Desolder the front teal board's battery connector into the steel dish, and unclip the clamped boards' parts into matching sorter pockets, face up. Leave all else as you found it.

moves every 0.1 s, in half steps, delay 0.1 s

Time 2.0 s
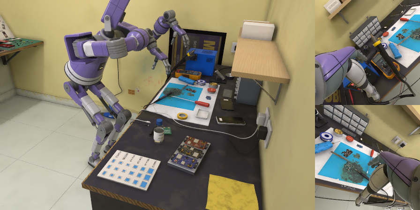C528 R514623601500600500584500446096t515488623i521606624m504606625r487607622e456577547 L547605693500600500416500554096t515512623i521394624m504394625r487393622e490611742

hold
Rm500498500
Ri498500500m500481499r500489501
Ri496500500m500456485r500458494
Ri495500500m502446462r502437467
Rm502460457r503451448
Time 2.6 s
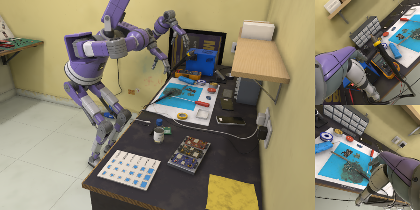C528 R514623601500600500584500446085t515488623i518605624m504571616r487575619e456577547 L547605693500600500416500554096t515512623i521394624m504394625r487393622e490611742

Ri498500500m502484470r502480459
Rr501497480
Rm500499494r500499493
Ri500499500m500500496r500500495
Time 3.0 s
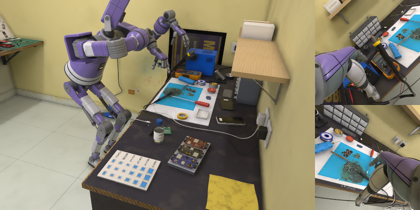C528 R514623601500600500584500446072t515488623i515605624m506544578r490540570e456577547 L547605693500600500416500554096t515512623i521394624m504394625r487393622e490611742

R505510493502502499500t500506501i500494501m500500497 L491502509500496500500
R515524481501504497500t500511501i500489501 L478502523500492500500
R523538470503508496500t500512501i500486498 L459504539500486500500e477534503
R526544464503510494500t500511499i500486492 L443506554500480500500e459534512
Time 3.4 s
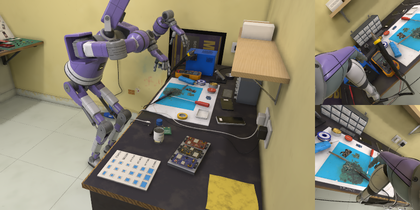C528 R516626598501600501583499444058t515496624i515596625m506544575r490540566e456579547 L544606696500600500414500550096t515512623i521394624m504394625r487393622e489613741

R525546462503510494500t500511493i500487484 L432508564501476502500e443530520
R526548464503510494500t500513485i500489486 L426508570501476502500e435526522
R526546467503508494500t500510484i501490491 L426506570501476502500e429520523
R523544470502506495500t501508489i502490497 L426506570501474502500e422516522
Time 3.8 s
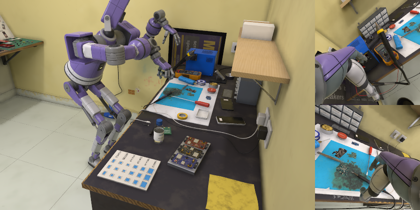C528 R521636591505600503579498439033t516513614i516577609m506544575r490540566e454585544 L530607709501600500407501535096t515512623i521394624m504394625r487393622e479620745

R517540476501504497500t501511495i501495499 L429506568501474502500e414510522
R515536481501504497500i500496500 L431506567501476502500e411506519
R511534483t500505499i501493498m500500499r500500498 L441506555501482502500e420502514
R511530486501502497500t500497500i500498500m501500500r500500499 L458504540501486502500e438498510
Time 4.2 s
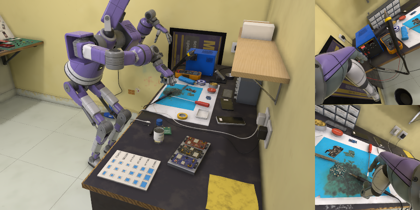C528 R525644586507600504577497436017t517524606i517569607m506544574r490540566e454590542 L515609723501600500402501518096t515512623i521394624m504394625r487393622e461623749

R510528488t500499501i500500501m501500500 L476502524501492502500e458496506
R509526491t500501500i500498500m500500501 L489500510
R505522493t501511497i502490496m499500497r500500498 L496500502500498500500
R503522494t501502500i500501501m499500500r500500501
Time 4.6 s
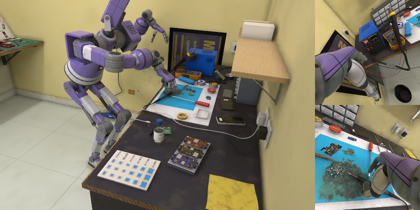C528 R527649584508600504577496436015t517524606i518565607m507544574r490540565e453594542 L510609728500600500401500513096t515512623i521394624m504394625r487393622e452623750

R503516494i499505502
hold
hold
hold
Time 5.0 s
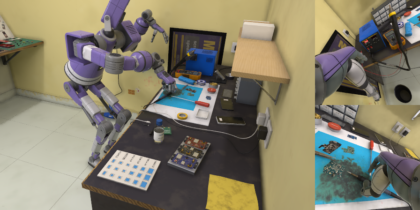C528 R528652583508600504576496436015t517525607i517568608m506544574r490540566e453596542 L510609728500600500401500513096t515512623i521394624m504394625r487393622e452623750

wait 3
R500512500500498500500
R498524501500496500500
R498530501500496500500
R498526501500496500500
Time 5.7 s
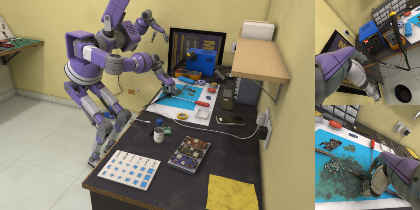C528 R527655583508600504578496437015t518525607i517568608m506544574r490540566e453597541 L510609728500600500401500513096t515512623i521394624m504394625r487393622e452623750

R500520500
R500514500
R501508502
hold
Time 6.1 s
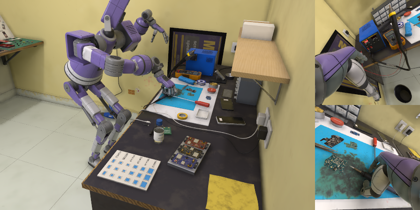C528 R527658583508600504578496438015t517526606i517568608m506544574r490540566e453599541 L510609728500600500401500513096t515512623i521394624m504394625r487393622e452623750

hold
Rt500500501
Rt500502501i500497500
Rt501505501i501495500
Ri501495500
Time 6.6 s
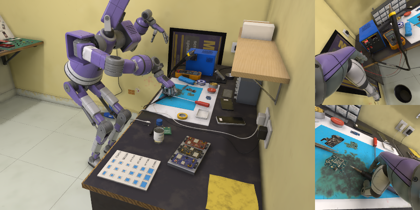C528 R527658583508600505578496438015t517526606i517568608m506544574r490540566e453599541 L510609728500600500401500513096t515512623i521394624m504394625r487393622e452623750

Rt501504500i501495500
Ri500495500
Ri500495500
Rt500503501i500495500
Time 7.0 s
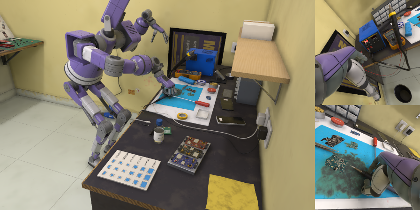C528 R527658583508600505578496438008t517529606i518561608m506544574r490540566e453599542 L510609728500600500401500513096t515512623i521394624m504394625r487393622e452623750

Rt500504501i500494500
Rt500505500i501494499
Rt500503500i500499499
Rt501509496i502492495m500500499r500500498
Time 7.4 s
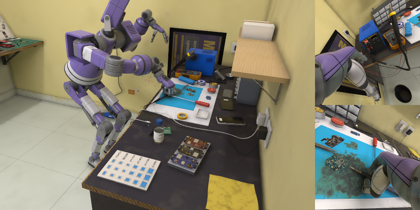C528 R527658583508600505578496438004t517531607i518556609m506543574r490540566e453599542 L510609728500600500401500513096t515512623i521394624m504394625r487393622e452623750

Rt502516491i503485489m500500497r500500497
R501504497t503521487i505479484r500500497
R500492500i504480485m500500497r500500497
R500480504496500505500t502520489i504479486m500500497r500500497
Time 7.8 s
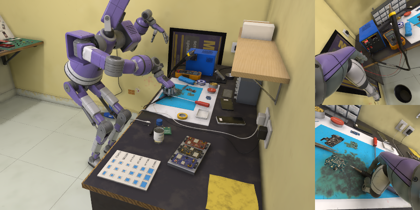C528 R527659583508600505578496438000t518534605i519556607m506544571r490540563e453599542 L510609728500600500401500513096t515512623i521394624m504394625r487393622e452623750

R501476515486500512500m500500497r500500497
R501480524478498518500m500500497r500500497 L501500502
R502484530473498521500
R502488530471498522500t503520487m500500497r500501497
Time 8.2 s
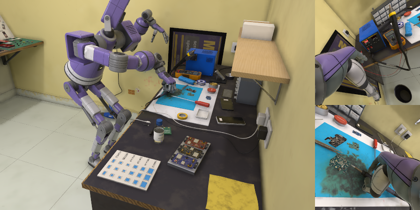C528 R527655585501600496579497439000t517534606i519556608m506544568r490540560e457595546 L510609728500600500401500513096t515512623i521394624m504394625r487393622e452623750

R501492529473498521500
R501496524477498516500i505479484m500500497
R500500513485500510500t503520488m500501498r500501499
hold
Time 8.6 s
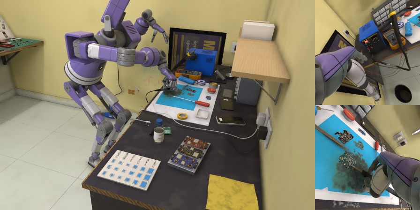C528 R527653591487596476580496441000t518535606i519556608m506544564r490541557e466592559 L510609728500600500401500513096t515512623i521394624m504394625r487393622e452623750

hold
hold
hold
hold
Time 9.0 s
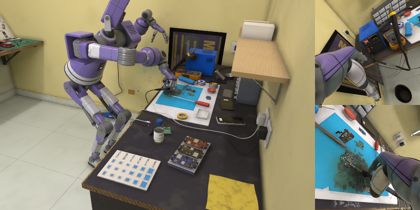C528 R527653591486596475580496440001t518535606i519556608m506545563r490542556e467592561 L510609728500600500401500513096t515512623i521394624m504394625r487393622e452623750

hold
hold
hold
hold
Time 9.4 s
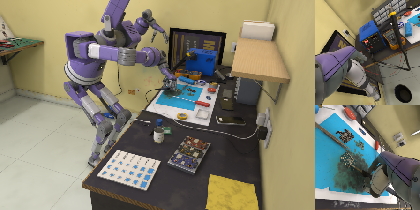C528 R527653591486596475580496440001t518535606i519556608m506545563r490542556e467592560 L510609728500600500401500513096t515512623i521394624m504394625r487393622e452623750

hold
hold
R499508503
R497514504
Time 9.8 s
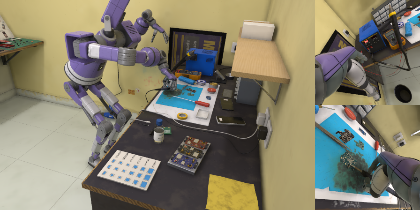C528 R527653591486596475580496440001t518535606i519556608m506545563r490542556e467592560 L510609728500600500401500513096t515512623i521394624m504394625r487393622e452623750

R497516504
R498512501
hold
hold
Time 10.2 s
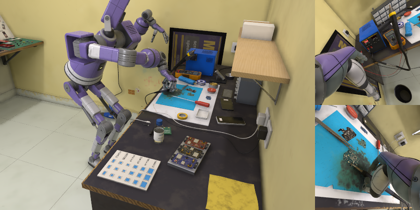C528 R526656591486596475580496440001t518535606i519556608m506545563r490542556e467593561 L510609728500600500401500513096t515512623i521394624m504394625r487393622e452623750

hold
hold
hold
hold
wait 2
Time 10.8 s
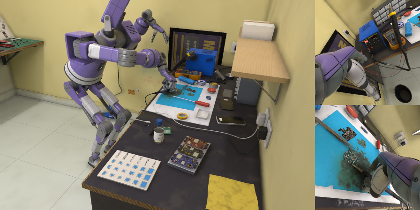C528 R526656591486596475580496440001t518535606i519556608m506545563r490542556e467593561 L510609728500600500401500513096t515512623i521394624m504394625r487393622e452623750

hold
hold
hold
hold
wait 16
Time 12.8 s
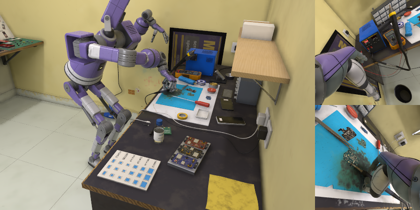C528 R526656591486596475580496440001t518535606i519556608m506545563r490542556e467593561 L510609728500600500401500513096t515512623i521394624m504394625r487393622e452623750

hold
hold
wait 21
R502500499
hold
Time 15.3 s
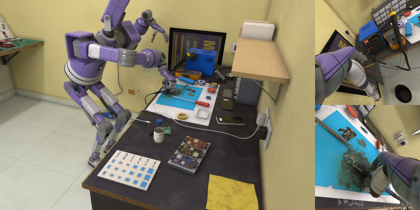C528 R526656591486596475580496440001t518535606i519556608m506545563r490542556e467593561 L510609728500600500401500513096t515512623i521394624m504394625r487393622e452623750

R502500499
R502500499
R502500499
R504500498
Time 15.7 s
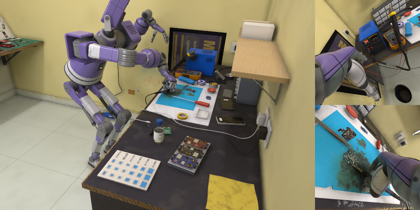C528 R527656591486596475580496440001t518535606i519556608m506545563r490542556e467593561 L510609728500600500401500513096t515512623i521394624m504394625r487393622e452623750

hold
R503500496
R503500496
R503500496
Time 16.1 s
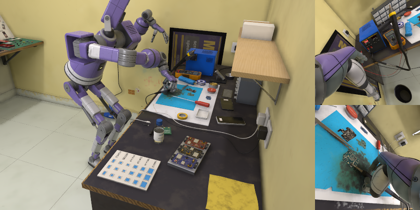C528 R527656591486596475580496440001t518535606i519556608m506545563r490542556e467593561 L510609728500600500401500513096t515512623i521394624m504394625r487393622e452623750

R504500498
R505500497
R505500497
R504500495
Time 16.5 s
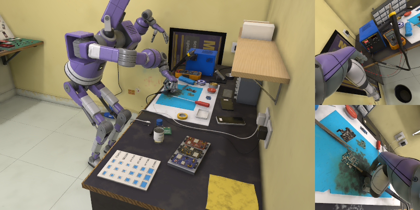C528 R528656590486596475580496440001t518535606i519556608m506545563r490542556e467593561 L510609728500600500401500513096t515512623i521394624m504394625r487393622e452623750

R504500495
R504500495
R504500498
R504500498
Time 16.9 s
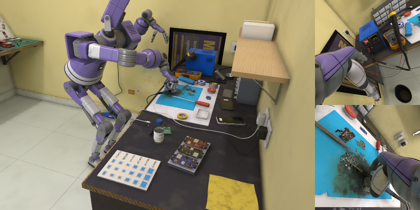C528 R529656589486596475580496440001t518535606i519556608m506545563r490542556e467593561 L510609728500600500401500513096t515512623i521394624m504394625r487393622e452623750

R502496499
R500492500
R499484498
R498482496
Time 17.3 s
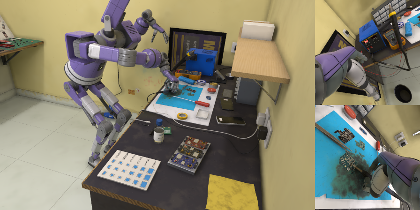C528 R530656589486596475580496440001t518535606i519556608m506545563r490542556e467593561 L510609728500600500401500513096t515512623i521394624m504394625r487393622e452623750

hold
hold
hold
R500498500
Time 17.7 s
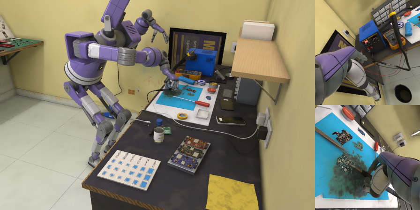C528 R529653589486596475580496440001t518535606i519556608m506545563r490542556e467591560 L510609728500600500401500513096t515512623i521394624m504394625r487393622e452623750

Rt502520488i505478484m500501499r500501499
hold
hold
hold
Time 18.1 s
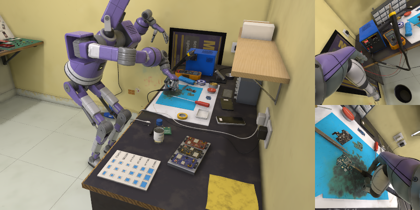C528 R529653589486596475580496440001t517535606i519556608m506545563r490543555e467591560 L510609728500600500401500513096t515512623i521394624m504394625r487393622e452623750

hold
hold
hold
R495502491510500493500
R492506480519498485500
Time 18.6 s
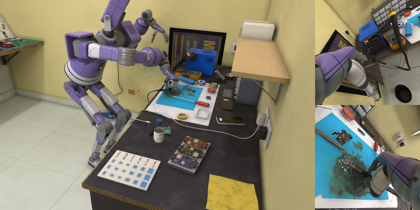C528 R529653589486596475580496440001t517535606i519556608m506546562r490543555e467591560 L510609728500600500401500513096t515512623i521394624m504394625r487393622e452623750

R490508472527498482500
R489508474528500481500
R491512478523500484500
R494518483516500487500
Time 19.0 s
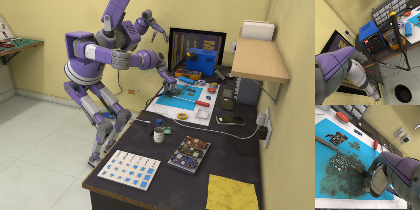C528 R528655585498600491580497440001t517535606i519556608m506546562r490543555e459594548 L510609728500600500401500513096t515512623i521394624m504394625r487393622e452623750

R495520491508500494500
R498514496504500498500
R500508500
hold
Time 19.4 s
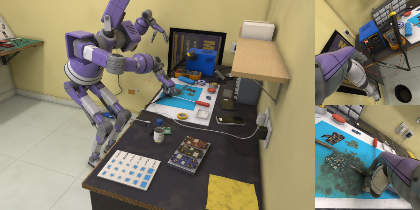C528 R527658583503600499580497440001t517535606i519556608m506546562r490543555e455597543 L510609728500600500401500513096t515512623i521394624m504394625r487393622e452623750

hold
hold
hold
hold
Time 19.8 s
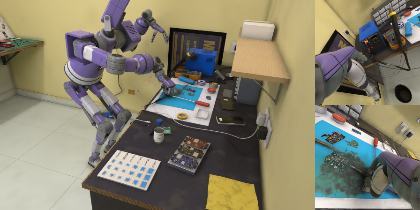C528 R527658583503600499580497440001t517535606i519556608m506546562r490543555e455597543 L510609728500600500401500513096t515512623i521394624m504394625r487393622e452623750

hold
Rt502516492i504482488
Rt500506497i501492496
Rt500499500i500499500
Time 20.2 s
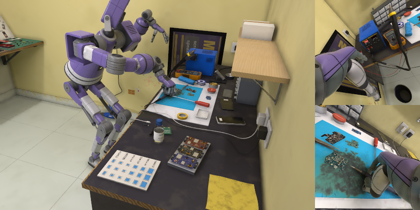C528 R527658583503600499580497440001t517535606i519556608m506546562r490543555e455597543 L510609728500600500401500513096t515512623i521394624m504394625r487393622e452623750

Ri500501500
Rt500499499i500501500
Rt500498499i500502499
Rt500495500i500506499m500500501r500499501
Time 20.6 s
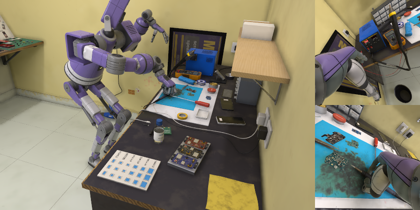C528 R527658583503600499580497440004t517533606i518558608m506546562r490543555e455597543 L510609728500600500401500513096t515512623i521394624m504394625r487393622e452623750

Rt500491501i499511499m500499505r500499505
Rt500494500i499508500m500499506r500499506
Rt500498500i499503500m500500506r500499505
Rm500500506r500499505
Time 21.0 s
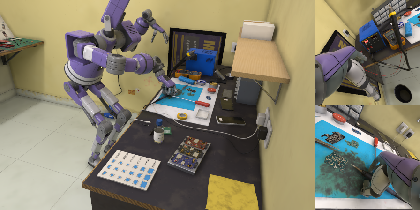C528 R527658583503600499580497440016t517525606i518568607m506544567r490542560e455597543 L510609728500600500401500513096t515512623i521394624m504394625r487393622e452623750

Rm500499505r500499504
R500498500m500499504r500499503
R500488500
R501476502t500501500r500500501
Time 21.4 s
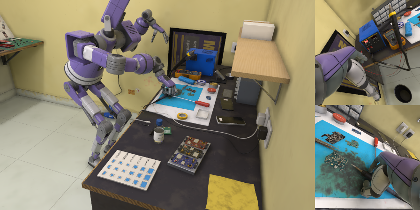C528 R527658583503600499580497440015t517525606i517567607m506544573r490540565e455597543 L510609728500600500401500513096t515512623i521394624m504394625r487393622e452623750

R511470517
R524472537t500501500
R537482559
R543496570498500501500
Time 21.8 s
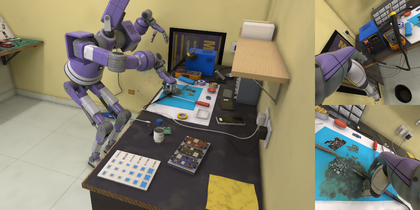C528 R529654585503600499580497440014t517526606i517567608m506544574r490540566e457594546 L510609728500600500401500513096t515512623i521394624m504394625r487393622e452623750

R539502563
R527502544
R515500524
hold
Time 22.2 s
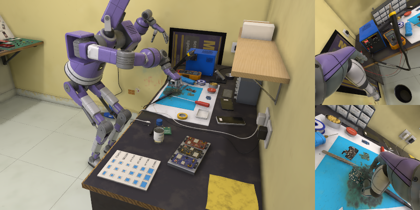C528 R537653598502600498580497440014t517526606i517567608m506544574r490540566e465595558 L510609728500600500401500513096t515512623i521394624m504394625r487393622e452623750

hold
hold
R505510504t500504500i500496500
R506520508t500505498i501495498m500500499r500500499
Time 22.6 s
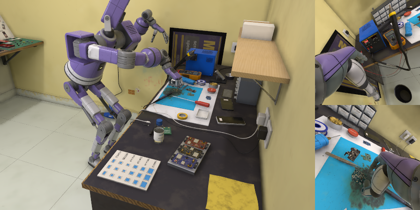C528 R538653599503600498580497440014t517527606i517567608m506544574r490540566e466595559 L510609728500600500401500513096t515512623i521394624m504394625r487393622e452623750

R506524508t500501500i500498500m500500501r500499500
R505520504t500502499i500497499m501500500r500499500
R502516504t501509497i502490496m500500498r500500498
R500512500t500501500i500500501m500501500r500501500
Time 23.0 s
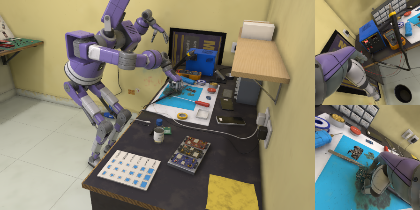C528 R539657601503600498580497440007t517531605i518563607m507543574r490540566e467597561 L510609728500600500401500513096t515512623i521394624m504394625r487393622e452623750

R500508500t501504499i501496499m500500499r500501499
Rt500496502i499505502m500500502r500500502
R500500500i499503502
Ri499504502
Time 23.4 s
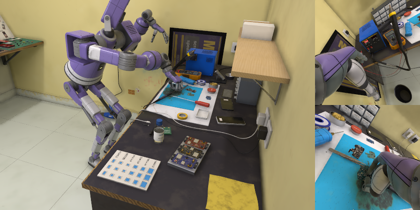C528 R539658601503600498580497440003t518534605i519560606m507543574r490540566e467598561 L510609728500600500401500513096t515512623i521394624m504394625r487393622e452623750

Rt500501501i500499501
Rt500504501i500496501
hold
Rt500504500i501495500
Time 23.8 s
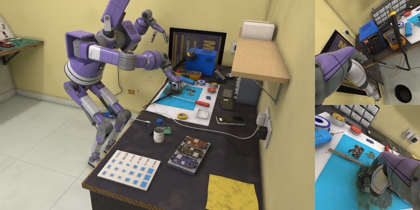C528 R539658601503600498580496440002t518534606i518560608m506544575r490540566e467598561 L510609728500600500401500513096t515512623i521394624m504394625r487393622e452623750

Ri501495500
Ri501495500
Rt500501500i500496500
Rt500499499i500499499m500500499r500500499
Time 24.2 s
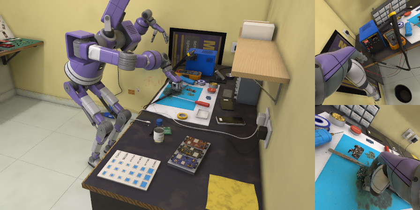C528 R539658601503600498580496440000t518537607i519555608m506544575r490540566e467598561 L510609728500600500401500513096t515512623i521394624m504394625r487393622e452623750

Rt500502498i500498498m500500497r500500498
Rt501504497i501496497r500500497
Rt500504498m500500497r500500497
R500498500t500505498m500500497r500500497
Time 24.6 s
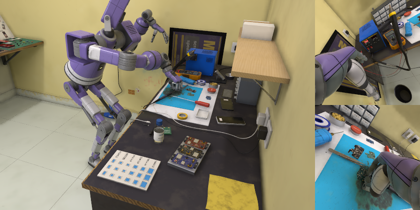C528 R539658601503600498580497440000t518536606i519554607m507544572r490540564e467598561 L510609728500600500401500513096t515512623i521394624m504394625r487393622e452623750

R500494500m500500497r500500497
R499486498i500495498m500500497r500500497
R495478496m500500497r500500497
R495476494
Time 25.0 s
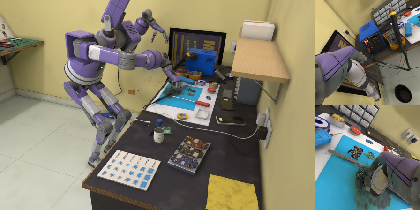C528 R539656601503600498580497440000t518536606i519554607m507544568r490540560e467597561 L510609728500600500401500513096t515512623i521394624m504394625r487393622e452623750

R495478494i501496498m500500497r500501497
R497486495t500503499i500497499r500501498
Rt500502499i500498499m500501499r500502500
Rm500500501r500501502
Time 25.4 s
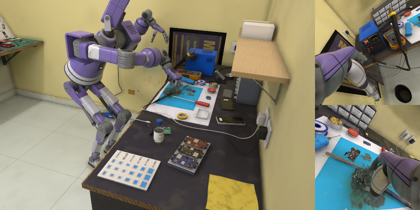C528 R538653599503600498580497440000t518536606i519554608m507544565r490541557e466595559 L510609728500600500401500513096t515512623i521394624m504394625r487393622e452623750

Rm500500502r500500502
R500496500
R499476498500498500500
R495454491
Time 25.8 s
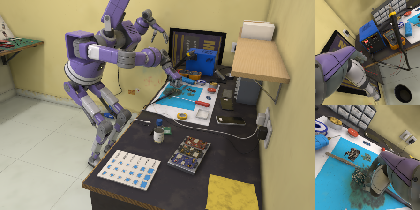C528 R538652599503600498580497440000t518536606i519554608m507544566r490542559e466595559 L510609728500600500401500513096t515512623i521394624m504394625r487393622e452623750

R484444470502498499500
R472444445504498498500
R458460418m500500501r500500501
R450476404502498499500
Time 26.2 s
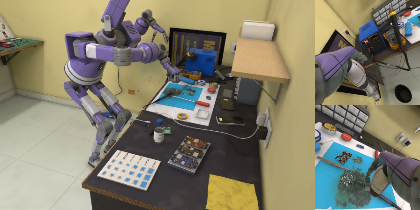C528 R534641591504600500581496441000t518536606i519554608m507544567r490542559e462589552 L510609728500600500401500513096t515512623i521394624m504394625r487393622e452623750

R448486399502498499500t500503498i500497498
R447488397504498498500t500502499m500500499r500500499
R447488397t500503498
R448488399502498499500i501496498
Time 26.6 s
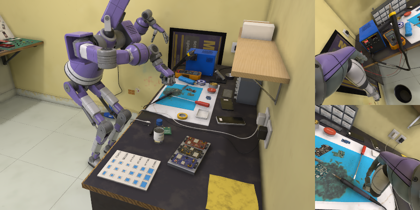C528 R523638570506600501582496442000t518536606i519554608m507544567r490542559e445587535 L510609728500600500401500513096t515512623i521394624m504394625r487393622e452623750

R447488397502498499500t500504498m500501498r500501499
R448488399504498498500i501495497r500501498
R450488398t501505498m500501498r500501498
R448488399503498501500m500500498
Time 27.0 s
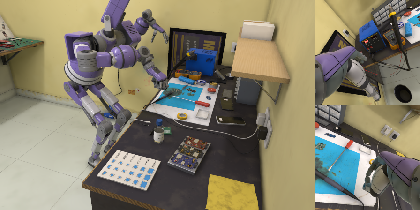C528 R512635549507600503582496443000t518536606i519554608m507545565r490543558e425587523 L510609728500600500401500513096t515512623i521394624m504394625r487393622e452623750

R448488399502498499500t501506497i501495497r500500499
R450488404502498499500
R460490422502498499500
R470492441
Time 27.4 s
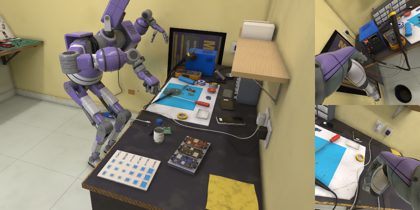C528 R501632529507600505583497445000t518536606i519554608m507545563r490543556e406589519 L510609728500600500401500513096t515512623i521394624m504394625r487393622e452623750

R485496472
R494498489
hold
hold
hold
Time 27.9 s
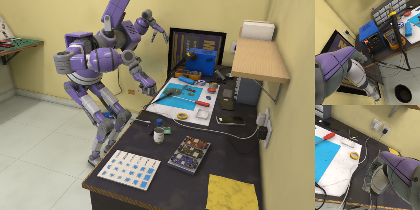C528 R499632523508600505583496445000t518536606i519554608m507545563r490543556e400589518 L510609728500600500401500513096t515512623i521394624m504394625r487393622e452623750

B502499505
B505497513
R502502499 B508495524
L501500497 B512493533
B515491542
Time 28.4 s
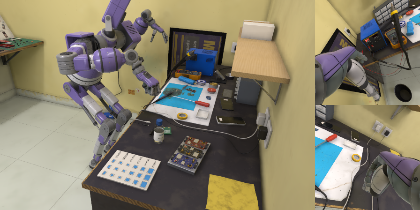C528 R504632525507600505585496448000t518536606i519554608m507545563r490543556e406589516 L508609730500600500400500509096t515512623i521394624m504394625r487393622e449623750

B518489550
B521488559
B524487565
B526486571
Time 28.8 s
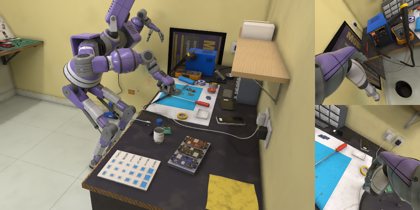C528 R525632533507600506592496461000t518536606i519554608m507545563r490543556e429589511 L500609736500600500400500495096t515512623i521394624m504394625r487393622e439623748

B528485577
B529484580
B530484583
B530484583
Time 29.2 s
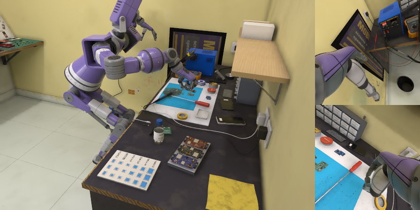C528 R554632551505600508598497481000t518536606i519554608m507545563r490543556e465589509 L486609744500600500404500473096t515512623i521394624m504394625r487393622e423623742

B532484586
B531484583
R500500500502500499500 B530484582
B528485577
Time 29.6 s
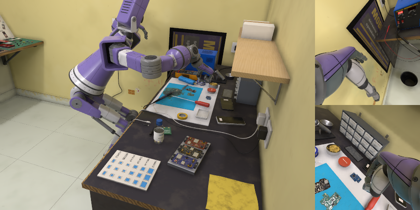C528 R581632578503600509600497506000t518536606i519554608m507545563r490543556e505589516 L468609749500600500413500451096t515512623i521394624m504394625r487393622e408623732

B527485575
B524486568
B522487563
B520489555
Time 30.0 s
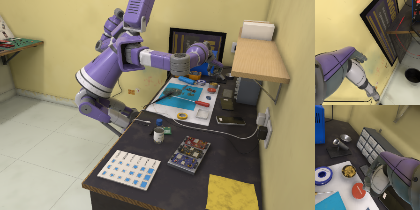C528 R599632607501600510596496527000t518536606i519554608m507545563r490543556e538589530 L452609750500600500425500433096t515512623i521394624m504394625r487393622e397623720

B517491546
B513492537
B510494528
B506496518
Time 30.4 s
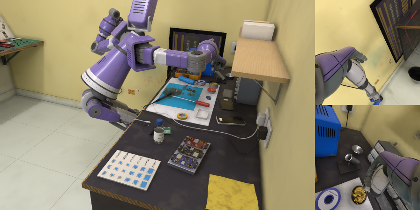C528 R607632628500600510591496540000t518536606i519554608m507545563r490543556e558589543 L442609749500600500436500424096t515512623i521394624m504394625r487393622e391623711

B503498509
hold
hold
hold
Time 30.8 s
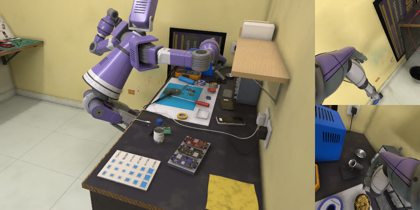C528 R609632633499600510590496544000t518536606i519554608m507545563r490543556e562589546 L439609748500600500438500421096t515512623i521394624m504394625r487393622e390623709

hold
R516500519501500502500
R533500542500498504500
R547502561501496506500
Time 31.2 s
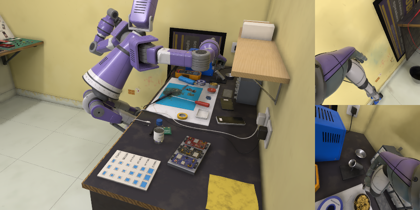C528 R610632634499599510590496543000t518536606i519554608m507545563r490543556e563589547 L439609748500600500438500421096t515512623i521394624m504394625r487393622e390623709

R556502570501496506500
R561502574501498506500
R558504574501498506500
R558508569501496506500
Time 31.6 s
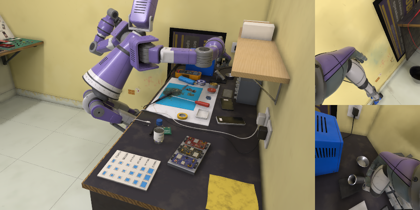C528 R621632648493599510589501546000t518536606i519554608m507545563r490543556e569589564 L439609748500600500438500421096t515512623i521394624m504394625r487393622e390623709

R559516562500496504500
R555526550501496502500
R550536540500496500500
R545544526500496500500
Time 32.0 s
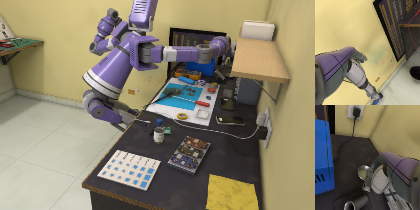C528 R631634660489599510588505548000t518536606i519554608m507545563r490543556e572591584 L439609748500600500438500421096t515512623i521394624m504394625r487393622e390623709

R540542516
R533542508502498499500
R525536505
R514522502
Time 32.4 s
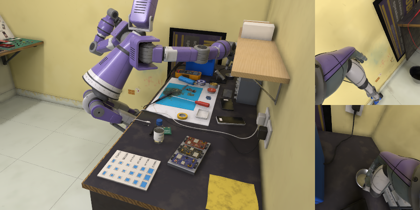C528 R640644665487599510586506550000t518536606i519554608m507545563r490543556e571596597 L439609748500600500438500421096t515512623i521394624m504394625r487393622e390623709

R505508502499500498500
hold
hold
R502510499
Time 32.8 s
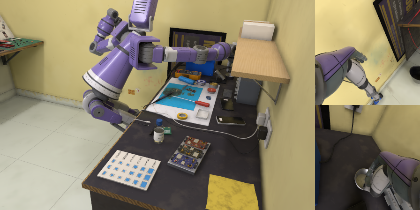C528 R642647666488599510586505551000t518536606i519554608m507545563r490543556e570597600 L439609748500600500438500421096t515512623i521394624m504394625r487393622e390623709

R502522499
R502526499
R500522500
R500518500
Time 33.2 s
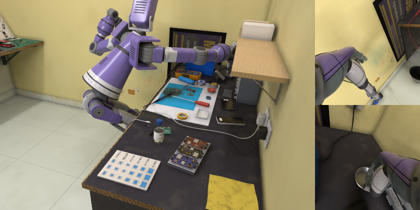C528 R642650665488599510586505551000t518536606i519554608m507545563r490543556e570599600 L439609748500600500438500421096t515512623i521394624m504394625r487393622e390623709

R500516500
hold
hold
hold
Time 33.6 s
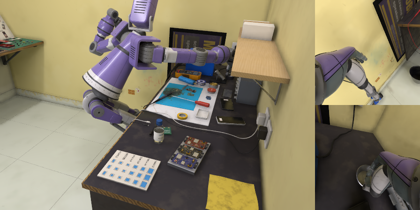C528 R642653665488599510586505551000t518536606i519554608m507545563r490543556e570600601 L439609748500600500438500421096t515512623i521394624m504394625r487393622e390623709

Rt500505498i501496498
Rt500502499i500499499
Rt500499500i500501500
Rt500498500
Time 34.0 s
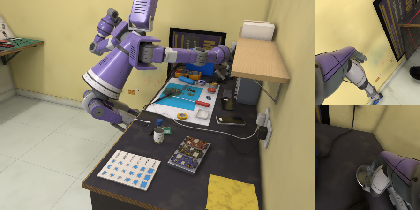C528 R642653665488599510586505551000t518536607i519554608m507545563r490543556e570600601 L439609748500600500438500421096t515512623i521394624m504394625r487393622e390623709

Rt500497500i500502500
Rt500495500i499507500m500499504r500499504
Rt500498500m500498507r500499505
Rm500498507r500499505
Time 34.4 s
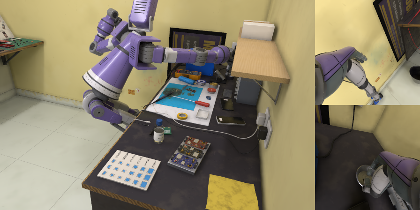C528 R642653665488599510586505551004t518532606i518559607m507544565r490542558e570600601 L439609748500600500438500421096t515512623i521394624m504394625r487393622e390623709

Rm499500506r500499505
Rm499501504r500499504
R500498500m500500502r500499503
R500490500m500501502
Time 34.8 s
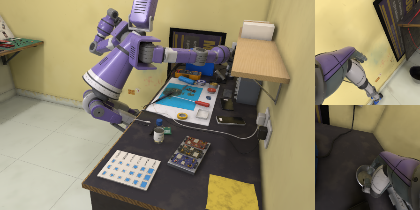C528 R642653665488599510586505551005t518532606i518562608m506543572r490541564e570600601 L439609748500600500438500421096t515512623i521394624m504394625r487393622e390623709

R499480498r500500501
R499468494
R497464490
R496464488
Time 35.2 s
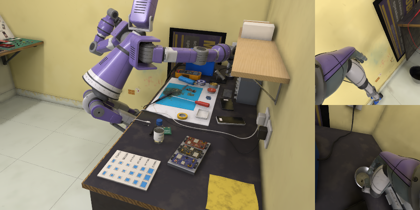C528 R642648665488599510586505551005t518532606i518562608m506544574r490540566e570598599 L439609748500600500438500421096t515512623i521394624m504394625r487393622e390623709

R495470491
R497482495
hold
hold
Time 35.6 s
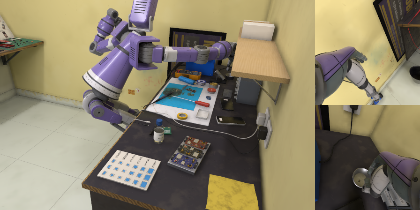C528 R642643663488599510586505550005t518532606i518562608m506544574r490540566e571595596 L439609748500600500438500421096t515512623i521394624m504394625r487393622e390623709

hold
R486484503
R473468505499502498500
R462456501498506496500
R455454496498506496500
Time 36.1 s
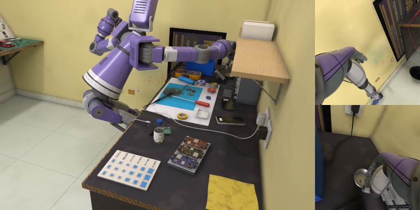C528 R639640664489599510586505550005t518532606i518562608m506544574r490540566e572594592 L439609748500600500438500421096t515512623i521394624m504394625r487393622e390623709

R450454476498506496500
R448460455495506496500e495466421
R448472430495504496500e491472408
R452482415495502496500e484484400
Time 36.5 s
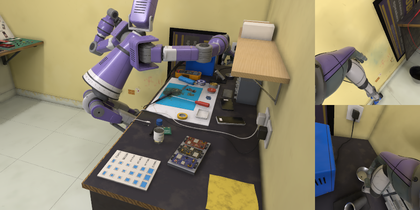C528 R629631659493599509589502546005t518532606i518562608m506544574r490540566e572588579 L439609748500600500438500421096t515512623i521394624m504394625r487393622e390623709

R453490405495502496500e478498397
R454492407495502496500e473500404
R452490403495504496500
R453490405494502497500
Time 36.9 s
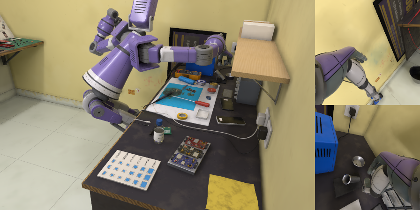C528 R619628641498600506590499544005t518532606i518562608m506544574r490540566e567586558 L439609748500600500438500421096t515512623i521394624m504394625r487393622e390623709

R456488406494502497500
R460490413495502496500
R466494430496502497500
R476496449
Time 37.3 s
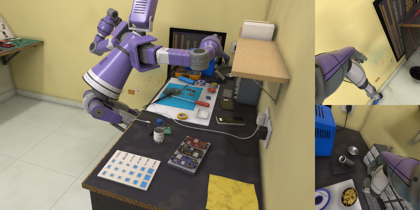C528 R610625622502600503591496542005t518532606i518562608m506544574r490540566e558587540 L439609748500600500438500421096t515512623i521394624m504394625r487393622e390623709

R489498474497500499500
hold
R500500500498500501500
hold
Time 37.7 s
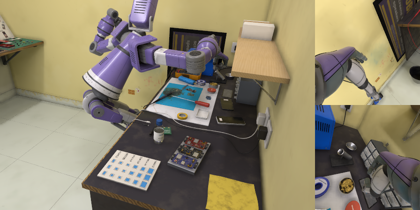C528 R607625615504600502591496542005t518532606i518562608m506544574r490540566e554587534 L439609748500600500438500421096t515512623i521394624m504394625r487393622e390623709

hold
hold
B498498497
B495494491
B491490484
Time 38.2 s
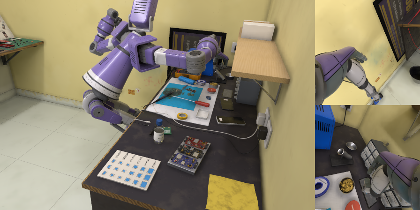C528 R607625614503600501591497542005t518532606i518562608m506544574r490540566e554587534 L439609748500600500438500421096t515512623i521394624m504394625r487393622e390623709

B486486477
B482482471
B479478464
B476475459
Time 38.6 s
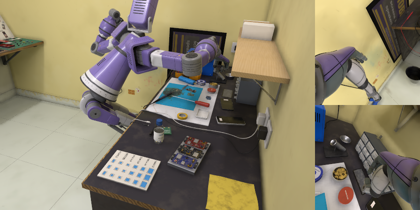C528 R604625598503600501593497536005t518532606i518562608m506544574r490540566e547587521 L445609741500600500433500425096t515512623i521394624m504394625r487393622e394623706

B473472454
B469469449
B467467446
B465465443
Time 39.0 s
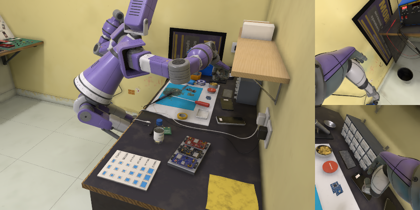C528 R596625563503600500597497523005t518532606i518562608m506544574r490540566e528587494 L456609726500600500424500435096t515512623i521394624m504394625r487393622e401623697

B464464441
B463463439
B463463438
B462462437
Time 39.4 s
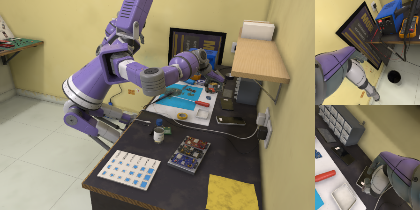C528 R580625524503600500600497509005t518532606i518562608m506544574r490540566e499587463 L466609706500600500415500447096t515512623i521394624m504394625r487393622e408623685

B462463438
B463463438
B464464440
B466466444
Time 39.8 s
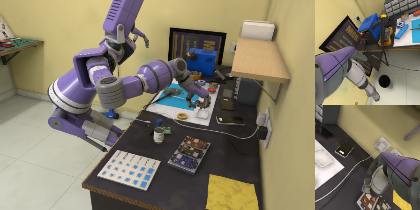C528 R550625477503600499599497488005t518532606i518562608m506544574r490540566e463587436 L476609678500600500406500465096t515512623i521394624m504394625r487393622e413623670

B467468446
B470470450
B474473456
B477476462
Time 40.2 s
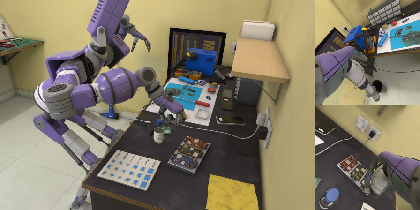C528 R520625445503600499596496473005t518532606i518562608m506544574r490540566e428587418 L478609655500600500402500480096t515512623i521394624m504394625r487393622e416623658

B480479467
B484483472
B488487479
B492492486
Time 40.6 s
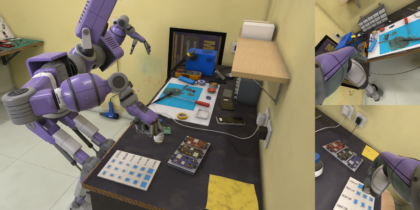C528 R499625427503600499593496464005t518532606i518562608m506544574r490540566e404587409 L478609641500600500401500490096t515512623i521394624m504394625r487393622e416623649

B496496493
hold
hold
hold
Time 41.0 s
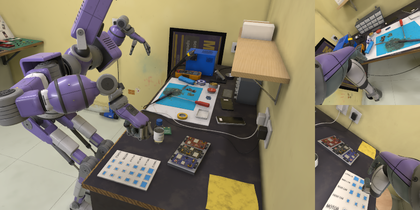C528 R493625423503600499592496461005t518532606i518562608m506544574r490540566e398587408 L478609637500600500400500492096t515512623i521394624m504394625r487393622e416623647

hold
R503502501
R525510505500502500500
R552518509500504500500
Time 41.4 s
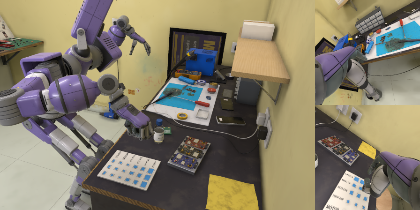C528 R494625423503600498592497461005t518532606i518562608m506544574r490540566e399587408 L478609637500600500400500492096t515512623i521394624m504394625r487393622e416623647

R580530515500506500500
R598540519500506500500
R605548520500506500500
R601548517499508498500
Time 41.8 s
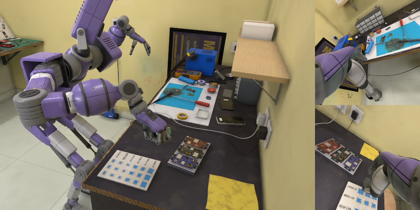C528 R511632426502600499591497458005t518532606i518562608m506544574r490540566e414588410 L478609637500600500400500492096t515512623i521394624m504394625r487393622e416623647

R584542515
R557530511499504498500
R530516505
R510506502
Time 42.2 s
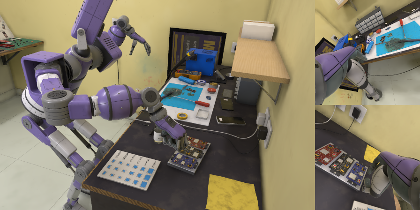C528 R526639429502600499589497454005t518532606i518562608m506544574r490540566e430591417 L478609637500600500400500492096t515512623i521394624m504394625r487393622e416623647

Re500494500
hold
hold
R501522493
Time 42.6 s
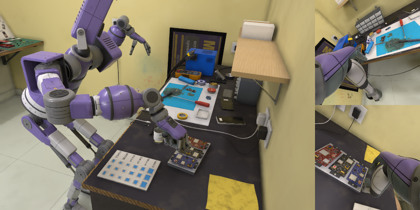C528 R527640429503600498589497454005t518532606i518562608m506544574r490540566e431591417 L478609637500600500400500492096t515512623i521394624m504394625r487393622e416623647

R501540488
R502550486
R502542486
R501526493
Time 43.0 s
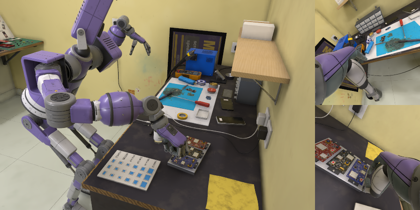C528 R527648427503600498589497454005t518532606i518562608m506544574r490540566e431594417 L478609637500600500400500492096t515512623i521394624m504394625r487393622e416623647

hold
hold
hold
R502514504
R503526510
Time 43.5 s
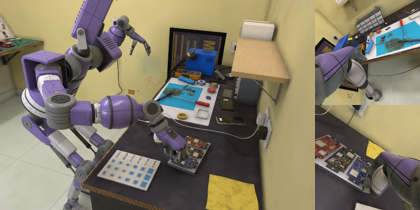C528 R527650427503600498589497454005t518532606i518562608m506544574r490540566e431595417 L478609637500600500400500492096t515512623i521394624m504394625r487393622e416623647

R503530510
R503522505
hold
hold
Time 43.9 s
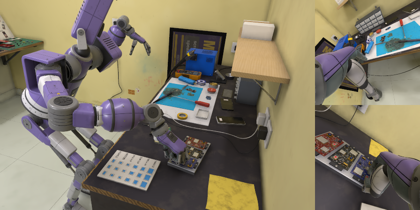C528 R528654428503600498589497454005t518532606i518562608m506544574r490540566e432598418 L478609637500600500400500492096t515512623i521394624m504394625r487393622e416623647

R500504500
hold
Rt500502501i500498501
Rt500504500i500496500
Rt500504500i500495500
Rt500503500i501495500
Rt500497500i500495500
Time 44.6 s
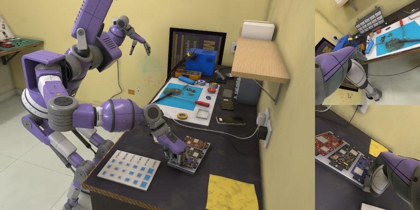C528 R528655428503600498589496454001t517535606i518558608m506544574r490540566e432598418 L478609637500600500400500492096t515512623i521394624m504394625r487393622e416623647

R500504500i500495500
Rt500500499i500498499
Rt501503499i501498498m500500497r500500498
Rr500500497
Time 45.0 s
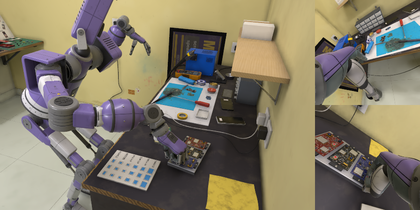C528 R528655428503600498589496454001t517534606i519555608m506544574r490540566e432598418 L478609637500600500400500492096t515512623i521394624m504394625r487393622e416623647

R498498501t501503499i501496498m500500497r500500497
R498494501t500503499m500500497r500500497
Rm500500497r500500497
R498494501t500504499i501495498m500500497
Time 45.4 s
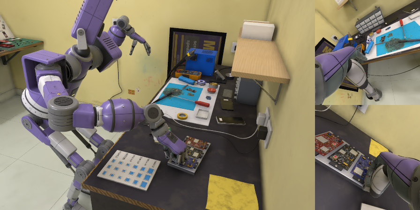C528 R528654428503600498589497454000t518535606i519556608m506544570r490540562e432598418 L478609637500600500400500492096t515512623i521394624m504394625r487393622e416623647

R500496500t500505498i500495497m500500497r500501497
Ri500494497m500500497
R500496500i501494497m500500497r500501498
R500494500t500503498i501496498r500501498
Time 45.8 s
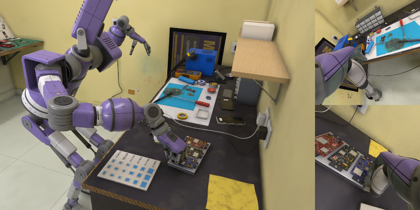C528 R528653428503600498589497454000t517536606i519555608m506544566r490541559e432597418 L478609637500600500400500492096t515512623i521394624m504394625r487393622e416623647

R500480500t500502499i500497499r500501499
R494466501m500500501r500500501
R466460504500498500500m500500502
R434466507500496500500m500500503r500499502
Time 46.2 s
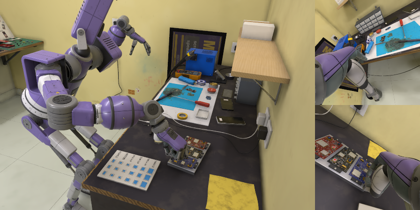C528 R527650428503600498589497454000t517535606i519555608m506544564r490542557e432596417 L478609637500600500400500492096t515512623i521394624m504394625r487393622e416623647

R411474506500494500500
R402482506500492500500t501503498i501497498m500500501
R398494503501490502500t501504498i501496498m500500499r500501500e408490473
R399506500501490502500i501496497m500501498r500501499
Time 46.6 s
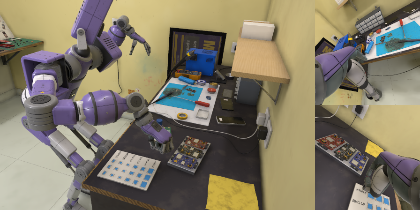C528 R511644429504600498591496458000t517535606i519555608m506544567r490541559e417594411 L478609637500600500400500492096t515512623i521394624m504394625r487393622e416623647

R399518496501490502500t500505498i501495497m500501498r500501498
R400528489501492502500t500506497m500501498r500501498
R407534485501492502500m500500498r500501498
R413536484501492502500m500500498
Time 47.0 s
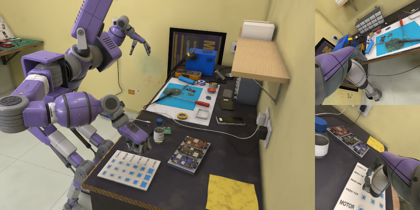C528 R490647428504600498593496464000t518535606i519555608m506545565r490543558e396594408 L478609637500600500400500492096t515512623i521394624m504394625r487393622e416623647

R428530487501494502500t500505498i500496498
R451520492500496500500t500503498i500497498
R476512497i500498499m500500502r500499502
R492506497501498502500m500499503
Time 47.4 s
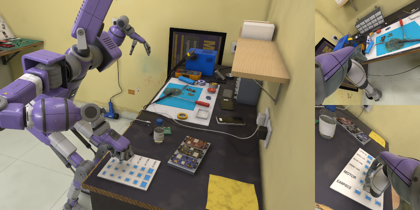C528 R475652426504600498595496468000t517535606i519555608m506545563r490543556e380595409 L478609637500600500400500492096t515512623i521394624m504394625r487393622e416623647

Rm500499504r500499503
Rt501502499
hold
hold
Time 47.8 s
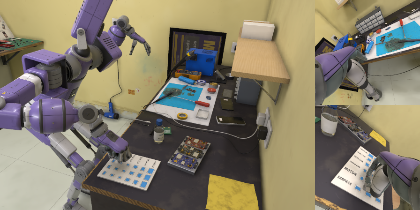C528 R474653425503600499595497469000t517535606i519555608m506544567r490542559e379595409 L478609637500600500400500492096t515512623i521394624m504394625r487393622e416623647

R503512505
R506522511
R505526509
R502518504
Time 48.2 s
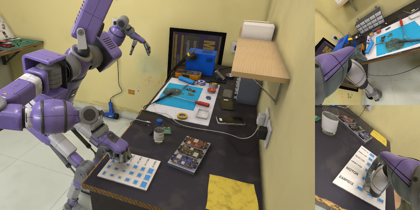C528 R475655426503600499595497469000t518535606i519555608m506544567r490542560e380595409 L478609637500600500400500492096t515512623i521394624m504394625r487393622e416623647

R500510500
hold
hold
Rt500502499i500499499
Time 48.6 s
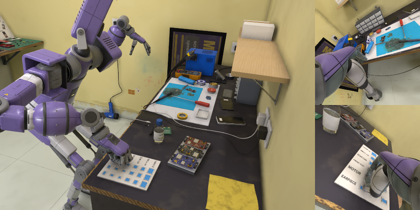C528 R475658427503600499595497469000t518535606i519555608m506544567r490542560e381596409 L478609637500600500400500492096t515512623i521394624m504394625r487393622e416623647

Rt500501500i500500501
Rt500499500i500501500
Rt500498500i500502500
R500502500t500497500i499503500
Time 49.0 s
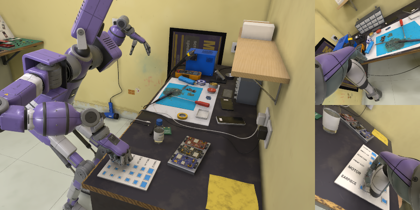C528 R475658427503600499595497469000t518535606i519555608m506544567r490542560e381596409 L478609637500600500400500492096t515512623i521394624m504394625r487393622e416623647

Ri499503500
Rt500499500i499503501
hold
R500490500
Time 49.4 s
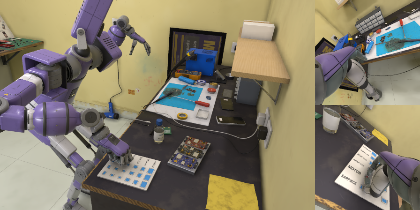C528 R475658427503600499595497469003t518532606i518558608m506544567r490542560e381596409 L478609637500600500400500492096t515512623i521394624m504394625r487393622e416623647

R502470499t500501500
R523458501499502498500i500502499m500500502r500499502
R562464506500504500500m500499503r500499504
R593474510500506500500i500501500m500500505r500499505e599494492
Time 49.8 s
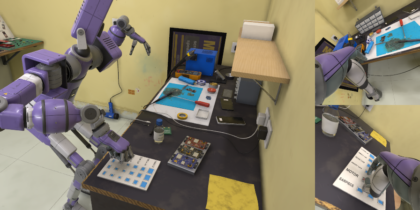C528 R476653427503600498595496468003t518533606i518560608m506544568r490542560e382595408 L478609637500600500400500492096t515512623i521394624m504394625r487393622e416623647

R607480512500506500500m500500505
R610482513499506498500m500500502
R609486516500506500500t500500501m500500502r500500501
R609490520500506500500
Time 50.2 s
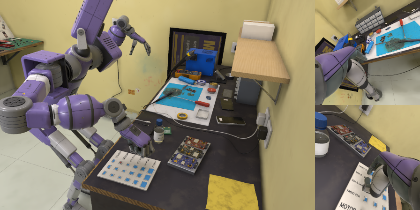C528 R497648429503600499593497464004t518534606i518561608m506543573r490541565e403594408 L478609637500600500400500492096t515512623i521394624m504394625r487393622e416623647

R607494524499506498500e606496531
R607498528499506498500
R607500533499506498500
R604504536499506498500
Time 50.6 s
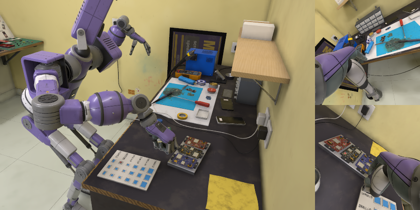C528 R520647434503600499592497460004t518533607i518561608m506543574r490541566e426594415 L478609637500600500400500492096t515512623i521394624m504394625r487393622e416623647

R602508540499506498500
R601510543499506498500
R599512543499506498500
R588510540499506498500
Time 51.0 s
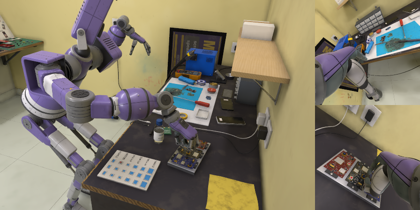C528 R541648442502600499590498456004t518533607i518561608m506543574r490541566e446595428 L478609637500600500400500492096t515512623i521394624m504394625r487393622e416623647

R566508531
R540506517
hold
hold
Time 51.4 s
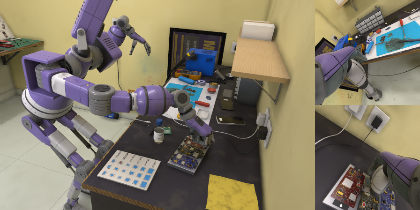C528 R555649449502600499589497454004t518533607i518561608m506543574r490541566e459597443 L478609637500600500400500492096t515512623i521394624m504394625r487393622e416623647

hold
hold
R502500499
hold
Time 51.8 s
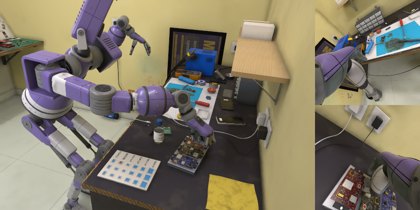C528 R556650449503600498589497454004t518533607i518561608m506543574r490541566e459597443 L478609637500600500400500492096t515512623i521394624m504394625r487393622e416623647

R503500501
hold
hold
hold
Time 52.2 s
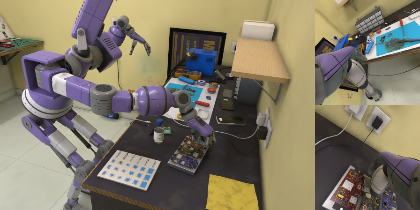C528 R556650449503600498589497454004t518533607i518561608m506543574r490541566e459597443 L478609637500600500400500492096t515512623i521394624m504394625r487393622e416623647

R502512504501502502500
R506524508503502505500
R506526508
R504518503
R500512500
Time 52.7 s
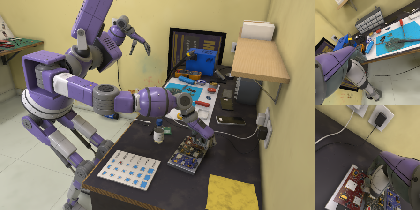C528 R557653450500600500588500453004t518533607i518561608m506543574r490541566e461598446 L478609637500600500400500492096t515512623i521394624m504394625r487393622e416623647

hold
hold
Rt500502500i500497500
Rt500504500i501495500
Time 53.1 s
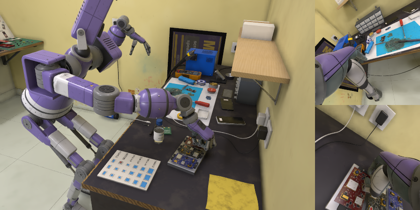C528 R557654450501600499588499453003t518534607i518561608m506543574r490541566e461599446 L478609637500600500400500492096t515512623i521394624m504394625r487393622e416623647

hold
Rt500498499i501495500
Rt500498499i500496500
Ri500496500
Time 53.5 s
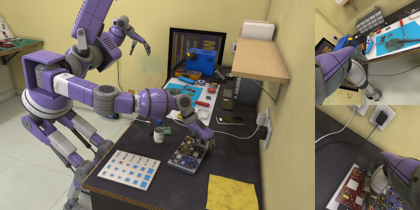C528 R557654450501600499588499453000t518535606i519555607m506543574r490541566e461599446 L478609637500600500400500492096t515512623i521394624m504394625r487393622e416623647

Rt500501500i500500499
Rt500504498i500498498m500500498r500500498
Rt501507497i501495497m500500497r500500497
Rm500500497r500500497
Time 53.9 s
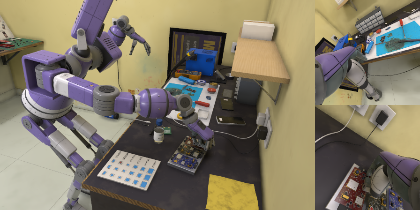C528 R557654450501600500588499453000t518535606i519554607m507543573r490541565e461599446 L478609637500600500400500492096t515512623i521394624m504394625r487393622e416623647

R499500498m500500497r500500497
R500498500m500500497r500500497
R500494500m500500497
Rm500500497r500501497
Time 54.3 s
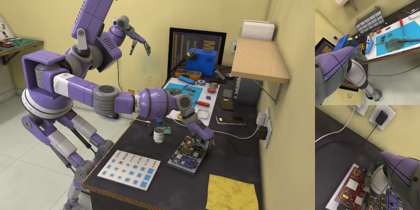C528 R557654450500600499588499453000t518535606i519553607m507543569r490541561e461599446 L478609637500600500400500492096t515512623i521394624m504394625r487393622e416623647

R500496500
R500496500m500500497r500501497
R500492500
R500478500
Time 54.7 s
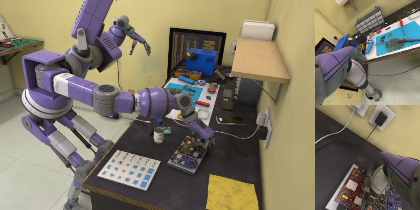C528 R557653450500600500588499453000t518535606i519554607m507543566r490542557e461599446 L478609637500600500400500492096t515512623i521394624m504394625r487393622e416623647

R492464497500498500500m500501498r500501499
R463462490
R429468480500496500500
R406480474500494500500
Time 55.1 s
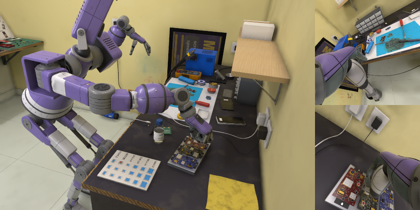C528 R552647449501600499589499454000t518535606i519554607m507544563r490543556e458595442 L478609637500600500400500492096t515512623i521394624m504394625r487393622e416623647

R396484473500494500500
R396492473500494500500
R395494471501494502500
R396500468501494502500
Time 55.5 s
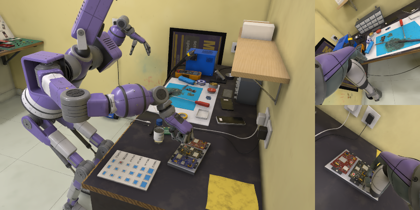C528 R531644443502600499591497458000t518535606i519554607m507544563r490543556e441593424 L478609637500600500400500492096t515512623i521394624m504394625r487393622e416623647

R398504465500494500500
R399512462500494500500
R399518462501494502500e398500465
R400524459501494502500
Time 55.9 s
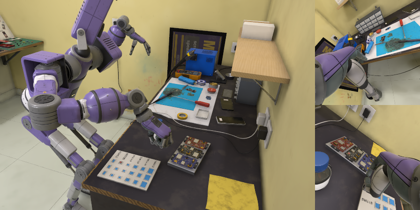C528 R511645436503600498592497462000t518535606i519554607m507544563r490543556e421594412 L478609637500600500400500492096t515512623i521394624m504394625r487393622e416623647

R404528457500494500500
R406532456500494500500
R414528459500494500500
R429522467
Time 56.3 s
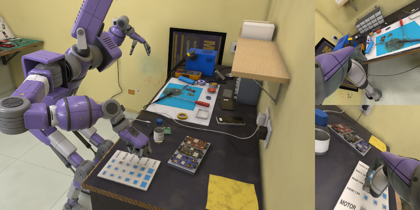C528 R491651427504600498594496466000t518535606i519554607m507544563r490543556e399595408 L478609637500600500400500492096t515512623i521394624m504394625r487393622e416623647

R450516476501496502500
R474508489
hold
R500500500
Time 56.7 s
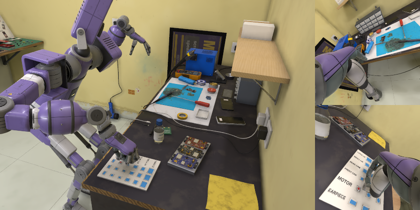C528 R482653423503600499595497468000t518535606i519554607m507544563r490543556e386595408 L478609637500600500400500492096t515512623i521394624m504394625r487393622e416623647

hold
R502502499
R505512504500504500500
R506522508500508500500
R506524508
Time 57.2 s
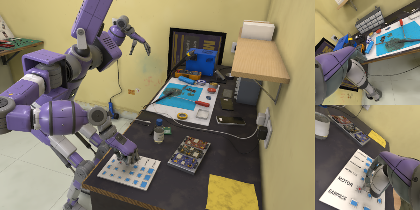C528 R482655424503600499594497466000t518535606i519554607m507544563r490543556e387595408 L478609637500600500400500492096t515512623i521394624m504394625r487393622e416623647

R502518504
R500510500
hold
hold
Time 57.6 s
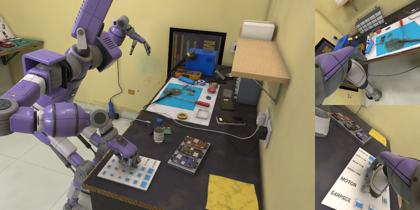C528 R483658424503600499593497465000t518535606i519553607m507544563r490543556e389596408 L478609637500600500400500492096t515512623i521394624m504394625r487393622e416623647

Rt500505498i500497499
Rt500502499i500499500
Rt500499500i500501500
Rt500498500
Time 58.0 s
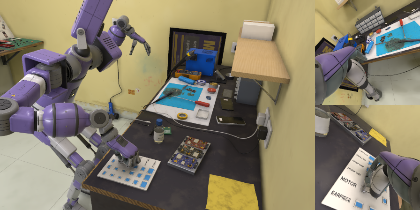C528 R483658424503600499594497465000t518535606i519554607m507544563r490543556e389596408 L478609637500600500400500492096t515512623i521394624m504394625r487393622e416623647

Rt500497500i500502500
Ri500502500
R500498500
R501480502
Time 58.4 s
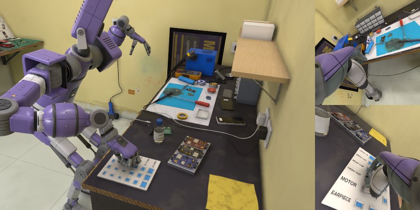C528 R483658424503600499593497465003t518532606i519556607m507544563r490543556e389596408 L478609637500600500400500492096t515512623i521394624m504394625r487393622e416623647

R510460502i500501500m500500501
R543458505499502498500t500501500i499503500m500499505r500498505
R580468511500504500500t500502500m500500506r500499505e580492499
R605476516500504500500m500500506r500499505e608490505
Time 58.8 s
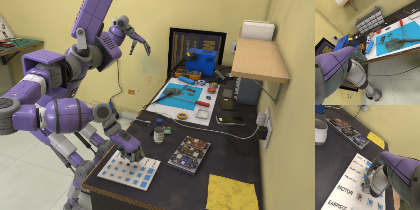C528 R488651425503600498593496464003t518532606i519558607m507544566r490542559e391595408 L478609637500600500400500492096t515512623i521394624m504394625r487393622e416623647

R612480516500506500500m500500506r500499505
R609486523500506500500t500501500i500501500m500499504r500499505
R607488528499506498500m500500502
R607492537499506498500m499500501
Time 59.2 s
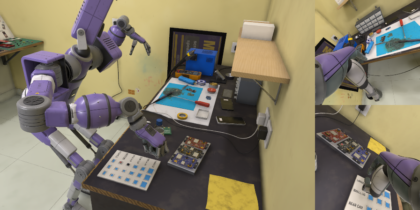C528 R511647429502600499592497460002t518534606i518560607m507543573r490540565e414594410 L478609637500600500400500492096t515512623i521394624m504394625r487393622e416623647

R606498544499506498500
R602504553499504498500m500500501
R597508558499506498500
R592512561499506498500
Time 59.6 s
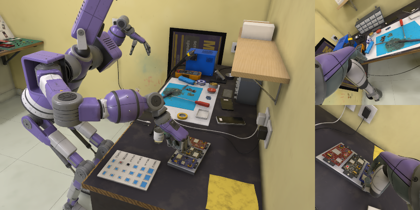C528 R532647439502600499590497457002t518534606i518560607m506543574r490541566e436595420 L478609637500600500400500492096t515512623i521394624m504394625r487393622e416623647

R588512562499506498500
R570510552
R548508536499502498500
R524506517
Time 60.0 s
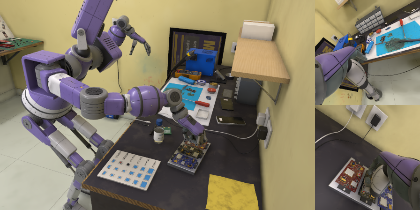C528 R548649450502600499589497454002t518534606i518560607m506543574r490541566e453596435 L478609637500600500400500492096t515512623i521394624m504394625r487393622e416623647

hold
hold
hold
R503514505t500498500i500501500
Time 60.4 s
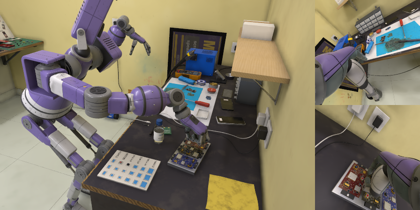C528 R550650452503600498589497454002t518534606i518560607m506543574r490541566e456597438 L478609637500600500400500492096t515512623i521394624m504394625r487393622e416623647

R506526511
R505528509
R502522504
hold
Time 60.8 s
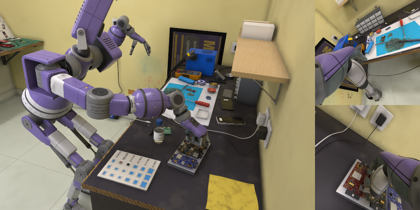C528 R551654453503600498589496454004t518533606i518561607m506543574r490541566e457599440 L478609637500600500400500492096t515512623i521394624m504394625r487393622e416623647

R500504500
Rt500500501
hold
Rt500502501i500498501
Rt500504501i500496501
Rt500504500i500495500
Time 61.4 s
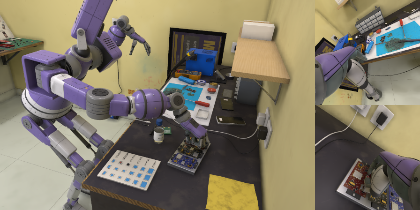C528 R551655453503600498589496454004t518533606i518561608m506543574r490541566e457599440 L478609637500600500400500492096t515512623i521394624m504394625r487393622e416623647

Rt500503500i500495500
Rt500498500i501495500
Ri500499500
Rt500501498i500498498m500500499r500500499
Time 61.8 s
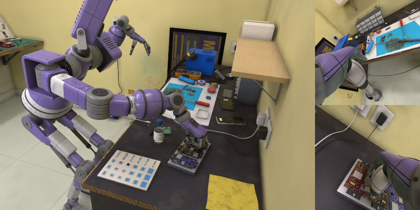C528 R551655454503600498589496454000t517535607i519556608m506543574r490541566e457599440 L478609637500600500400500492096t515512623i521394624m504394625r487393622e416623647

Rt500504498i500498498m500500497r500500497
Ri501497499
R499498498m500500497r500500497
R499496498m500500497r500500497
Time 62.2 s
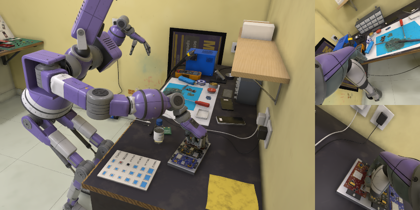C528 R551655453503600498589496454000t517535606i519556607m507543572r490541563e457599440 L478609637500600500400500492096t515512623i521394624m504394625r487393622e416623647

R500494500i500496498m500500497
R500494500t500504499m500500497r500501498
Rt501505498i501495497m500500497r500501498
R500494500i501494497r500501498
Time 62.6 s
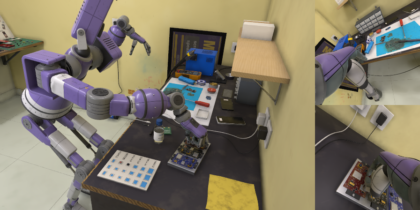C528 R551654453503600498589496454000t517535606i519555608m507543568r490541560e457599440 L478609637500600500400500492096t515512623i521394624m504394625r487393622e416623647

Rt501506498m500501498r500501497
R500492500t501505498i501495498m500501498
R497478499t500503498i501497498
R489460497t500503498m500500501r500500501
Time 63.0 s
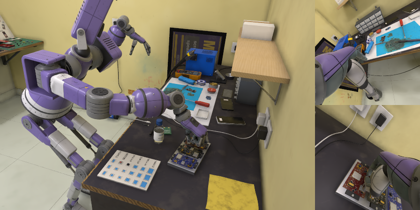C528 R551653453503600498589496454000t518535607i519555608m507544565r490542557e457599440 L478609637500600500400500492096t515512623i521394624m504394625r487393622e416623647

R456462484500498500500i500497498r500499502
R423472472500496500500t500503499m500500502r500499502e436476429
R399482462500494500500
R393486463501494502500i501496498
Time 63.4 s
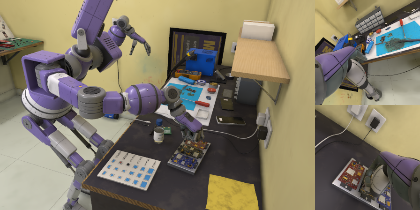C528 R545647451504600498589496454000t518535606i519555608m507544566r490542558e450594431 L478609637500600500400500492096t515512623i521394624m504394625r487393622e416623647

R389492460501494502500t500504498
R391494459501494502500t500505498i501495498m500500499r500501499
R392500457501494502500t501506497i501495497m500500498r500501498
R391504455501494502500m500500497
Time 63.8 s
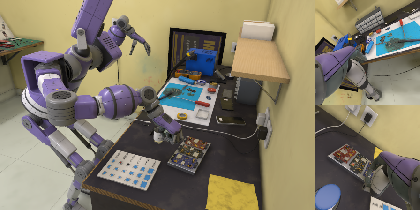C528 R521644442504600498591495459000t517535607i519555608m507544566r490542559e430593416 L478609637500600500400500492096t515512623i521394624m504394625r487393622e416623647

R397512452501494502500i501494497r500501498
R397518449501492502500
R399524449501492502500m500501499
R400526446501494502500t500505497i501495497
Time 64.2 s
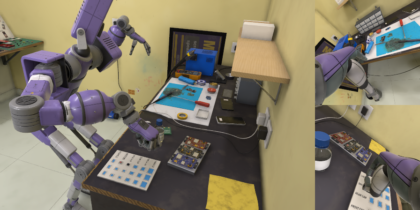C528 R499646432504600498593495463000t518535607i519555608m507544563r490543556e406594409 L478609637500600500400500492096t515512623i521394624m504394625r487393622e416623647

R403528447501494502500t500504498i500497498m500500501
R406528449501494502500t500503498m500499502r500499502
R425522460m500499503r500499503
R449516470501498502500m500499503r500499503
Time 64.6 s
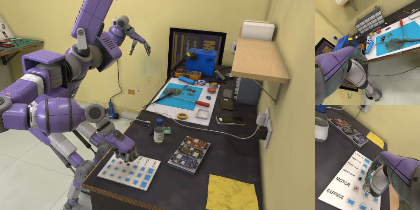C528 R481650423504600499594496467000t518535607i519555608m507545563r490543556e382594408 L478609637500600500400500492096t515512623i521394624m504394625r487393622e416623647

R474510484
R490504494
hold
hold
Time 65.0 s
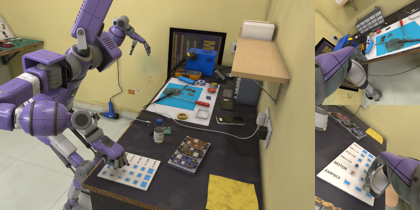C528 R472653417503600499595497468000t518535606i519555608m507544567r490542559e374594410 L478609637500600500400500492096t515512623i521394624m504394625r487393622e416623647

R503510505
R507522510
R505526509
R502520504
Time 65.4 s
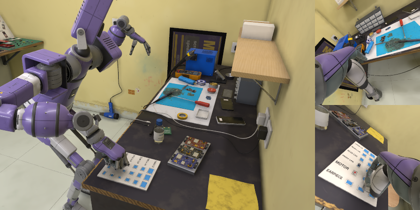C528 R473656419503600499595497468000t518535606i519555608m507544567r490542559e375594410 L478609637500600500400500492096t515512623i521394624m504394625r487393622e416623647

R500510500
hold
hold
Rt500503499
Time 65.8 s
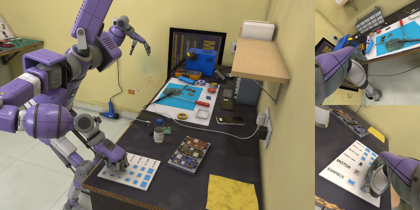C528 R473658419503600499595497468000t518535606i519555608m507544567r490542559e376595410 L478609637500600500400500492096t515512623i521394624m504394625r487393622e416623647

Rt500501500i500499500
Rt500499500i500501500
Rt500498500i500502500
Rt500498500i500503500
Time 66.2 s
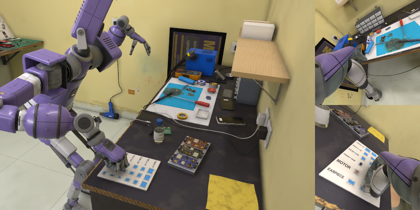C528 R473658419503600499595497468000t518534606i519555608m507544567r490542559e376595410 L478609637500600500400500492096t515512623i521394624m504394625r487393622e416623647

Rt500497500i499503500
Ri499503500
Rt500497501
R500498500
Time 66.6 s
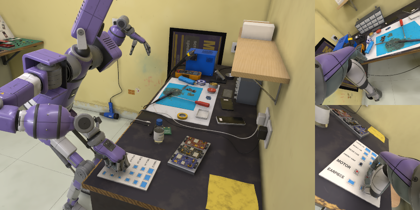C528 R473658419503600499595497468004t518532606i518558607m507544567r490542559e376595410 L478609637500600500400500492096t515512623i521394624m504394625r487393622e416623647

R500480500t500498501
R507464501
R539460509499502498500t500501500i500502500m500500503r500499502
R573468519500504500500t500503500m500500505r500499504
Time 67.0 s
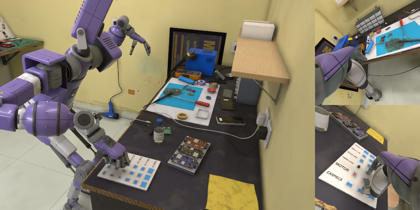C528 R474653419503600499595497468007t518530607i518559607m507544567r490542559e376594410 L478609637500600500400500492096t515512623i521394624m504394625r487393622e416623647

R597476526500504500500t500503500m500500502r500499505e608496487
R602482528500506500500m500500504r500499504
R603484530497506499500
R601488534498506501500
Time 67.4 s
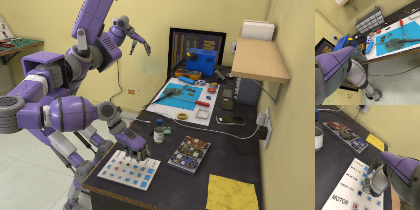C528 R493649424503600499593497464004t518533607i518561608m507543572r490540565e395594407 L478609637500600500400500492096t515512623i521394624m504394625r487393622e416623647

R602492540500506500500r500500501
R595494545499506498500m499500501
R594498551499506498500
R589502555499506498500
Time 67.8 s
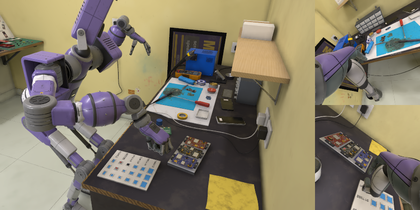C528 R514647433503600499592497461004t518533607i518561608m506543574r490540566e418594411 L478609637500600500400500492096t515512623i521394624m504394625r487393622e417623647

R588506562499506498500e601500551
R584508567499506498500e595500557
R580510567499506498500
R576512564500506500500
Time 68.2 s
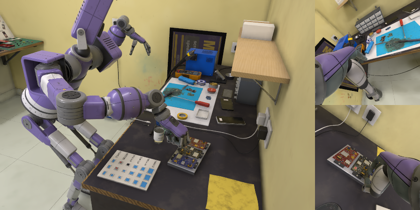C528 R532648446503600499590497457004t518533607i518561608m506543574r490540566e438594422 L478609637500600500400500492096t515512623i521394624m504394625r487393622e416623647

R562508551499504498500
R541504535499504498500
R520502517
hold
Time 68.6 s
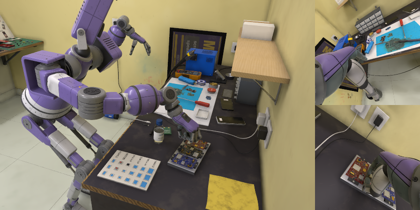C528 R543650456503600498588497453004t518533607i518561608m506543574r490540566e452596433 L478609637500600500400500492096t515512623i521394624m504394625r487393622e416623647

hold
hold
R503514505t500499500i500501500
R505528509
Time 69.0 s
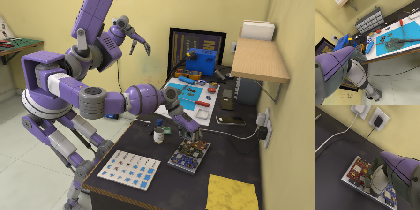C528 R544650456503600498588496453004t518533607i518561608m506543574r490540566e452596434 L478609637500600500400500492096t515512623i521394624m504394625r487393622e416623647

R505530509
R502520504
R501510502
R500506500t500499500
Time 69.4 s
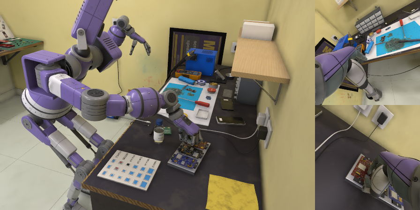C528 R544655457503600498588496454005t518532606i518562608m506543574r490540566e454598436 L478609637500600500400500492096t515512623i521394624m504394625r487393622e416623647

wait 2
Rt500502501i500498500
Rt500504501i500495500
hold
Rt500498500i500495500
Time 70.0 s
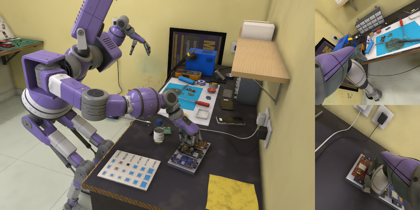C528 R544655458503600498588496454002t517534606i518559608m506543574r490540566e454598436 L478609637500600500400500492096t515512623i521394624m504394625r487393622e416623647

Rt501498500i501495500
Rt501500500i500499500
Rt501504499i500499499m500500499r500500498
Rt501507498i501497498m501500497r500500497
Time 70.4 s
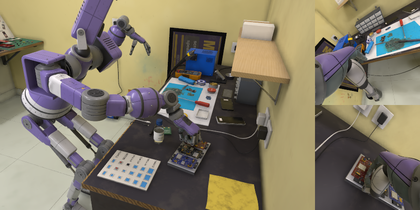C528 R545655457503600498588496453002t517533606i519556608m506543574r490540566e454598436 L478609637500600500400500492096t515512623i521394624m504394625r487393622e416623647

R499504498i501495497r500500497
R499500498m500500497r500500497
R499496498m500500497r500500497
R501494497m500500497r500500497
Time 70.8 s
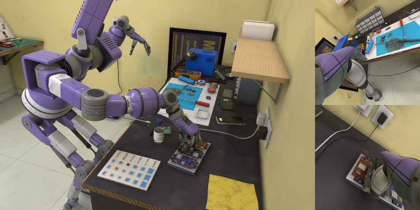C528 R544655458503600498588496454001t518534606i519557608m506543570r490540562e453598436 L478609637500600500400500492096t515512623i521394624m504394625r487393622e416623647

Rt501507497i501493497m500500497r500500497
R500496500
R500494500i501494497m500500497r500501497
R499476498
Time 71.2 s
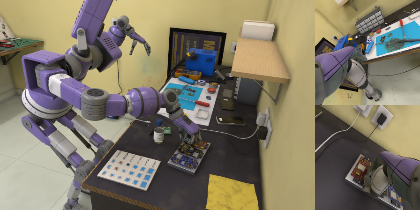C528 R544654457503600498588496453001t518534607i519556608m506543567r490540559e453598435 L478609637500600500400500492096t515512623i521394624m504394625r487393622e416623647

R491460496500498500500t500507496m500500497
R464458478500496500500m500501498r500501499
R431470457500494500500
R412478442500494500500
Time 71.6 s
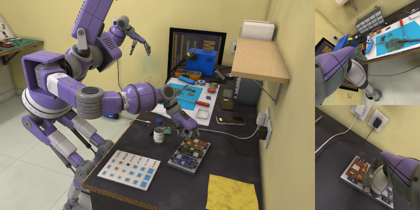C528 R541647456503600498589496455001t517534607i519557608m507544564r490541556e451595432 L478609637500600500400500492096t515512623i521394624m504394625r487393622e416623647

R407484438501492502500m500501499r500501500
R408494435501492502500
R411504431501492502500
R413516428501492502500
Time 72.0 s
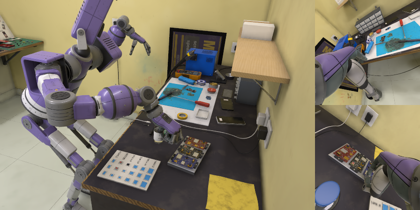C528 R523644443504600498591496459002t517534607i519557608m507545563r490543556e432593417 L478609637500600500400500492096t515512623i521394624m504394625r487393622e416623647

R417526426501492502500
R423534425501492502500e400504473
R429534428500492500500
R442530440500494500500
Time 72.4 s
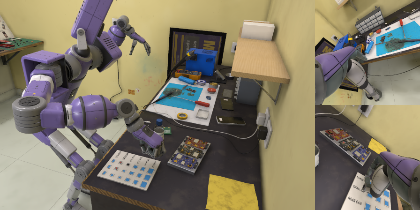C528 R504649426503600498594496465002t517534607i519557608m507545563r490543556e411594409 L478609637500600500400500492096t515512623i521394624m504394625r487393622e416623647

R461522459501496502500
R480512479
hold
hold
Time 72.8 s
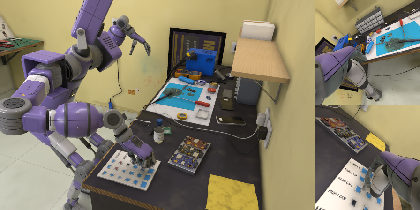C528 R497653418503600499595497468002t517534607i519557608m507545563r490543556e400595408 L478609637500600500400500492096t515512623i521394624m504394625r487393622e416623647

R500500500
R500502500
R503512505
R505522509
R504524507
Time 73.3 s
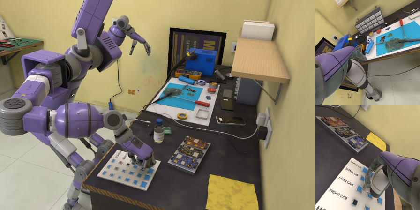C528 R497655419503600499595497468002t517534607i519557608m507545563r490543556e400596408 L478609637500600500400500492096t515512623i521394624m504394625r487393622e416623647

R500518504
R499510503
hold
R500502500
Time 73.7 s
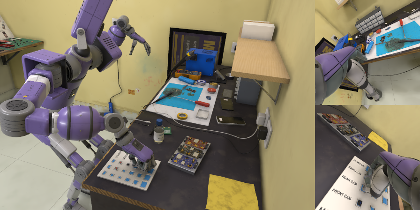C528 R497658420503600499595497468002t517534606i519557608m507545563r490543556e401597408 L478609637500600500400500492096t515512623i521394624m504394625r487393622e416623647

hold
Rt501505498i501495498
Rt500502499i500498499
Rt500499500i500501500
Rt500498500i500502500
Rt500497500i500503500
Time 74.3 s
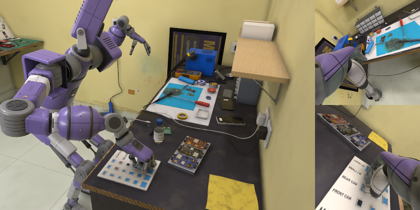C528 R497658420503600499595497468002t517534606i519557608m507545563r490543556e401597408 L478609637500600500400500492096t515512623i521394624m504394625r487393622e416623647

Rt500497500
R500498500i499503500
R500482500t500498501
R507464501m500500501
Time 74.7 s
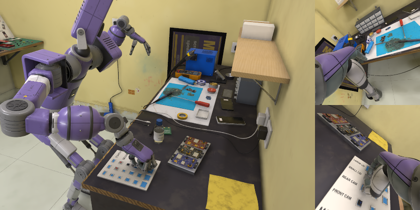C528 R497658420503600499595497468007t517531606i518560608m507545563r490543556e401597408 L478609637500600500400500492096t515512623i521394624m504394625r487393622e416623647

R535454511499504498500t500501500i500501500m500499505r500498505
R566454522499508498500m500499506r500497506
R587468529500512500500t500502499m500500506r500498506e592486518
R595480532500512500500t500501500m500500506r500500505
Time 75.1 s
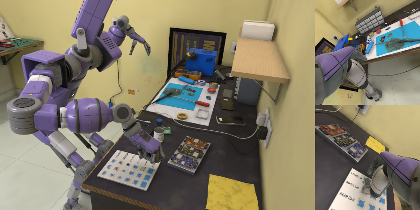C528 R504650422504600499594496465007t517531606i518561608m507544567r490541560e407595409 L478609637500600500400500492096t515512623i521394624m504394625r487393622e416623647

R599496535500512500500m500499505
R591510532500512500500
R571514524499510498500m500500502r500500501
R552512518499508498500
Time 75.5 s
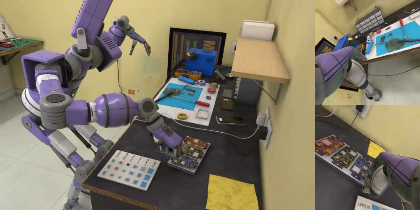C528 R525649429503600499590497456006t517532606i518562608m507543573r490541565e428594416 L478609637500600500400500492096t515512623i521394624m504394625r487393622e416623647

R527508509
hold
hold
hold
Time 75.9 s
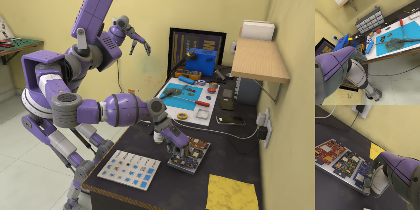C528 R530650431503600499589497454006t517532606i518562608m507544574r490540566e435595420 L478609637500600500400500492096t515512623i521394624m504394625r487393622e416623647

hold
R502508504t500497500i499503500
R505516509
R506520511
R504518507i500501500
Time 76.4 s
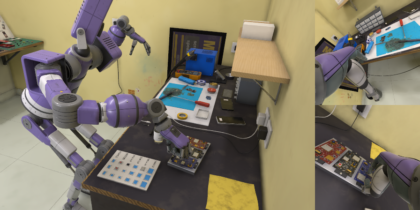C528 R531651432503600499589497454009t517530606i518564608m507544574r490540566e436596420 L478609637500600500400500492096t515512623i521394624m504394625r487393622e416623647

R500518504
R499516503
hold
hold
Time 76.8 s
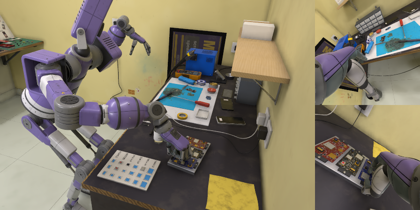C528 R531654433503600499589496454010t517529606i518565608m507544574r490540566e436598420 L478609637500600500400500492096t515512623i521394624m504394625r487393622e416623647

Rt501500501
hold
Rt501502501i500497500
Rt501504501i501495500
hold
Rt501502501i501495500
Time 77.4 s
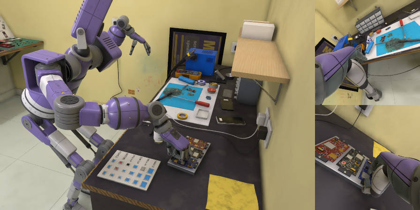C528 R531655433503600499589496454007t517531606i518562608m507544574r490540566e436598420 L478609637500600500400500492096t515512623i521394624m504394625r487393622e416623647

Rt501498501i500499500
Rt501501499i500498498m500500499
Rt501504498i500496497m500500497r500500497
Rt501505498i501495497
Ri501494497m500500497r500500497
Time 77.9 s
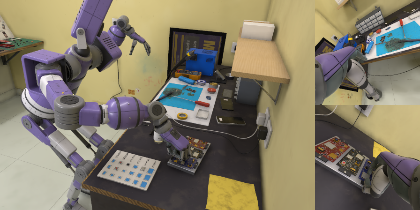C528 R531655433503600499589496454005t517532606i518561608m507544572r490541564e436598420 L478609637500600500400500492096t515512623i521394624m504394625r487393622e416623647

R501500497m500500497r500500497
R501496497m500500497
R501494497m500500497r500500497
hold
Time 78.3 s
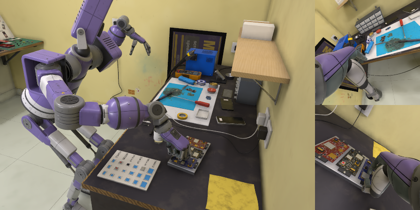C528 R531654433503600499589497454005t518532606i518561608m507544569r490541560e436598420 L478609637500600500400500492096t515512623i521394624m504394625r487393622e416623647

R500496500m500500497r500501497
R502494499
R500478500m500500497r500501498
R493462499
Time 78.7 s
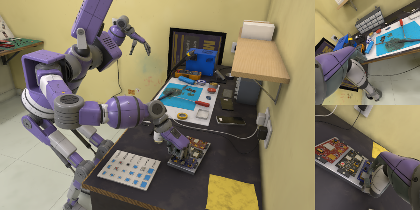C528 R531653433503600499589496454005t518532606i518561608m507544566r490541557e436597420 L478609637500600500400500492096t515512623i521394624m504394625r487393622e416623647

R464456487500496500500m500501498r500501499
R434460473500490500500
R414478456500488500500
R413500450500486500500
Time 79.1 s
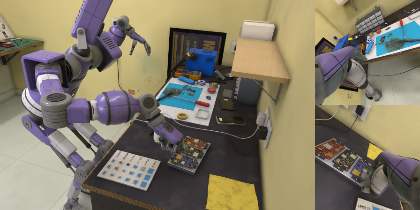C528 R522644429504600498590496457006t518532606i518561608m507545563r490543556e429594416 L478609637500600500400500492096t515512623i521394624m504394625r487393622e416623647

R419526443501486502500
R432544443501486502500e419506479
R450544451501490502500
R466530466500492500500
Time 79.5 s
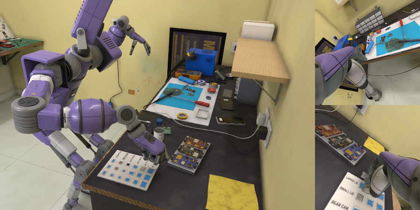C528 R508649419504600499594496465006t518532606i518561608m507545563r490543556e410594409 L478609637500600500400500492096t515512623i521394624m504394625r487393622e416623647

R484516481t499505497
R494506492
hold
R500500500
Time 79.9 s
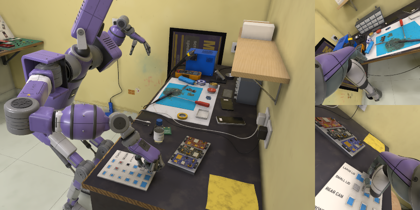C528 R503653414504600499595496469006t517532606i518561608m507545563r490543556e405595408 L478609637500600500400500492096t515512623i521394624m504394625r487393622e416623647

hold
hold
R501500502
hold
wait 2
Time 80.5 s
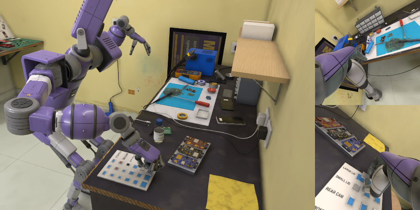C528 R503653414504600499595496469006t517532606i518561608m507545563r490543556e405595408 L478609637500600500400500492096t515512623i521394624m504394625r487393622e416623647

R501512506500502500500
R503522510
R503526510
R502518504
R500510500
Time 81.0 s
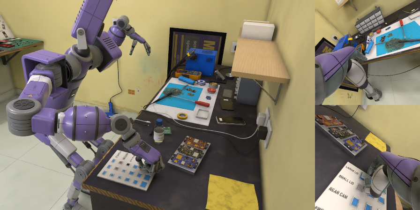C528 R504656416504600499595496468006t517532606i518561608m507545563r490543556e406597409 L478609637500600500400500492096t515512623i521394624m504394625r487393622e416623647

hold
hold
hold
hold
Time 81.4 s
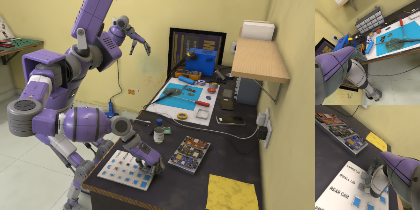C528 R504658416504600499595496468006t517532606i518561608m507545563r490543556e406597409 L478609637500600500400500492096t515512623i521394624m504394625r487393622e416623647

Rt500502499i501497499
Rt500499500i500499500
Ri500501500
Rt500498500i500502500
Rt500497500i500503500
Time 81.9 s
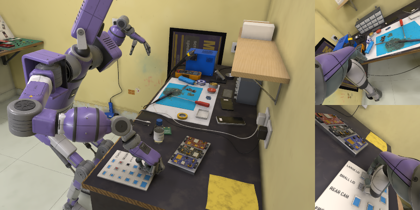C528 R504658416504600499595496468006t517531606i518561608m507545563r490543556e406597409 L478609637500600500400500492096t515512623i521394624m504394625r487393622e416623647

Ri499503500
hold
hold
R500490500
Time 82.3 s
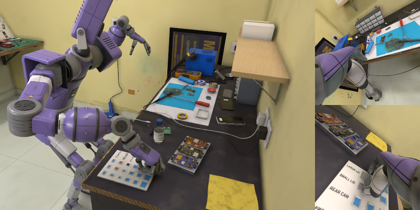C528 R504658416504600499595496468010t517529606i518564608m507545563r490543556e406597409 L478609637500600500400500492096t515512623i521394624m504394625r487393622e416623647

R501470502t500499501
R521456502500504500500t500500501m500499503r500499502
R556452507500508500500t500501500m500500506r500499505
R585464512500510500500m500500506r500498506
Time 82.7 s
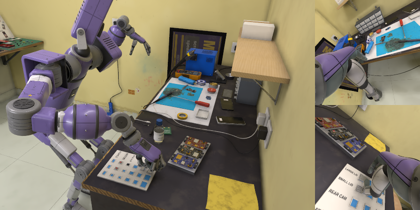C528 R505653416504600499594496467011t517528607i518564608m507544564r490542556e407596409 L478609637500600500400500492096t515512623i521394624m504394625r487393622e416623647

R601474513500512500500m500500506r500499506
R606490513500512500500m500499505r500499505e604492541
R607504515500512500500
R594512512499512498500m500500502
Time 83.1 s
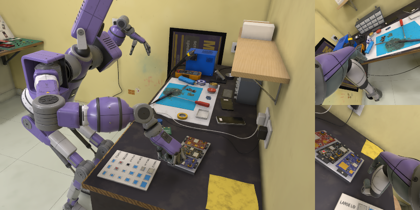C528 R524647419503600499591497460010t517529606i518564608m507544572r490540564e427594415 L478609637500600500400500492096t515512623i521394624m504394625r487393622e416623647

R570514509499510498500
R540508504
R519506502
hold
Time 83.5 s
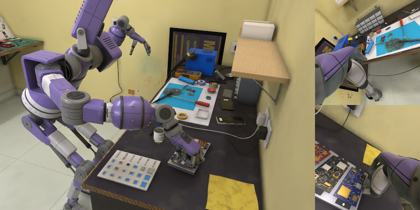C528 R540649421503600499589497454009t517530606i518564608m507544574r490540566e442595424 L478609637500600500400500492096t515512623i521394624m504394625r487393622e416623647

hold
hold
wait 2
R499500498
hold
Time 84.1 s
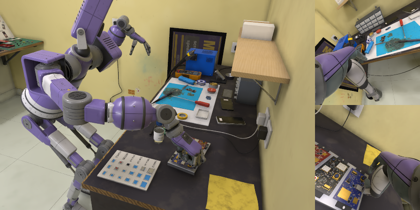C528 R540650421503600499589496454009t517530606i518564608m507544574r490540566e442596424 L478609637500600500400500492096t515512623i521394624m504394625r487393622e416623647

hold
hold
R503512505502500504500t500501500i500499500
R505522509503500505500t500503499i500497499m500500499r500500499
R505524509t500501500i500499500m499500501r500500501
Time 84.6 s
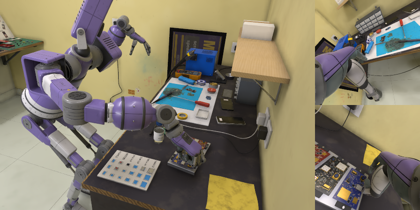C528 R540650421503600499589497454009t517530606i518564608m507544574r490540566e442596425 L478609637500600500400500492096t515512623i521394624m504394625r487393622e416623647

R503516501t500503499i500498499m499500500r500500499
R500510500t500500501i500499501m500500501r500500501
Rt500501500i500498500
Rt501503499i501496499m500500498r500500498
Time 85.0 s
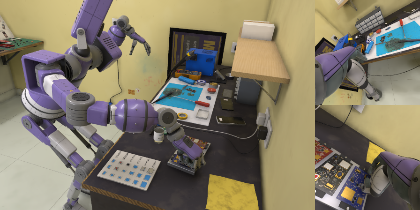C528 R541654422501600500589499454006t518532606i518562607m506544574r490540565e444597426 L478609637500600500400500492096t515512623i521394624m504394625r487393622e416623647

Rt500499500i500501500m500500501r499500500
Rt500499501i500498501m500500501r500500501
Ri500496501
hold
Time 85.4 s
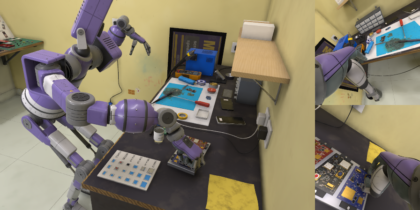C528 R541654422501600500589499454005t518532606i518561608m506543574r490540566e444598426 L478609637500600500400500492096t515512623i521394624m504394625r487393622e416623647

Ri501495500
Ri501495500
Rt500502499i500498499r500500499
Rt500505498i500497497m500500498r500500497
Rt501507497i501495496m500500497
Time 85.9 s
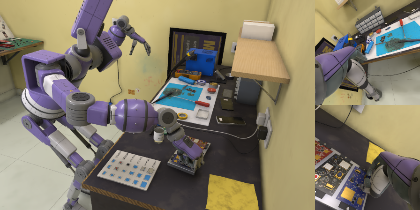C528 R541654422501600500589499454002t518533607i519556609m506543574r490540566e444597426 L478609637500600500400500492096t515512623i521394624m504394625r487393622e416623647

Rt501506497m500500497r500500497
R500500500t501506497i502492496m500500497r500500497
R500496500i501493496m500500497r500500497
R501494502m500500497r500500497
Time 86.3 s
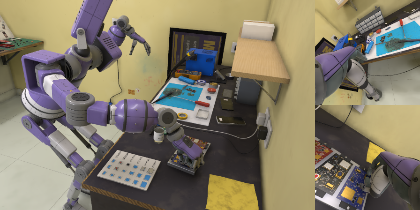C528 R541654422501600500589499454002t518534606i519557608m506544570r490540562e444597426 L478609637500600500400500492096t515512623i521394624m504394625r487393622e416623647

hold
R500496500m500500497r500501497
R500492500
R498474501m500500497r500501498
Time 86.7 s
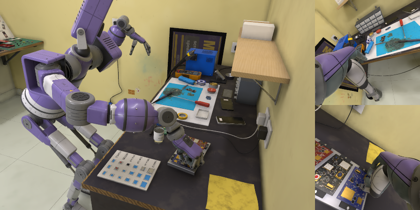C528 R541653422501600500589499454002t518534607i518557608m507544567r490540559e444597426 L478609637500600500400500492096t515512623i521394624m504394625r487393622e416623647

R489458501
R454456503500496500500m500501498r500501499
R414468508500492500500
R392480509499492498500
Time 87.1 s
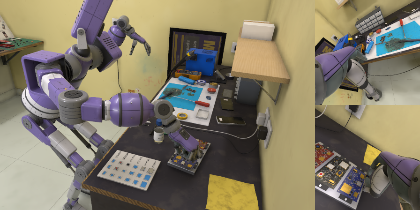C528 R535646423501600500590499455002t518534607i518557608m507544564r490542557e440594422 L478609637500600500400500492096t515512623i521394624m504394625r487393622e416623647

R385490508500490500500
R384506501500490500500
R385520494500490500500
R386534489500490500500
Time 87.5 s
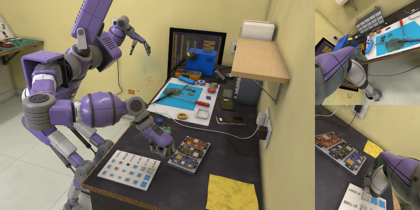C528 R511645423503600498592497462002t518534607i518557608m507545564r490542556e418593411 L478609637500600500400500492096t515512623i521394624m504394625r487393622e416623647

R394540487500490500500
R414538486501492502500
R441528490503494501500
R470516495
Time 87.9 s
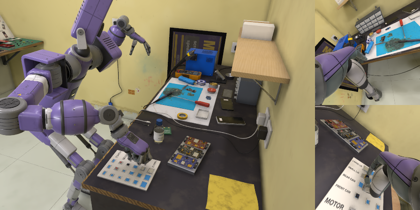C528 R492652421504600498594496467002t518534607i518557608m507545564r490542556e396595408 L478609637500600500400500492096t515512623i521394624m504394625r487393622e416623647

hold
hold
R500500500
R500502500
R501512506500498500500
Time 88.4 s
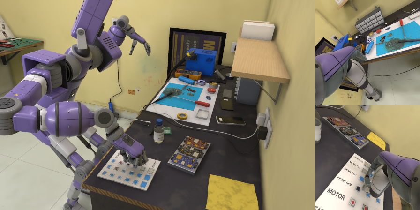C528 R489653420503600499595497468002t518533607i518557608m507545564r490542556e392595408 L478609637500600500400500492096t515512623i521394624m504394625r487393622e416623647

R503522510
R504524507
R502518504
R501510502
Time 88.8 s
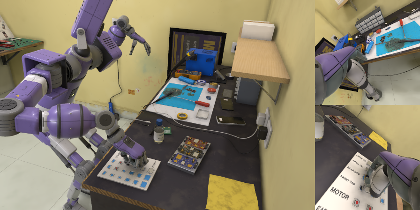C528 R490657422503600499595497469002t518533607i518557608m507545564r490542556e393596408 L478609637500600500400500492096t515512623i521394624m504394625r487393622e416623647

Rt499507497i501493497m500501499r499501499
hold
hold
Rt500503498i501496498
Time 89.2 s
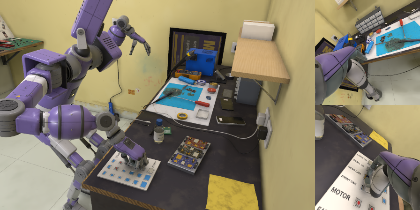C528 R490658422504600499595496469003t517534607i518557608m507545563r489543556e394597408 L478609637500600500400500492096t515512623i521394624m504394625r487393622e416623647

Rt501500500i500500499m500499501r501499501
Rt501499500i500501500
Rt501498500i500502500
Rt500497500i499503500
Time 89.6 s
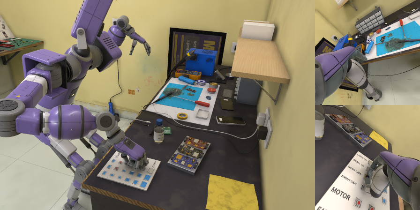C528 R490658422504600499595496469003t517534607i518557608m507545563r490543556e394597408 L478609637500600500400500492096t515512623i521394624m504394625r487393622e416623647

Rt500496501i499503500
Ri499503500
Rt500496501i500501500
R500492500
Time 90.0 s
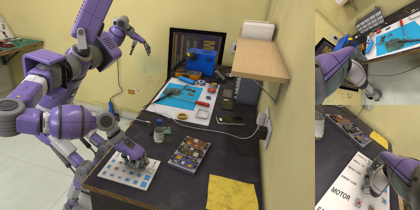C528 R490658422503600499595497469006t518531606i518561608m507545564r490542556e394597408 L478609637500600500400500492096t515512623i521394624m504394625r487393622e416623647

R500472500e497486499
R523456497499502498500i500501500m500500501r500500501e518484500
R562456493500506500500t500503500m500499505r500499505e555486501
R593468493500508500500m500499507r500498506e594490508
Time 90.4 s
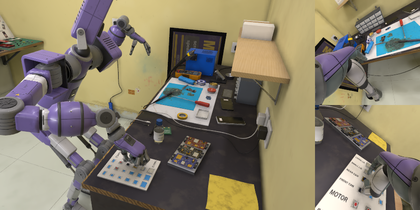C528 R491653422504600499595496468010t517528607i518561608m507545564r490542557e395595408 L478609637500600500400500492096t515512623i521394624m504394625r487393622e416623647

R608476496498510501500m500499507r500498506
R610484504498510501500m500500505r500499505
R609492516499512498500m500500503
R607502528499512498500
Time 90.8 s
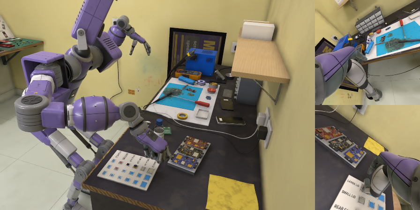C528 R512647421502600499593498462006t518531607i518562608m507543572r490540564e416593411 L478609637500600500400500492096t515512623i521394624m504394625r487393622e417623647

R603510539499510498500m500500501
R589514542499508498500
R567512533499508498500
R540508520
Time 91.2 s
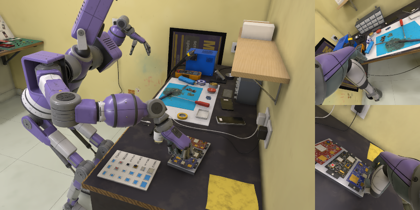C528 R533649428502600499590497456006t517531607i518562608m507543574r490540566e437595420 L478609637500600500400500492096t515512623i521394624m504394625r487393622e416623647

R518504509
hold
R500500500
hold
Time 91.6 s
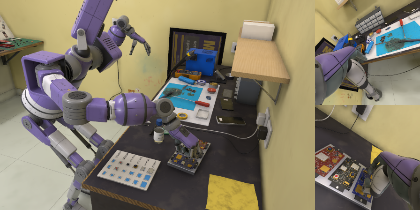C528 R538650431503600499589497454006t517531607i518562608m507543574r490540566e442595424 L478609637500600500400500492096t515512623i521394624m504394625r487393622e416623647

R501506502499500498500t500501499i500499499
R504518507498500496500t500504498i500496498m500500499r500500499
R503526510498500496500t500501500i500499500m500500501r500500501
R503524505t500502499i500498499m499500500r500501500
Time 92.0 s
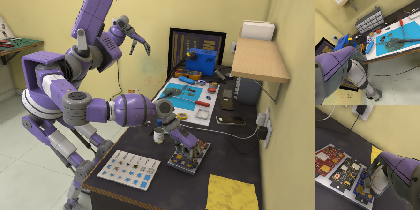C528 R539651432504600498589495454004t517533606i518561607m507543573r490540565e442596424 L478609637500600500400500492096t515512623i521394624m504394625r487393622e416623647

R501514502499500498500t501504499i501496499m500500497r500500497
Rt500499500i500500501m500501500r499500500
Rt500501500i500499500r500500501
Rt500499501i500502501m500500502
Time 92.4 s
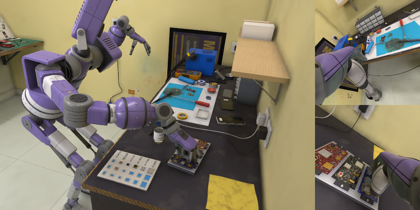C528 R539654432505600497589494454000t518535605i519558607m506543572r490540564e442598424 L478609637500600500400500492096t515512623i521394624m504394625r487393622e416623647

Ri500501500m500500501
Rt500503501i500496501
Rt500504500
Rt500504500i501495500
Rt500499500i501495500
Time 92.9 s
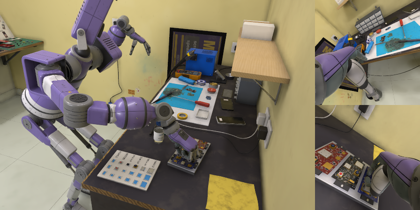C528 R539654432505600497589494454000t518536607i518557608m507544574r490540566e442598424 L478609637500600500400500492096t515512623i521394624m504394625r487393622e416623647

Rt500500499i500498499
Rt500503497i500497497m500500498r500500498
Rt501506496i501496496m500500497r500500497
Rm500500497
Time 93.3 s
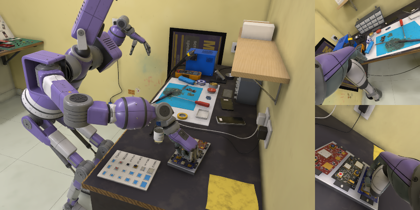C528 R539654432506600497589494454000t517535606i519554608m507544573r490540565e442598424 L478609637500600500400500492096t515512623i521394624m504394625r487393622e416623647

Rt501507497i501494497m500500497r500500497
R500498500m500500497r500500497
R500496500m500500497
R500494500m500500497r500500497
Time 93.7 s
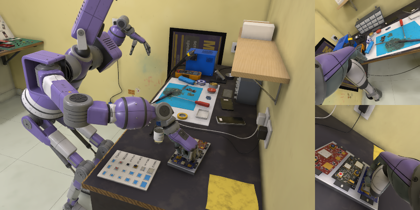C528 R539654432505600497589494454000t518536606i519555608m507544569r490541561e442598424 L478609637500600500400500492096t515512623i521394624m504394625r487393622e416623647

hold
R500496500m500500497r500501497
R500486500
R497466499m500500497
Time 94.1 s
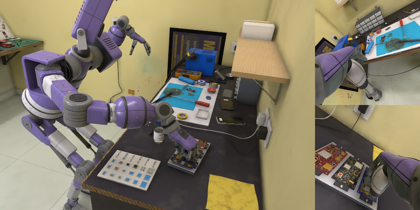C528 R539653432505600497589494454000t518536606i519555608m507544566r490541558e442598424 L478609637500600500400500492096t515512623i521394624m504394625r487393622e416623647

R475458495500498500500m500501498r500501499
R435462488501496502500
R403474482501494502500
R389482481501492502500e398482447
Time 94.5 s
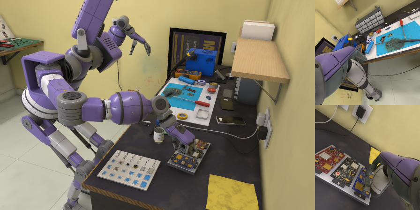C528 R533646431505600497589494455000t518536606i519555608m507545563r490542556e437594420 L478609637500600500400500492096t515512623i521394624m504394625r487393622e416623647

R388492479501492502500
R390500474502492504500
R389512467502492504500
R391522464502490504500
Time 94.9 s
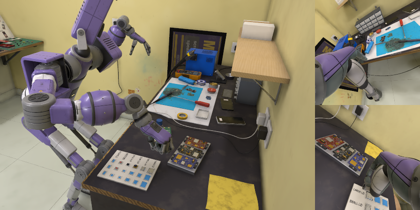C528 R511644427505600497591494460000t518536606i519555608m507545563r490542556e415592410 L478609637500600500400500492096t515512623i521394624m504394625r487393622e416623647

R395530462501490502500
R400536459501492502500
R413534462501494502500
R433526471501494502500
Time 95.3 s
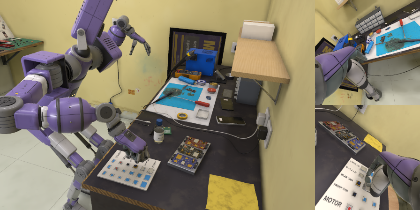C528 R489649419505600498594495466000t518536606i519555608m507545563r490542556e391594408 L478609637500600500400500492096t515512623i521394624m504394625r487393622e416623647

R458516484501496502500
R483508493
R496502497501500502500
hold
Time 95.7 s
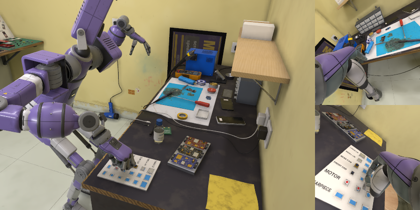C528 R479653415504600499595496469000t518536606i519555608m507545563r490542556e381595409 L478609637500600500400500492096t515512623i521394624m504394625r487393622e416623647

hold
R503512505500504500500
R505524509500506500500
R503526510500506500500
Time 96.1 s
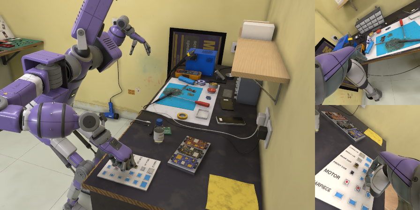C528 R479654415503600499594496467000t518536606i519555608m507545563r490542556e381595408 L478609637500600500400500492096t515512623i521394624m504394625r487393622e416623647

R502518504
R501510502
R500504500
hold
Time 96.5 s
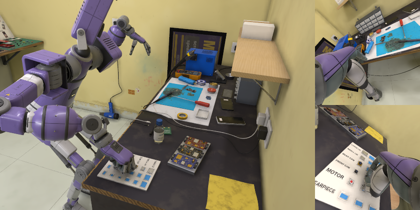C528 R480658416504600499594496465000t518536606i519555608m507545563r490542556e383596408 L478609637500600500400500492096t515512623i521394624m504394625r487393622e416623647

hold
Rt500503498i501497498
Rt500499500i500499500
Ri500501500
Rt500498500i499502500
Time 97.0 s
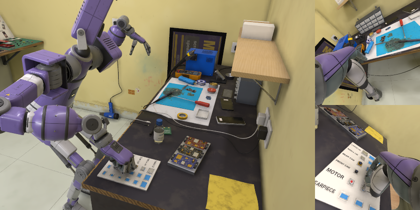C528 R480658416504600499594496465000t518536606i519554608m507545563r490542556e383596408 L478609637500600500400500492096t515512623i521394624m504394625r487393622e416623647

Rt500497500i499503500
hold
Ri499503501
Rt500498501
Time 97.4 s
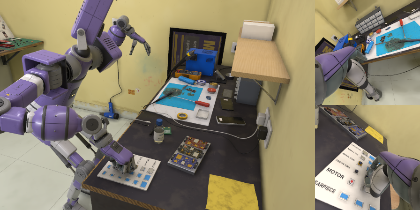C528 R480658416503600499594496465002t518533606i519557607m507545563r490542556e383596408 L478609637500600500400500492096t515512623i521394624m504394625r487393622e416623647

R500490500
R500472500i500499500
R520462499t500501500i500501499m500499503r500499503
R553462498500502500500t500502500m500499507r500499505e551488494
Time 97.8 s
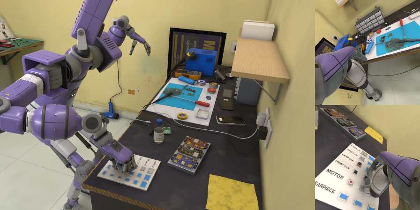C528 R479656416503600499594496465005t518532607i518559608m507545563r490542556e382595408 L478609637500600500400500492096t515512623i521394624m504394625r487393622e416623647

R583470495500504500500t500502500i500501500m500498507r500499505
R598476494500506500500m500500506r500499506
R601484500500506500500m500500502r500499505
R603486503500506500500m500500502
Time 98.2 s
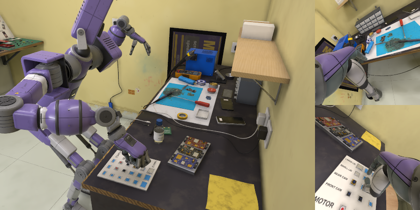C528 R494649415503600499593497463003t518534607i518560608m507543571r490541562e396594408 L478609637500600500400500492096t515512623i521394624m504394625r487393622e416623647

R604490509499506498500m499500502
R604496514499506498500
R599502521497506499500m500501502e601496534
R600506527497506499500
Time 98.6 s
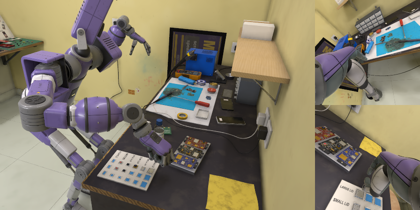C528 R515647417503600499591497459002t518534607i518560608m506543573r490540566e418594411 L478609637500600500400500492096t515512623i521394624m504394625r487393622e416623647

R596508534499506498500
R595512536499506498500
R583512534499504498500
R560510525499504498500
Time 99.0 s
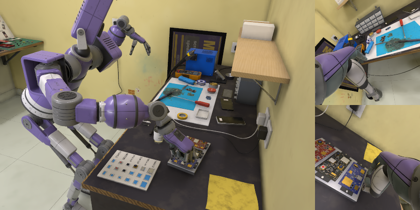C528 R535648423503600499589497455003t518534607i518560608m507544574r490540566e438594421 L478609637500600500400500492096t515512623i521394624m504394625r487393622e416623647

R536506513
R516502505
hold
hold
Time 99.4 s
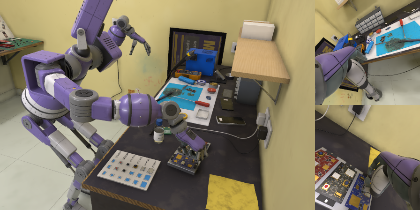C528 R544650427503600499588497454003t518534607i518560608m507544574r490540566e446595428 L478609637500600500400500492096t515512623i521394624m504394625r487393622e416623647

hold
R503514505
R505528509
R504530507
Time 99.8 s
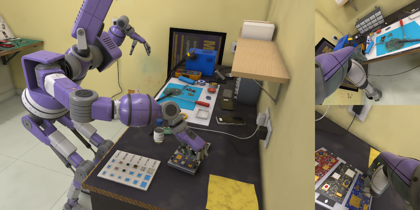C528 R544650427504600498588496454003t518534607i518560608m507544574r490540566e447596428 L478609637500600500400500492096t515512623i521394624m504394625r487393622e416623647

R501522502
hold
hold
R500506500
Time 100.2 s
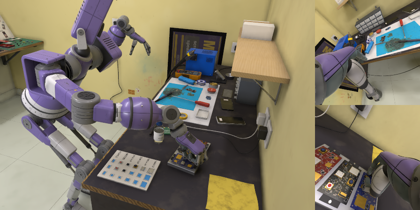C528 R545655428504600498588496454002t518534607i518559607m507544574r490540566e447598429 L478609637500600500400500492096t515512623i521394624m504394625r487393622e416623647

hold
Rt500502500i500498501
Rt500504500i500496501
Rt500504500
Rt500499499i501495500
Ri501495500
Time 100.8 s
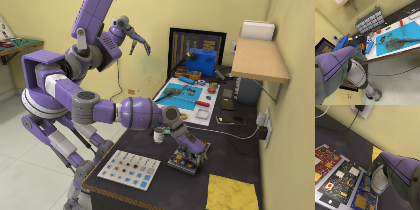C528 R545654428504600498588496454000t517536607i519556608m507544574r490540566e447598429 L478609637500600500400500492096t515512623i521394624m504394625r487393622e416623647

Rt500500499i500499499
Rt500504498i500498498m500500498r500500499
Rm500500497r500500497
R498504501m500500497
R498500501t501504499i501496499m500500497r500500497
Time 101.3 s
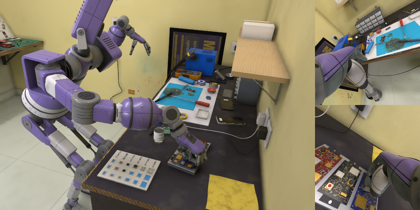C528 R545655428504600498588496454000t517536606i519554607m507544572r490540564e447598429 L478609637500600500400500492096t515512623i521394624m504394625r487393622e416623647

R498494501t501505498m500500497r500500497
R500494500t501505498i501495498m500500497
R500494500t501506498i501493497m500500497r500500497
R500494500i501493496m500500497
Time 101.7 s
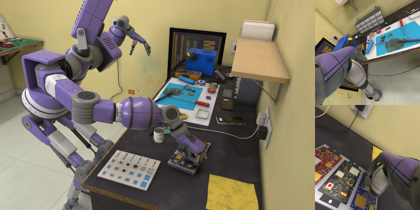C528 R545654428503600498589496454000t518537606i519554608m507544569r490540561e447597429 L478609637500600500400500492096t515512623i521394624m504394625r487393622e416623647

R500490500m500500497r500501497
R500478500m500500497
R494464501
R462462504500498500500m500501498r499501499
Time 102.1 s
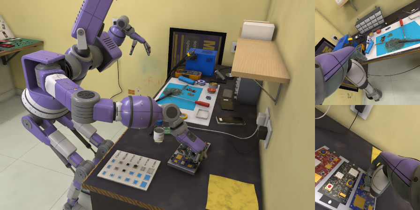C528 R545652428503600498589496454000t518536607i519554608m507544565r490541557e447596429 L478609637500600500400500492096t515512623i521394624m504394625r487393622e416623647

R429470505500496500500
R406478506500494500500t500508495r500501499
R396486508501494502500i500496498r500501499
R396490508501494502500
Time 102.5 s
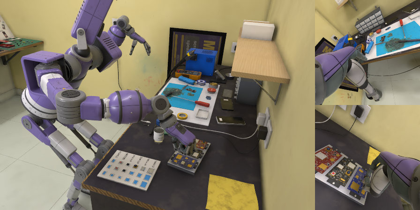C528 R533645429504600498590495456000t518535608i520551606m507545563r490542556e436593420 L478609637500600500400500492096t515512623i521394624m504394625r487393622e416623647

R395494507501494502500
R392500504501494502500i500497500e406492465
R391506502501494502500
R396512500502494504500
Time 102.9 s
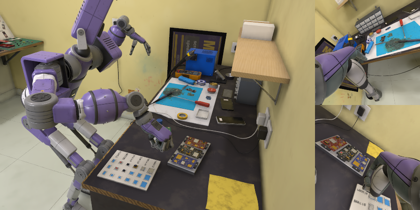C528 R511644431505600498591495459000t518535608i519551606m507545563r490543555e417592411 L478609637500600500400500492096t515512623i521394624m504394625r487393622e416623647

R397518497502494504500
R397524492501494502500
R399526491501492502500
R399530491501494502500
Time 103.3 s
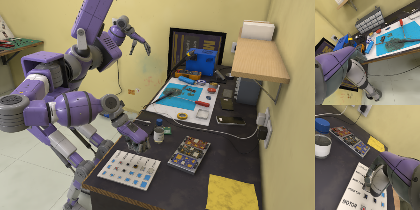C528 R489647430504600498593496463000t518535608i519552606m507545563r490543555e396593408 L478609637500600500400500492096t515512623i521394624m504394625r487393622e416623647

R403528491501494502500
R422524493
R447516494501496502500t500509493i500498500
R474508498
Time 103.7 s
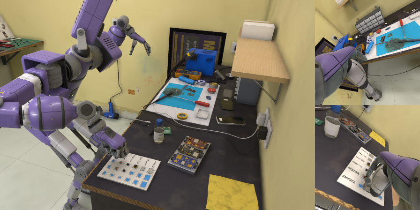C528 R470652428504600499594496467000t518535608i519552607m507545563r490543555e375594410 L478609637500600500400500492096t515512623i521394624m504394625r487393622e416623647

R491504500
hold
Rt502506497i502493496
R500502500
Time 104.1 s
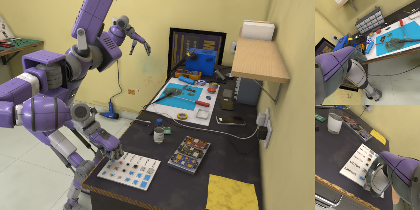C528 R467653428503600499595497468000t516539603i518555610m507545563r490543555e372594411 L478609637500600500400500492096t515512623i521394624m504394625r487393622e416623647

R503512505500504500500t501501502i501493495
R503522510500508500500
R503522510500508500500
R501518506
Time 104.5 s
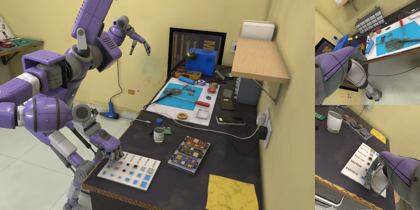C528 R467655429503600499594497466000t517542602i519554610m507545563r490543555e373595410 L478609637500600500400500492096t515512623i521394624m504394625r487393622e416623647

hold
R500506500
hold
hold
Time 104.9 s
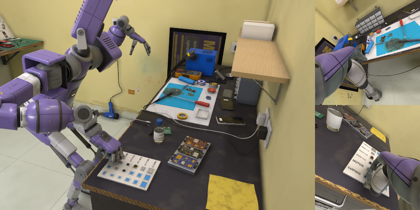C528 R467657430503600499593496464000t517543602i519554610m507545563r490543555e374595410 L478609637500600500400500492096t515512623i521394624m504394625r487393622e416623647

Rt501501502i502492495
Rt501499503i501495496m500500502r500499502
Rt500495504i500501497m500498505r500499505
Rt500493505i499505498m500499510r500500507
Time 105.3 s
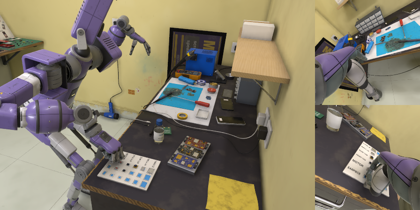C528 R467657430504600499593496464000t518542602i519554610m507545563r490543556e374595410 L478609637500600500400500492096t515512623i521394624m504394625r487393622e416623647

Rt500492505r500500507
Rt501491507i500504499r500499505
R499498498t500496502m499500502r500498503
R499478498i500501500
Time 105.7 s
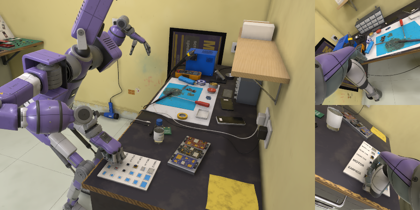C528 R467658430503600499593497464001t518536606i518560608m507544573r490541565e374595410 L478609637500600500400500492096t515512623i521394624m504394625r487393622e416623647

R507460492i500499500
R528456463499502498500t500501500
R553464432500504500500
R571472419500504500500t500501499
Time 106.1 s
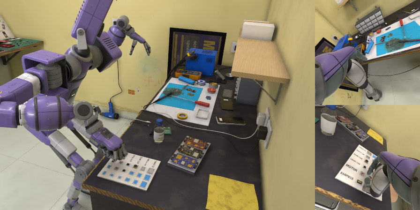C528 R471651425504600499593496463002t517534607i518560608m506544574r490540566e374594410 L478609637500600500400500492096t515512623i521394624m504394625r487393622e416623647

R580478423500504500500e568492488
R592484443500506500500e585490490
R608490469497506499500e607492494
R609502502497506499500e611498501
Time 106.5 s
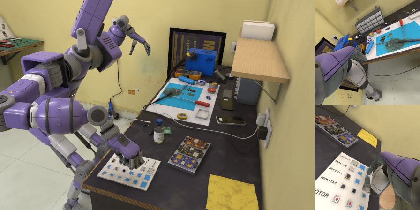C528 R486647411503600499592497460002t517535606i518559608m506544574r490540566e388593408 L478609637500600500400500492096t515512623i521394624m504394625r487393622e416623647

R611506524e616500510
R611508537499504498500
R609510541499506498500
R607510542499506498500
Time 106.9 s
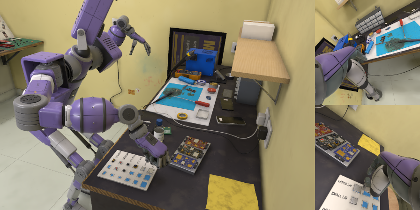C528 R512648416503600499590497457002t517535606i518559608m506544574r490540566e412592410 L478609637500600500400500492096t515512623i521394624m504394625r487393622e417623647

R604510541499504498500
R587510534499504498500
R562508524
R531504511
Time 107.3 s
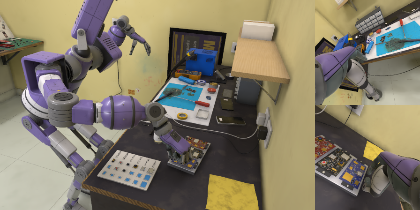C528 R532649423503600499589497454002t517535606i518559608m506544574r490540566e433594418 L478609637500600500400500492096t515512623i521394624m504394625r487393622e416623647

hold
hold
hold
R503516505t500498500i499502500
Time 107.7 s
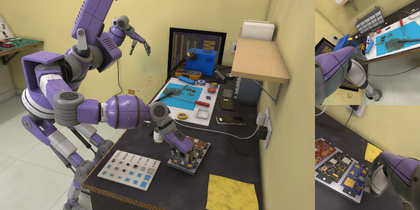C528 R534649424503600498589496454002t517535606i518559608m506544574r490540566e437594420 L478609637500600500400500492096t515512623i521394624m504394625r487393622e416623647

R506528511
R505530509
R502520504i500501500
R498512501
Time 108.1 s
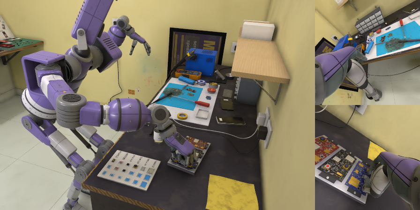C528 R535654425503600498589496454004t517533606i518561608m506544574r490540566e438596421 L478609637500600500400500492096t515512623i521394624m504394625r487393622e416623647

hold
Rt500499501
hold
Rt500502501i500498500
Rt500504501i500495501
R500504500i500495500
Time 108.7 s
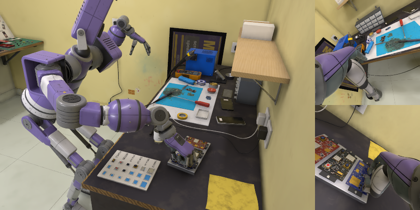C528 R535655425504600498589496454004t517533606i518561608m506544574r490540566e438597421 L478609637500600500400500492096t515512623i521394624m504394625r487393622e416623647

Rt500498500i500495500
hold
Rt501501499i501498499
Rt501504498i501498498m500500498r500500498
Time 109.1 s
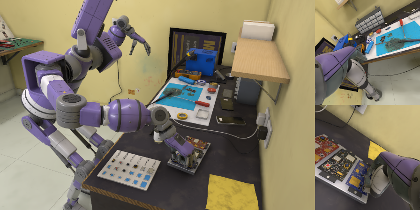C528 R535655425504600498589496454002t517533606i519556608m506543574r490540566e438597421 L478609637500600500400500492096t515512623i521394624m504394625r487393622e416623647

R498500501m500500497r500500497
R500496500t500504498i500496498
R500494500t500504498i500495498m500500497r500500497
Rt500505498m500500497r500500497
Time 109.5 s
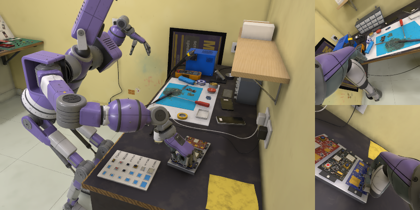C528 R535655425503600498589496454001t518534606i519557608m506543571r490540563e438597421 L478609637500600500400500492096t515512623i521394624m504394625r487393622e416623647

R500496500t500506497i501494497m500500497
R500494500i501493497m500500497r500501497
R500478500
R493464499t501507497m500500497r500501497
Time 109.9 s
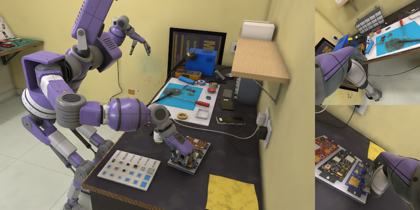C528 R535653425503600498589496454001t517534606i518557608m506544567r490541560e438596421 L478609637500600500400500492096t515512623i521394624m504394625r487393622e417623647

R465458493500498500500
R432462486500494500500
R409472480501490502500m500501498r500501499e412478456
R401484474501488502500
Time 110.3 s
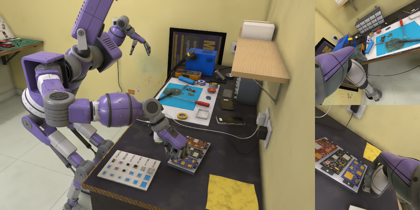C528 R525645423504600498590496456001t517534606i518557608m506544564r490542557e431593417 L478609637500600500400500492096t515512623i521394624m504394625r487393622e417623647

R400504468501488502500
R402520463501490502500
R409534459501490502500
R422540457500490500500
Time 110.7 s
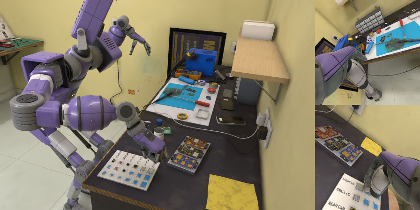C528 R505646417504600498593496463001t517534606i518557608m506545563r490542556e410592409 L478609637500600500400500492096t515512623i521394624m504394625r487393622e416623647

R440536466500492500500
R459526476
R478514489501498502500
hold
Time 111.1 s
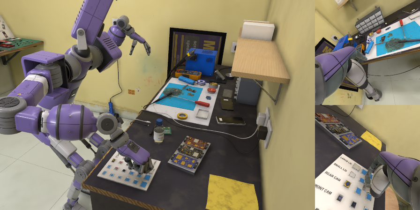C528 R495652410504600498595496468001t517534606i518557608m506545563r490542556e396594408 L478609637500600500400500492096t515512623i521394624m504394625r487393622e416623647

hold
hold
hold
R503512505
R505522509
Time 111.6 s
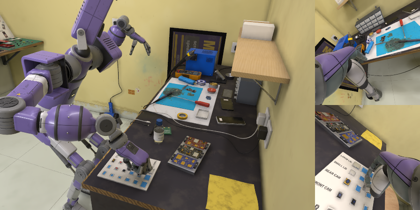C528 R494653410503600499595496468001t517534606i518557608m506545563r490542556e395595408 L478609637500600500400500492096t515512623i521394624m504394625r487393622e416623647

R504526507
R502520504
hold
hold
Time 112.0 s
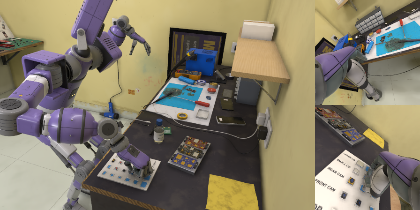C528 R494658411503600499595496468002t517534606i518557608m506545563r490542556e396596408 L478609637500600500400500492096t515512623i521394624m504394625r487393622e416623647

hold
Rt501503498i501497498
Rt499500500i500499500
Rt500499500i500501500
R500502500t500498500i500502500
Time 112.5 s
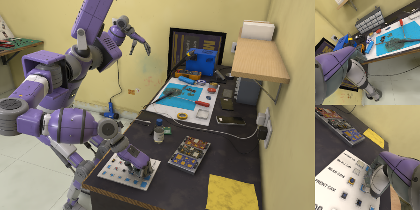C528 R494658411503600499595496468002t517534606i519557608m506545563r490542556e396596408 L478609637500600500400500492096t515512623i521394624m504394625r487393622e416623647

Rt500497500i499503500
Rt500497500i499503500
Ri499503501
Rt500498501
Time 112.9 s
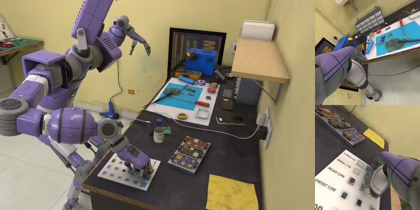C528 R494658411503600499595496468005t517531606i518559608m506545563r490542556e396596408 L478609637500600500400500492096t515512623i521394624m504394625r487393622e416623647

R500490500t500498501
R500474500
R518462504500502500500t500501500i500501500m500499503r500499503
R548460515500504500500t500503500m500499507r500499505
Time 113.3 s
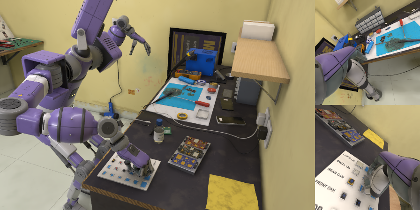C528 R494656411503600499595497468008t517529607i518561608m506545563r490542556e396595408 L478609637500600500400500492096t515512623i521394624m504394625r487393622e416623647

R575466524500506500500i500501499m500499508r500498506e573484507
R590474530500508500500m500500506r500499506
R594482535500508500500m500500502
R592488543500508500500m500500502r500500503
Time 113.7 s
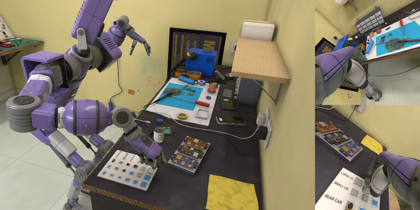C528 R508648416503600499593497464006t517532607i518562608m506543571r490540563e410593409 L478609637500600500400500492096t515512623i521394624m504394625r487393622e416623647

R588494549499508498500m500500502
R584502558499508498500m500500502
R579508561499508498500m500501502
R574510565499508498500
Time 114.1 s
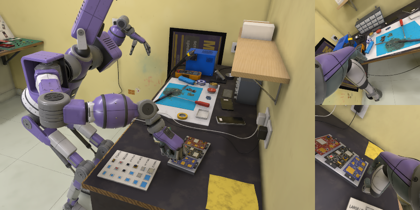C528 R526647426503600499591497459005t517532607i518562608m506543573r490540566e430593416 L478609637500600500400500492096t515512623i521394624m504394625r487393622e416623647

R562512558500508500500
R546510546500506500500
R529506526
R512502510
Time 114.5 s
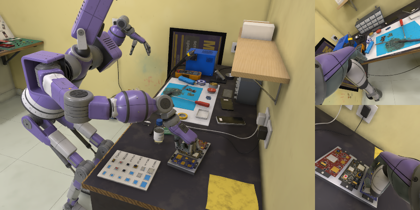C528 R539649438503600499589497454006t517532607i518562608m506544574r490540566e444595426 L478609637500600500400500492096t515512623i521394624m504394625r487393622e416623647

R501500502499500498500
hold
R500500500
R504506503t500498499i500501500
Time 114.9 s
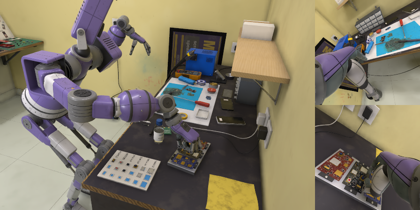C528 R541650439503600499589496454006t517532607i518562608m506544574r490540566e445595427 L478609637500600500400500492096t515512623i521394624m504394625r487393622e416623647

R505518506
R505524509t500499500
R501522506
R499514503
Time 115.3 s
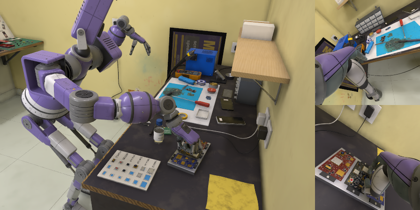C528 R541652440503600499589496454008t517531606i518563608m506544574r490540566e446596428 L478609637500600500400500492096t515512623i521394624m504394625r487393622e416623647

R500506500
hold
hold
Rt500505500i500495500
hold
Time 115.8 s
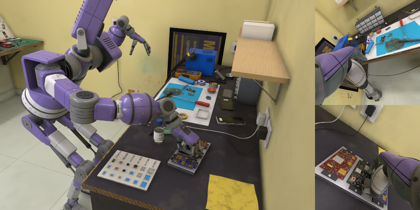C528 R541654440503600499589496454007t517531606i518563608m506544574r490540566e447597428 L478609637500600500400500492096t515512623i521394624m504394625r487393622e416623647

Ri500495500
Rt501498500i501495500
Ri501495500
Rt500499499i500499499
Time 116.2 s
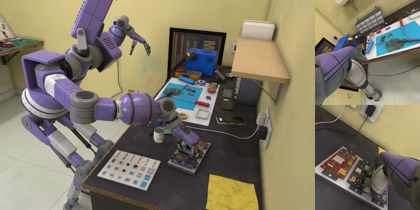C528 R541654440503600499589496454002t517534606i518558608m506544574r490540566e447597428 L478609637500600500400500492096t515512623i521394624m504394625r487393622e416623647

Rt500503499i500498498m500500498r500500499
Rt501506498i501496497m500500497r500500497
R500500500i501495497m500500497
R500496500t501506498i501493497m500500497r500500497
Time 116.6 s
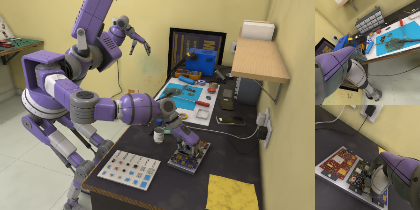C528 R541654440503600499589496454002t517534606i519558608m506544573r490540564e447597428 L478609637500600500400500492096t515512623i521394624m504394625r487393622e416623647

R500492500m500500497r500500497
Rm500500497
R500496500m500500497r500501497
hold
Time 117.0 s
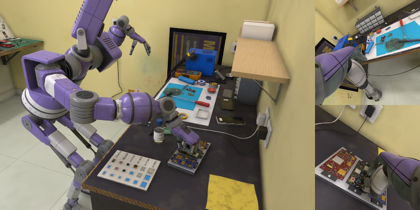C528 R541653440503600498589496454002t518534607i518557608m506544569r490540561e446597428 L478609637500600500400500492096t515512623i521394624m504394625r487393622e416623647

R500486500m500500497r500501497
R497466499e498476496
R478456491500498500500t500506496m500500497r500501498
R441462477500496500500
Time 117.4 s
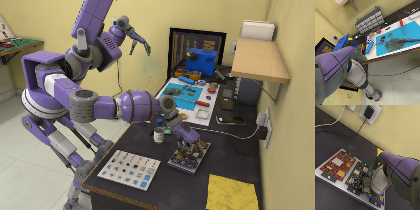C528 R541650440503600499589496454002t518533607i518557608m506544565r490542557e446595428 L478609637500600500400500492096t515512623i521394624m504394625r487393622e416623647

R410474465500494500500
R397484461500492500500
R396492459501492502500
R396500455501492502500
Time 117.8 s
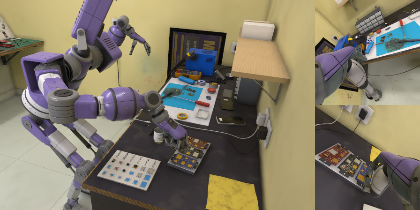C528 R525644434504600498590495457002t517534607i518557608m506544563r490542556e431591417 L478609637500600500400500492096t515512623i521394624m504394625r487393622e416623647

R400512450501492502500
R403524447501490502500
R405530443501490502500
R412534442501492502500
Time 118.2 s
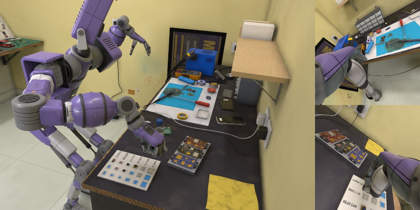C528 R507645426504600498592496462002t517534606i518557608m506544563r490542556e408592409 L478609637500600500400500492096t515512623i521394624m504394625r487393622e416623647

R422534448501494502500
R440526459500494500500
R465516475
R486508489
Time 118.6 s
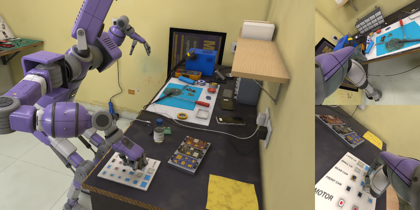C528 R488652414504600499595496468002t517534606i518557608m506544563r490542556e390595408 L478609637500600500400500492096t515512623i521394624m504394625r487393622e416623647

R496502497501500502500
R500500500
hold
hold
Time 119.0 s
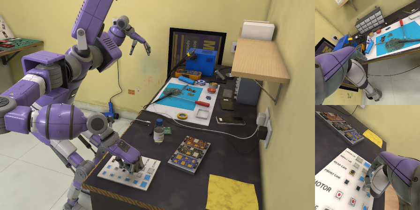C528 R486653412503600499595496469002t517534606i518557608m506544563r490542556e388595408 L478609637500600500400500492096t515512623i521394624m504394625r487393622e416623647

R503512505
R504524512500502500500
R503526510
R502518504
R501510502
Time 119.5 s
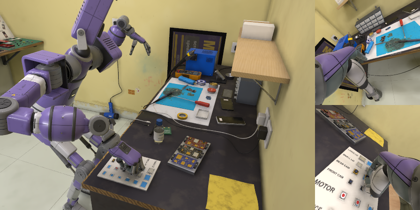C528 R487657414503600499595497468002t517534606i518557608m506544563r490542556e389596408 L478609637500600500400500492096t515512623i521394624m504394625r487393622e416623647

hold
hold
Rt500503498i501497498
Rt501500500i500499500
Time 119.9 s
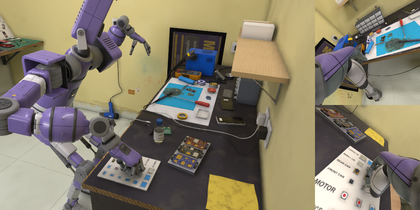C528 R487658414504600499595496468002t517534606i518557608m506544563r490542556e389596408 L478609637500600500400500492096t515512623i521394624m504394625r487393622e416623647

Rt500499500i500501500
Rt500498500i500502500
Rt500497500i500503500
Rt500496501i499503501
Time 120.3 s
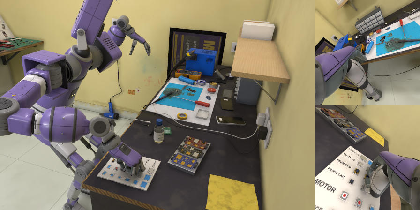C528 R487658414504600499595496468003t518533606i518557608m506544563r490542556e389596408 L478609637500600500400500492096t515512623i521394624m504394625r487393622e416623647

Rt500496501
Ri500501500
R497492499t500496501e500490500
R497474499
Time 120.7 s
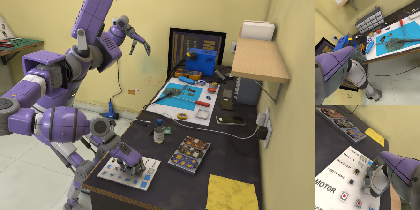C528 R487658414503600499595497468006t517531606i518561609m506544563r490542556e390596408 L478609637500600500400500492096t515512623i521394624m504394625r487393622e416623647

R519460506499502498500t500498501i499501500m500500501r500500501
R551460516500504500500t500503500m500499505r500499505
R581466526500506500500i500501500m500499507r500498506
R593476531500508500500m500499507r500498506
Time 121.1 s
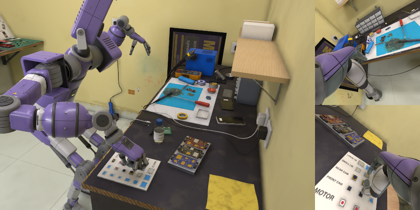C528 R489652415504600499594496467010t517528607i518561608m506544564r490542557e394593407 L478609637500600500400500492096t515512623i521394624m504394625r487393622e416623647

R596482538500508500500m500501505r500499505
R595488545500508500500t500501500m500501504
R592494552497508499500
R586502557497508499500e597496535
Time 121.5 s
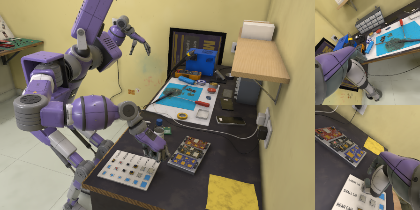C528 R511647423503600499592497461006t517531607i518562608m506543573r490540565e415593410 L478609637500600500400500492096t515512623i521394624m504394625r487393622e416623647

R582508563499508498500e594498542
R577510566499508498500
R562512560499508498500
R549510547
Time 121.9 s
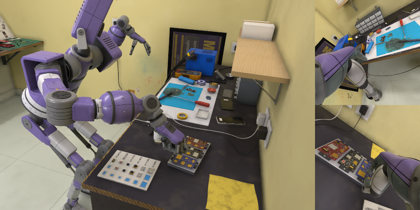C528 R528648435503600498590497456006t517532607i518562608m506544574r490540566e434593419 L478609637500600500400500492096t515512623i521394624m504394625r487393622e416623647

R530506527500504500500
hold
hold
hold
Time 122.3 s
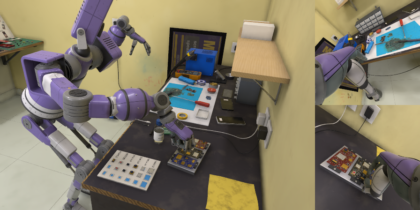C528 R535650442503600498588497453006t517532607i518562608m506544574r490540566e442594425 L478609637500600500400500492096t515512623i521394624m504394625r487393622e416623647

R503514505t500500499i500499499
R506526511t500503498i500496498m500500499r500500499
R505530509t500502500i500497500m500500501r500500501
R502520504t500501500i500499500m499500500
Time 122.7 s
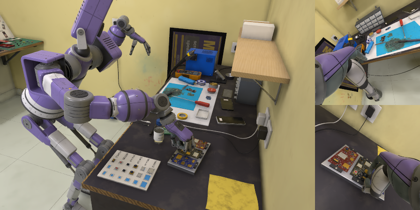C528 R535652443503600498588497453006t517532606i518562608m506544574r490540566e443595425 L478609637500600500400500492096t515512623i521394624m504394625r487393622e416623647

R500512500t501503499i501497499m500500499r500500499
Rt500499501i500499500m500500501r501500500
Rt500501500i500498499m500500499r500500499
Rt500503500i500496499m500500497r500501498
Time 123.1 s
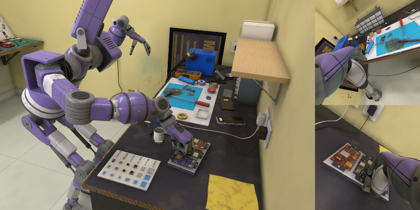C528 R536655444503600498588496453001t517535605i519558607m506543574r490540565e444596426 L478609637500600500400500492096t515512623i521394624m504394625r487393622e416623647

Rt500501502i500498501m500500501r500500501
Rt500503502i500497501m500500502
Rt500497502i500496501
Ri500495500
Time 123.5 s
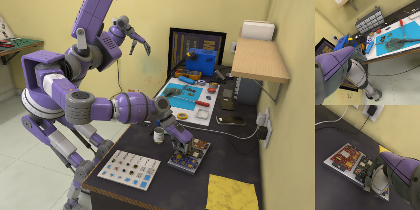C528 R536655444503600498588496453000t517537606i519555608m506543574r490540566e444596426 L478609637500600500400500492096t515512623i521394624m504394625r487393622e416623647

R501506497500500500500t501500500i500499499r500500499
Rt501504498i501498498m500500498r500500497
R497504499t501507497i501497497m500500497
R500500500i501496497m500500497r500500497
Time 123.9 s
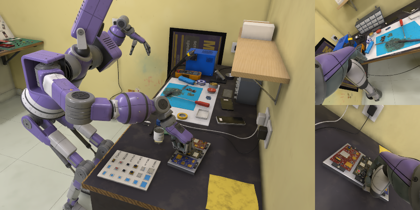C528 R536655444503600498588496453000t518536605i519554608m506543573r490540564e444596426 L478609637500600500400500492096t515512623i521394624m504394625r487393622e416623647

R500496500i501495497m500500497r500500497
R500494500m500500497r500500497
Rm500500497r500500497
R500496500m500500497r500501497
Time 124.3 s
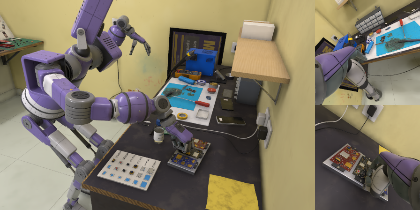C528 R536654444503600498588496453000t518537605i520554608m506543569r490540561e444596426 L478609637500600500400500492096t515512623i521394624m504394625r487393622e416623647

R500494500
R497476499m500500497r500501498
R489460497500498500500
R456458489500496500500m500500497r500501498
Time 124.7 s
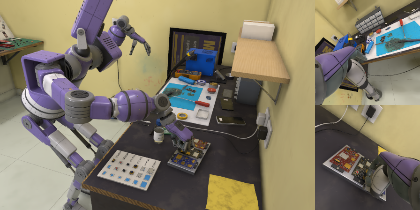C528 R536652444503600498588496453000t518537605i520554608m506543566r490541558e443595425 L478609637500600500400500492096t515512623i521394624m504394625r487393622e416623647

R418470481500496500500
R395480475500494500500
R387484473501494502500m500502499r500501499
R389490472501492502500
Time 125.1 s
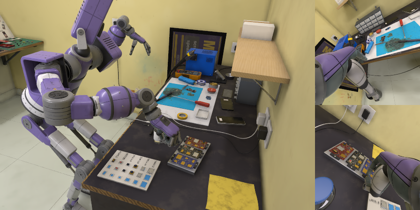C528 R522645440504600498590495456000t518537605i520554608m506543563r490542556e430592417 L478609637500600500400500492096t515512623i521394624m504394625r487393622e416623647

R388496470501492502500e390494465
R388506466501492502500e385498474
R389514463501494502500
R394522460501494502500
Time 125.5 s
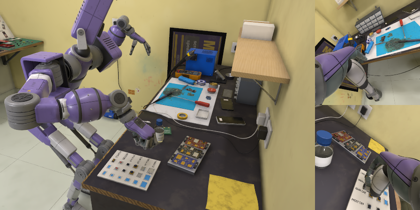C528 R496644433504600498592495462000t518537605i520554608m506545562r490543555e407591409 L478609637500600500400500492096t515512623i521394624m504394625r487393622e416623647

R395528458501494502500
R397530454501492502500
R406530458501492502500
R421526464
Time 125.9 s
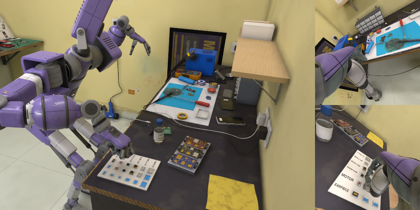C528 R474650424504600498594496466000t518537605i520554608m506545562r490543555e381593408 L478609637500600500400500492096t515512623i521394624m504394625r487393622e416623647

R442520476500498500500
R473510487500498500500
R491504496
R500500500501500502500
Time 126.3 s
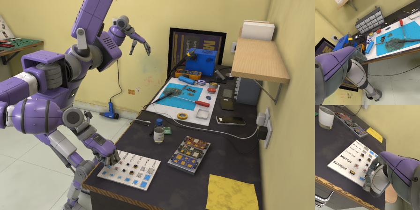C528 R464653420504600499595496468000t518537605i520554608m506545562r490543555e366594412 L478609637500600500400500492096t515512623i521394624m504394625r487393622e416623647

hold
hold
R503512505500504500500
R504522512500508500500
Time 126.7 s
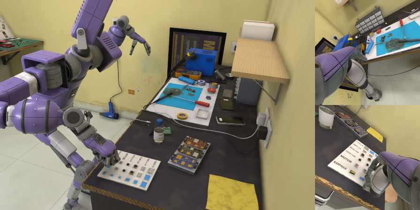C528 R464653420503600499595496468000t518537605i520554608m506545562r490543555e367594412 L478609637500600500400500492096t515512623i521394624m504394625r487393622e416623647

R503526510500508500500
R500518504
R498510501
R500504500
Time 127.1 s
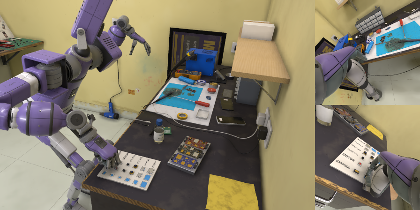C528 R465658421503600499593497464000t518537605i520554608m506545562r490543555e369594412 L478609637500600500400500492096t515512623i521394624m504394625r487393622e416623647

hold
hold
Rt501505498i500496498
Rt500502499i500499499
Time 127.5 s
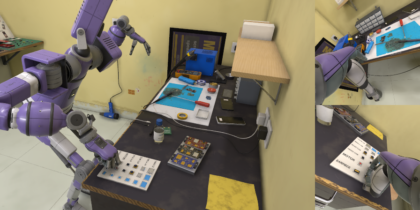C528 R465658421503600499593496464000t518537605i520554607m506545562r490543555e369594412 L478609637500600500400500492096t515512623i521394624m504394625r487393622e416623647

Rt500499500i500501500
hold
Rt500498500i500502500
hold
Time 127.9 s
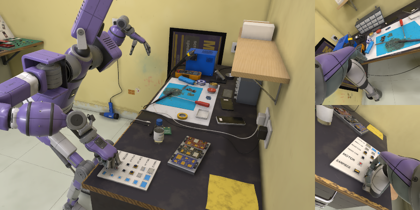C528 R465658421503600499593496464000t518536605i520555607m506545562r490543555e369594412 L478609637500600500400500492096t515512623i521394624m504394625r487393622e416623647

R500496500
R501480502i500502501
R509462500i500503500m500499502r500499502
R543460500500502500500i499502500m500498506r500499505
R580470502i499501500m500498507r500499506
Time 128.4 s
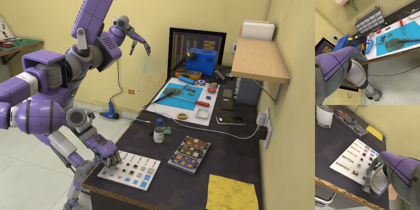C528 R465654421503600499593496464002t518535606i519558608m506545563r490543556e369594412 L478609637500600500400500492096t515512623i521394624m504394625r487393622e416623647

R603478503500504500500t500500501m500499507r500499505
R607482503m500500506r500499505e613488484
R611484506500504500500m500501503r500499504e621486494
R611486506497506499500m500500502r500499503
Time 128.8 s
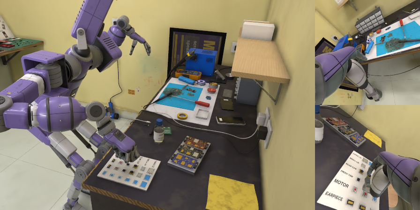C528 R484649422503600499592497462001t518534606i518559608m506543572r490541563e388593408 L478609637500600500400500492096t515512623i521394624m504394625r487393622e416623647

R610494513m500500501
R609496516499504498500
R607500519499504498500
R607502524499504498500
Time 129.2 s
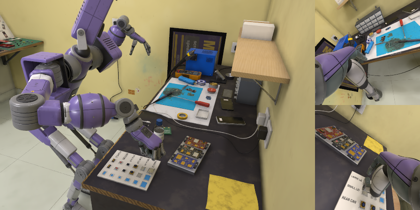C528 R507647424503600499591497459001t518534606i518559608m506543574r490540566e413592410 L478609637500600500400500492096t515512623i521394624m504394625r487393622e416623647

R608506530499504498500
R607510533499504498500e602502553
R602512533499504498500
R601512534499504498500
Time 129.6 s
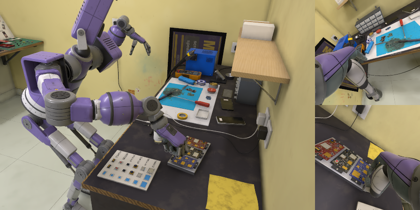C528 R529648430503600498590497456002t518535607i518559608m506543574r490540566e434592419 L478609637500600500400500492096t515512623i521394624m504394625r487393622e416623647

R576514526500504500500
R554508517
R529504508499502498500
hold
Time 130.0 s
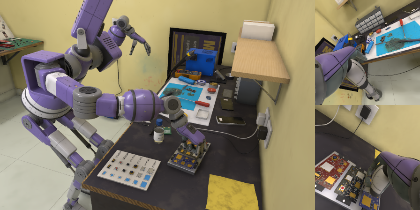C528 R546649436502600499589497454002t518534607i518559608m506543574r490540566e450594431 L478609637500600500400500492096t515512623i521394624m504394625r487393622e416623647

hold
hold
R503510505t500495500i499506500
R505518509
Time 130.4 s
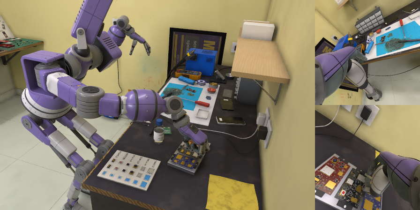C528 R548650436503600498588497453002t518534607i518559608m506543574r490540566e451594432 L478609637500600500400500492096t515512623i521394624m504394625r487393622e416623647

R505522509
R504518507
R502516504
R501514502
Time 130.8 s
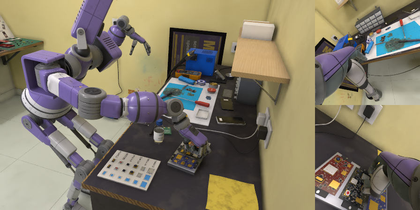C528 R548653438503600498588497453009t518530606i518565608m506543574r490540566e452596434 L478609637500600500400500492096t515512623i521394624m504394625r487393622e416623647

R500510500
hold
Ri500500501
hold
Rt500503500i500498501
Rt500505500i500496501
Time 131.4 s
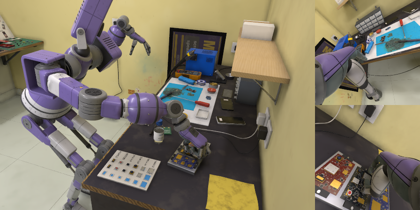C528 R549655438503600498588496453009t518530606i518565607m506543574r490540566e452597434 L478609637500600500400500492096t515512623i521394624m504394625r487393622e416623647

hold
Rt500499500i500495501
Ri501495500
Ri501495500
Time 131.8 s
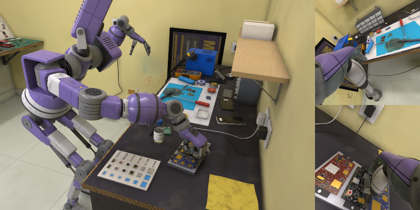C528 R549654438504600498588496454006t517531607i518560608m506543574r490540566e452597434 L478609637500600500400500492096t515512623i521394624m504394625r487393622e416623647

Rt500501499i500499499
Rt500504499i500498499m500500499r500500499
Rt501507498i501496498m500500497r500500497
Rt501506497i501494497
Rm500500497r500500497
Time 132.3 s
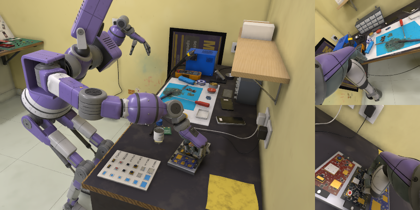C528 R549654438504600498588496454005t517531607i518560608m506543573r490540565e452597434 L478609637500600500400500492096t515512623i521394624m504394625r487393622e416623647

R500502500m500500497r500500497
R500496500m500500497
Rm500500497r500500497
R500494500
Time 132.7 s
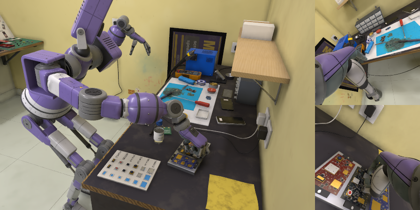C528 R549654438503600498588496454005t518532607i518560608m507543569r490540561e452597434 L478609637500600500400500492096t515512623i521394624m504394625r487393622e416623647

Rm500500497r500501497
R500492500
R499478498
R494462497m500501498r500501499
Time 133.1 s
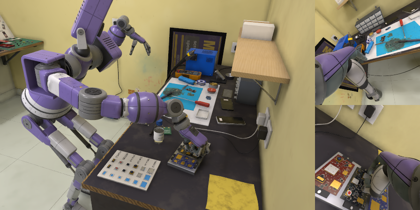C528 R549653438503600498588496454005t518532607i518560608m507543565r490541557e452596434 L478609637500600500400500492096t515512623i521394624m504394625r487393622e416623647

R467460483500496500500
R435466470500494500500
R412476456500494500500m500501499r500501499
R405482452500492500500
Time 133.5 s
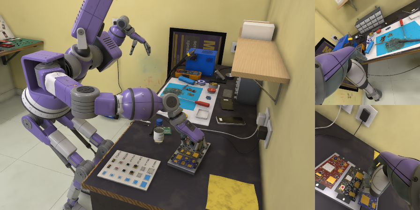C528 R542646435503600498589496455006t518532607i518560608m507544563r490542557e445592427 L478609637500600500400500492096t515512623i521394624m504394625r487393622e416623647

R405494450501490502500
R407504447501490502500
R412518442501492502500
R417528439501492502500
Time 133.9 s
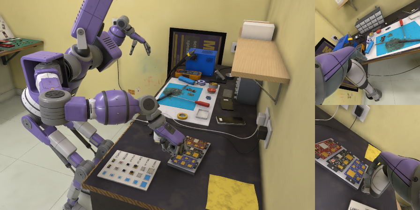C528 R523644425504600498592496461006t518532607i518560608m507545563r490543556e426591414 L478609637500600500400500492096t515512623i521394624m504394625r487393622e416623647

R421534439501492502500
R427536441501492502500
R440530450501494502500
R461520468502496499500
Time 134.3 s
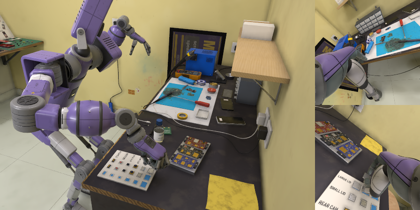C528 R506650412503600498594496466006t518532607i518560608m507545563r490543556e408594409 L478609637500600500400500492096t515512623i521394624m504394625r487393622e416623647

R481510485
hold
R499500498
hold
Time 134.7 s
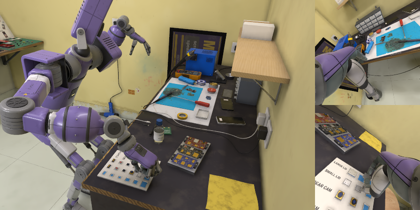C528 R501653408504600499595496468006t518532607i518560608m507545563r490543556e402595408 L478609637500600500400500492096t515512623i521394624m504394625r487393622e416623647

R500502500
R503512505500496500500
R503522510500492500500e504500500
R502524508
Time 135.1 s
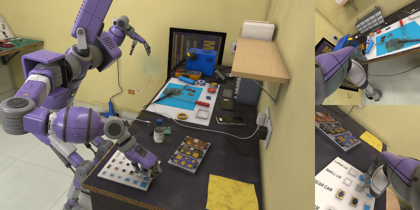C528 R501655408504600499595496470006t518532607i518560608m507545563r490543556e402595408 L478609637500600500400500492096t515512623i521394624m504394625r487393622e416623647

R502518504t498505497
R501510502500498500500
hold
hold
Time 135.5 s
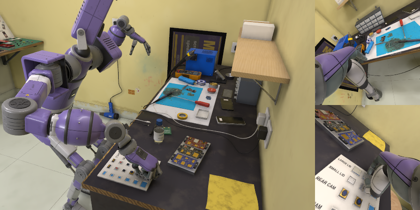C528 R501658409504600499596496472006t517532607i518560608m507545563r490543556e403595408 L478609637500600500400500492096t515512623i521394624m504394625r487393622e416623647

R499502498t500504498i501495498
Rt500501499i500498499
Rt500499500i500501500
Rt500498500
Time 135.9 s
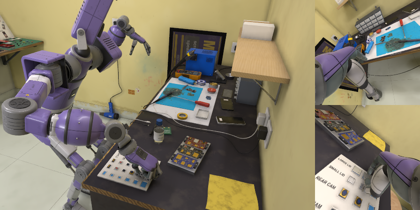C528 R501658409504600499596496472006t517532607i518561608m507545563r490543556e403595408 L478609637500600500400500492096t515512623i521394624m504394625r487393622e416623647

Rt500497500i500502500
Rt500497500i500503500
hold
Rt500498501i499503501
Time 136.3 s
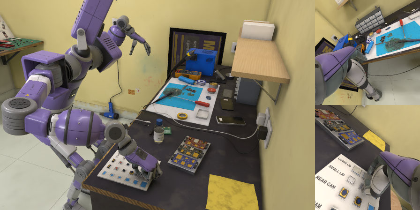C528 R501658409504600499596496472010t517529606i518563608m507545563r490543556e403595408 L478609637500600500400500492096t515512623i521394624m504394625r487393622e416623647

R500498500i500501500
R500482500
R506466503
R531458520500504500500t500501500m500499504r500499503
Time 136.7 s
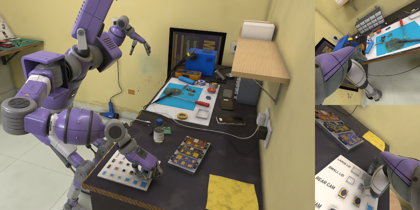C528 R501656409504600499596496472012t517528607i518564608m507545563r490543556e403595408 L478609637500600500400500492096t515512623i521394624m504394625r487393622e416623647

R556464539500508500500m500499506r500499505
R576472551498510501500m500500506r500499506
R582478559500510500500m500500506r500499506
R580484564500510500500t501501500m500499505r500499505e587488529
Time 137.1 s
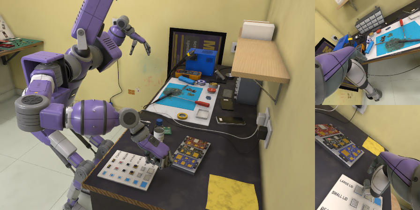C528 R513649417503600499594497467011t517529607i518564608m507544569r490541561e413593410 L478609637500600500400500492096t515512623i521394624m504394625r487393622e416623647

R574490570500510500500m500499504
R570496579497510499500
R563506582499510498500r500500501
R556510582499510498500
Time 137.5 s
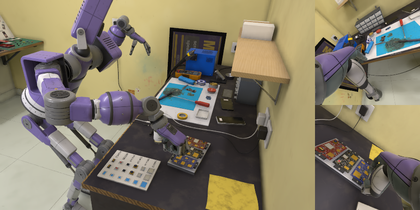C528 R528647432503600498592497460009t518529607i518564608m507543574r490541565e431592417 L478609637500600500400500492096t515512623i521394624m504394625r487393622e416623647

R551514582500510500500
R539512567500508500500
R527508547500506500500
R514502522
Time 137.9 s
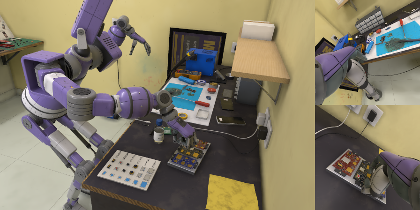C528 R538649447503600499589497454009t518530607i518564608m507543574r490541566e445593427 L478609637500600500400500492096t515512623i521394624m504394625r487393622e416623647

R505500509
R500500500
hold
R500504500t500503499i500497500
R503514505t500502499i500498499
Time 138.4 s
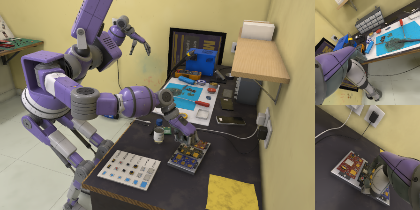C528 R539650449503600498588497453009t518530607i518564608m507543574r490541566e447594429 L478609637500600500400500492096t515512623i521394624m504394625r487393622e416623647

R505526509t500504498i500496498m500500498r500500498
R505528509t500501500i499500500m500500501r500499500
R502520504i500499500m499500500
R500512500i500499501m500500501r500500501
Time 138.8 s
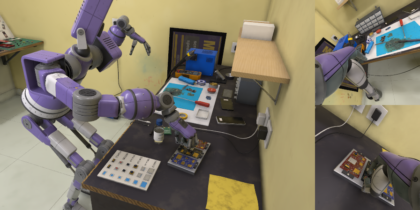C528 R540654450503600498589497454004t518533605i518561607m507543573r490540565e448596430 L478609637500600500400500492096t515512623i521394624m504394625r487393622e416623647

Ri500499500
Rt500503499i500497499m500500499r500501498
Rt500505498i501495498m500500497r500500497
Rt500503499i501497499m500500497r500500497
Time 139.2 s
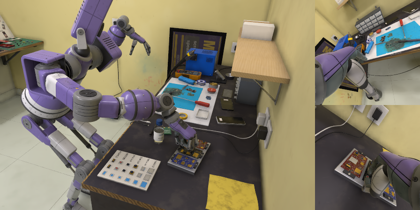C528 R540655451503600498588496454003t518533605i518560607m506543573r490540565e449596430 L478609637500600500400500492096t515512623i521394624m504394625r487393622e416623647

Rt500503500i500497500m500500497r500500497
Rt500503500i500498500m500500497r500500497
Rt500504499i500497499m500500497r500500497
Rt500504499m500500497r500500497
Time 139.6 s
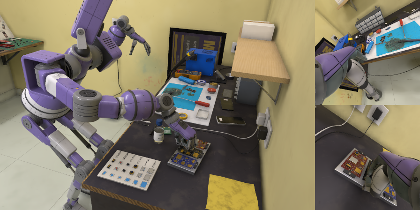C528 R540655451503600498589496454000t518536605i519557606m506543569r490540561e448596430 L478609637500600500400500492096t515512623i521394624m504394625r487393622e416623647

Ri500497499m500500497r500501497
R502502499m500500497
R502498499r500501498
R502494499m500501498
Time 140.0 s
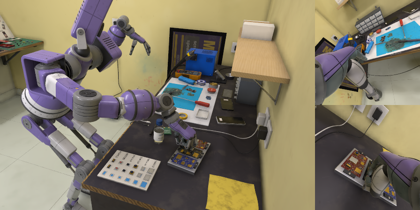C528 R540655451503600498589496454000t518536605i519557607m507543565r490541558e448596430 L478609637500600500400500492096t515512623i521394624m504394625r487393622e416623647

Rt501505498i501496498r500501499
R502494499m500501499
R500496500m500501499r499501499
R500496500t500505498
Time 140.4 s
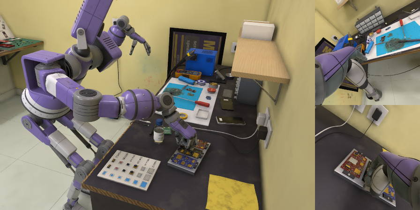C528 R540654451503600498588497454000t518537605i519556607m507544563r490542556e449596430 L478609637500600500400500492096t515512623i521394624m504394625r487393622e416623647

hold
R499494498
R497478499
R492462497
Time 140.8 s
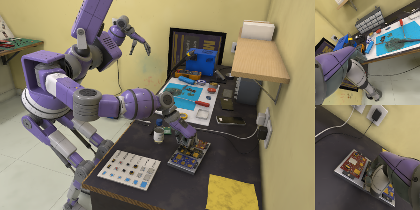C528 R540653451503600498589497454000t517537606i519556607m507545563r489543555e448595430 L478609637500600500400500492096t515512623i521394624m504394625r487393622e416623647

R462460483500498500500
R431470466500496500500e437476447
R409480455500494500500
R402486454500494500500
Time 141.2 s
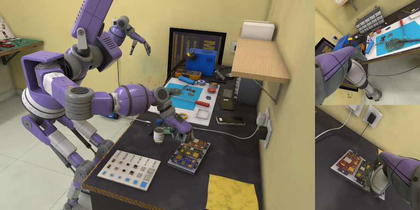C528 R533646447503600498589496455000t517537606i519556607m507545563r489543555e442591424 L478609637500600500400500492096t515512623i521394624m504394625r487393622e416623647

R398490451501494502500
R399494449501494502500
R402500449501494502500
R402506445501494502500
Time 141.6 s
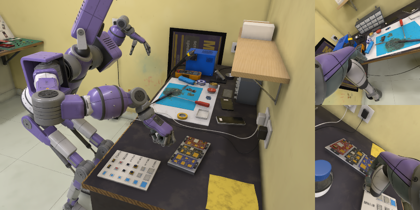C528 R513643437504600498591496459000t517537606i519556607m507545563r489543555e421590413 L478609637500600500400500492096t515512623i521394624m504394625r487393622e416623647

R406512445501494502500
R407518442501494502500
R409522441501494502500
R412526439501494502500
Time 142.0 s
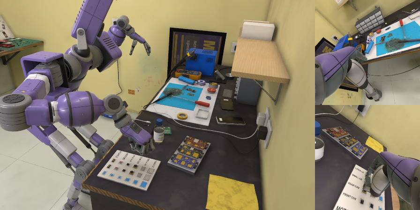C528 R493646426504600499593496462000t517537606i519556607m507545563r489543555e398592408 L478609637500600500400500492096t515512623i521394624m504394625r487393622e416623647

R415528440500494500500
R418528441500494500500
R436522454
R453516466501498502500
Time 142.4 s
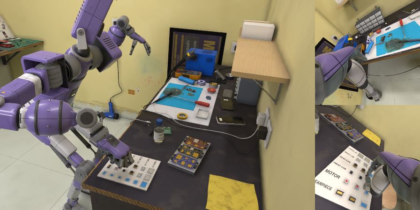C528 R475651413504600499594496467000t517537606i519556607m507545563r489543555e376594409 L478609637500600500400500492096t515512623i521394624m504394625r487393622e416623647

R477508482
R492504493
hold
hold
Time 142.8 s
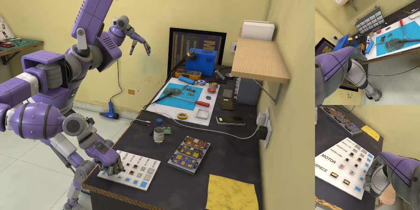C528 R469653409503600499595497468000t517537606i519556607m507545563r489543555e370594411 L478609637500600500400500492096t515512623i521394624m504394625r487393622e416623647

R502512508
R504522512
R503524510
R502518504
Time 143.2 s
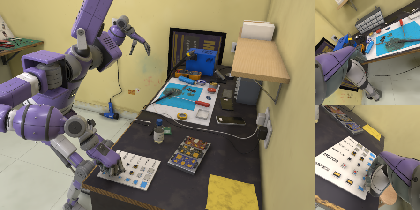C528 R469656410503600499595497468000t517537606i519557607m507545563r489543555e371594411 L478609637500600500400500492096t515512623i521394624m504394625r487393622e416623647

R499510503
R500504500
hold
hold
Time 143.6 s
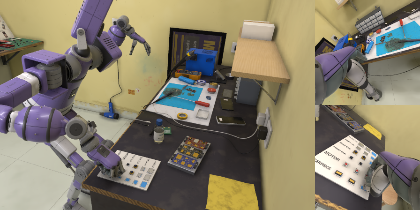C528 R469658411503600499595497468000t517537606i519557607m507545563r489543555e371594411 L478609637500600500400500492096t515512623i521394624m504394625r487393622e416623647

Rt501504498i500497499
Rt500501500i500499500
Rt500499500i500501500
Rt500498500i500502500
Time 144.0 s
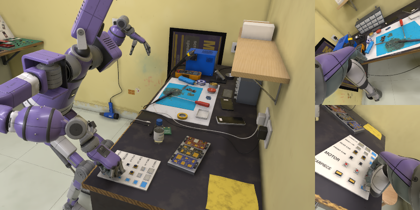C528 R469658411503600499595497468000t517537606i519557607m507545563r489543555e372594411 L478609637500600500400500492096t515512623i521394624m504394625r487393622e416623647

Rt500497500i500503500
Rt500498500i500502500
R500496500
R501478502
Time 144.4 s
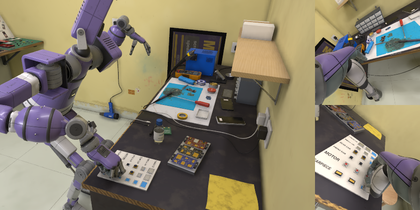C528 R469658411503600499595497468002t517535605i519559607m507545563r489543555e372594411 L478609637500600500400500492096t515512623i521394624m504394625r487393622e416623647

R511460503m500499503r500499503
R546460510t500499501i499501501m500499507r501498506
R583472518500504500500m500498507r501497507
R607480524500506500500m500500506r500499506e612490481
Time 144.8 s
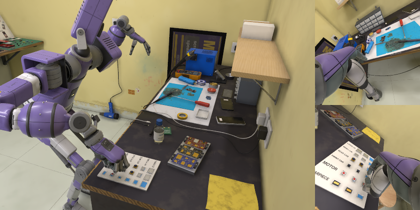C528 R475651412503600499594497467003t517534606i518560607m507544568r490541560e374594410 L478609637500600500400500492096t515512623i521394624m504394625r487393622e416623647

R615482526498506501500m500500505r500500504
R613482527497506499500m500500502r500500503
R609490532499506498500m500500502
R610494535499506498500
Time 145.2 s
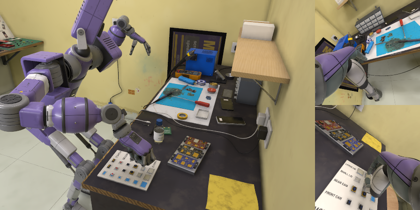C528 R496648417503600499593497464003t517533606i518560608m507543573r490540565e398592408 L478609637500600500400500492096t515512623i521394624m504394625r487393622e416623647

R612496539500506500500e618492527
R608498543500506500500
R605500547499506498500
R603506551499506498500
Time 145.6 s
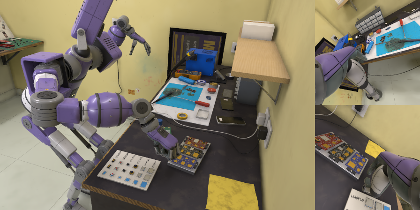C528 R521647426503600499591497459003t517533606i518560608m507543574r490540566e423591413 L478609637500600500400500492096t515512623i521394624m504394625r487393622e416623647

R601510551499506498500
R601510556499506498500
R597510553499506498500
R579510545
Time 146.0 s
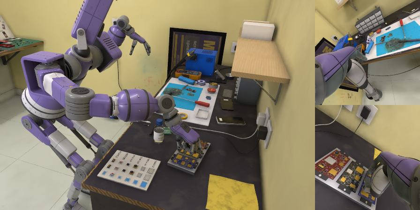C528 R543648437503600499589497455003t517533606i518560608m507543574r490540566e444592426 L478609637500600500400500492096t515512623i521394624m504394625r487393622e416623647

R554508531499502498500
R528504515499502498500
R511502503
hold
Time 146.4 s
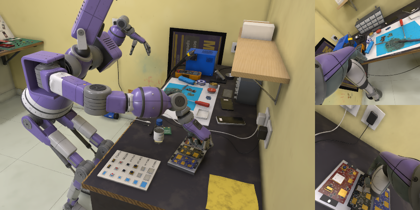C528 R552649443503600499589497454003t517533606i518560608m507543574r490540566e455594438 L478609637500600500400500492096t515512623i521394624m504394625r487393622e416623647

hold
R502514504
R505524509
R505526509
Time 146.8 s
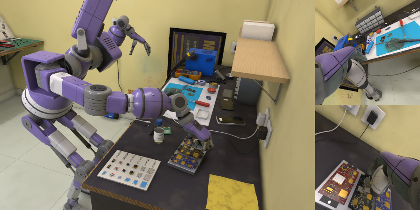C528 R553651443503600499588497454003t517533606i518560608m507543574r490540566e456595438 L478609637500600500400500492096t515512623i521394624m504394625r487393622e416623647

R502518504
R500510500
hold
hold
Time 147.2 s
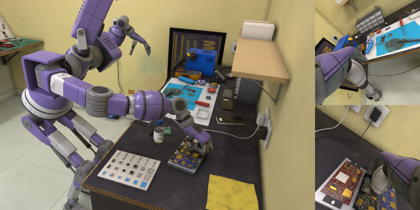C528 R553654444503600498589496454003t517533606i518560608m507543574r490540566e457597439 L478609637500600500400500492096t515512623i521394624m504394625r487393622e416623647

Rt500502500i500497500
Rt500505500i500495500
Ri500495500
Rt500499500i500495500
Rt501497500i501495500
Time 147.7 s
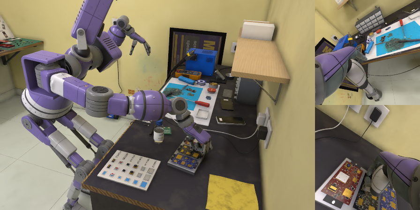C528 R553654444503600498589496454000t517536607i519556608m507543574r490540566e457597439 L478609637500600500400500492096t515512623i521394624m504394625r487393622e416623647

Rt501500499i501498499
R500502500t501504498i501497497m500500498r500501498
Rt501506497i501496496m500500497r500500497
Rt500505497m500500497r500500497
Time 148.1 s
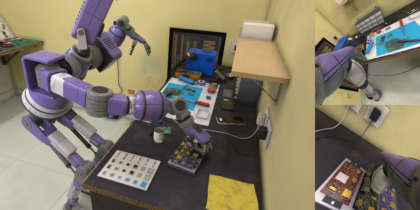C528 R553654444503600498588496454000t518535606i519554608m507543573r490541565e457597439 L478609637500600500400500492096t515512623i521394624m504394625r487393622e416623647

R500498500t500506497i501494497m500500497r500500497
R500494500m500500497r500500497
Rm500500497r500500497
R500496500m500500497r500501497
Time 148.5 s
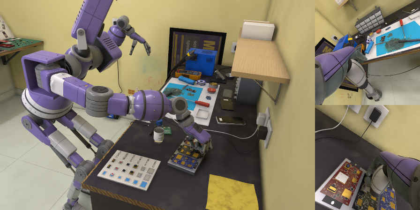C528 R553654444503600498589496454000t517535606i520554608m507543568r490540561e457597439 L478609637500600500400500492096t515512623i521394624m504394625r487393622e416623647

hold
R500492500m500500497r500501497
R498476501
R492460497
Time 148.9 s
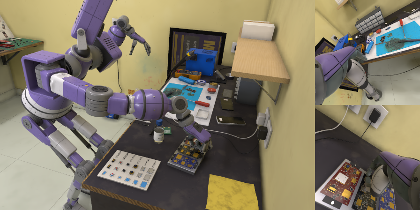C528 R553653444503600498589496454000t517535606i520554608m507544565r490542557e456596439 L478609637500600500400500492096t515512623i521394624m504394625r487393622e416623647

R459460485500498500500m500501498r500501499
R424470470500496500500
R400482459500494500500
R393486458501494502500
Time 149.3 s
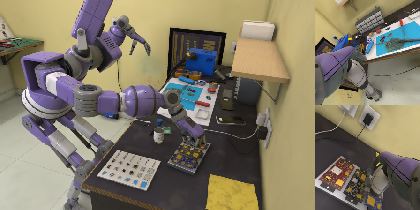C528 R543645440504600498589495455000t517535606i520554608m507544563r490543556e449592431 L478609637500600500400500492096t515512623i521394624m504394625r487393622e416623647

R393490458501494502500
R395494458501494502500e401488443
R395500453501494502500
R397506452501494502500
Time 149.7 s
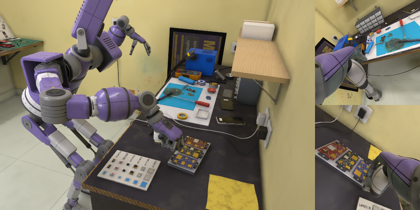C528 R521643431504600498591495459000t517535606i520554608m507544563r490543556e429590416 L478609637500600500400500492096t515512623i521394624m504394625r487393622e416623647

R396514448501494502500
R398518447501494502500
R403522447501494502500
R402526445501494502500
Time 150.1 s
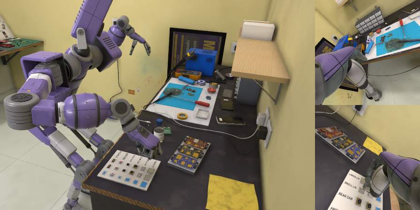C528 R500646421504600498593495463000t517535606i520554608m507544563r490543556e406591409 L478609637500600500400500492096t515512623i521394624m504394625r487393622e416623647

R406528445501494502500
R409528446501494502500
R429524458
R448516468500496500500
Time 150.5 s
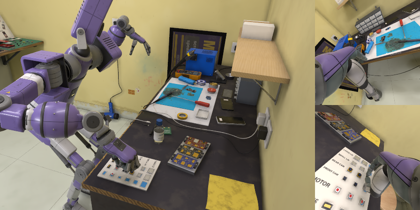C528 R481652409504600499594496467000t517535606i520554608m507544563r490543556e385593408 L478609637500600500400500492096t515512623i521394624m504394625r487393622e416623647

R474508484
hold
hold
hold
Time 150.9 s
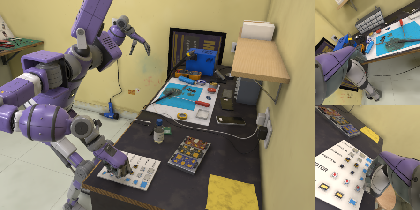C528 R476653406504600499595496468000t517535606i520554608m507544563r490543556e377594409 L478609637500600500400500492096t515512623i521394624m504394625r487393622e416623647

hold
R503512505500504500500
R505524509500508500500t502506497m500501500
R505526509
R502518504
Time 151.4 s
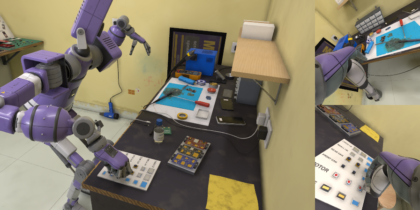C528 R477656407504600499594496466000t518535606i520554608m507545563r490543556e378594409 L478609637500600500400500492096t515512623i521394624m504394625r487393622e416623647

hold
R500502500
R500502500
hold
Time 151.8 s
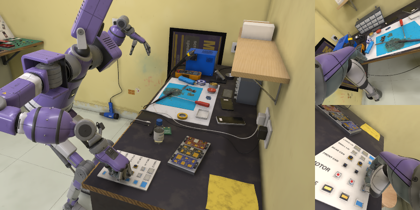C528 R477658408504600499594496465000t518535606i520554608m507545563r490543556e379594409 L478609637500600500400500492096t515512623i521394624m504394625r487393622e416623647

hold
hold
hold
Rt500506498
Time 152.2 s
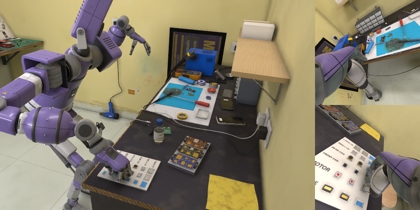C528 R477658408504600499594496465000t518535606i520554608m507545563r490543556e379594409 L478609637500600500400500492096t515512623i521394624m504394625r487393622e416623647

Rt500503499i500498499
Rt500499500i500501500
hold
Rt500498500i500502500
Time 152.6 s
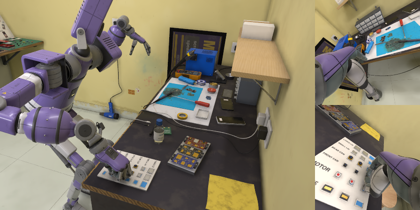C528 R477658408504600499594496465000t518535606i520554608m507545563r490543556e379594409 L478609637500600500400500492096t515512623i521394624m504394625r487393622e416623647

Rt500497500i500503500
hold
Rt500497501
R500500500
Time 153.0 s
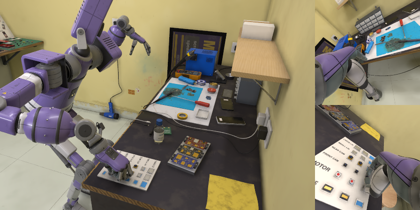C528 R477658408504600499594496465003t518533606i520557607m507545563r490543556e379594409 L478609637500600500400500492096t515512623i521394624m504394625r487393622e416623647

R500488500
R501470502
R525460510500502500500t500501500i499502500m500499503r500499503
R557464520t500503500m500498507r500498506
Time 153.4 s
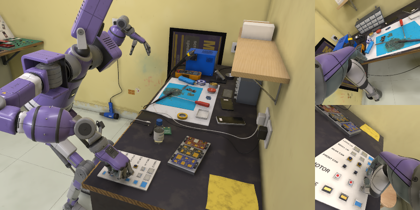C528 R477655408504600499594496465005t518531607i520557608m507545563r490543556e379594409 L478609637500600500400500492096t515512623i521394624m504394625r487393622e416623647

R584472528500504500500m500498507r500498506e589490490
R595480532500504500500t499502500m500500507r500499506e598486494
R599484535500506500500r500500504
R597488540500506500500m499500503r500500503
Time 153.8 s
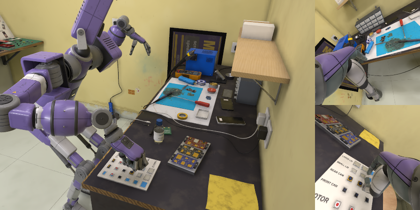C528 R492649413503600499593496463002t518534607i519559608m507543571r490540563e394592407 L478609637500600500400500492096t515512623i521394624m504394625r487393622e416623647

R594490542
R593492544499504498500m500500501
R590498548
R589502555499504498500
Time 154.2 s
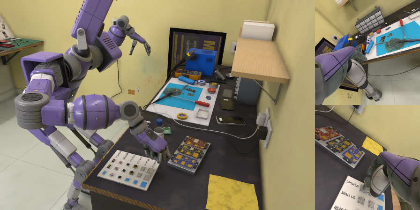C528 R512647422503600499591497459002t517534607i519559608m506543574r490540566e416591411 L478609637500600500400500492096t515512623i521394624m504394625r487393622e416623647

R586506557500506500500
R586506562500506500500e594500551
R583508561499504498500e587498556
R579510561499504498500
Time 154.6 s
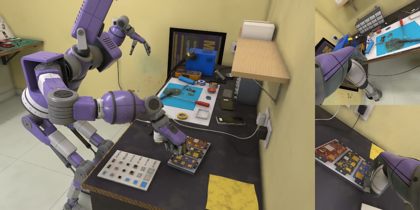C528 R530648434502600499590498456002t517534607i519559608m506544574r490540566e436592420 L478609637500600500400500492096t515512623i521394624m504394625r487393622e416623647

R567510551499504498500
R548508536
R526502520
hold
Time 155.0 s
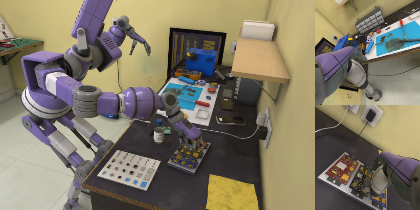C528 R543650443503600499589497454002t517534607i519559608m506544574r490540566e450593431 L478609637500600500400500492096t515512623i521394624m504394625r487393622e416623647

R502500499
hold
Rt500499500i499502500
R502510504t500498500
R504524507
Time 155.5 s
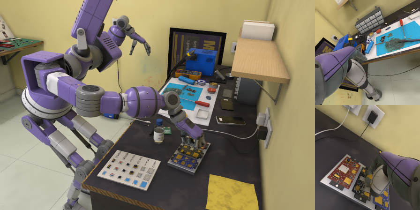C528 R545650445503600499589496454002t517534607i518560608m506544574r490540566e451593432 L478609637500600500400500492096t515512623i521394624m504394625r487393622e416623647

R505528509i500501500
R503524505
R501514502
R500508500
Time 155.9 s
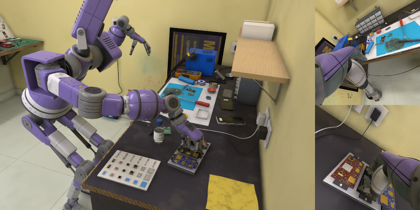C528 R546654447503600499589496454005t517533607i518561608m506544574r490540566e452595433 L478609637500600500400500492096t515512623i521394624m504394625r487393622e416623647

hold
R500504500
Rt501500501i500499501
Rt500504501i500496501
Ri500495500
Rt500499500i500495500
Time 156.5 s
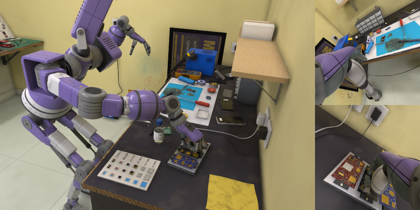C528 R546655447504600499589496454003t517534607i518559608m507544574r490540566e452595434 L478609637500600500400500492096t515512623i521394624m504394625r487393622e416623647

Ri501495500
Rt501500499i500499499
Rt501504498i500498498m500500499r500500499
Rt501507497i501496497m500500497r500500497
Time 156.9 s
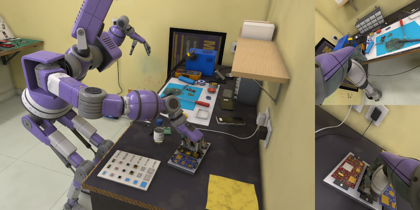C528 R546655447504600499589496454002t517533606i519556608m507544574r490540566e452595434 L478609637500600500400500492096t515512623i521394624m504394625r487393622e416623647

hold
R499500498m500500497r500500497
R499496498m500500497r500500497
R502494499m500500497
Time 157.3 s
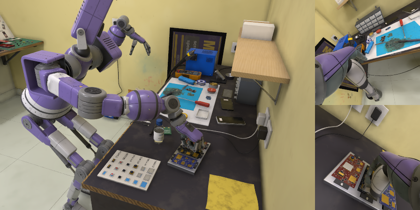C528 R546655447503600499589496454001t517534606i519557608m507544570r490540562e452595433 L478609637500600500400500492096t515512623i521394624m504394625r487393622e416623647

R502494499t501506497i501493497m500500497r500500497
R500492500
R500496500m500500497r500501497
R500484500
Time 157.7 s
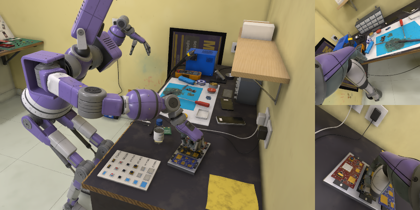C528 R546654447503600499589496454001t517534606i519557608m507544567r490540559e452595433 L478609637500600500400500492096t515512623i521394624m504394625r487393622e416623647

R497466499m500500497r500501498
R474458484
R442464462500496500500
R420476445500494500500m500501499r500502499
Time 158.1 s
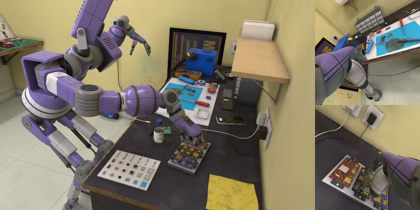C528 R543647445504600498589496454001t517534606i519557608m507544564r490542556e450592431 L478609637500600500400500492096t515512623i521394624m504394625r487393622e416623647

R410482439500492500500
R408488439501492502500
R409496437501492502500
R411504433501494502500
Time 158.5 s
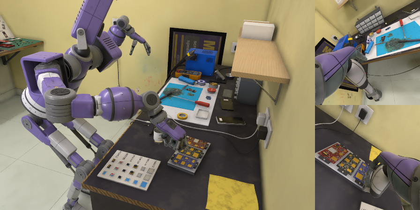C528 R524644432504600498591496459002t518534606i519557608m507545563r490544555e432590417 L478609637500600500400500492096t515512623i521394624m504394625r487393622e416623647

R414510430501494502500
R419518429501492502500
R419526427501492502500
R424530427500492500500e417506487
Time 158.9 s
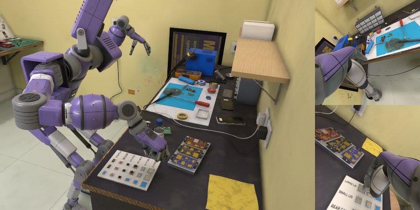C528 R507646418504600499593496464002t518534606i519557608m507545563r490544555e411591410 L478609637500600500400500492096t515512623i521394624m504394625r487393622e416623647

R426532426500494500500
R438526437500494500500
R454522454
R476512474501498502500
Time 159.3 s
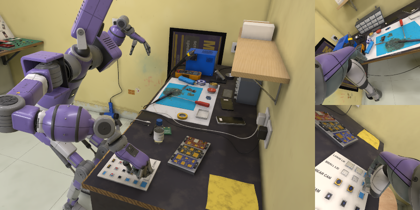C528 R493652404504600499595496468002t518534606i519557608m507545563r490544555e395593407 L478609637500600500400500492096t515512623i521394624m504394625r487393622e416623647

hold
R499500498
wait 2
R503508505
R505520509500504500500
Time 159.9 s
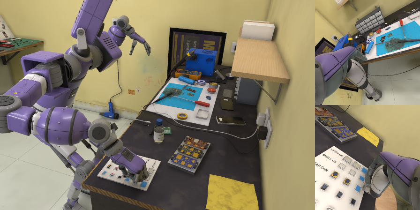C528 R491653402503600499595497468002t518534606i519557608m507545563r490544555e392593408 L478609637500600500400500492096t515512623i521394624m504394625r487393622e416623647

R505524509
R501522506
R499514503
hold
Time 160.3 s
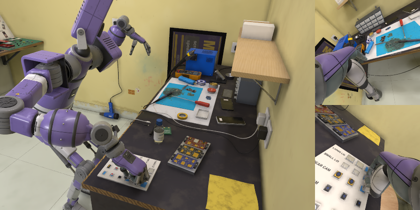C528 R492657403503600499594497467002t518534606i519557608m507545563r490544555e393594408 L478609637500600500400500492096t515512623i521394624m504394625r487393622e416623647

hold
Rt500504499i501496498
R499502498t500501500i500499500
Rt500499500i500501500
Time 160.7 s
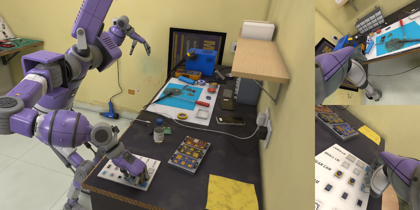C528 R491658403503600499594497467002t518534606i519557608m507545563r490544555e393595408 L478609637500600500400500492096t515512623i521394624m504394625r487393622e416623647

Rt500498500i499502500
Rt500497500i500503500
Rt500497500i500503500
Rt500497500i500503500
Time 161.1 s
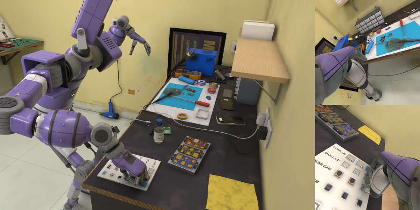C528 R491658403503600499594497467003t517533606i519557608m507545563r490544555e393595408 L478609637500600500400500492096t515512623i521394624m504394625r487393622e416623647

hold
R500494500t500500501i499502501m500500501
R503474501t500501500m500500502r500499502
R515458508t500502500m500499504r500498504
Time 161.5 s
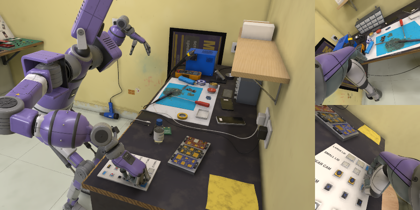C528 R491658403503600499594497467008t517530606i519561608m507545563r490544555e393595408 L478609637500600500400500492096t515512623i521394624m504394625r487393622e416623647

R546460528499502498500m500499507r500497506
R577472544500504500500m500499507r500498506e579486504
R595480552500506500500m500500506r500499505
R597484558500506500500r500500504
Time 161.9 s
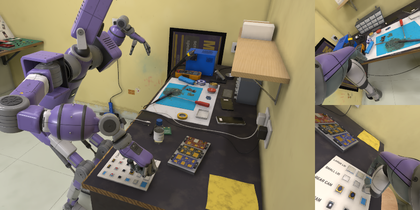C528 R500650408503600499594496466006t517532606i518561608m507543570r490540562e401593408 L478609637500600500400500492096t515512623i521394624m504394625r487393622e416623647

R594488560500506500500m500500502
R596488563499506498500
R595492566497506499500r500500501
R592496569
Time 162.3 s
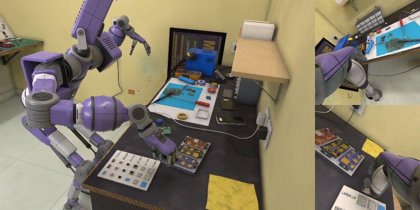C528 R520647420503600499592497461005t517532606i518561608m507543574r490540565e422591413 L478609637500600500400500492096t515512623i521394624m504394625r487393622e416623647

R589498571500504500500
R586502575500506500500e591500563
R583506579499506498500e589498571
R579508579499506498500
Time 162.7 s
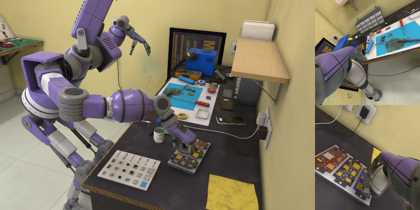C528 R538647435502600499591497458005t517532606i518561608m507543574r490540566e442592425 L478609637500600500400500492096t515512623i521394624m504394625r487393622e416623647

R578510581499506498500
R570512574
R556508561499504498500
R538504539
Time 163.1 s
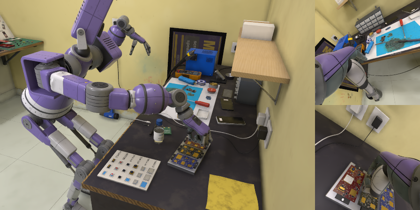C528 R554649451502600499589497455005t517532606i518561608m507543574r490540566e459593442 L478609637500600500400500492096t515512623i521394624m504394625r487393622e416623647

R518502518
hold
hold
R503512505501500502500t500499500i500501499
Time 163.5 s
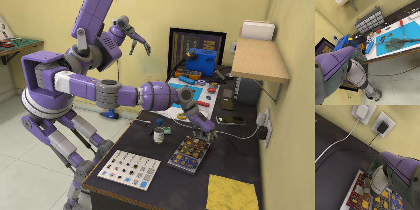C528 R559650457503600498588497454005t517532606i518561608m507543574r490540566e463594450 L478609637500600500400500492096t515512623i521394624m504394625r487393622e416623647

R507524510503500505500i500502499
R505526509
R502518504
hold
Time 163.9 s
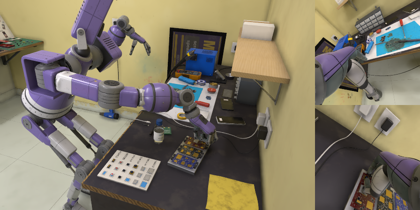C528 R560653458501600500589499454007t517531606i518563607m507543574r490540566e464596453 L478609637500600500400500492096t515512623i521394624m504394625r487393622e416623647

R500504500
hold
hold
Rt500505500i500496500
hold
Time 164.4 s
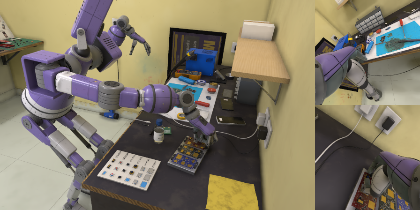C528 R560654458501600499589499454007t517531606i518563607m507543574r490540566e464597453 L478609637500600500400500492096t515512623i521394624m504394625r487393622e416623647

Ri500496500
Rt500498500i500496501
Ri500496501
Ri500495500
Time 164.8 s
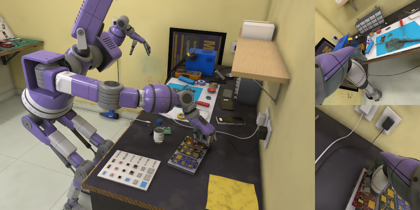C528 R560654458501600499589499454002t517534607i518559608m507543574r490540566e464597453 L478609637500600500400500492096t515512623i521394624m504394625r487393622e416623647

Ri500497500
Rt501502499i501498498r500500499
Rt501505498i501496497m500500498r500500497
Rm500500497
R500500500t500505498i501494497m500500497r500500497
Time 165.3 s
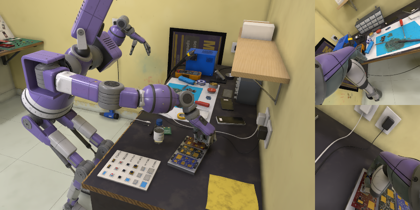C528 R560654458501600499589499454002t518533606i519557608m507543573r490540564e464597453 L478609637500600500400500492096t515512623i521394624m504394625r487393622e416623647

R500498500m500500497r500500497
R500496500t500506497i501493496m500500497
R500494500t500503498i501494497m500500497r500500497
Rt500502499i500496498m500500497
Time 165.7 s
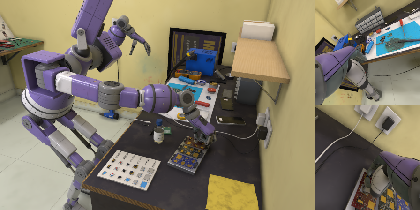C528 R560654458501600499589499454002t517534606i518557608m507544569r490540561e464597453 L478609637500600500400500492096t515512623i521394624m504394625r487393622e416623647

R500496500i501496498r500501498
R500486500m500501499
R500468500r500501500
R480460488
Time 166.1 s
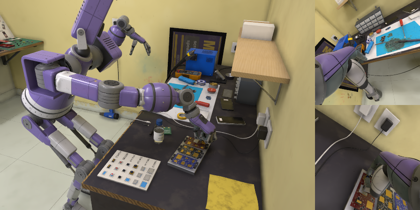C528 R560652458501600500589499454002t517533607i519557608m507544566r490541558e464596452 L478609637500600500400500492096t515512623i521394624m504394625r487393622e416623647

R448466468500498500500
R422478453500496500500
R409484446500494500500t501503498i501495498
R406490445500494500500t501504498i501495497m500500499r500501499
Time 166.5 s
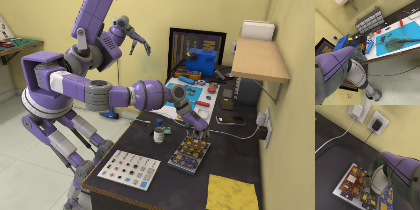C528 R548645451502600499589498455002t517533607i519557608m507544566r490542559e457591439 L478609637500600500400500492096t515512623i521394624m504394625r487393622e416623647

R405492443501494502500i501494497m500500498r500501498
R407496442501494502500t500505497
R405498439501494502500t500506496i501493496m500500498r500501498
R410502439500494500500
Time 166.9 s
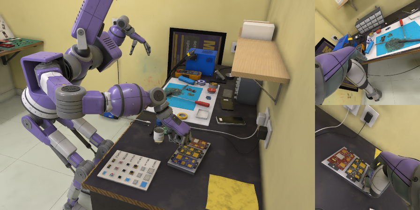C528 R529644439502600499591497459002t518533607i519557608m507544564r490543557e438589422 L478609637500600500400500492096t515512623i521394624m504394625r487393622e416623647

R412506438
R412512438501496502500
R411516433501494502500
R415520431500494500500t500504498i500495497
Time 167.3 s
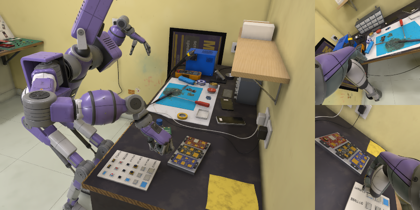C528 R513645428503600499592497462002t518534607i519557609m507544563r490543556e418590411 L478609637500600500400500492096t515512623i521394624m504394625r487393622e416623647

R415524431500494500500t500502498i500497498m500500501r500499501
R419526434500494500500i500496498m500500502r500499502
R420526433500496500500
R429522440500496500500t500502499m500500502r500499502
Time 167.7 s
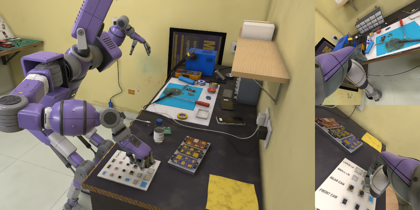C528 R493650412503600498594496466002t518534606i518557609m507544565r490542557e398593408 L478609637500600500400500492096t515512623i521394624m504394625r487393622e416623647

R447516458
R468510474
hold
R498502496m500500501
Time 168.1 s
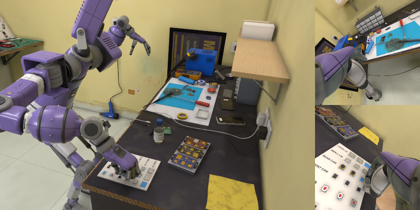C528 R484653404503600498595496468002t518533607i518557609m507544566r490542559e385594408 L478609637500600500400500492096t515512623i521394624m504394625r487393622e416623647

R500500500
hold
R502506504
R505518509
R503524510
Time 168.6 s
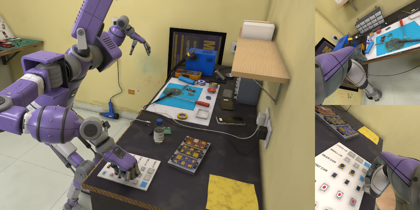C528 R484654404503600499595496468002t518533607i518557609m507544567r490542559e385594408 L478609637500600500400500492096t515512623i521394624m504394625r487393622e416623647

R501522506
R499514503
R500508500
hold
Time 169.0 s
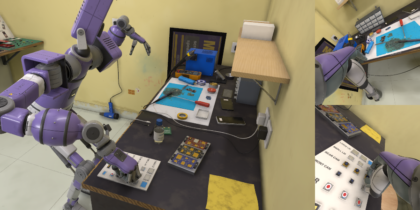C528 R484658406503600498595496468002t518533607i518557608m507544567r490542559e386595408 L478609637500600500400500492096t515512623i521394624m504394625r487393622e416623647

Rt500503498m500500499
Rt500504497i501495497m500500498r500501499
Rt500502499i501497499m500500499
Rt500500501i500499500m500500501r500499500
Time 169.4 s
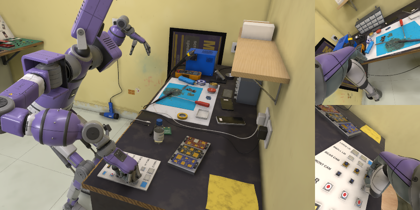C528 R484658406503600498595496468002t518533607i518557608m507544566r490542559e386595408 L478609637500600500400500492096t515512623i521394624m504394625r487393622e416623647

Rt500499500i500501500r500499501
Rt500498500i499502500
Rt500497500i499503500
Rt500496501i499503500
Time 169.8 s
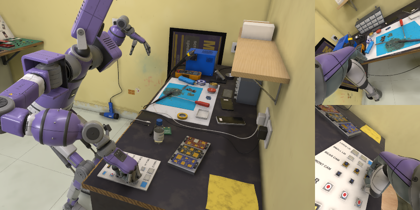C528 R484658406503600498595496468003t518533606i518558608m507544567r490541559e386595408 L478609637500600500400500492096t515512623i521394624m504394625r487393622e416623647

Rt500496501i499503500
Rt500496501i500501500
R498492501
R500472500t500496502
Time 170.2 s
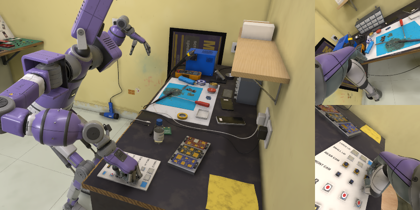C528 R484658405503600499595497468007t518531606i518561608m507544567r490541559e386595408 L478609637500600500400500492096t515512623i521394624m504394625r487393622e416623647

R520460512t500499501i500502500m500500501r500500501e514482497
R551464534500502500500t500503500m500499504r500499504e550484497
R579472554500504500500i500501500m500499505r500499505e580488497
R588482561500506500500t500503499m499500505r500499505e598492503
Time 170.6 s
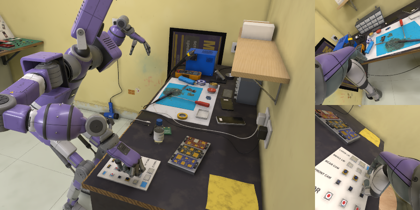C528 R489651409503600499594496467009t517529607i518562608m507544568r490541561e390592408 L478609637500600500400500492096t515512623i521394624m504394625r487393622e416623647

R591484563500506500500
R589486564500506500500m500500502
R589490569499506498500r500500501
R584494571499506498500m500500501
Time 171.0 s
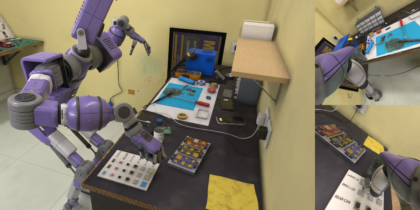C528 R507648422503600499593497463006t518532606i518562608m506544573r490540565e411591409 L478609637500600500400500492096t515512623i521394624m504394625r487393622e416623647

R581496575500506500500
R580500580500506500500
R575504580499506498500e589498551
R574508586499506498500e589498560
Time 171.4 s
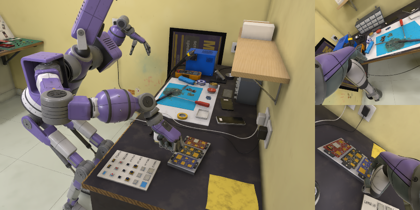C528 R524647437502600499591497459006t517532606i518562608m506544574r490540566e431591417 L478609637500600500400500492096t515512623i521394624m504394625r487393622e416623647

R571508585499506498500
R568512584500506500500
R558508574
R545506556499504498500
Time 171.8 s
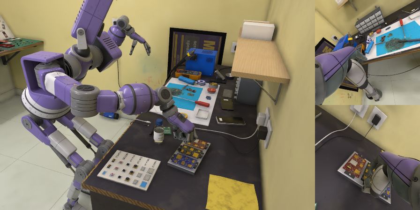C528 R539649455503600499589497455006t517532606i518562608m506544574r490540566e450592431 L478609637500600500400500492096t515512623i521394624m504394625r487393622e416623647

R526504534
R512502514
hold
hold
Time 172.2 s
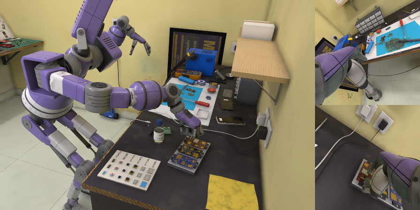C528 R546650463503600498588497453006t517532606i518562608m506544574r490540566e456593439 L478609637500600500400500492096t515512623i521394624m504394625r487393622e416623647

hold
R503514505498500496500i500499499
R506526511496500493500t500503499i500497498m500500499r500500499
R503530510t500502500i500498500m500500501r500501500
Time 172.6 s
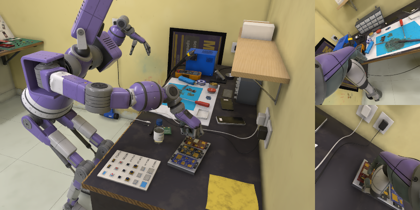C528 R546652464505600497588495453006t517532606i518562608m506544574r490540566e456593439 L478609637500600500400500492096t515512623i521394624m504394625r487393622e416623647

R502522504t500501500i500499500m500500501r500501500
R500512500t500502499i500497499m500500499r500500499
Rt501505498i501495498m500500497r500500497
Rm500500497
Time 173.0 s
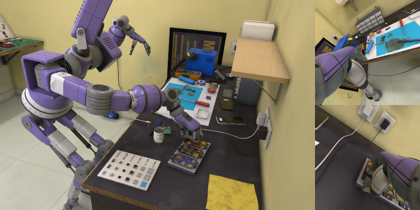C528 R547654464507600496588492453002t518535605i518560606m506543573r490541565e457595440 L478609637500600500400500492096t515512623i521394624m504394625r487393622e416623647

Rt501504499m500500497r500500497
Rt501502500i500499500m500500497r500500497
Rt501504499i500498500m500500497
Rm500500497r500500497
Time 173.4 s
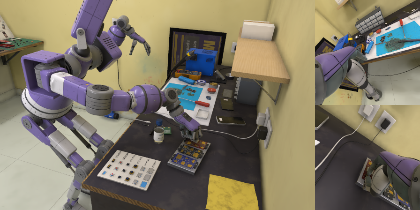C528 R547655465507600497588493454000t517537604i519556605m506543570r490541561e457596440 L478609637500600500400500492096t515512623i521394624m504394625r487393622e416623647

R502500499t501505499i501497499m500500497
R502496499i501496499m500500497r500501497
R502494499m500500497
R502494499m500501498r500501498
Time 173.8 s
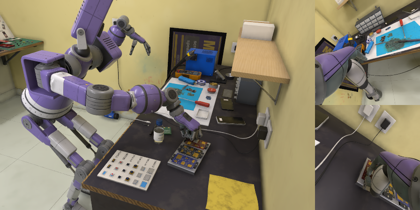C528 R547654465506600497588493454000t518538605i519556607m506543565r490541558e457595440 L478609637500600500400500492096t515512623i521394624m504394625r487393622e416623647

Rt500506498i500495498m500501498r500501499
R502494499m500501499
R499478498t501507497m500501499r500501499
R495462494
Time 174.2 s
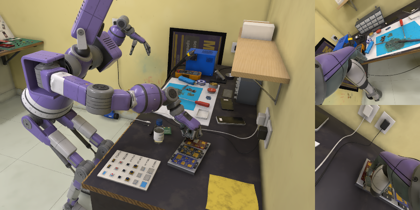C528 R547653465506600497588493454000t517537606i519555607m506545563r490543556e457595440 L478609637500600500400500492096t515512623i521394624m504394625r487393622e416623647

R472462472500498500500
R447472449500496500500
R430482430501496502500
R427486428501496502500
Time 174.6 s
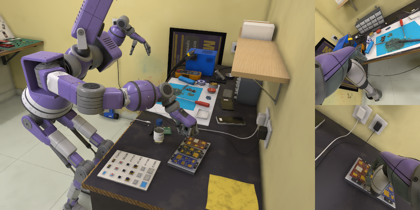C528 R539646457507600496589492455000t517538606i519555607m506545563r490543556e451591433 L478609637500600500400500492096t515512623i521394624m504394625r487393622e416623647

R424488427501494502500
R422492428501494502500
R419494427501496502500
R417496430501496502500e404492453
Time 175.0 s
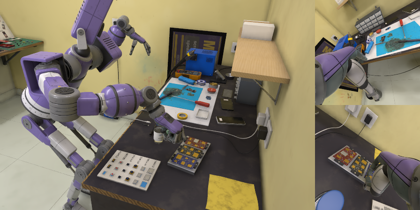C528 R526644444506600497590493458000t517538606i519555607m506545563r490543556e434590419 L478609637500600500400500492096t515512623i521394624m504394625r487393622e416623647

R414500438502496504500
R412504442502496504500
R408508444501496502500
R405512448501494502500
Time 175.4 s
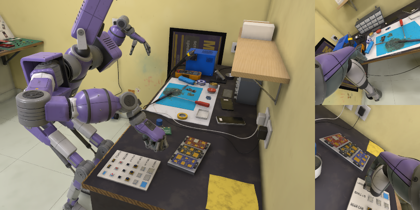C528 R506644429506600498592494461000t517538606i519555607m506545563r490543556e414589410 L478609637500600500400500492096t515512623i521394624m504394625r487393622e416623647

R405516455
R406518461501496502500
R402522463501494502500
R402524463502494504500
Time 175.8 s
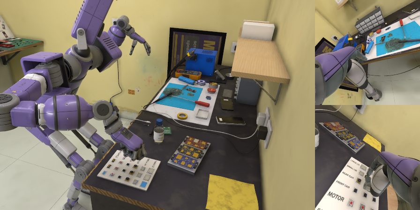C528 R486647420505600498593495464000t517538606i519555607m506545563r490543556e391592408 L478609637500600500400500492096t515512623i521394624m504394625r487393622e416623647

R406524465
R410522470499496503500
R426518475
R450512481501498502500
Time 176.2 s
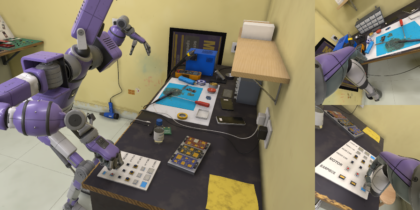C528 R466652413504600498594496467000t517538606i519555607m506545563r490543556e369594411 L478609637500600500400500492096t515512623i521394624m504394625r487393622e416623647

R473506491
R492502497
R500500500
hold
R500502500
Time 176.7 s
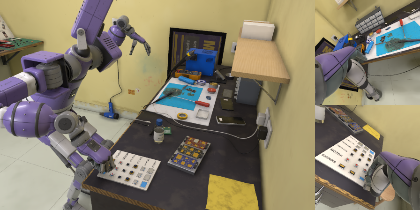C528 R461653411503600499595497468000t517538606i519555607m506545563r490543556e363594414 L478609637500600500400500492096t515512623i521394624m504394625r487393622e416623647

R501512506500504500500
R502522512500508500500
R503524510
R503520505500504500500
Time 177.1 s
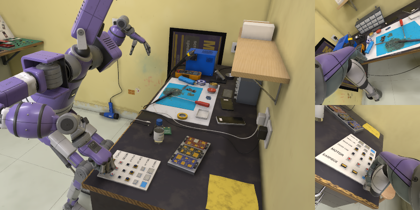C528 R462656413503600499593497464000t517538606i519555607m506545563r490543556e363594414 L478609637500600500400500492096t515512623i521394624m504394625r487393622e416623647

hold
R500504500
hold
hold
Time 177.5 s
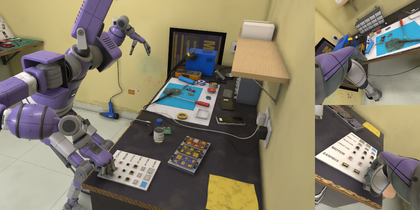C528 R462658413503600499593496464000t517538606i519556607m506545563r490543556e364594413 L478609637500600500400500492096t515512623i521394624m504394625r487393622e416623647

Rt501503498i501497498
Rt500500501i500499500
Rt500499500i500501500
Rt500498500i500502500
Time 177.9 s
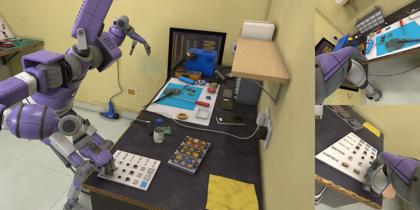C528 R462658413503600499593496464000t517537606i519556607m506545563r490543556e364594413 L478609637500600500400500492096t515512623i521394624m504394625r487393622e416623647

Rt500497500i500503500
hold
R500488500
R503468501t500498501
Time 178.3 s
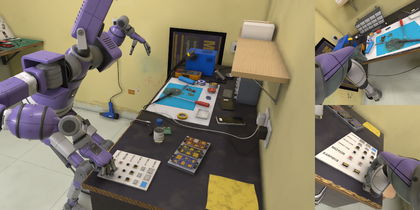C528 R462658413503600499593497463001t517536606i519558607m506545563r490543556e365594413 L478609637500600500400500492096t515512623i521394624m504394625r487393622e416623647

R525458510m500499503r500499503
R564464523500502500500t501500500m500498507r500499505
R594476535m500498507r500499505
R607484537500504500500m500500506r500499506e620488472
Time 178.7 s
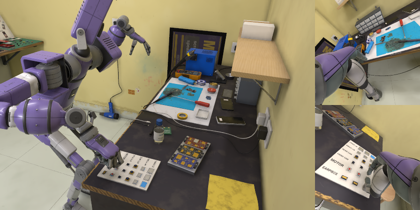C528 R468651415503600499593496463002t517534606i519559607m506544566r490542558e370594411 L478609637500600500400500492096t515512623i521394624m504394625r487393622e416623647

R608486539m500500505r500499505
R611484540499504498500m500500502r500499504
R603490543500504500500m500500502r500499502
R608492548499504498500
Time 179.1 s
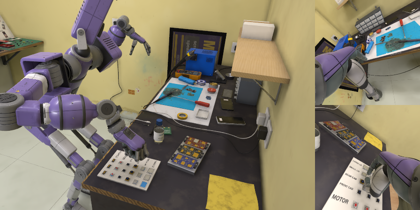C528 R490648423503600499592497461001t518535606i519559607m506543573r490541565e395591407 L478609637500600500400500492096t515512623i521394624m504394625r487393622e416623647

R603494548499504498500
R604498552
R600500554500504500500e611490542
R599502557
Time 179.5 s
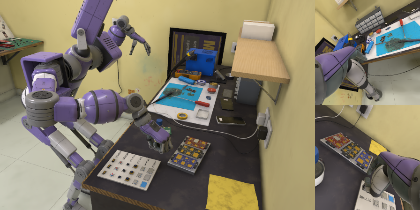C528 R514647435503600499591497458001t518535606i519559607m506543574r490540566e420590412 L478609637500600500400500492096t515512623i521394624m504394625r487393622e416623647

R599504561499504498500
R596510563499504498500
R595508561499504498500
R593508562
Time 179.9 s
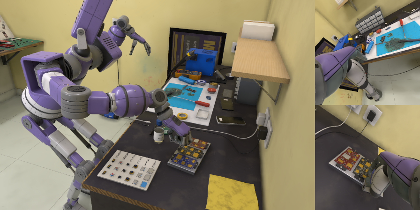C528 R535648448502600499589497455001t518535606i519559607m506543574r490540566e442590424 L478609637500600500400500492096t515512623i521394624m504394625r487393622e416623647

R580508555499502498500
R563508544499502498500
R540506525499502498500
R516502510
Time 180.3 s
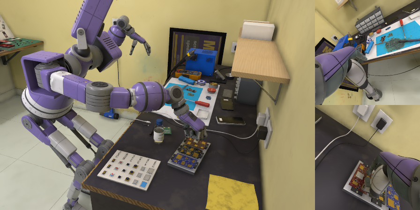C528 R550650459502600499589497454001t518535606i519559607m506543574r490540566e457592440 L478609637500600500400500492096t515512623i521394624m504394625r487393622e416623647

hold
R499500498
hold
R501506502t500495500i499506500
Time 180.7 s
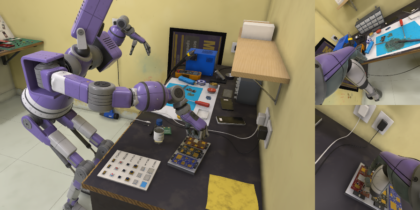C528 R551650459503600498589497454001t518535606i519559607m506543574r490540566e458593442 L478609637500600500400500492096t515512623i521394624m504394625r487393622e416623647

R503512505
R506518508
R506520508
R503520505
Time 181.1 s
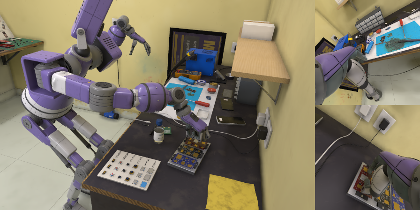C528 R552652460503600498589497454009t518530606i518564608m506543574r490540566e459594443 L478609637500600500400500492096t515512623i521394624m504394625r487393622e416623647

R501518502
R500512500
hold
Rt500499501
hold
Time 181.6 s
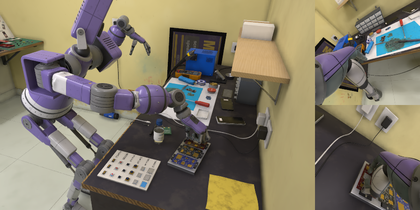C528 R552655461503600498589497454009t518530606i518565607m506543574r490540566e460596444 L478609637500600500400500492096t515512623i521394624m504394625r487393622e416623647

hold
Rt500504501i500496501
hold
Rt500502500i500495500
Rt500499500i500495500
Ri500497500
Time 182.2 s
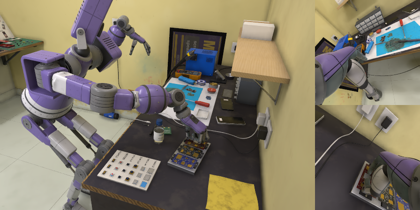C528 R552655461503600499589496454006t517531606i518560608m506543574r490540566e460596444 L478609637500600500400500492096t515512623i521394624m504394625r487393622e416623647

Rt500502499i500499499
Rt501505498i501497498m500500498r500500498
Rt501507497i501495497m500500497r500500497
R499502498m500500497r500500497
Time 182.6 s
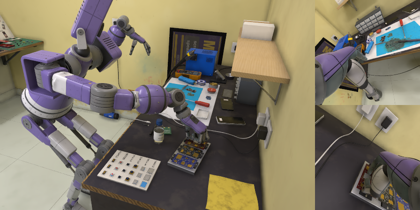C528 R552655461503600498589496454005t518531606i518560608m506543573r490540565e460596444 L478609637500600500400500492096t515512623i521394624m504394625r487393622e416623647

R502498499t500505498m500500497r500500497
R502496499m500500497r500500497
R501494497m500500497r500500497
hold
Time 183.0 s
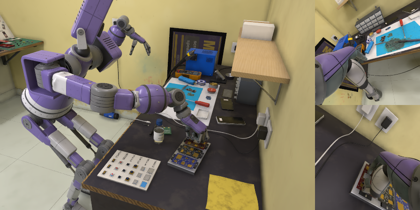C528 R552654461503600498589497454005t517532607i518560608m507543569r490540561e460595444 L478609637500600500400500492096t515512623i521394624m504394625r487393622e416623647

R500496500m500500497r500501497
R500486500
R499468498m500500497r500501498
R483460484500498500500
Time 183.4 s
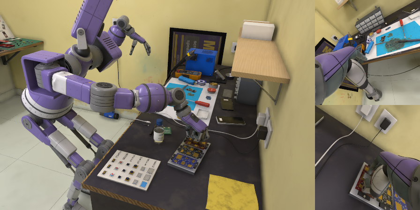C528 R552652461503600498589496454005t518532607i518560608m507543565r490541557e460595444 L478609637500600500400500492096t515512623i521394624m504394625r487393622e416623647

R457466459500496500500m500501498r500501499
R434474437500496500500
R424482427500494500500
R421486426501494502500
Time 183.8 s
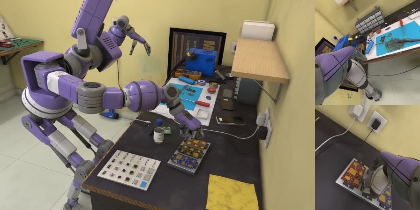C528 R543645451504600498590496456006t518532607i518560608m507544563r490542556e452590434 L478609637500600500400500492096t515512623i521394624m504394625r487393622e416623647

R422492423501494502500
R424496422501494502500
R424502418501494502500
R427506419501494502500e412498456
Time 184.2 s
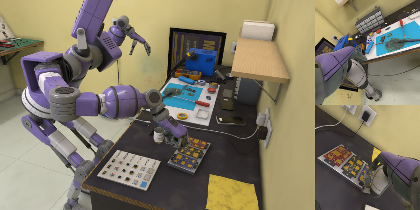C528 R527644435503600498591496460006t518532607i518560608m507544563r490542556e435589419 L478609637500600500400500492096t515512623i521394624m504394625r487393622e416623647

R428514418500494500500e414500464
R432520416500494500500
R434526415501494502500
R436528416501494502500
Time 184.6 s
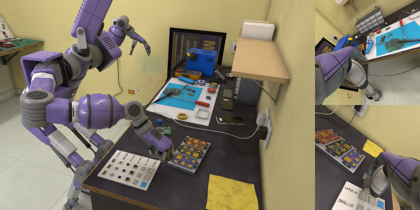C528 R512647418504600498593496464006t518532607i518560608m507544563r490542556e416590411 L478609637500600500400500492096t515512623i521394624m504394625r487393622e416623647

R438528415500494500500
R446524426500496500500
R461518446
R476512467500498500500
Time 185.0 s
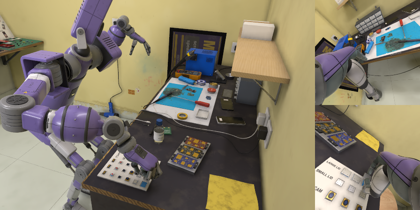C528 R500652402503600499594496467006t518532607i518560608m507544563r490542556e402593408 L478609637500600500400500492096t515512623i521394624m504394625r487393622e416623647

hold
hold
R500500500
R500500500
R501506502
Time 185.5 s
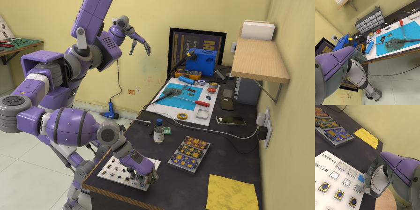C528 R498653399503600499595496468006t518532607i518560608m507544563r490542556e399593408 L478609637500600500400500492096t515512623i521394624m504394625r487393622e416623647

R503518510
R503526510
R501522506
R501512502
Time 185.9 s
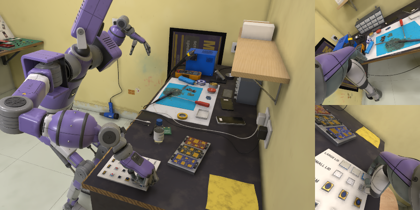C528 R499657400503600499595496468006t518532607i518560608m507544563r490542556e400594408 L478609637500600500400500492096t515512623i521394624m504394625r487393622e416623647

hold
R500504500
hold
hold
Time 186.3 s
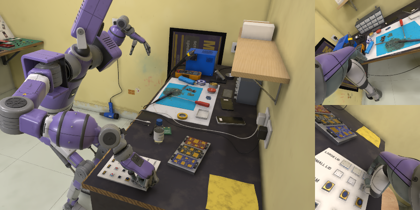C528 R499658401504600499595496468006t517532606i518561608m507544563r490542556e400595408 L478609637500600500400500492096t515512623i521394624m504394625r487393622e416623647

hold
hold
hold
Rt500503498i501496498r500501500
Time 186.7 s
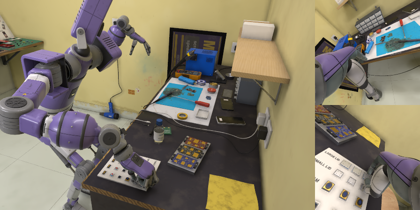C528 R499658401504600499595496468006t517532606i518561608m507544563r490542556e400595408 L478609637500600500400500492096t515512623i521394624m504394625r487393622e416623647

Rt500501500i500499500r500501500
Rt500499500i500501500r500499500
Rt500498500i500502500r500499500
Rt500497501i500503500
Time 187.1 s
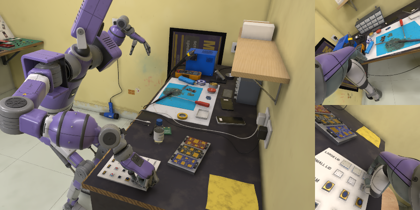C528 R499658401504600499595496468006t517532606i518561608m507544563r490542556e400595408 L478609637500600500400500492096t515512623i521394624m504394625r487393622e416623647

Rt500497500
Rt500497501
Rt500497501
R500494500
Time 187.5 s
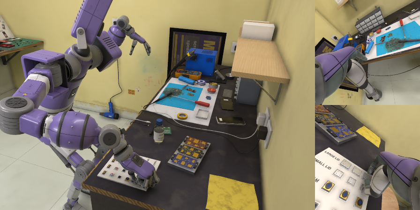C528 R499658401503600499595496468009t517530606i518564608m507544563r490542556e401595408 L478609637500600500400500492096t515512623i521394624m504394625r487393622e416623647

R498478501t500497501
R488458502i499501500m500500501
R460448505t500501500m500499505r500499505
R429450510t500502500m500498507r500498506
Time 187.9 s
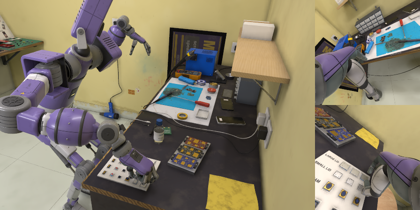C528 R497652401503600498595496468012t517527607i518564608m507544564r490542556e399594408 L478609637500600500400500492096t515512623i521394624m504394625r487393622e416623647

R410468513m500499507r500498506
R408484514m500500506r500500505
R425498512
R450504508r500500502
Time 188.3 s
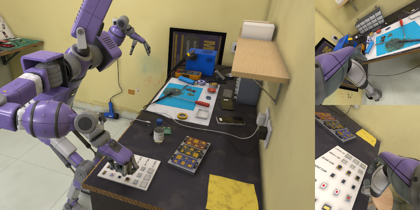C528 R479646403504600498595496468010t517529607i517565608m507543573r490540564e381593408 L478609637500600500400500492096t515512623i521394624m504394625r487393622e416623647

R475504504r500500501
R492502502
hold
hold
R494512510t500504500i500496500m500501501
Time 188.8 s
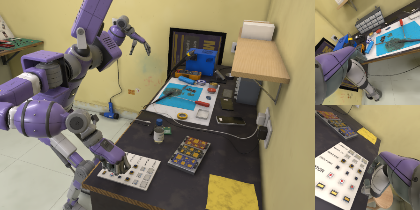C528 R474647404504600498595496468010t517529607i517565608m507543574r490540566e375593410 L478609637500600500400500492096t515512623i521394624m504394625r487393622e416623647

R487524523t500505500i501495500
R481534532i501495500
R479534533i501495500
R487532523t500501500i500495500
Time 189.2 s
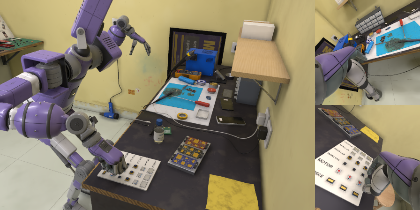C528 R471652409503600498595496468003t517534607i518560608m507544574r490540566e373593410 L478609637500600500400500492096t515512623i521394624m504394625r487393622e416623647

R494528510t500502500i500495500
R499520503t500503500i500495500
R500510500t500503500i501495500
R498504496t500503499
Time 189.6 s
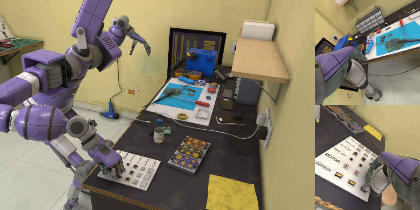C528 R470657411503600499595496468000t517536607i519554608m507544574r490540566e372594411 L478609637500600500400500492096t515512623i521394624m504394625r487393622e416623647

R497502495t500503499
R497502495t500504500
R496500497t500504500
R496500497t500502500i500499499
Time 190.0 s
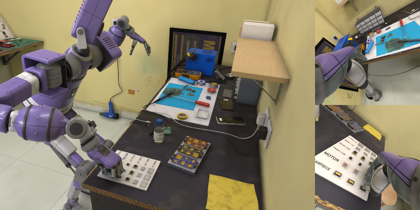C528 R470657410504600499595496468000t517539607i520551608m507544574r490540566e372594411 L478609637500600500400500492096t515512623i521394624m504394625r487393622e416623647

Rt500502498i500497498m500500499
R498502496t501503497i501495497m500500497r500500497
R499500498
R499490498m500500497r500500497
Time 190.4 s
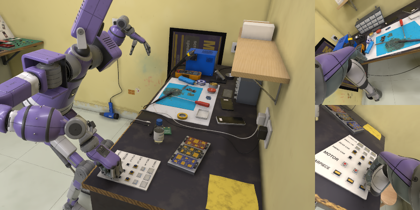C528 R469657410503600499595496468000t517540606i519551608m507544573r490540565e371594411 L478609637500600500400500492096t515512623i521394624m504394625r487393622e416623647

R498480496m500500497r500500497
R495474487m500500497r500500497
R494474480m500500497r500500497e489504506
R496484484m500500497r500501497e491504505
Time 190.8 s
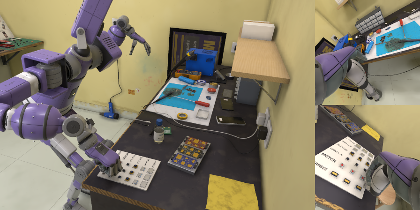C528 R468653408504600499595496468000t518540606i520550608m507544569r490540560e370593411 L478609637500600500400500492096t515512623i521394624m504394625r487393622e416623647

Rt500502499i499498499m500500497e496502502
R499498498m500500499r500501500
Ri500498499r500500501
R500496500m500500501r500500502
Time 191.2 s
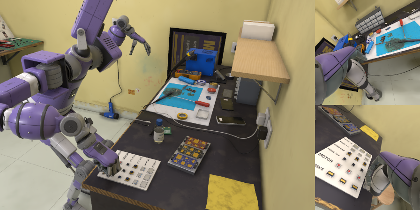C528 R468652407503600499595496468000t517539606i519551608m507544566r490541558e369594412 L478609637500600500400500492096t515512623i521394624m504394625r487393622e416623647

R498476501t499495503i499506502m500500502r500500503
R496452502t498482507i497521506m500500505r500499505
R487428505t496475507i496530506r500499505
R475414508t498478504i497525504m499501504r500499504
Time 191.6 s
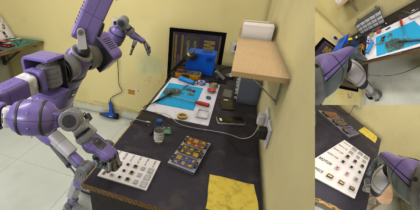C528 R467645407504600499595496468011t516528611i517564613m507544570r490541563e368593412 L478609637500600500400500492096t515512623i521394624m504394625r487393622e416623647

R462406513t499487501m499500504e468506512 Le500498500
R453406518i500504500
R456422516
R467444510t501500500
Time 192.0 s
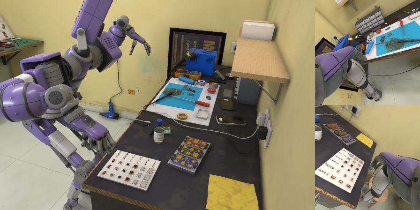C528 R459626410504600498595496468038t514511614i515583615m506544574r490540566e362594414 L478609637500600500400500492096t515512623i521394624m504394625r487393622e416623647

R485470506
R496490502
hold
hold
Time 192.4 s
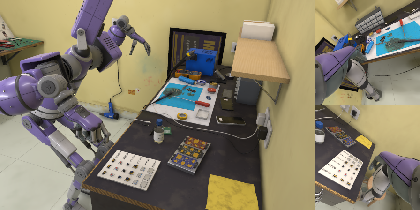C528 R456621411504600499595496468037t515511614i515583615m506544574r490540566e359594415 L478609637500600500400500492096t515512623i521394624m504394625r487393622e416623647

hold
hold
hold
hold
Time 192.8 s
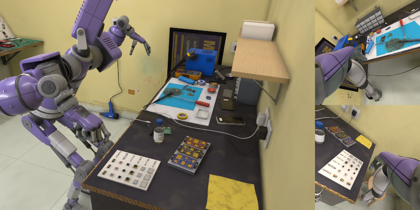C528 R456621411503600499595496468037t515511614i515583615m506544574r490540566e359594415 L478609637500600500400500492096t515512623i521394624m504394625r487393622e416623647

hold
hold
hold
hold
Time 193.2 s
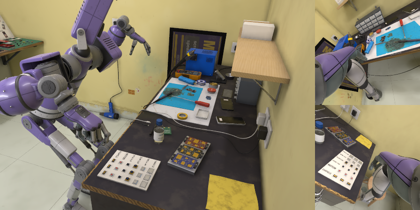C528 R456621411503600499595496468037t515511614i515583615m506544574r490540566e359594415 L478609637500600500400500492096t515512623i521394624m504394625r487393622e416623647

done
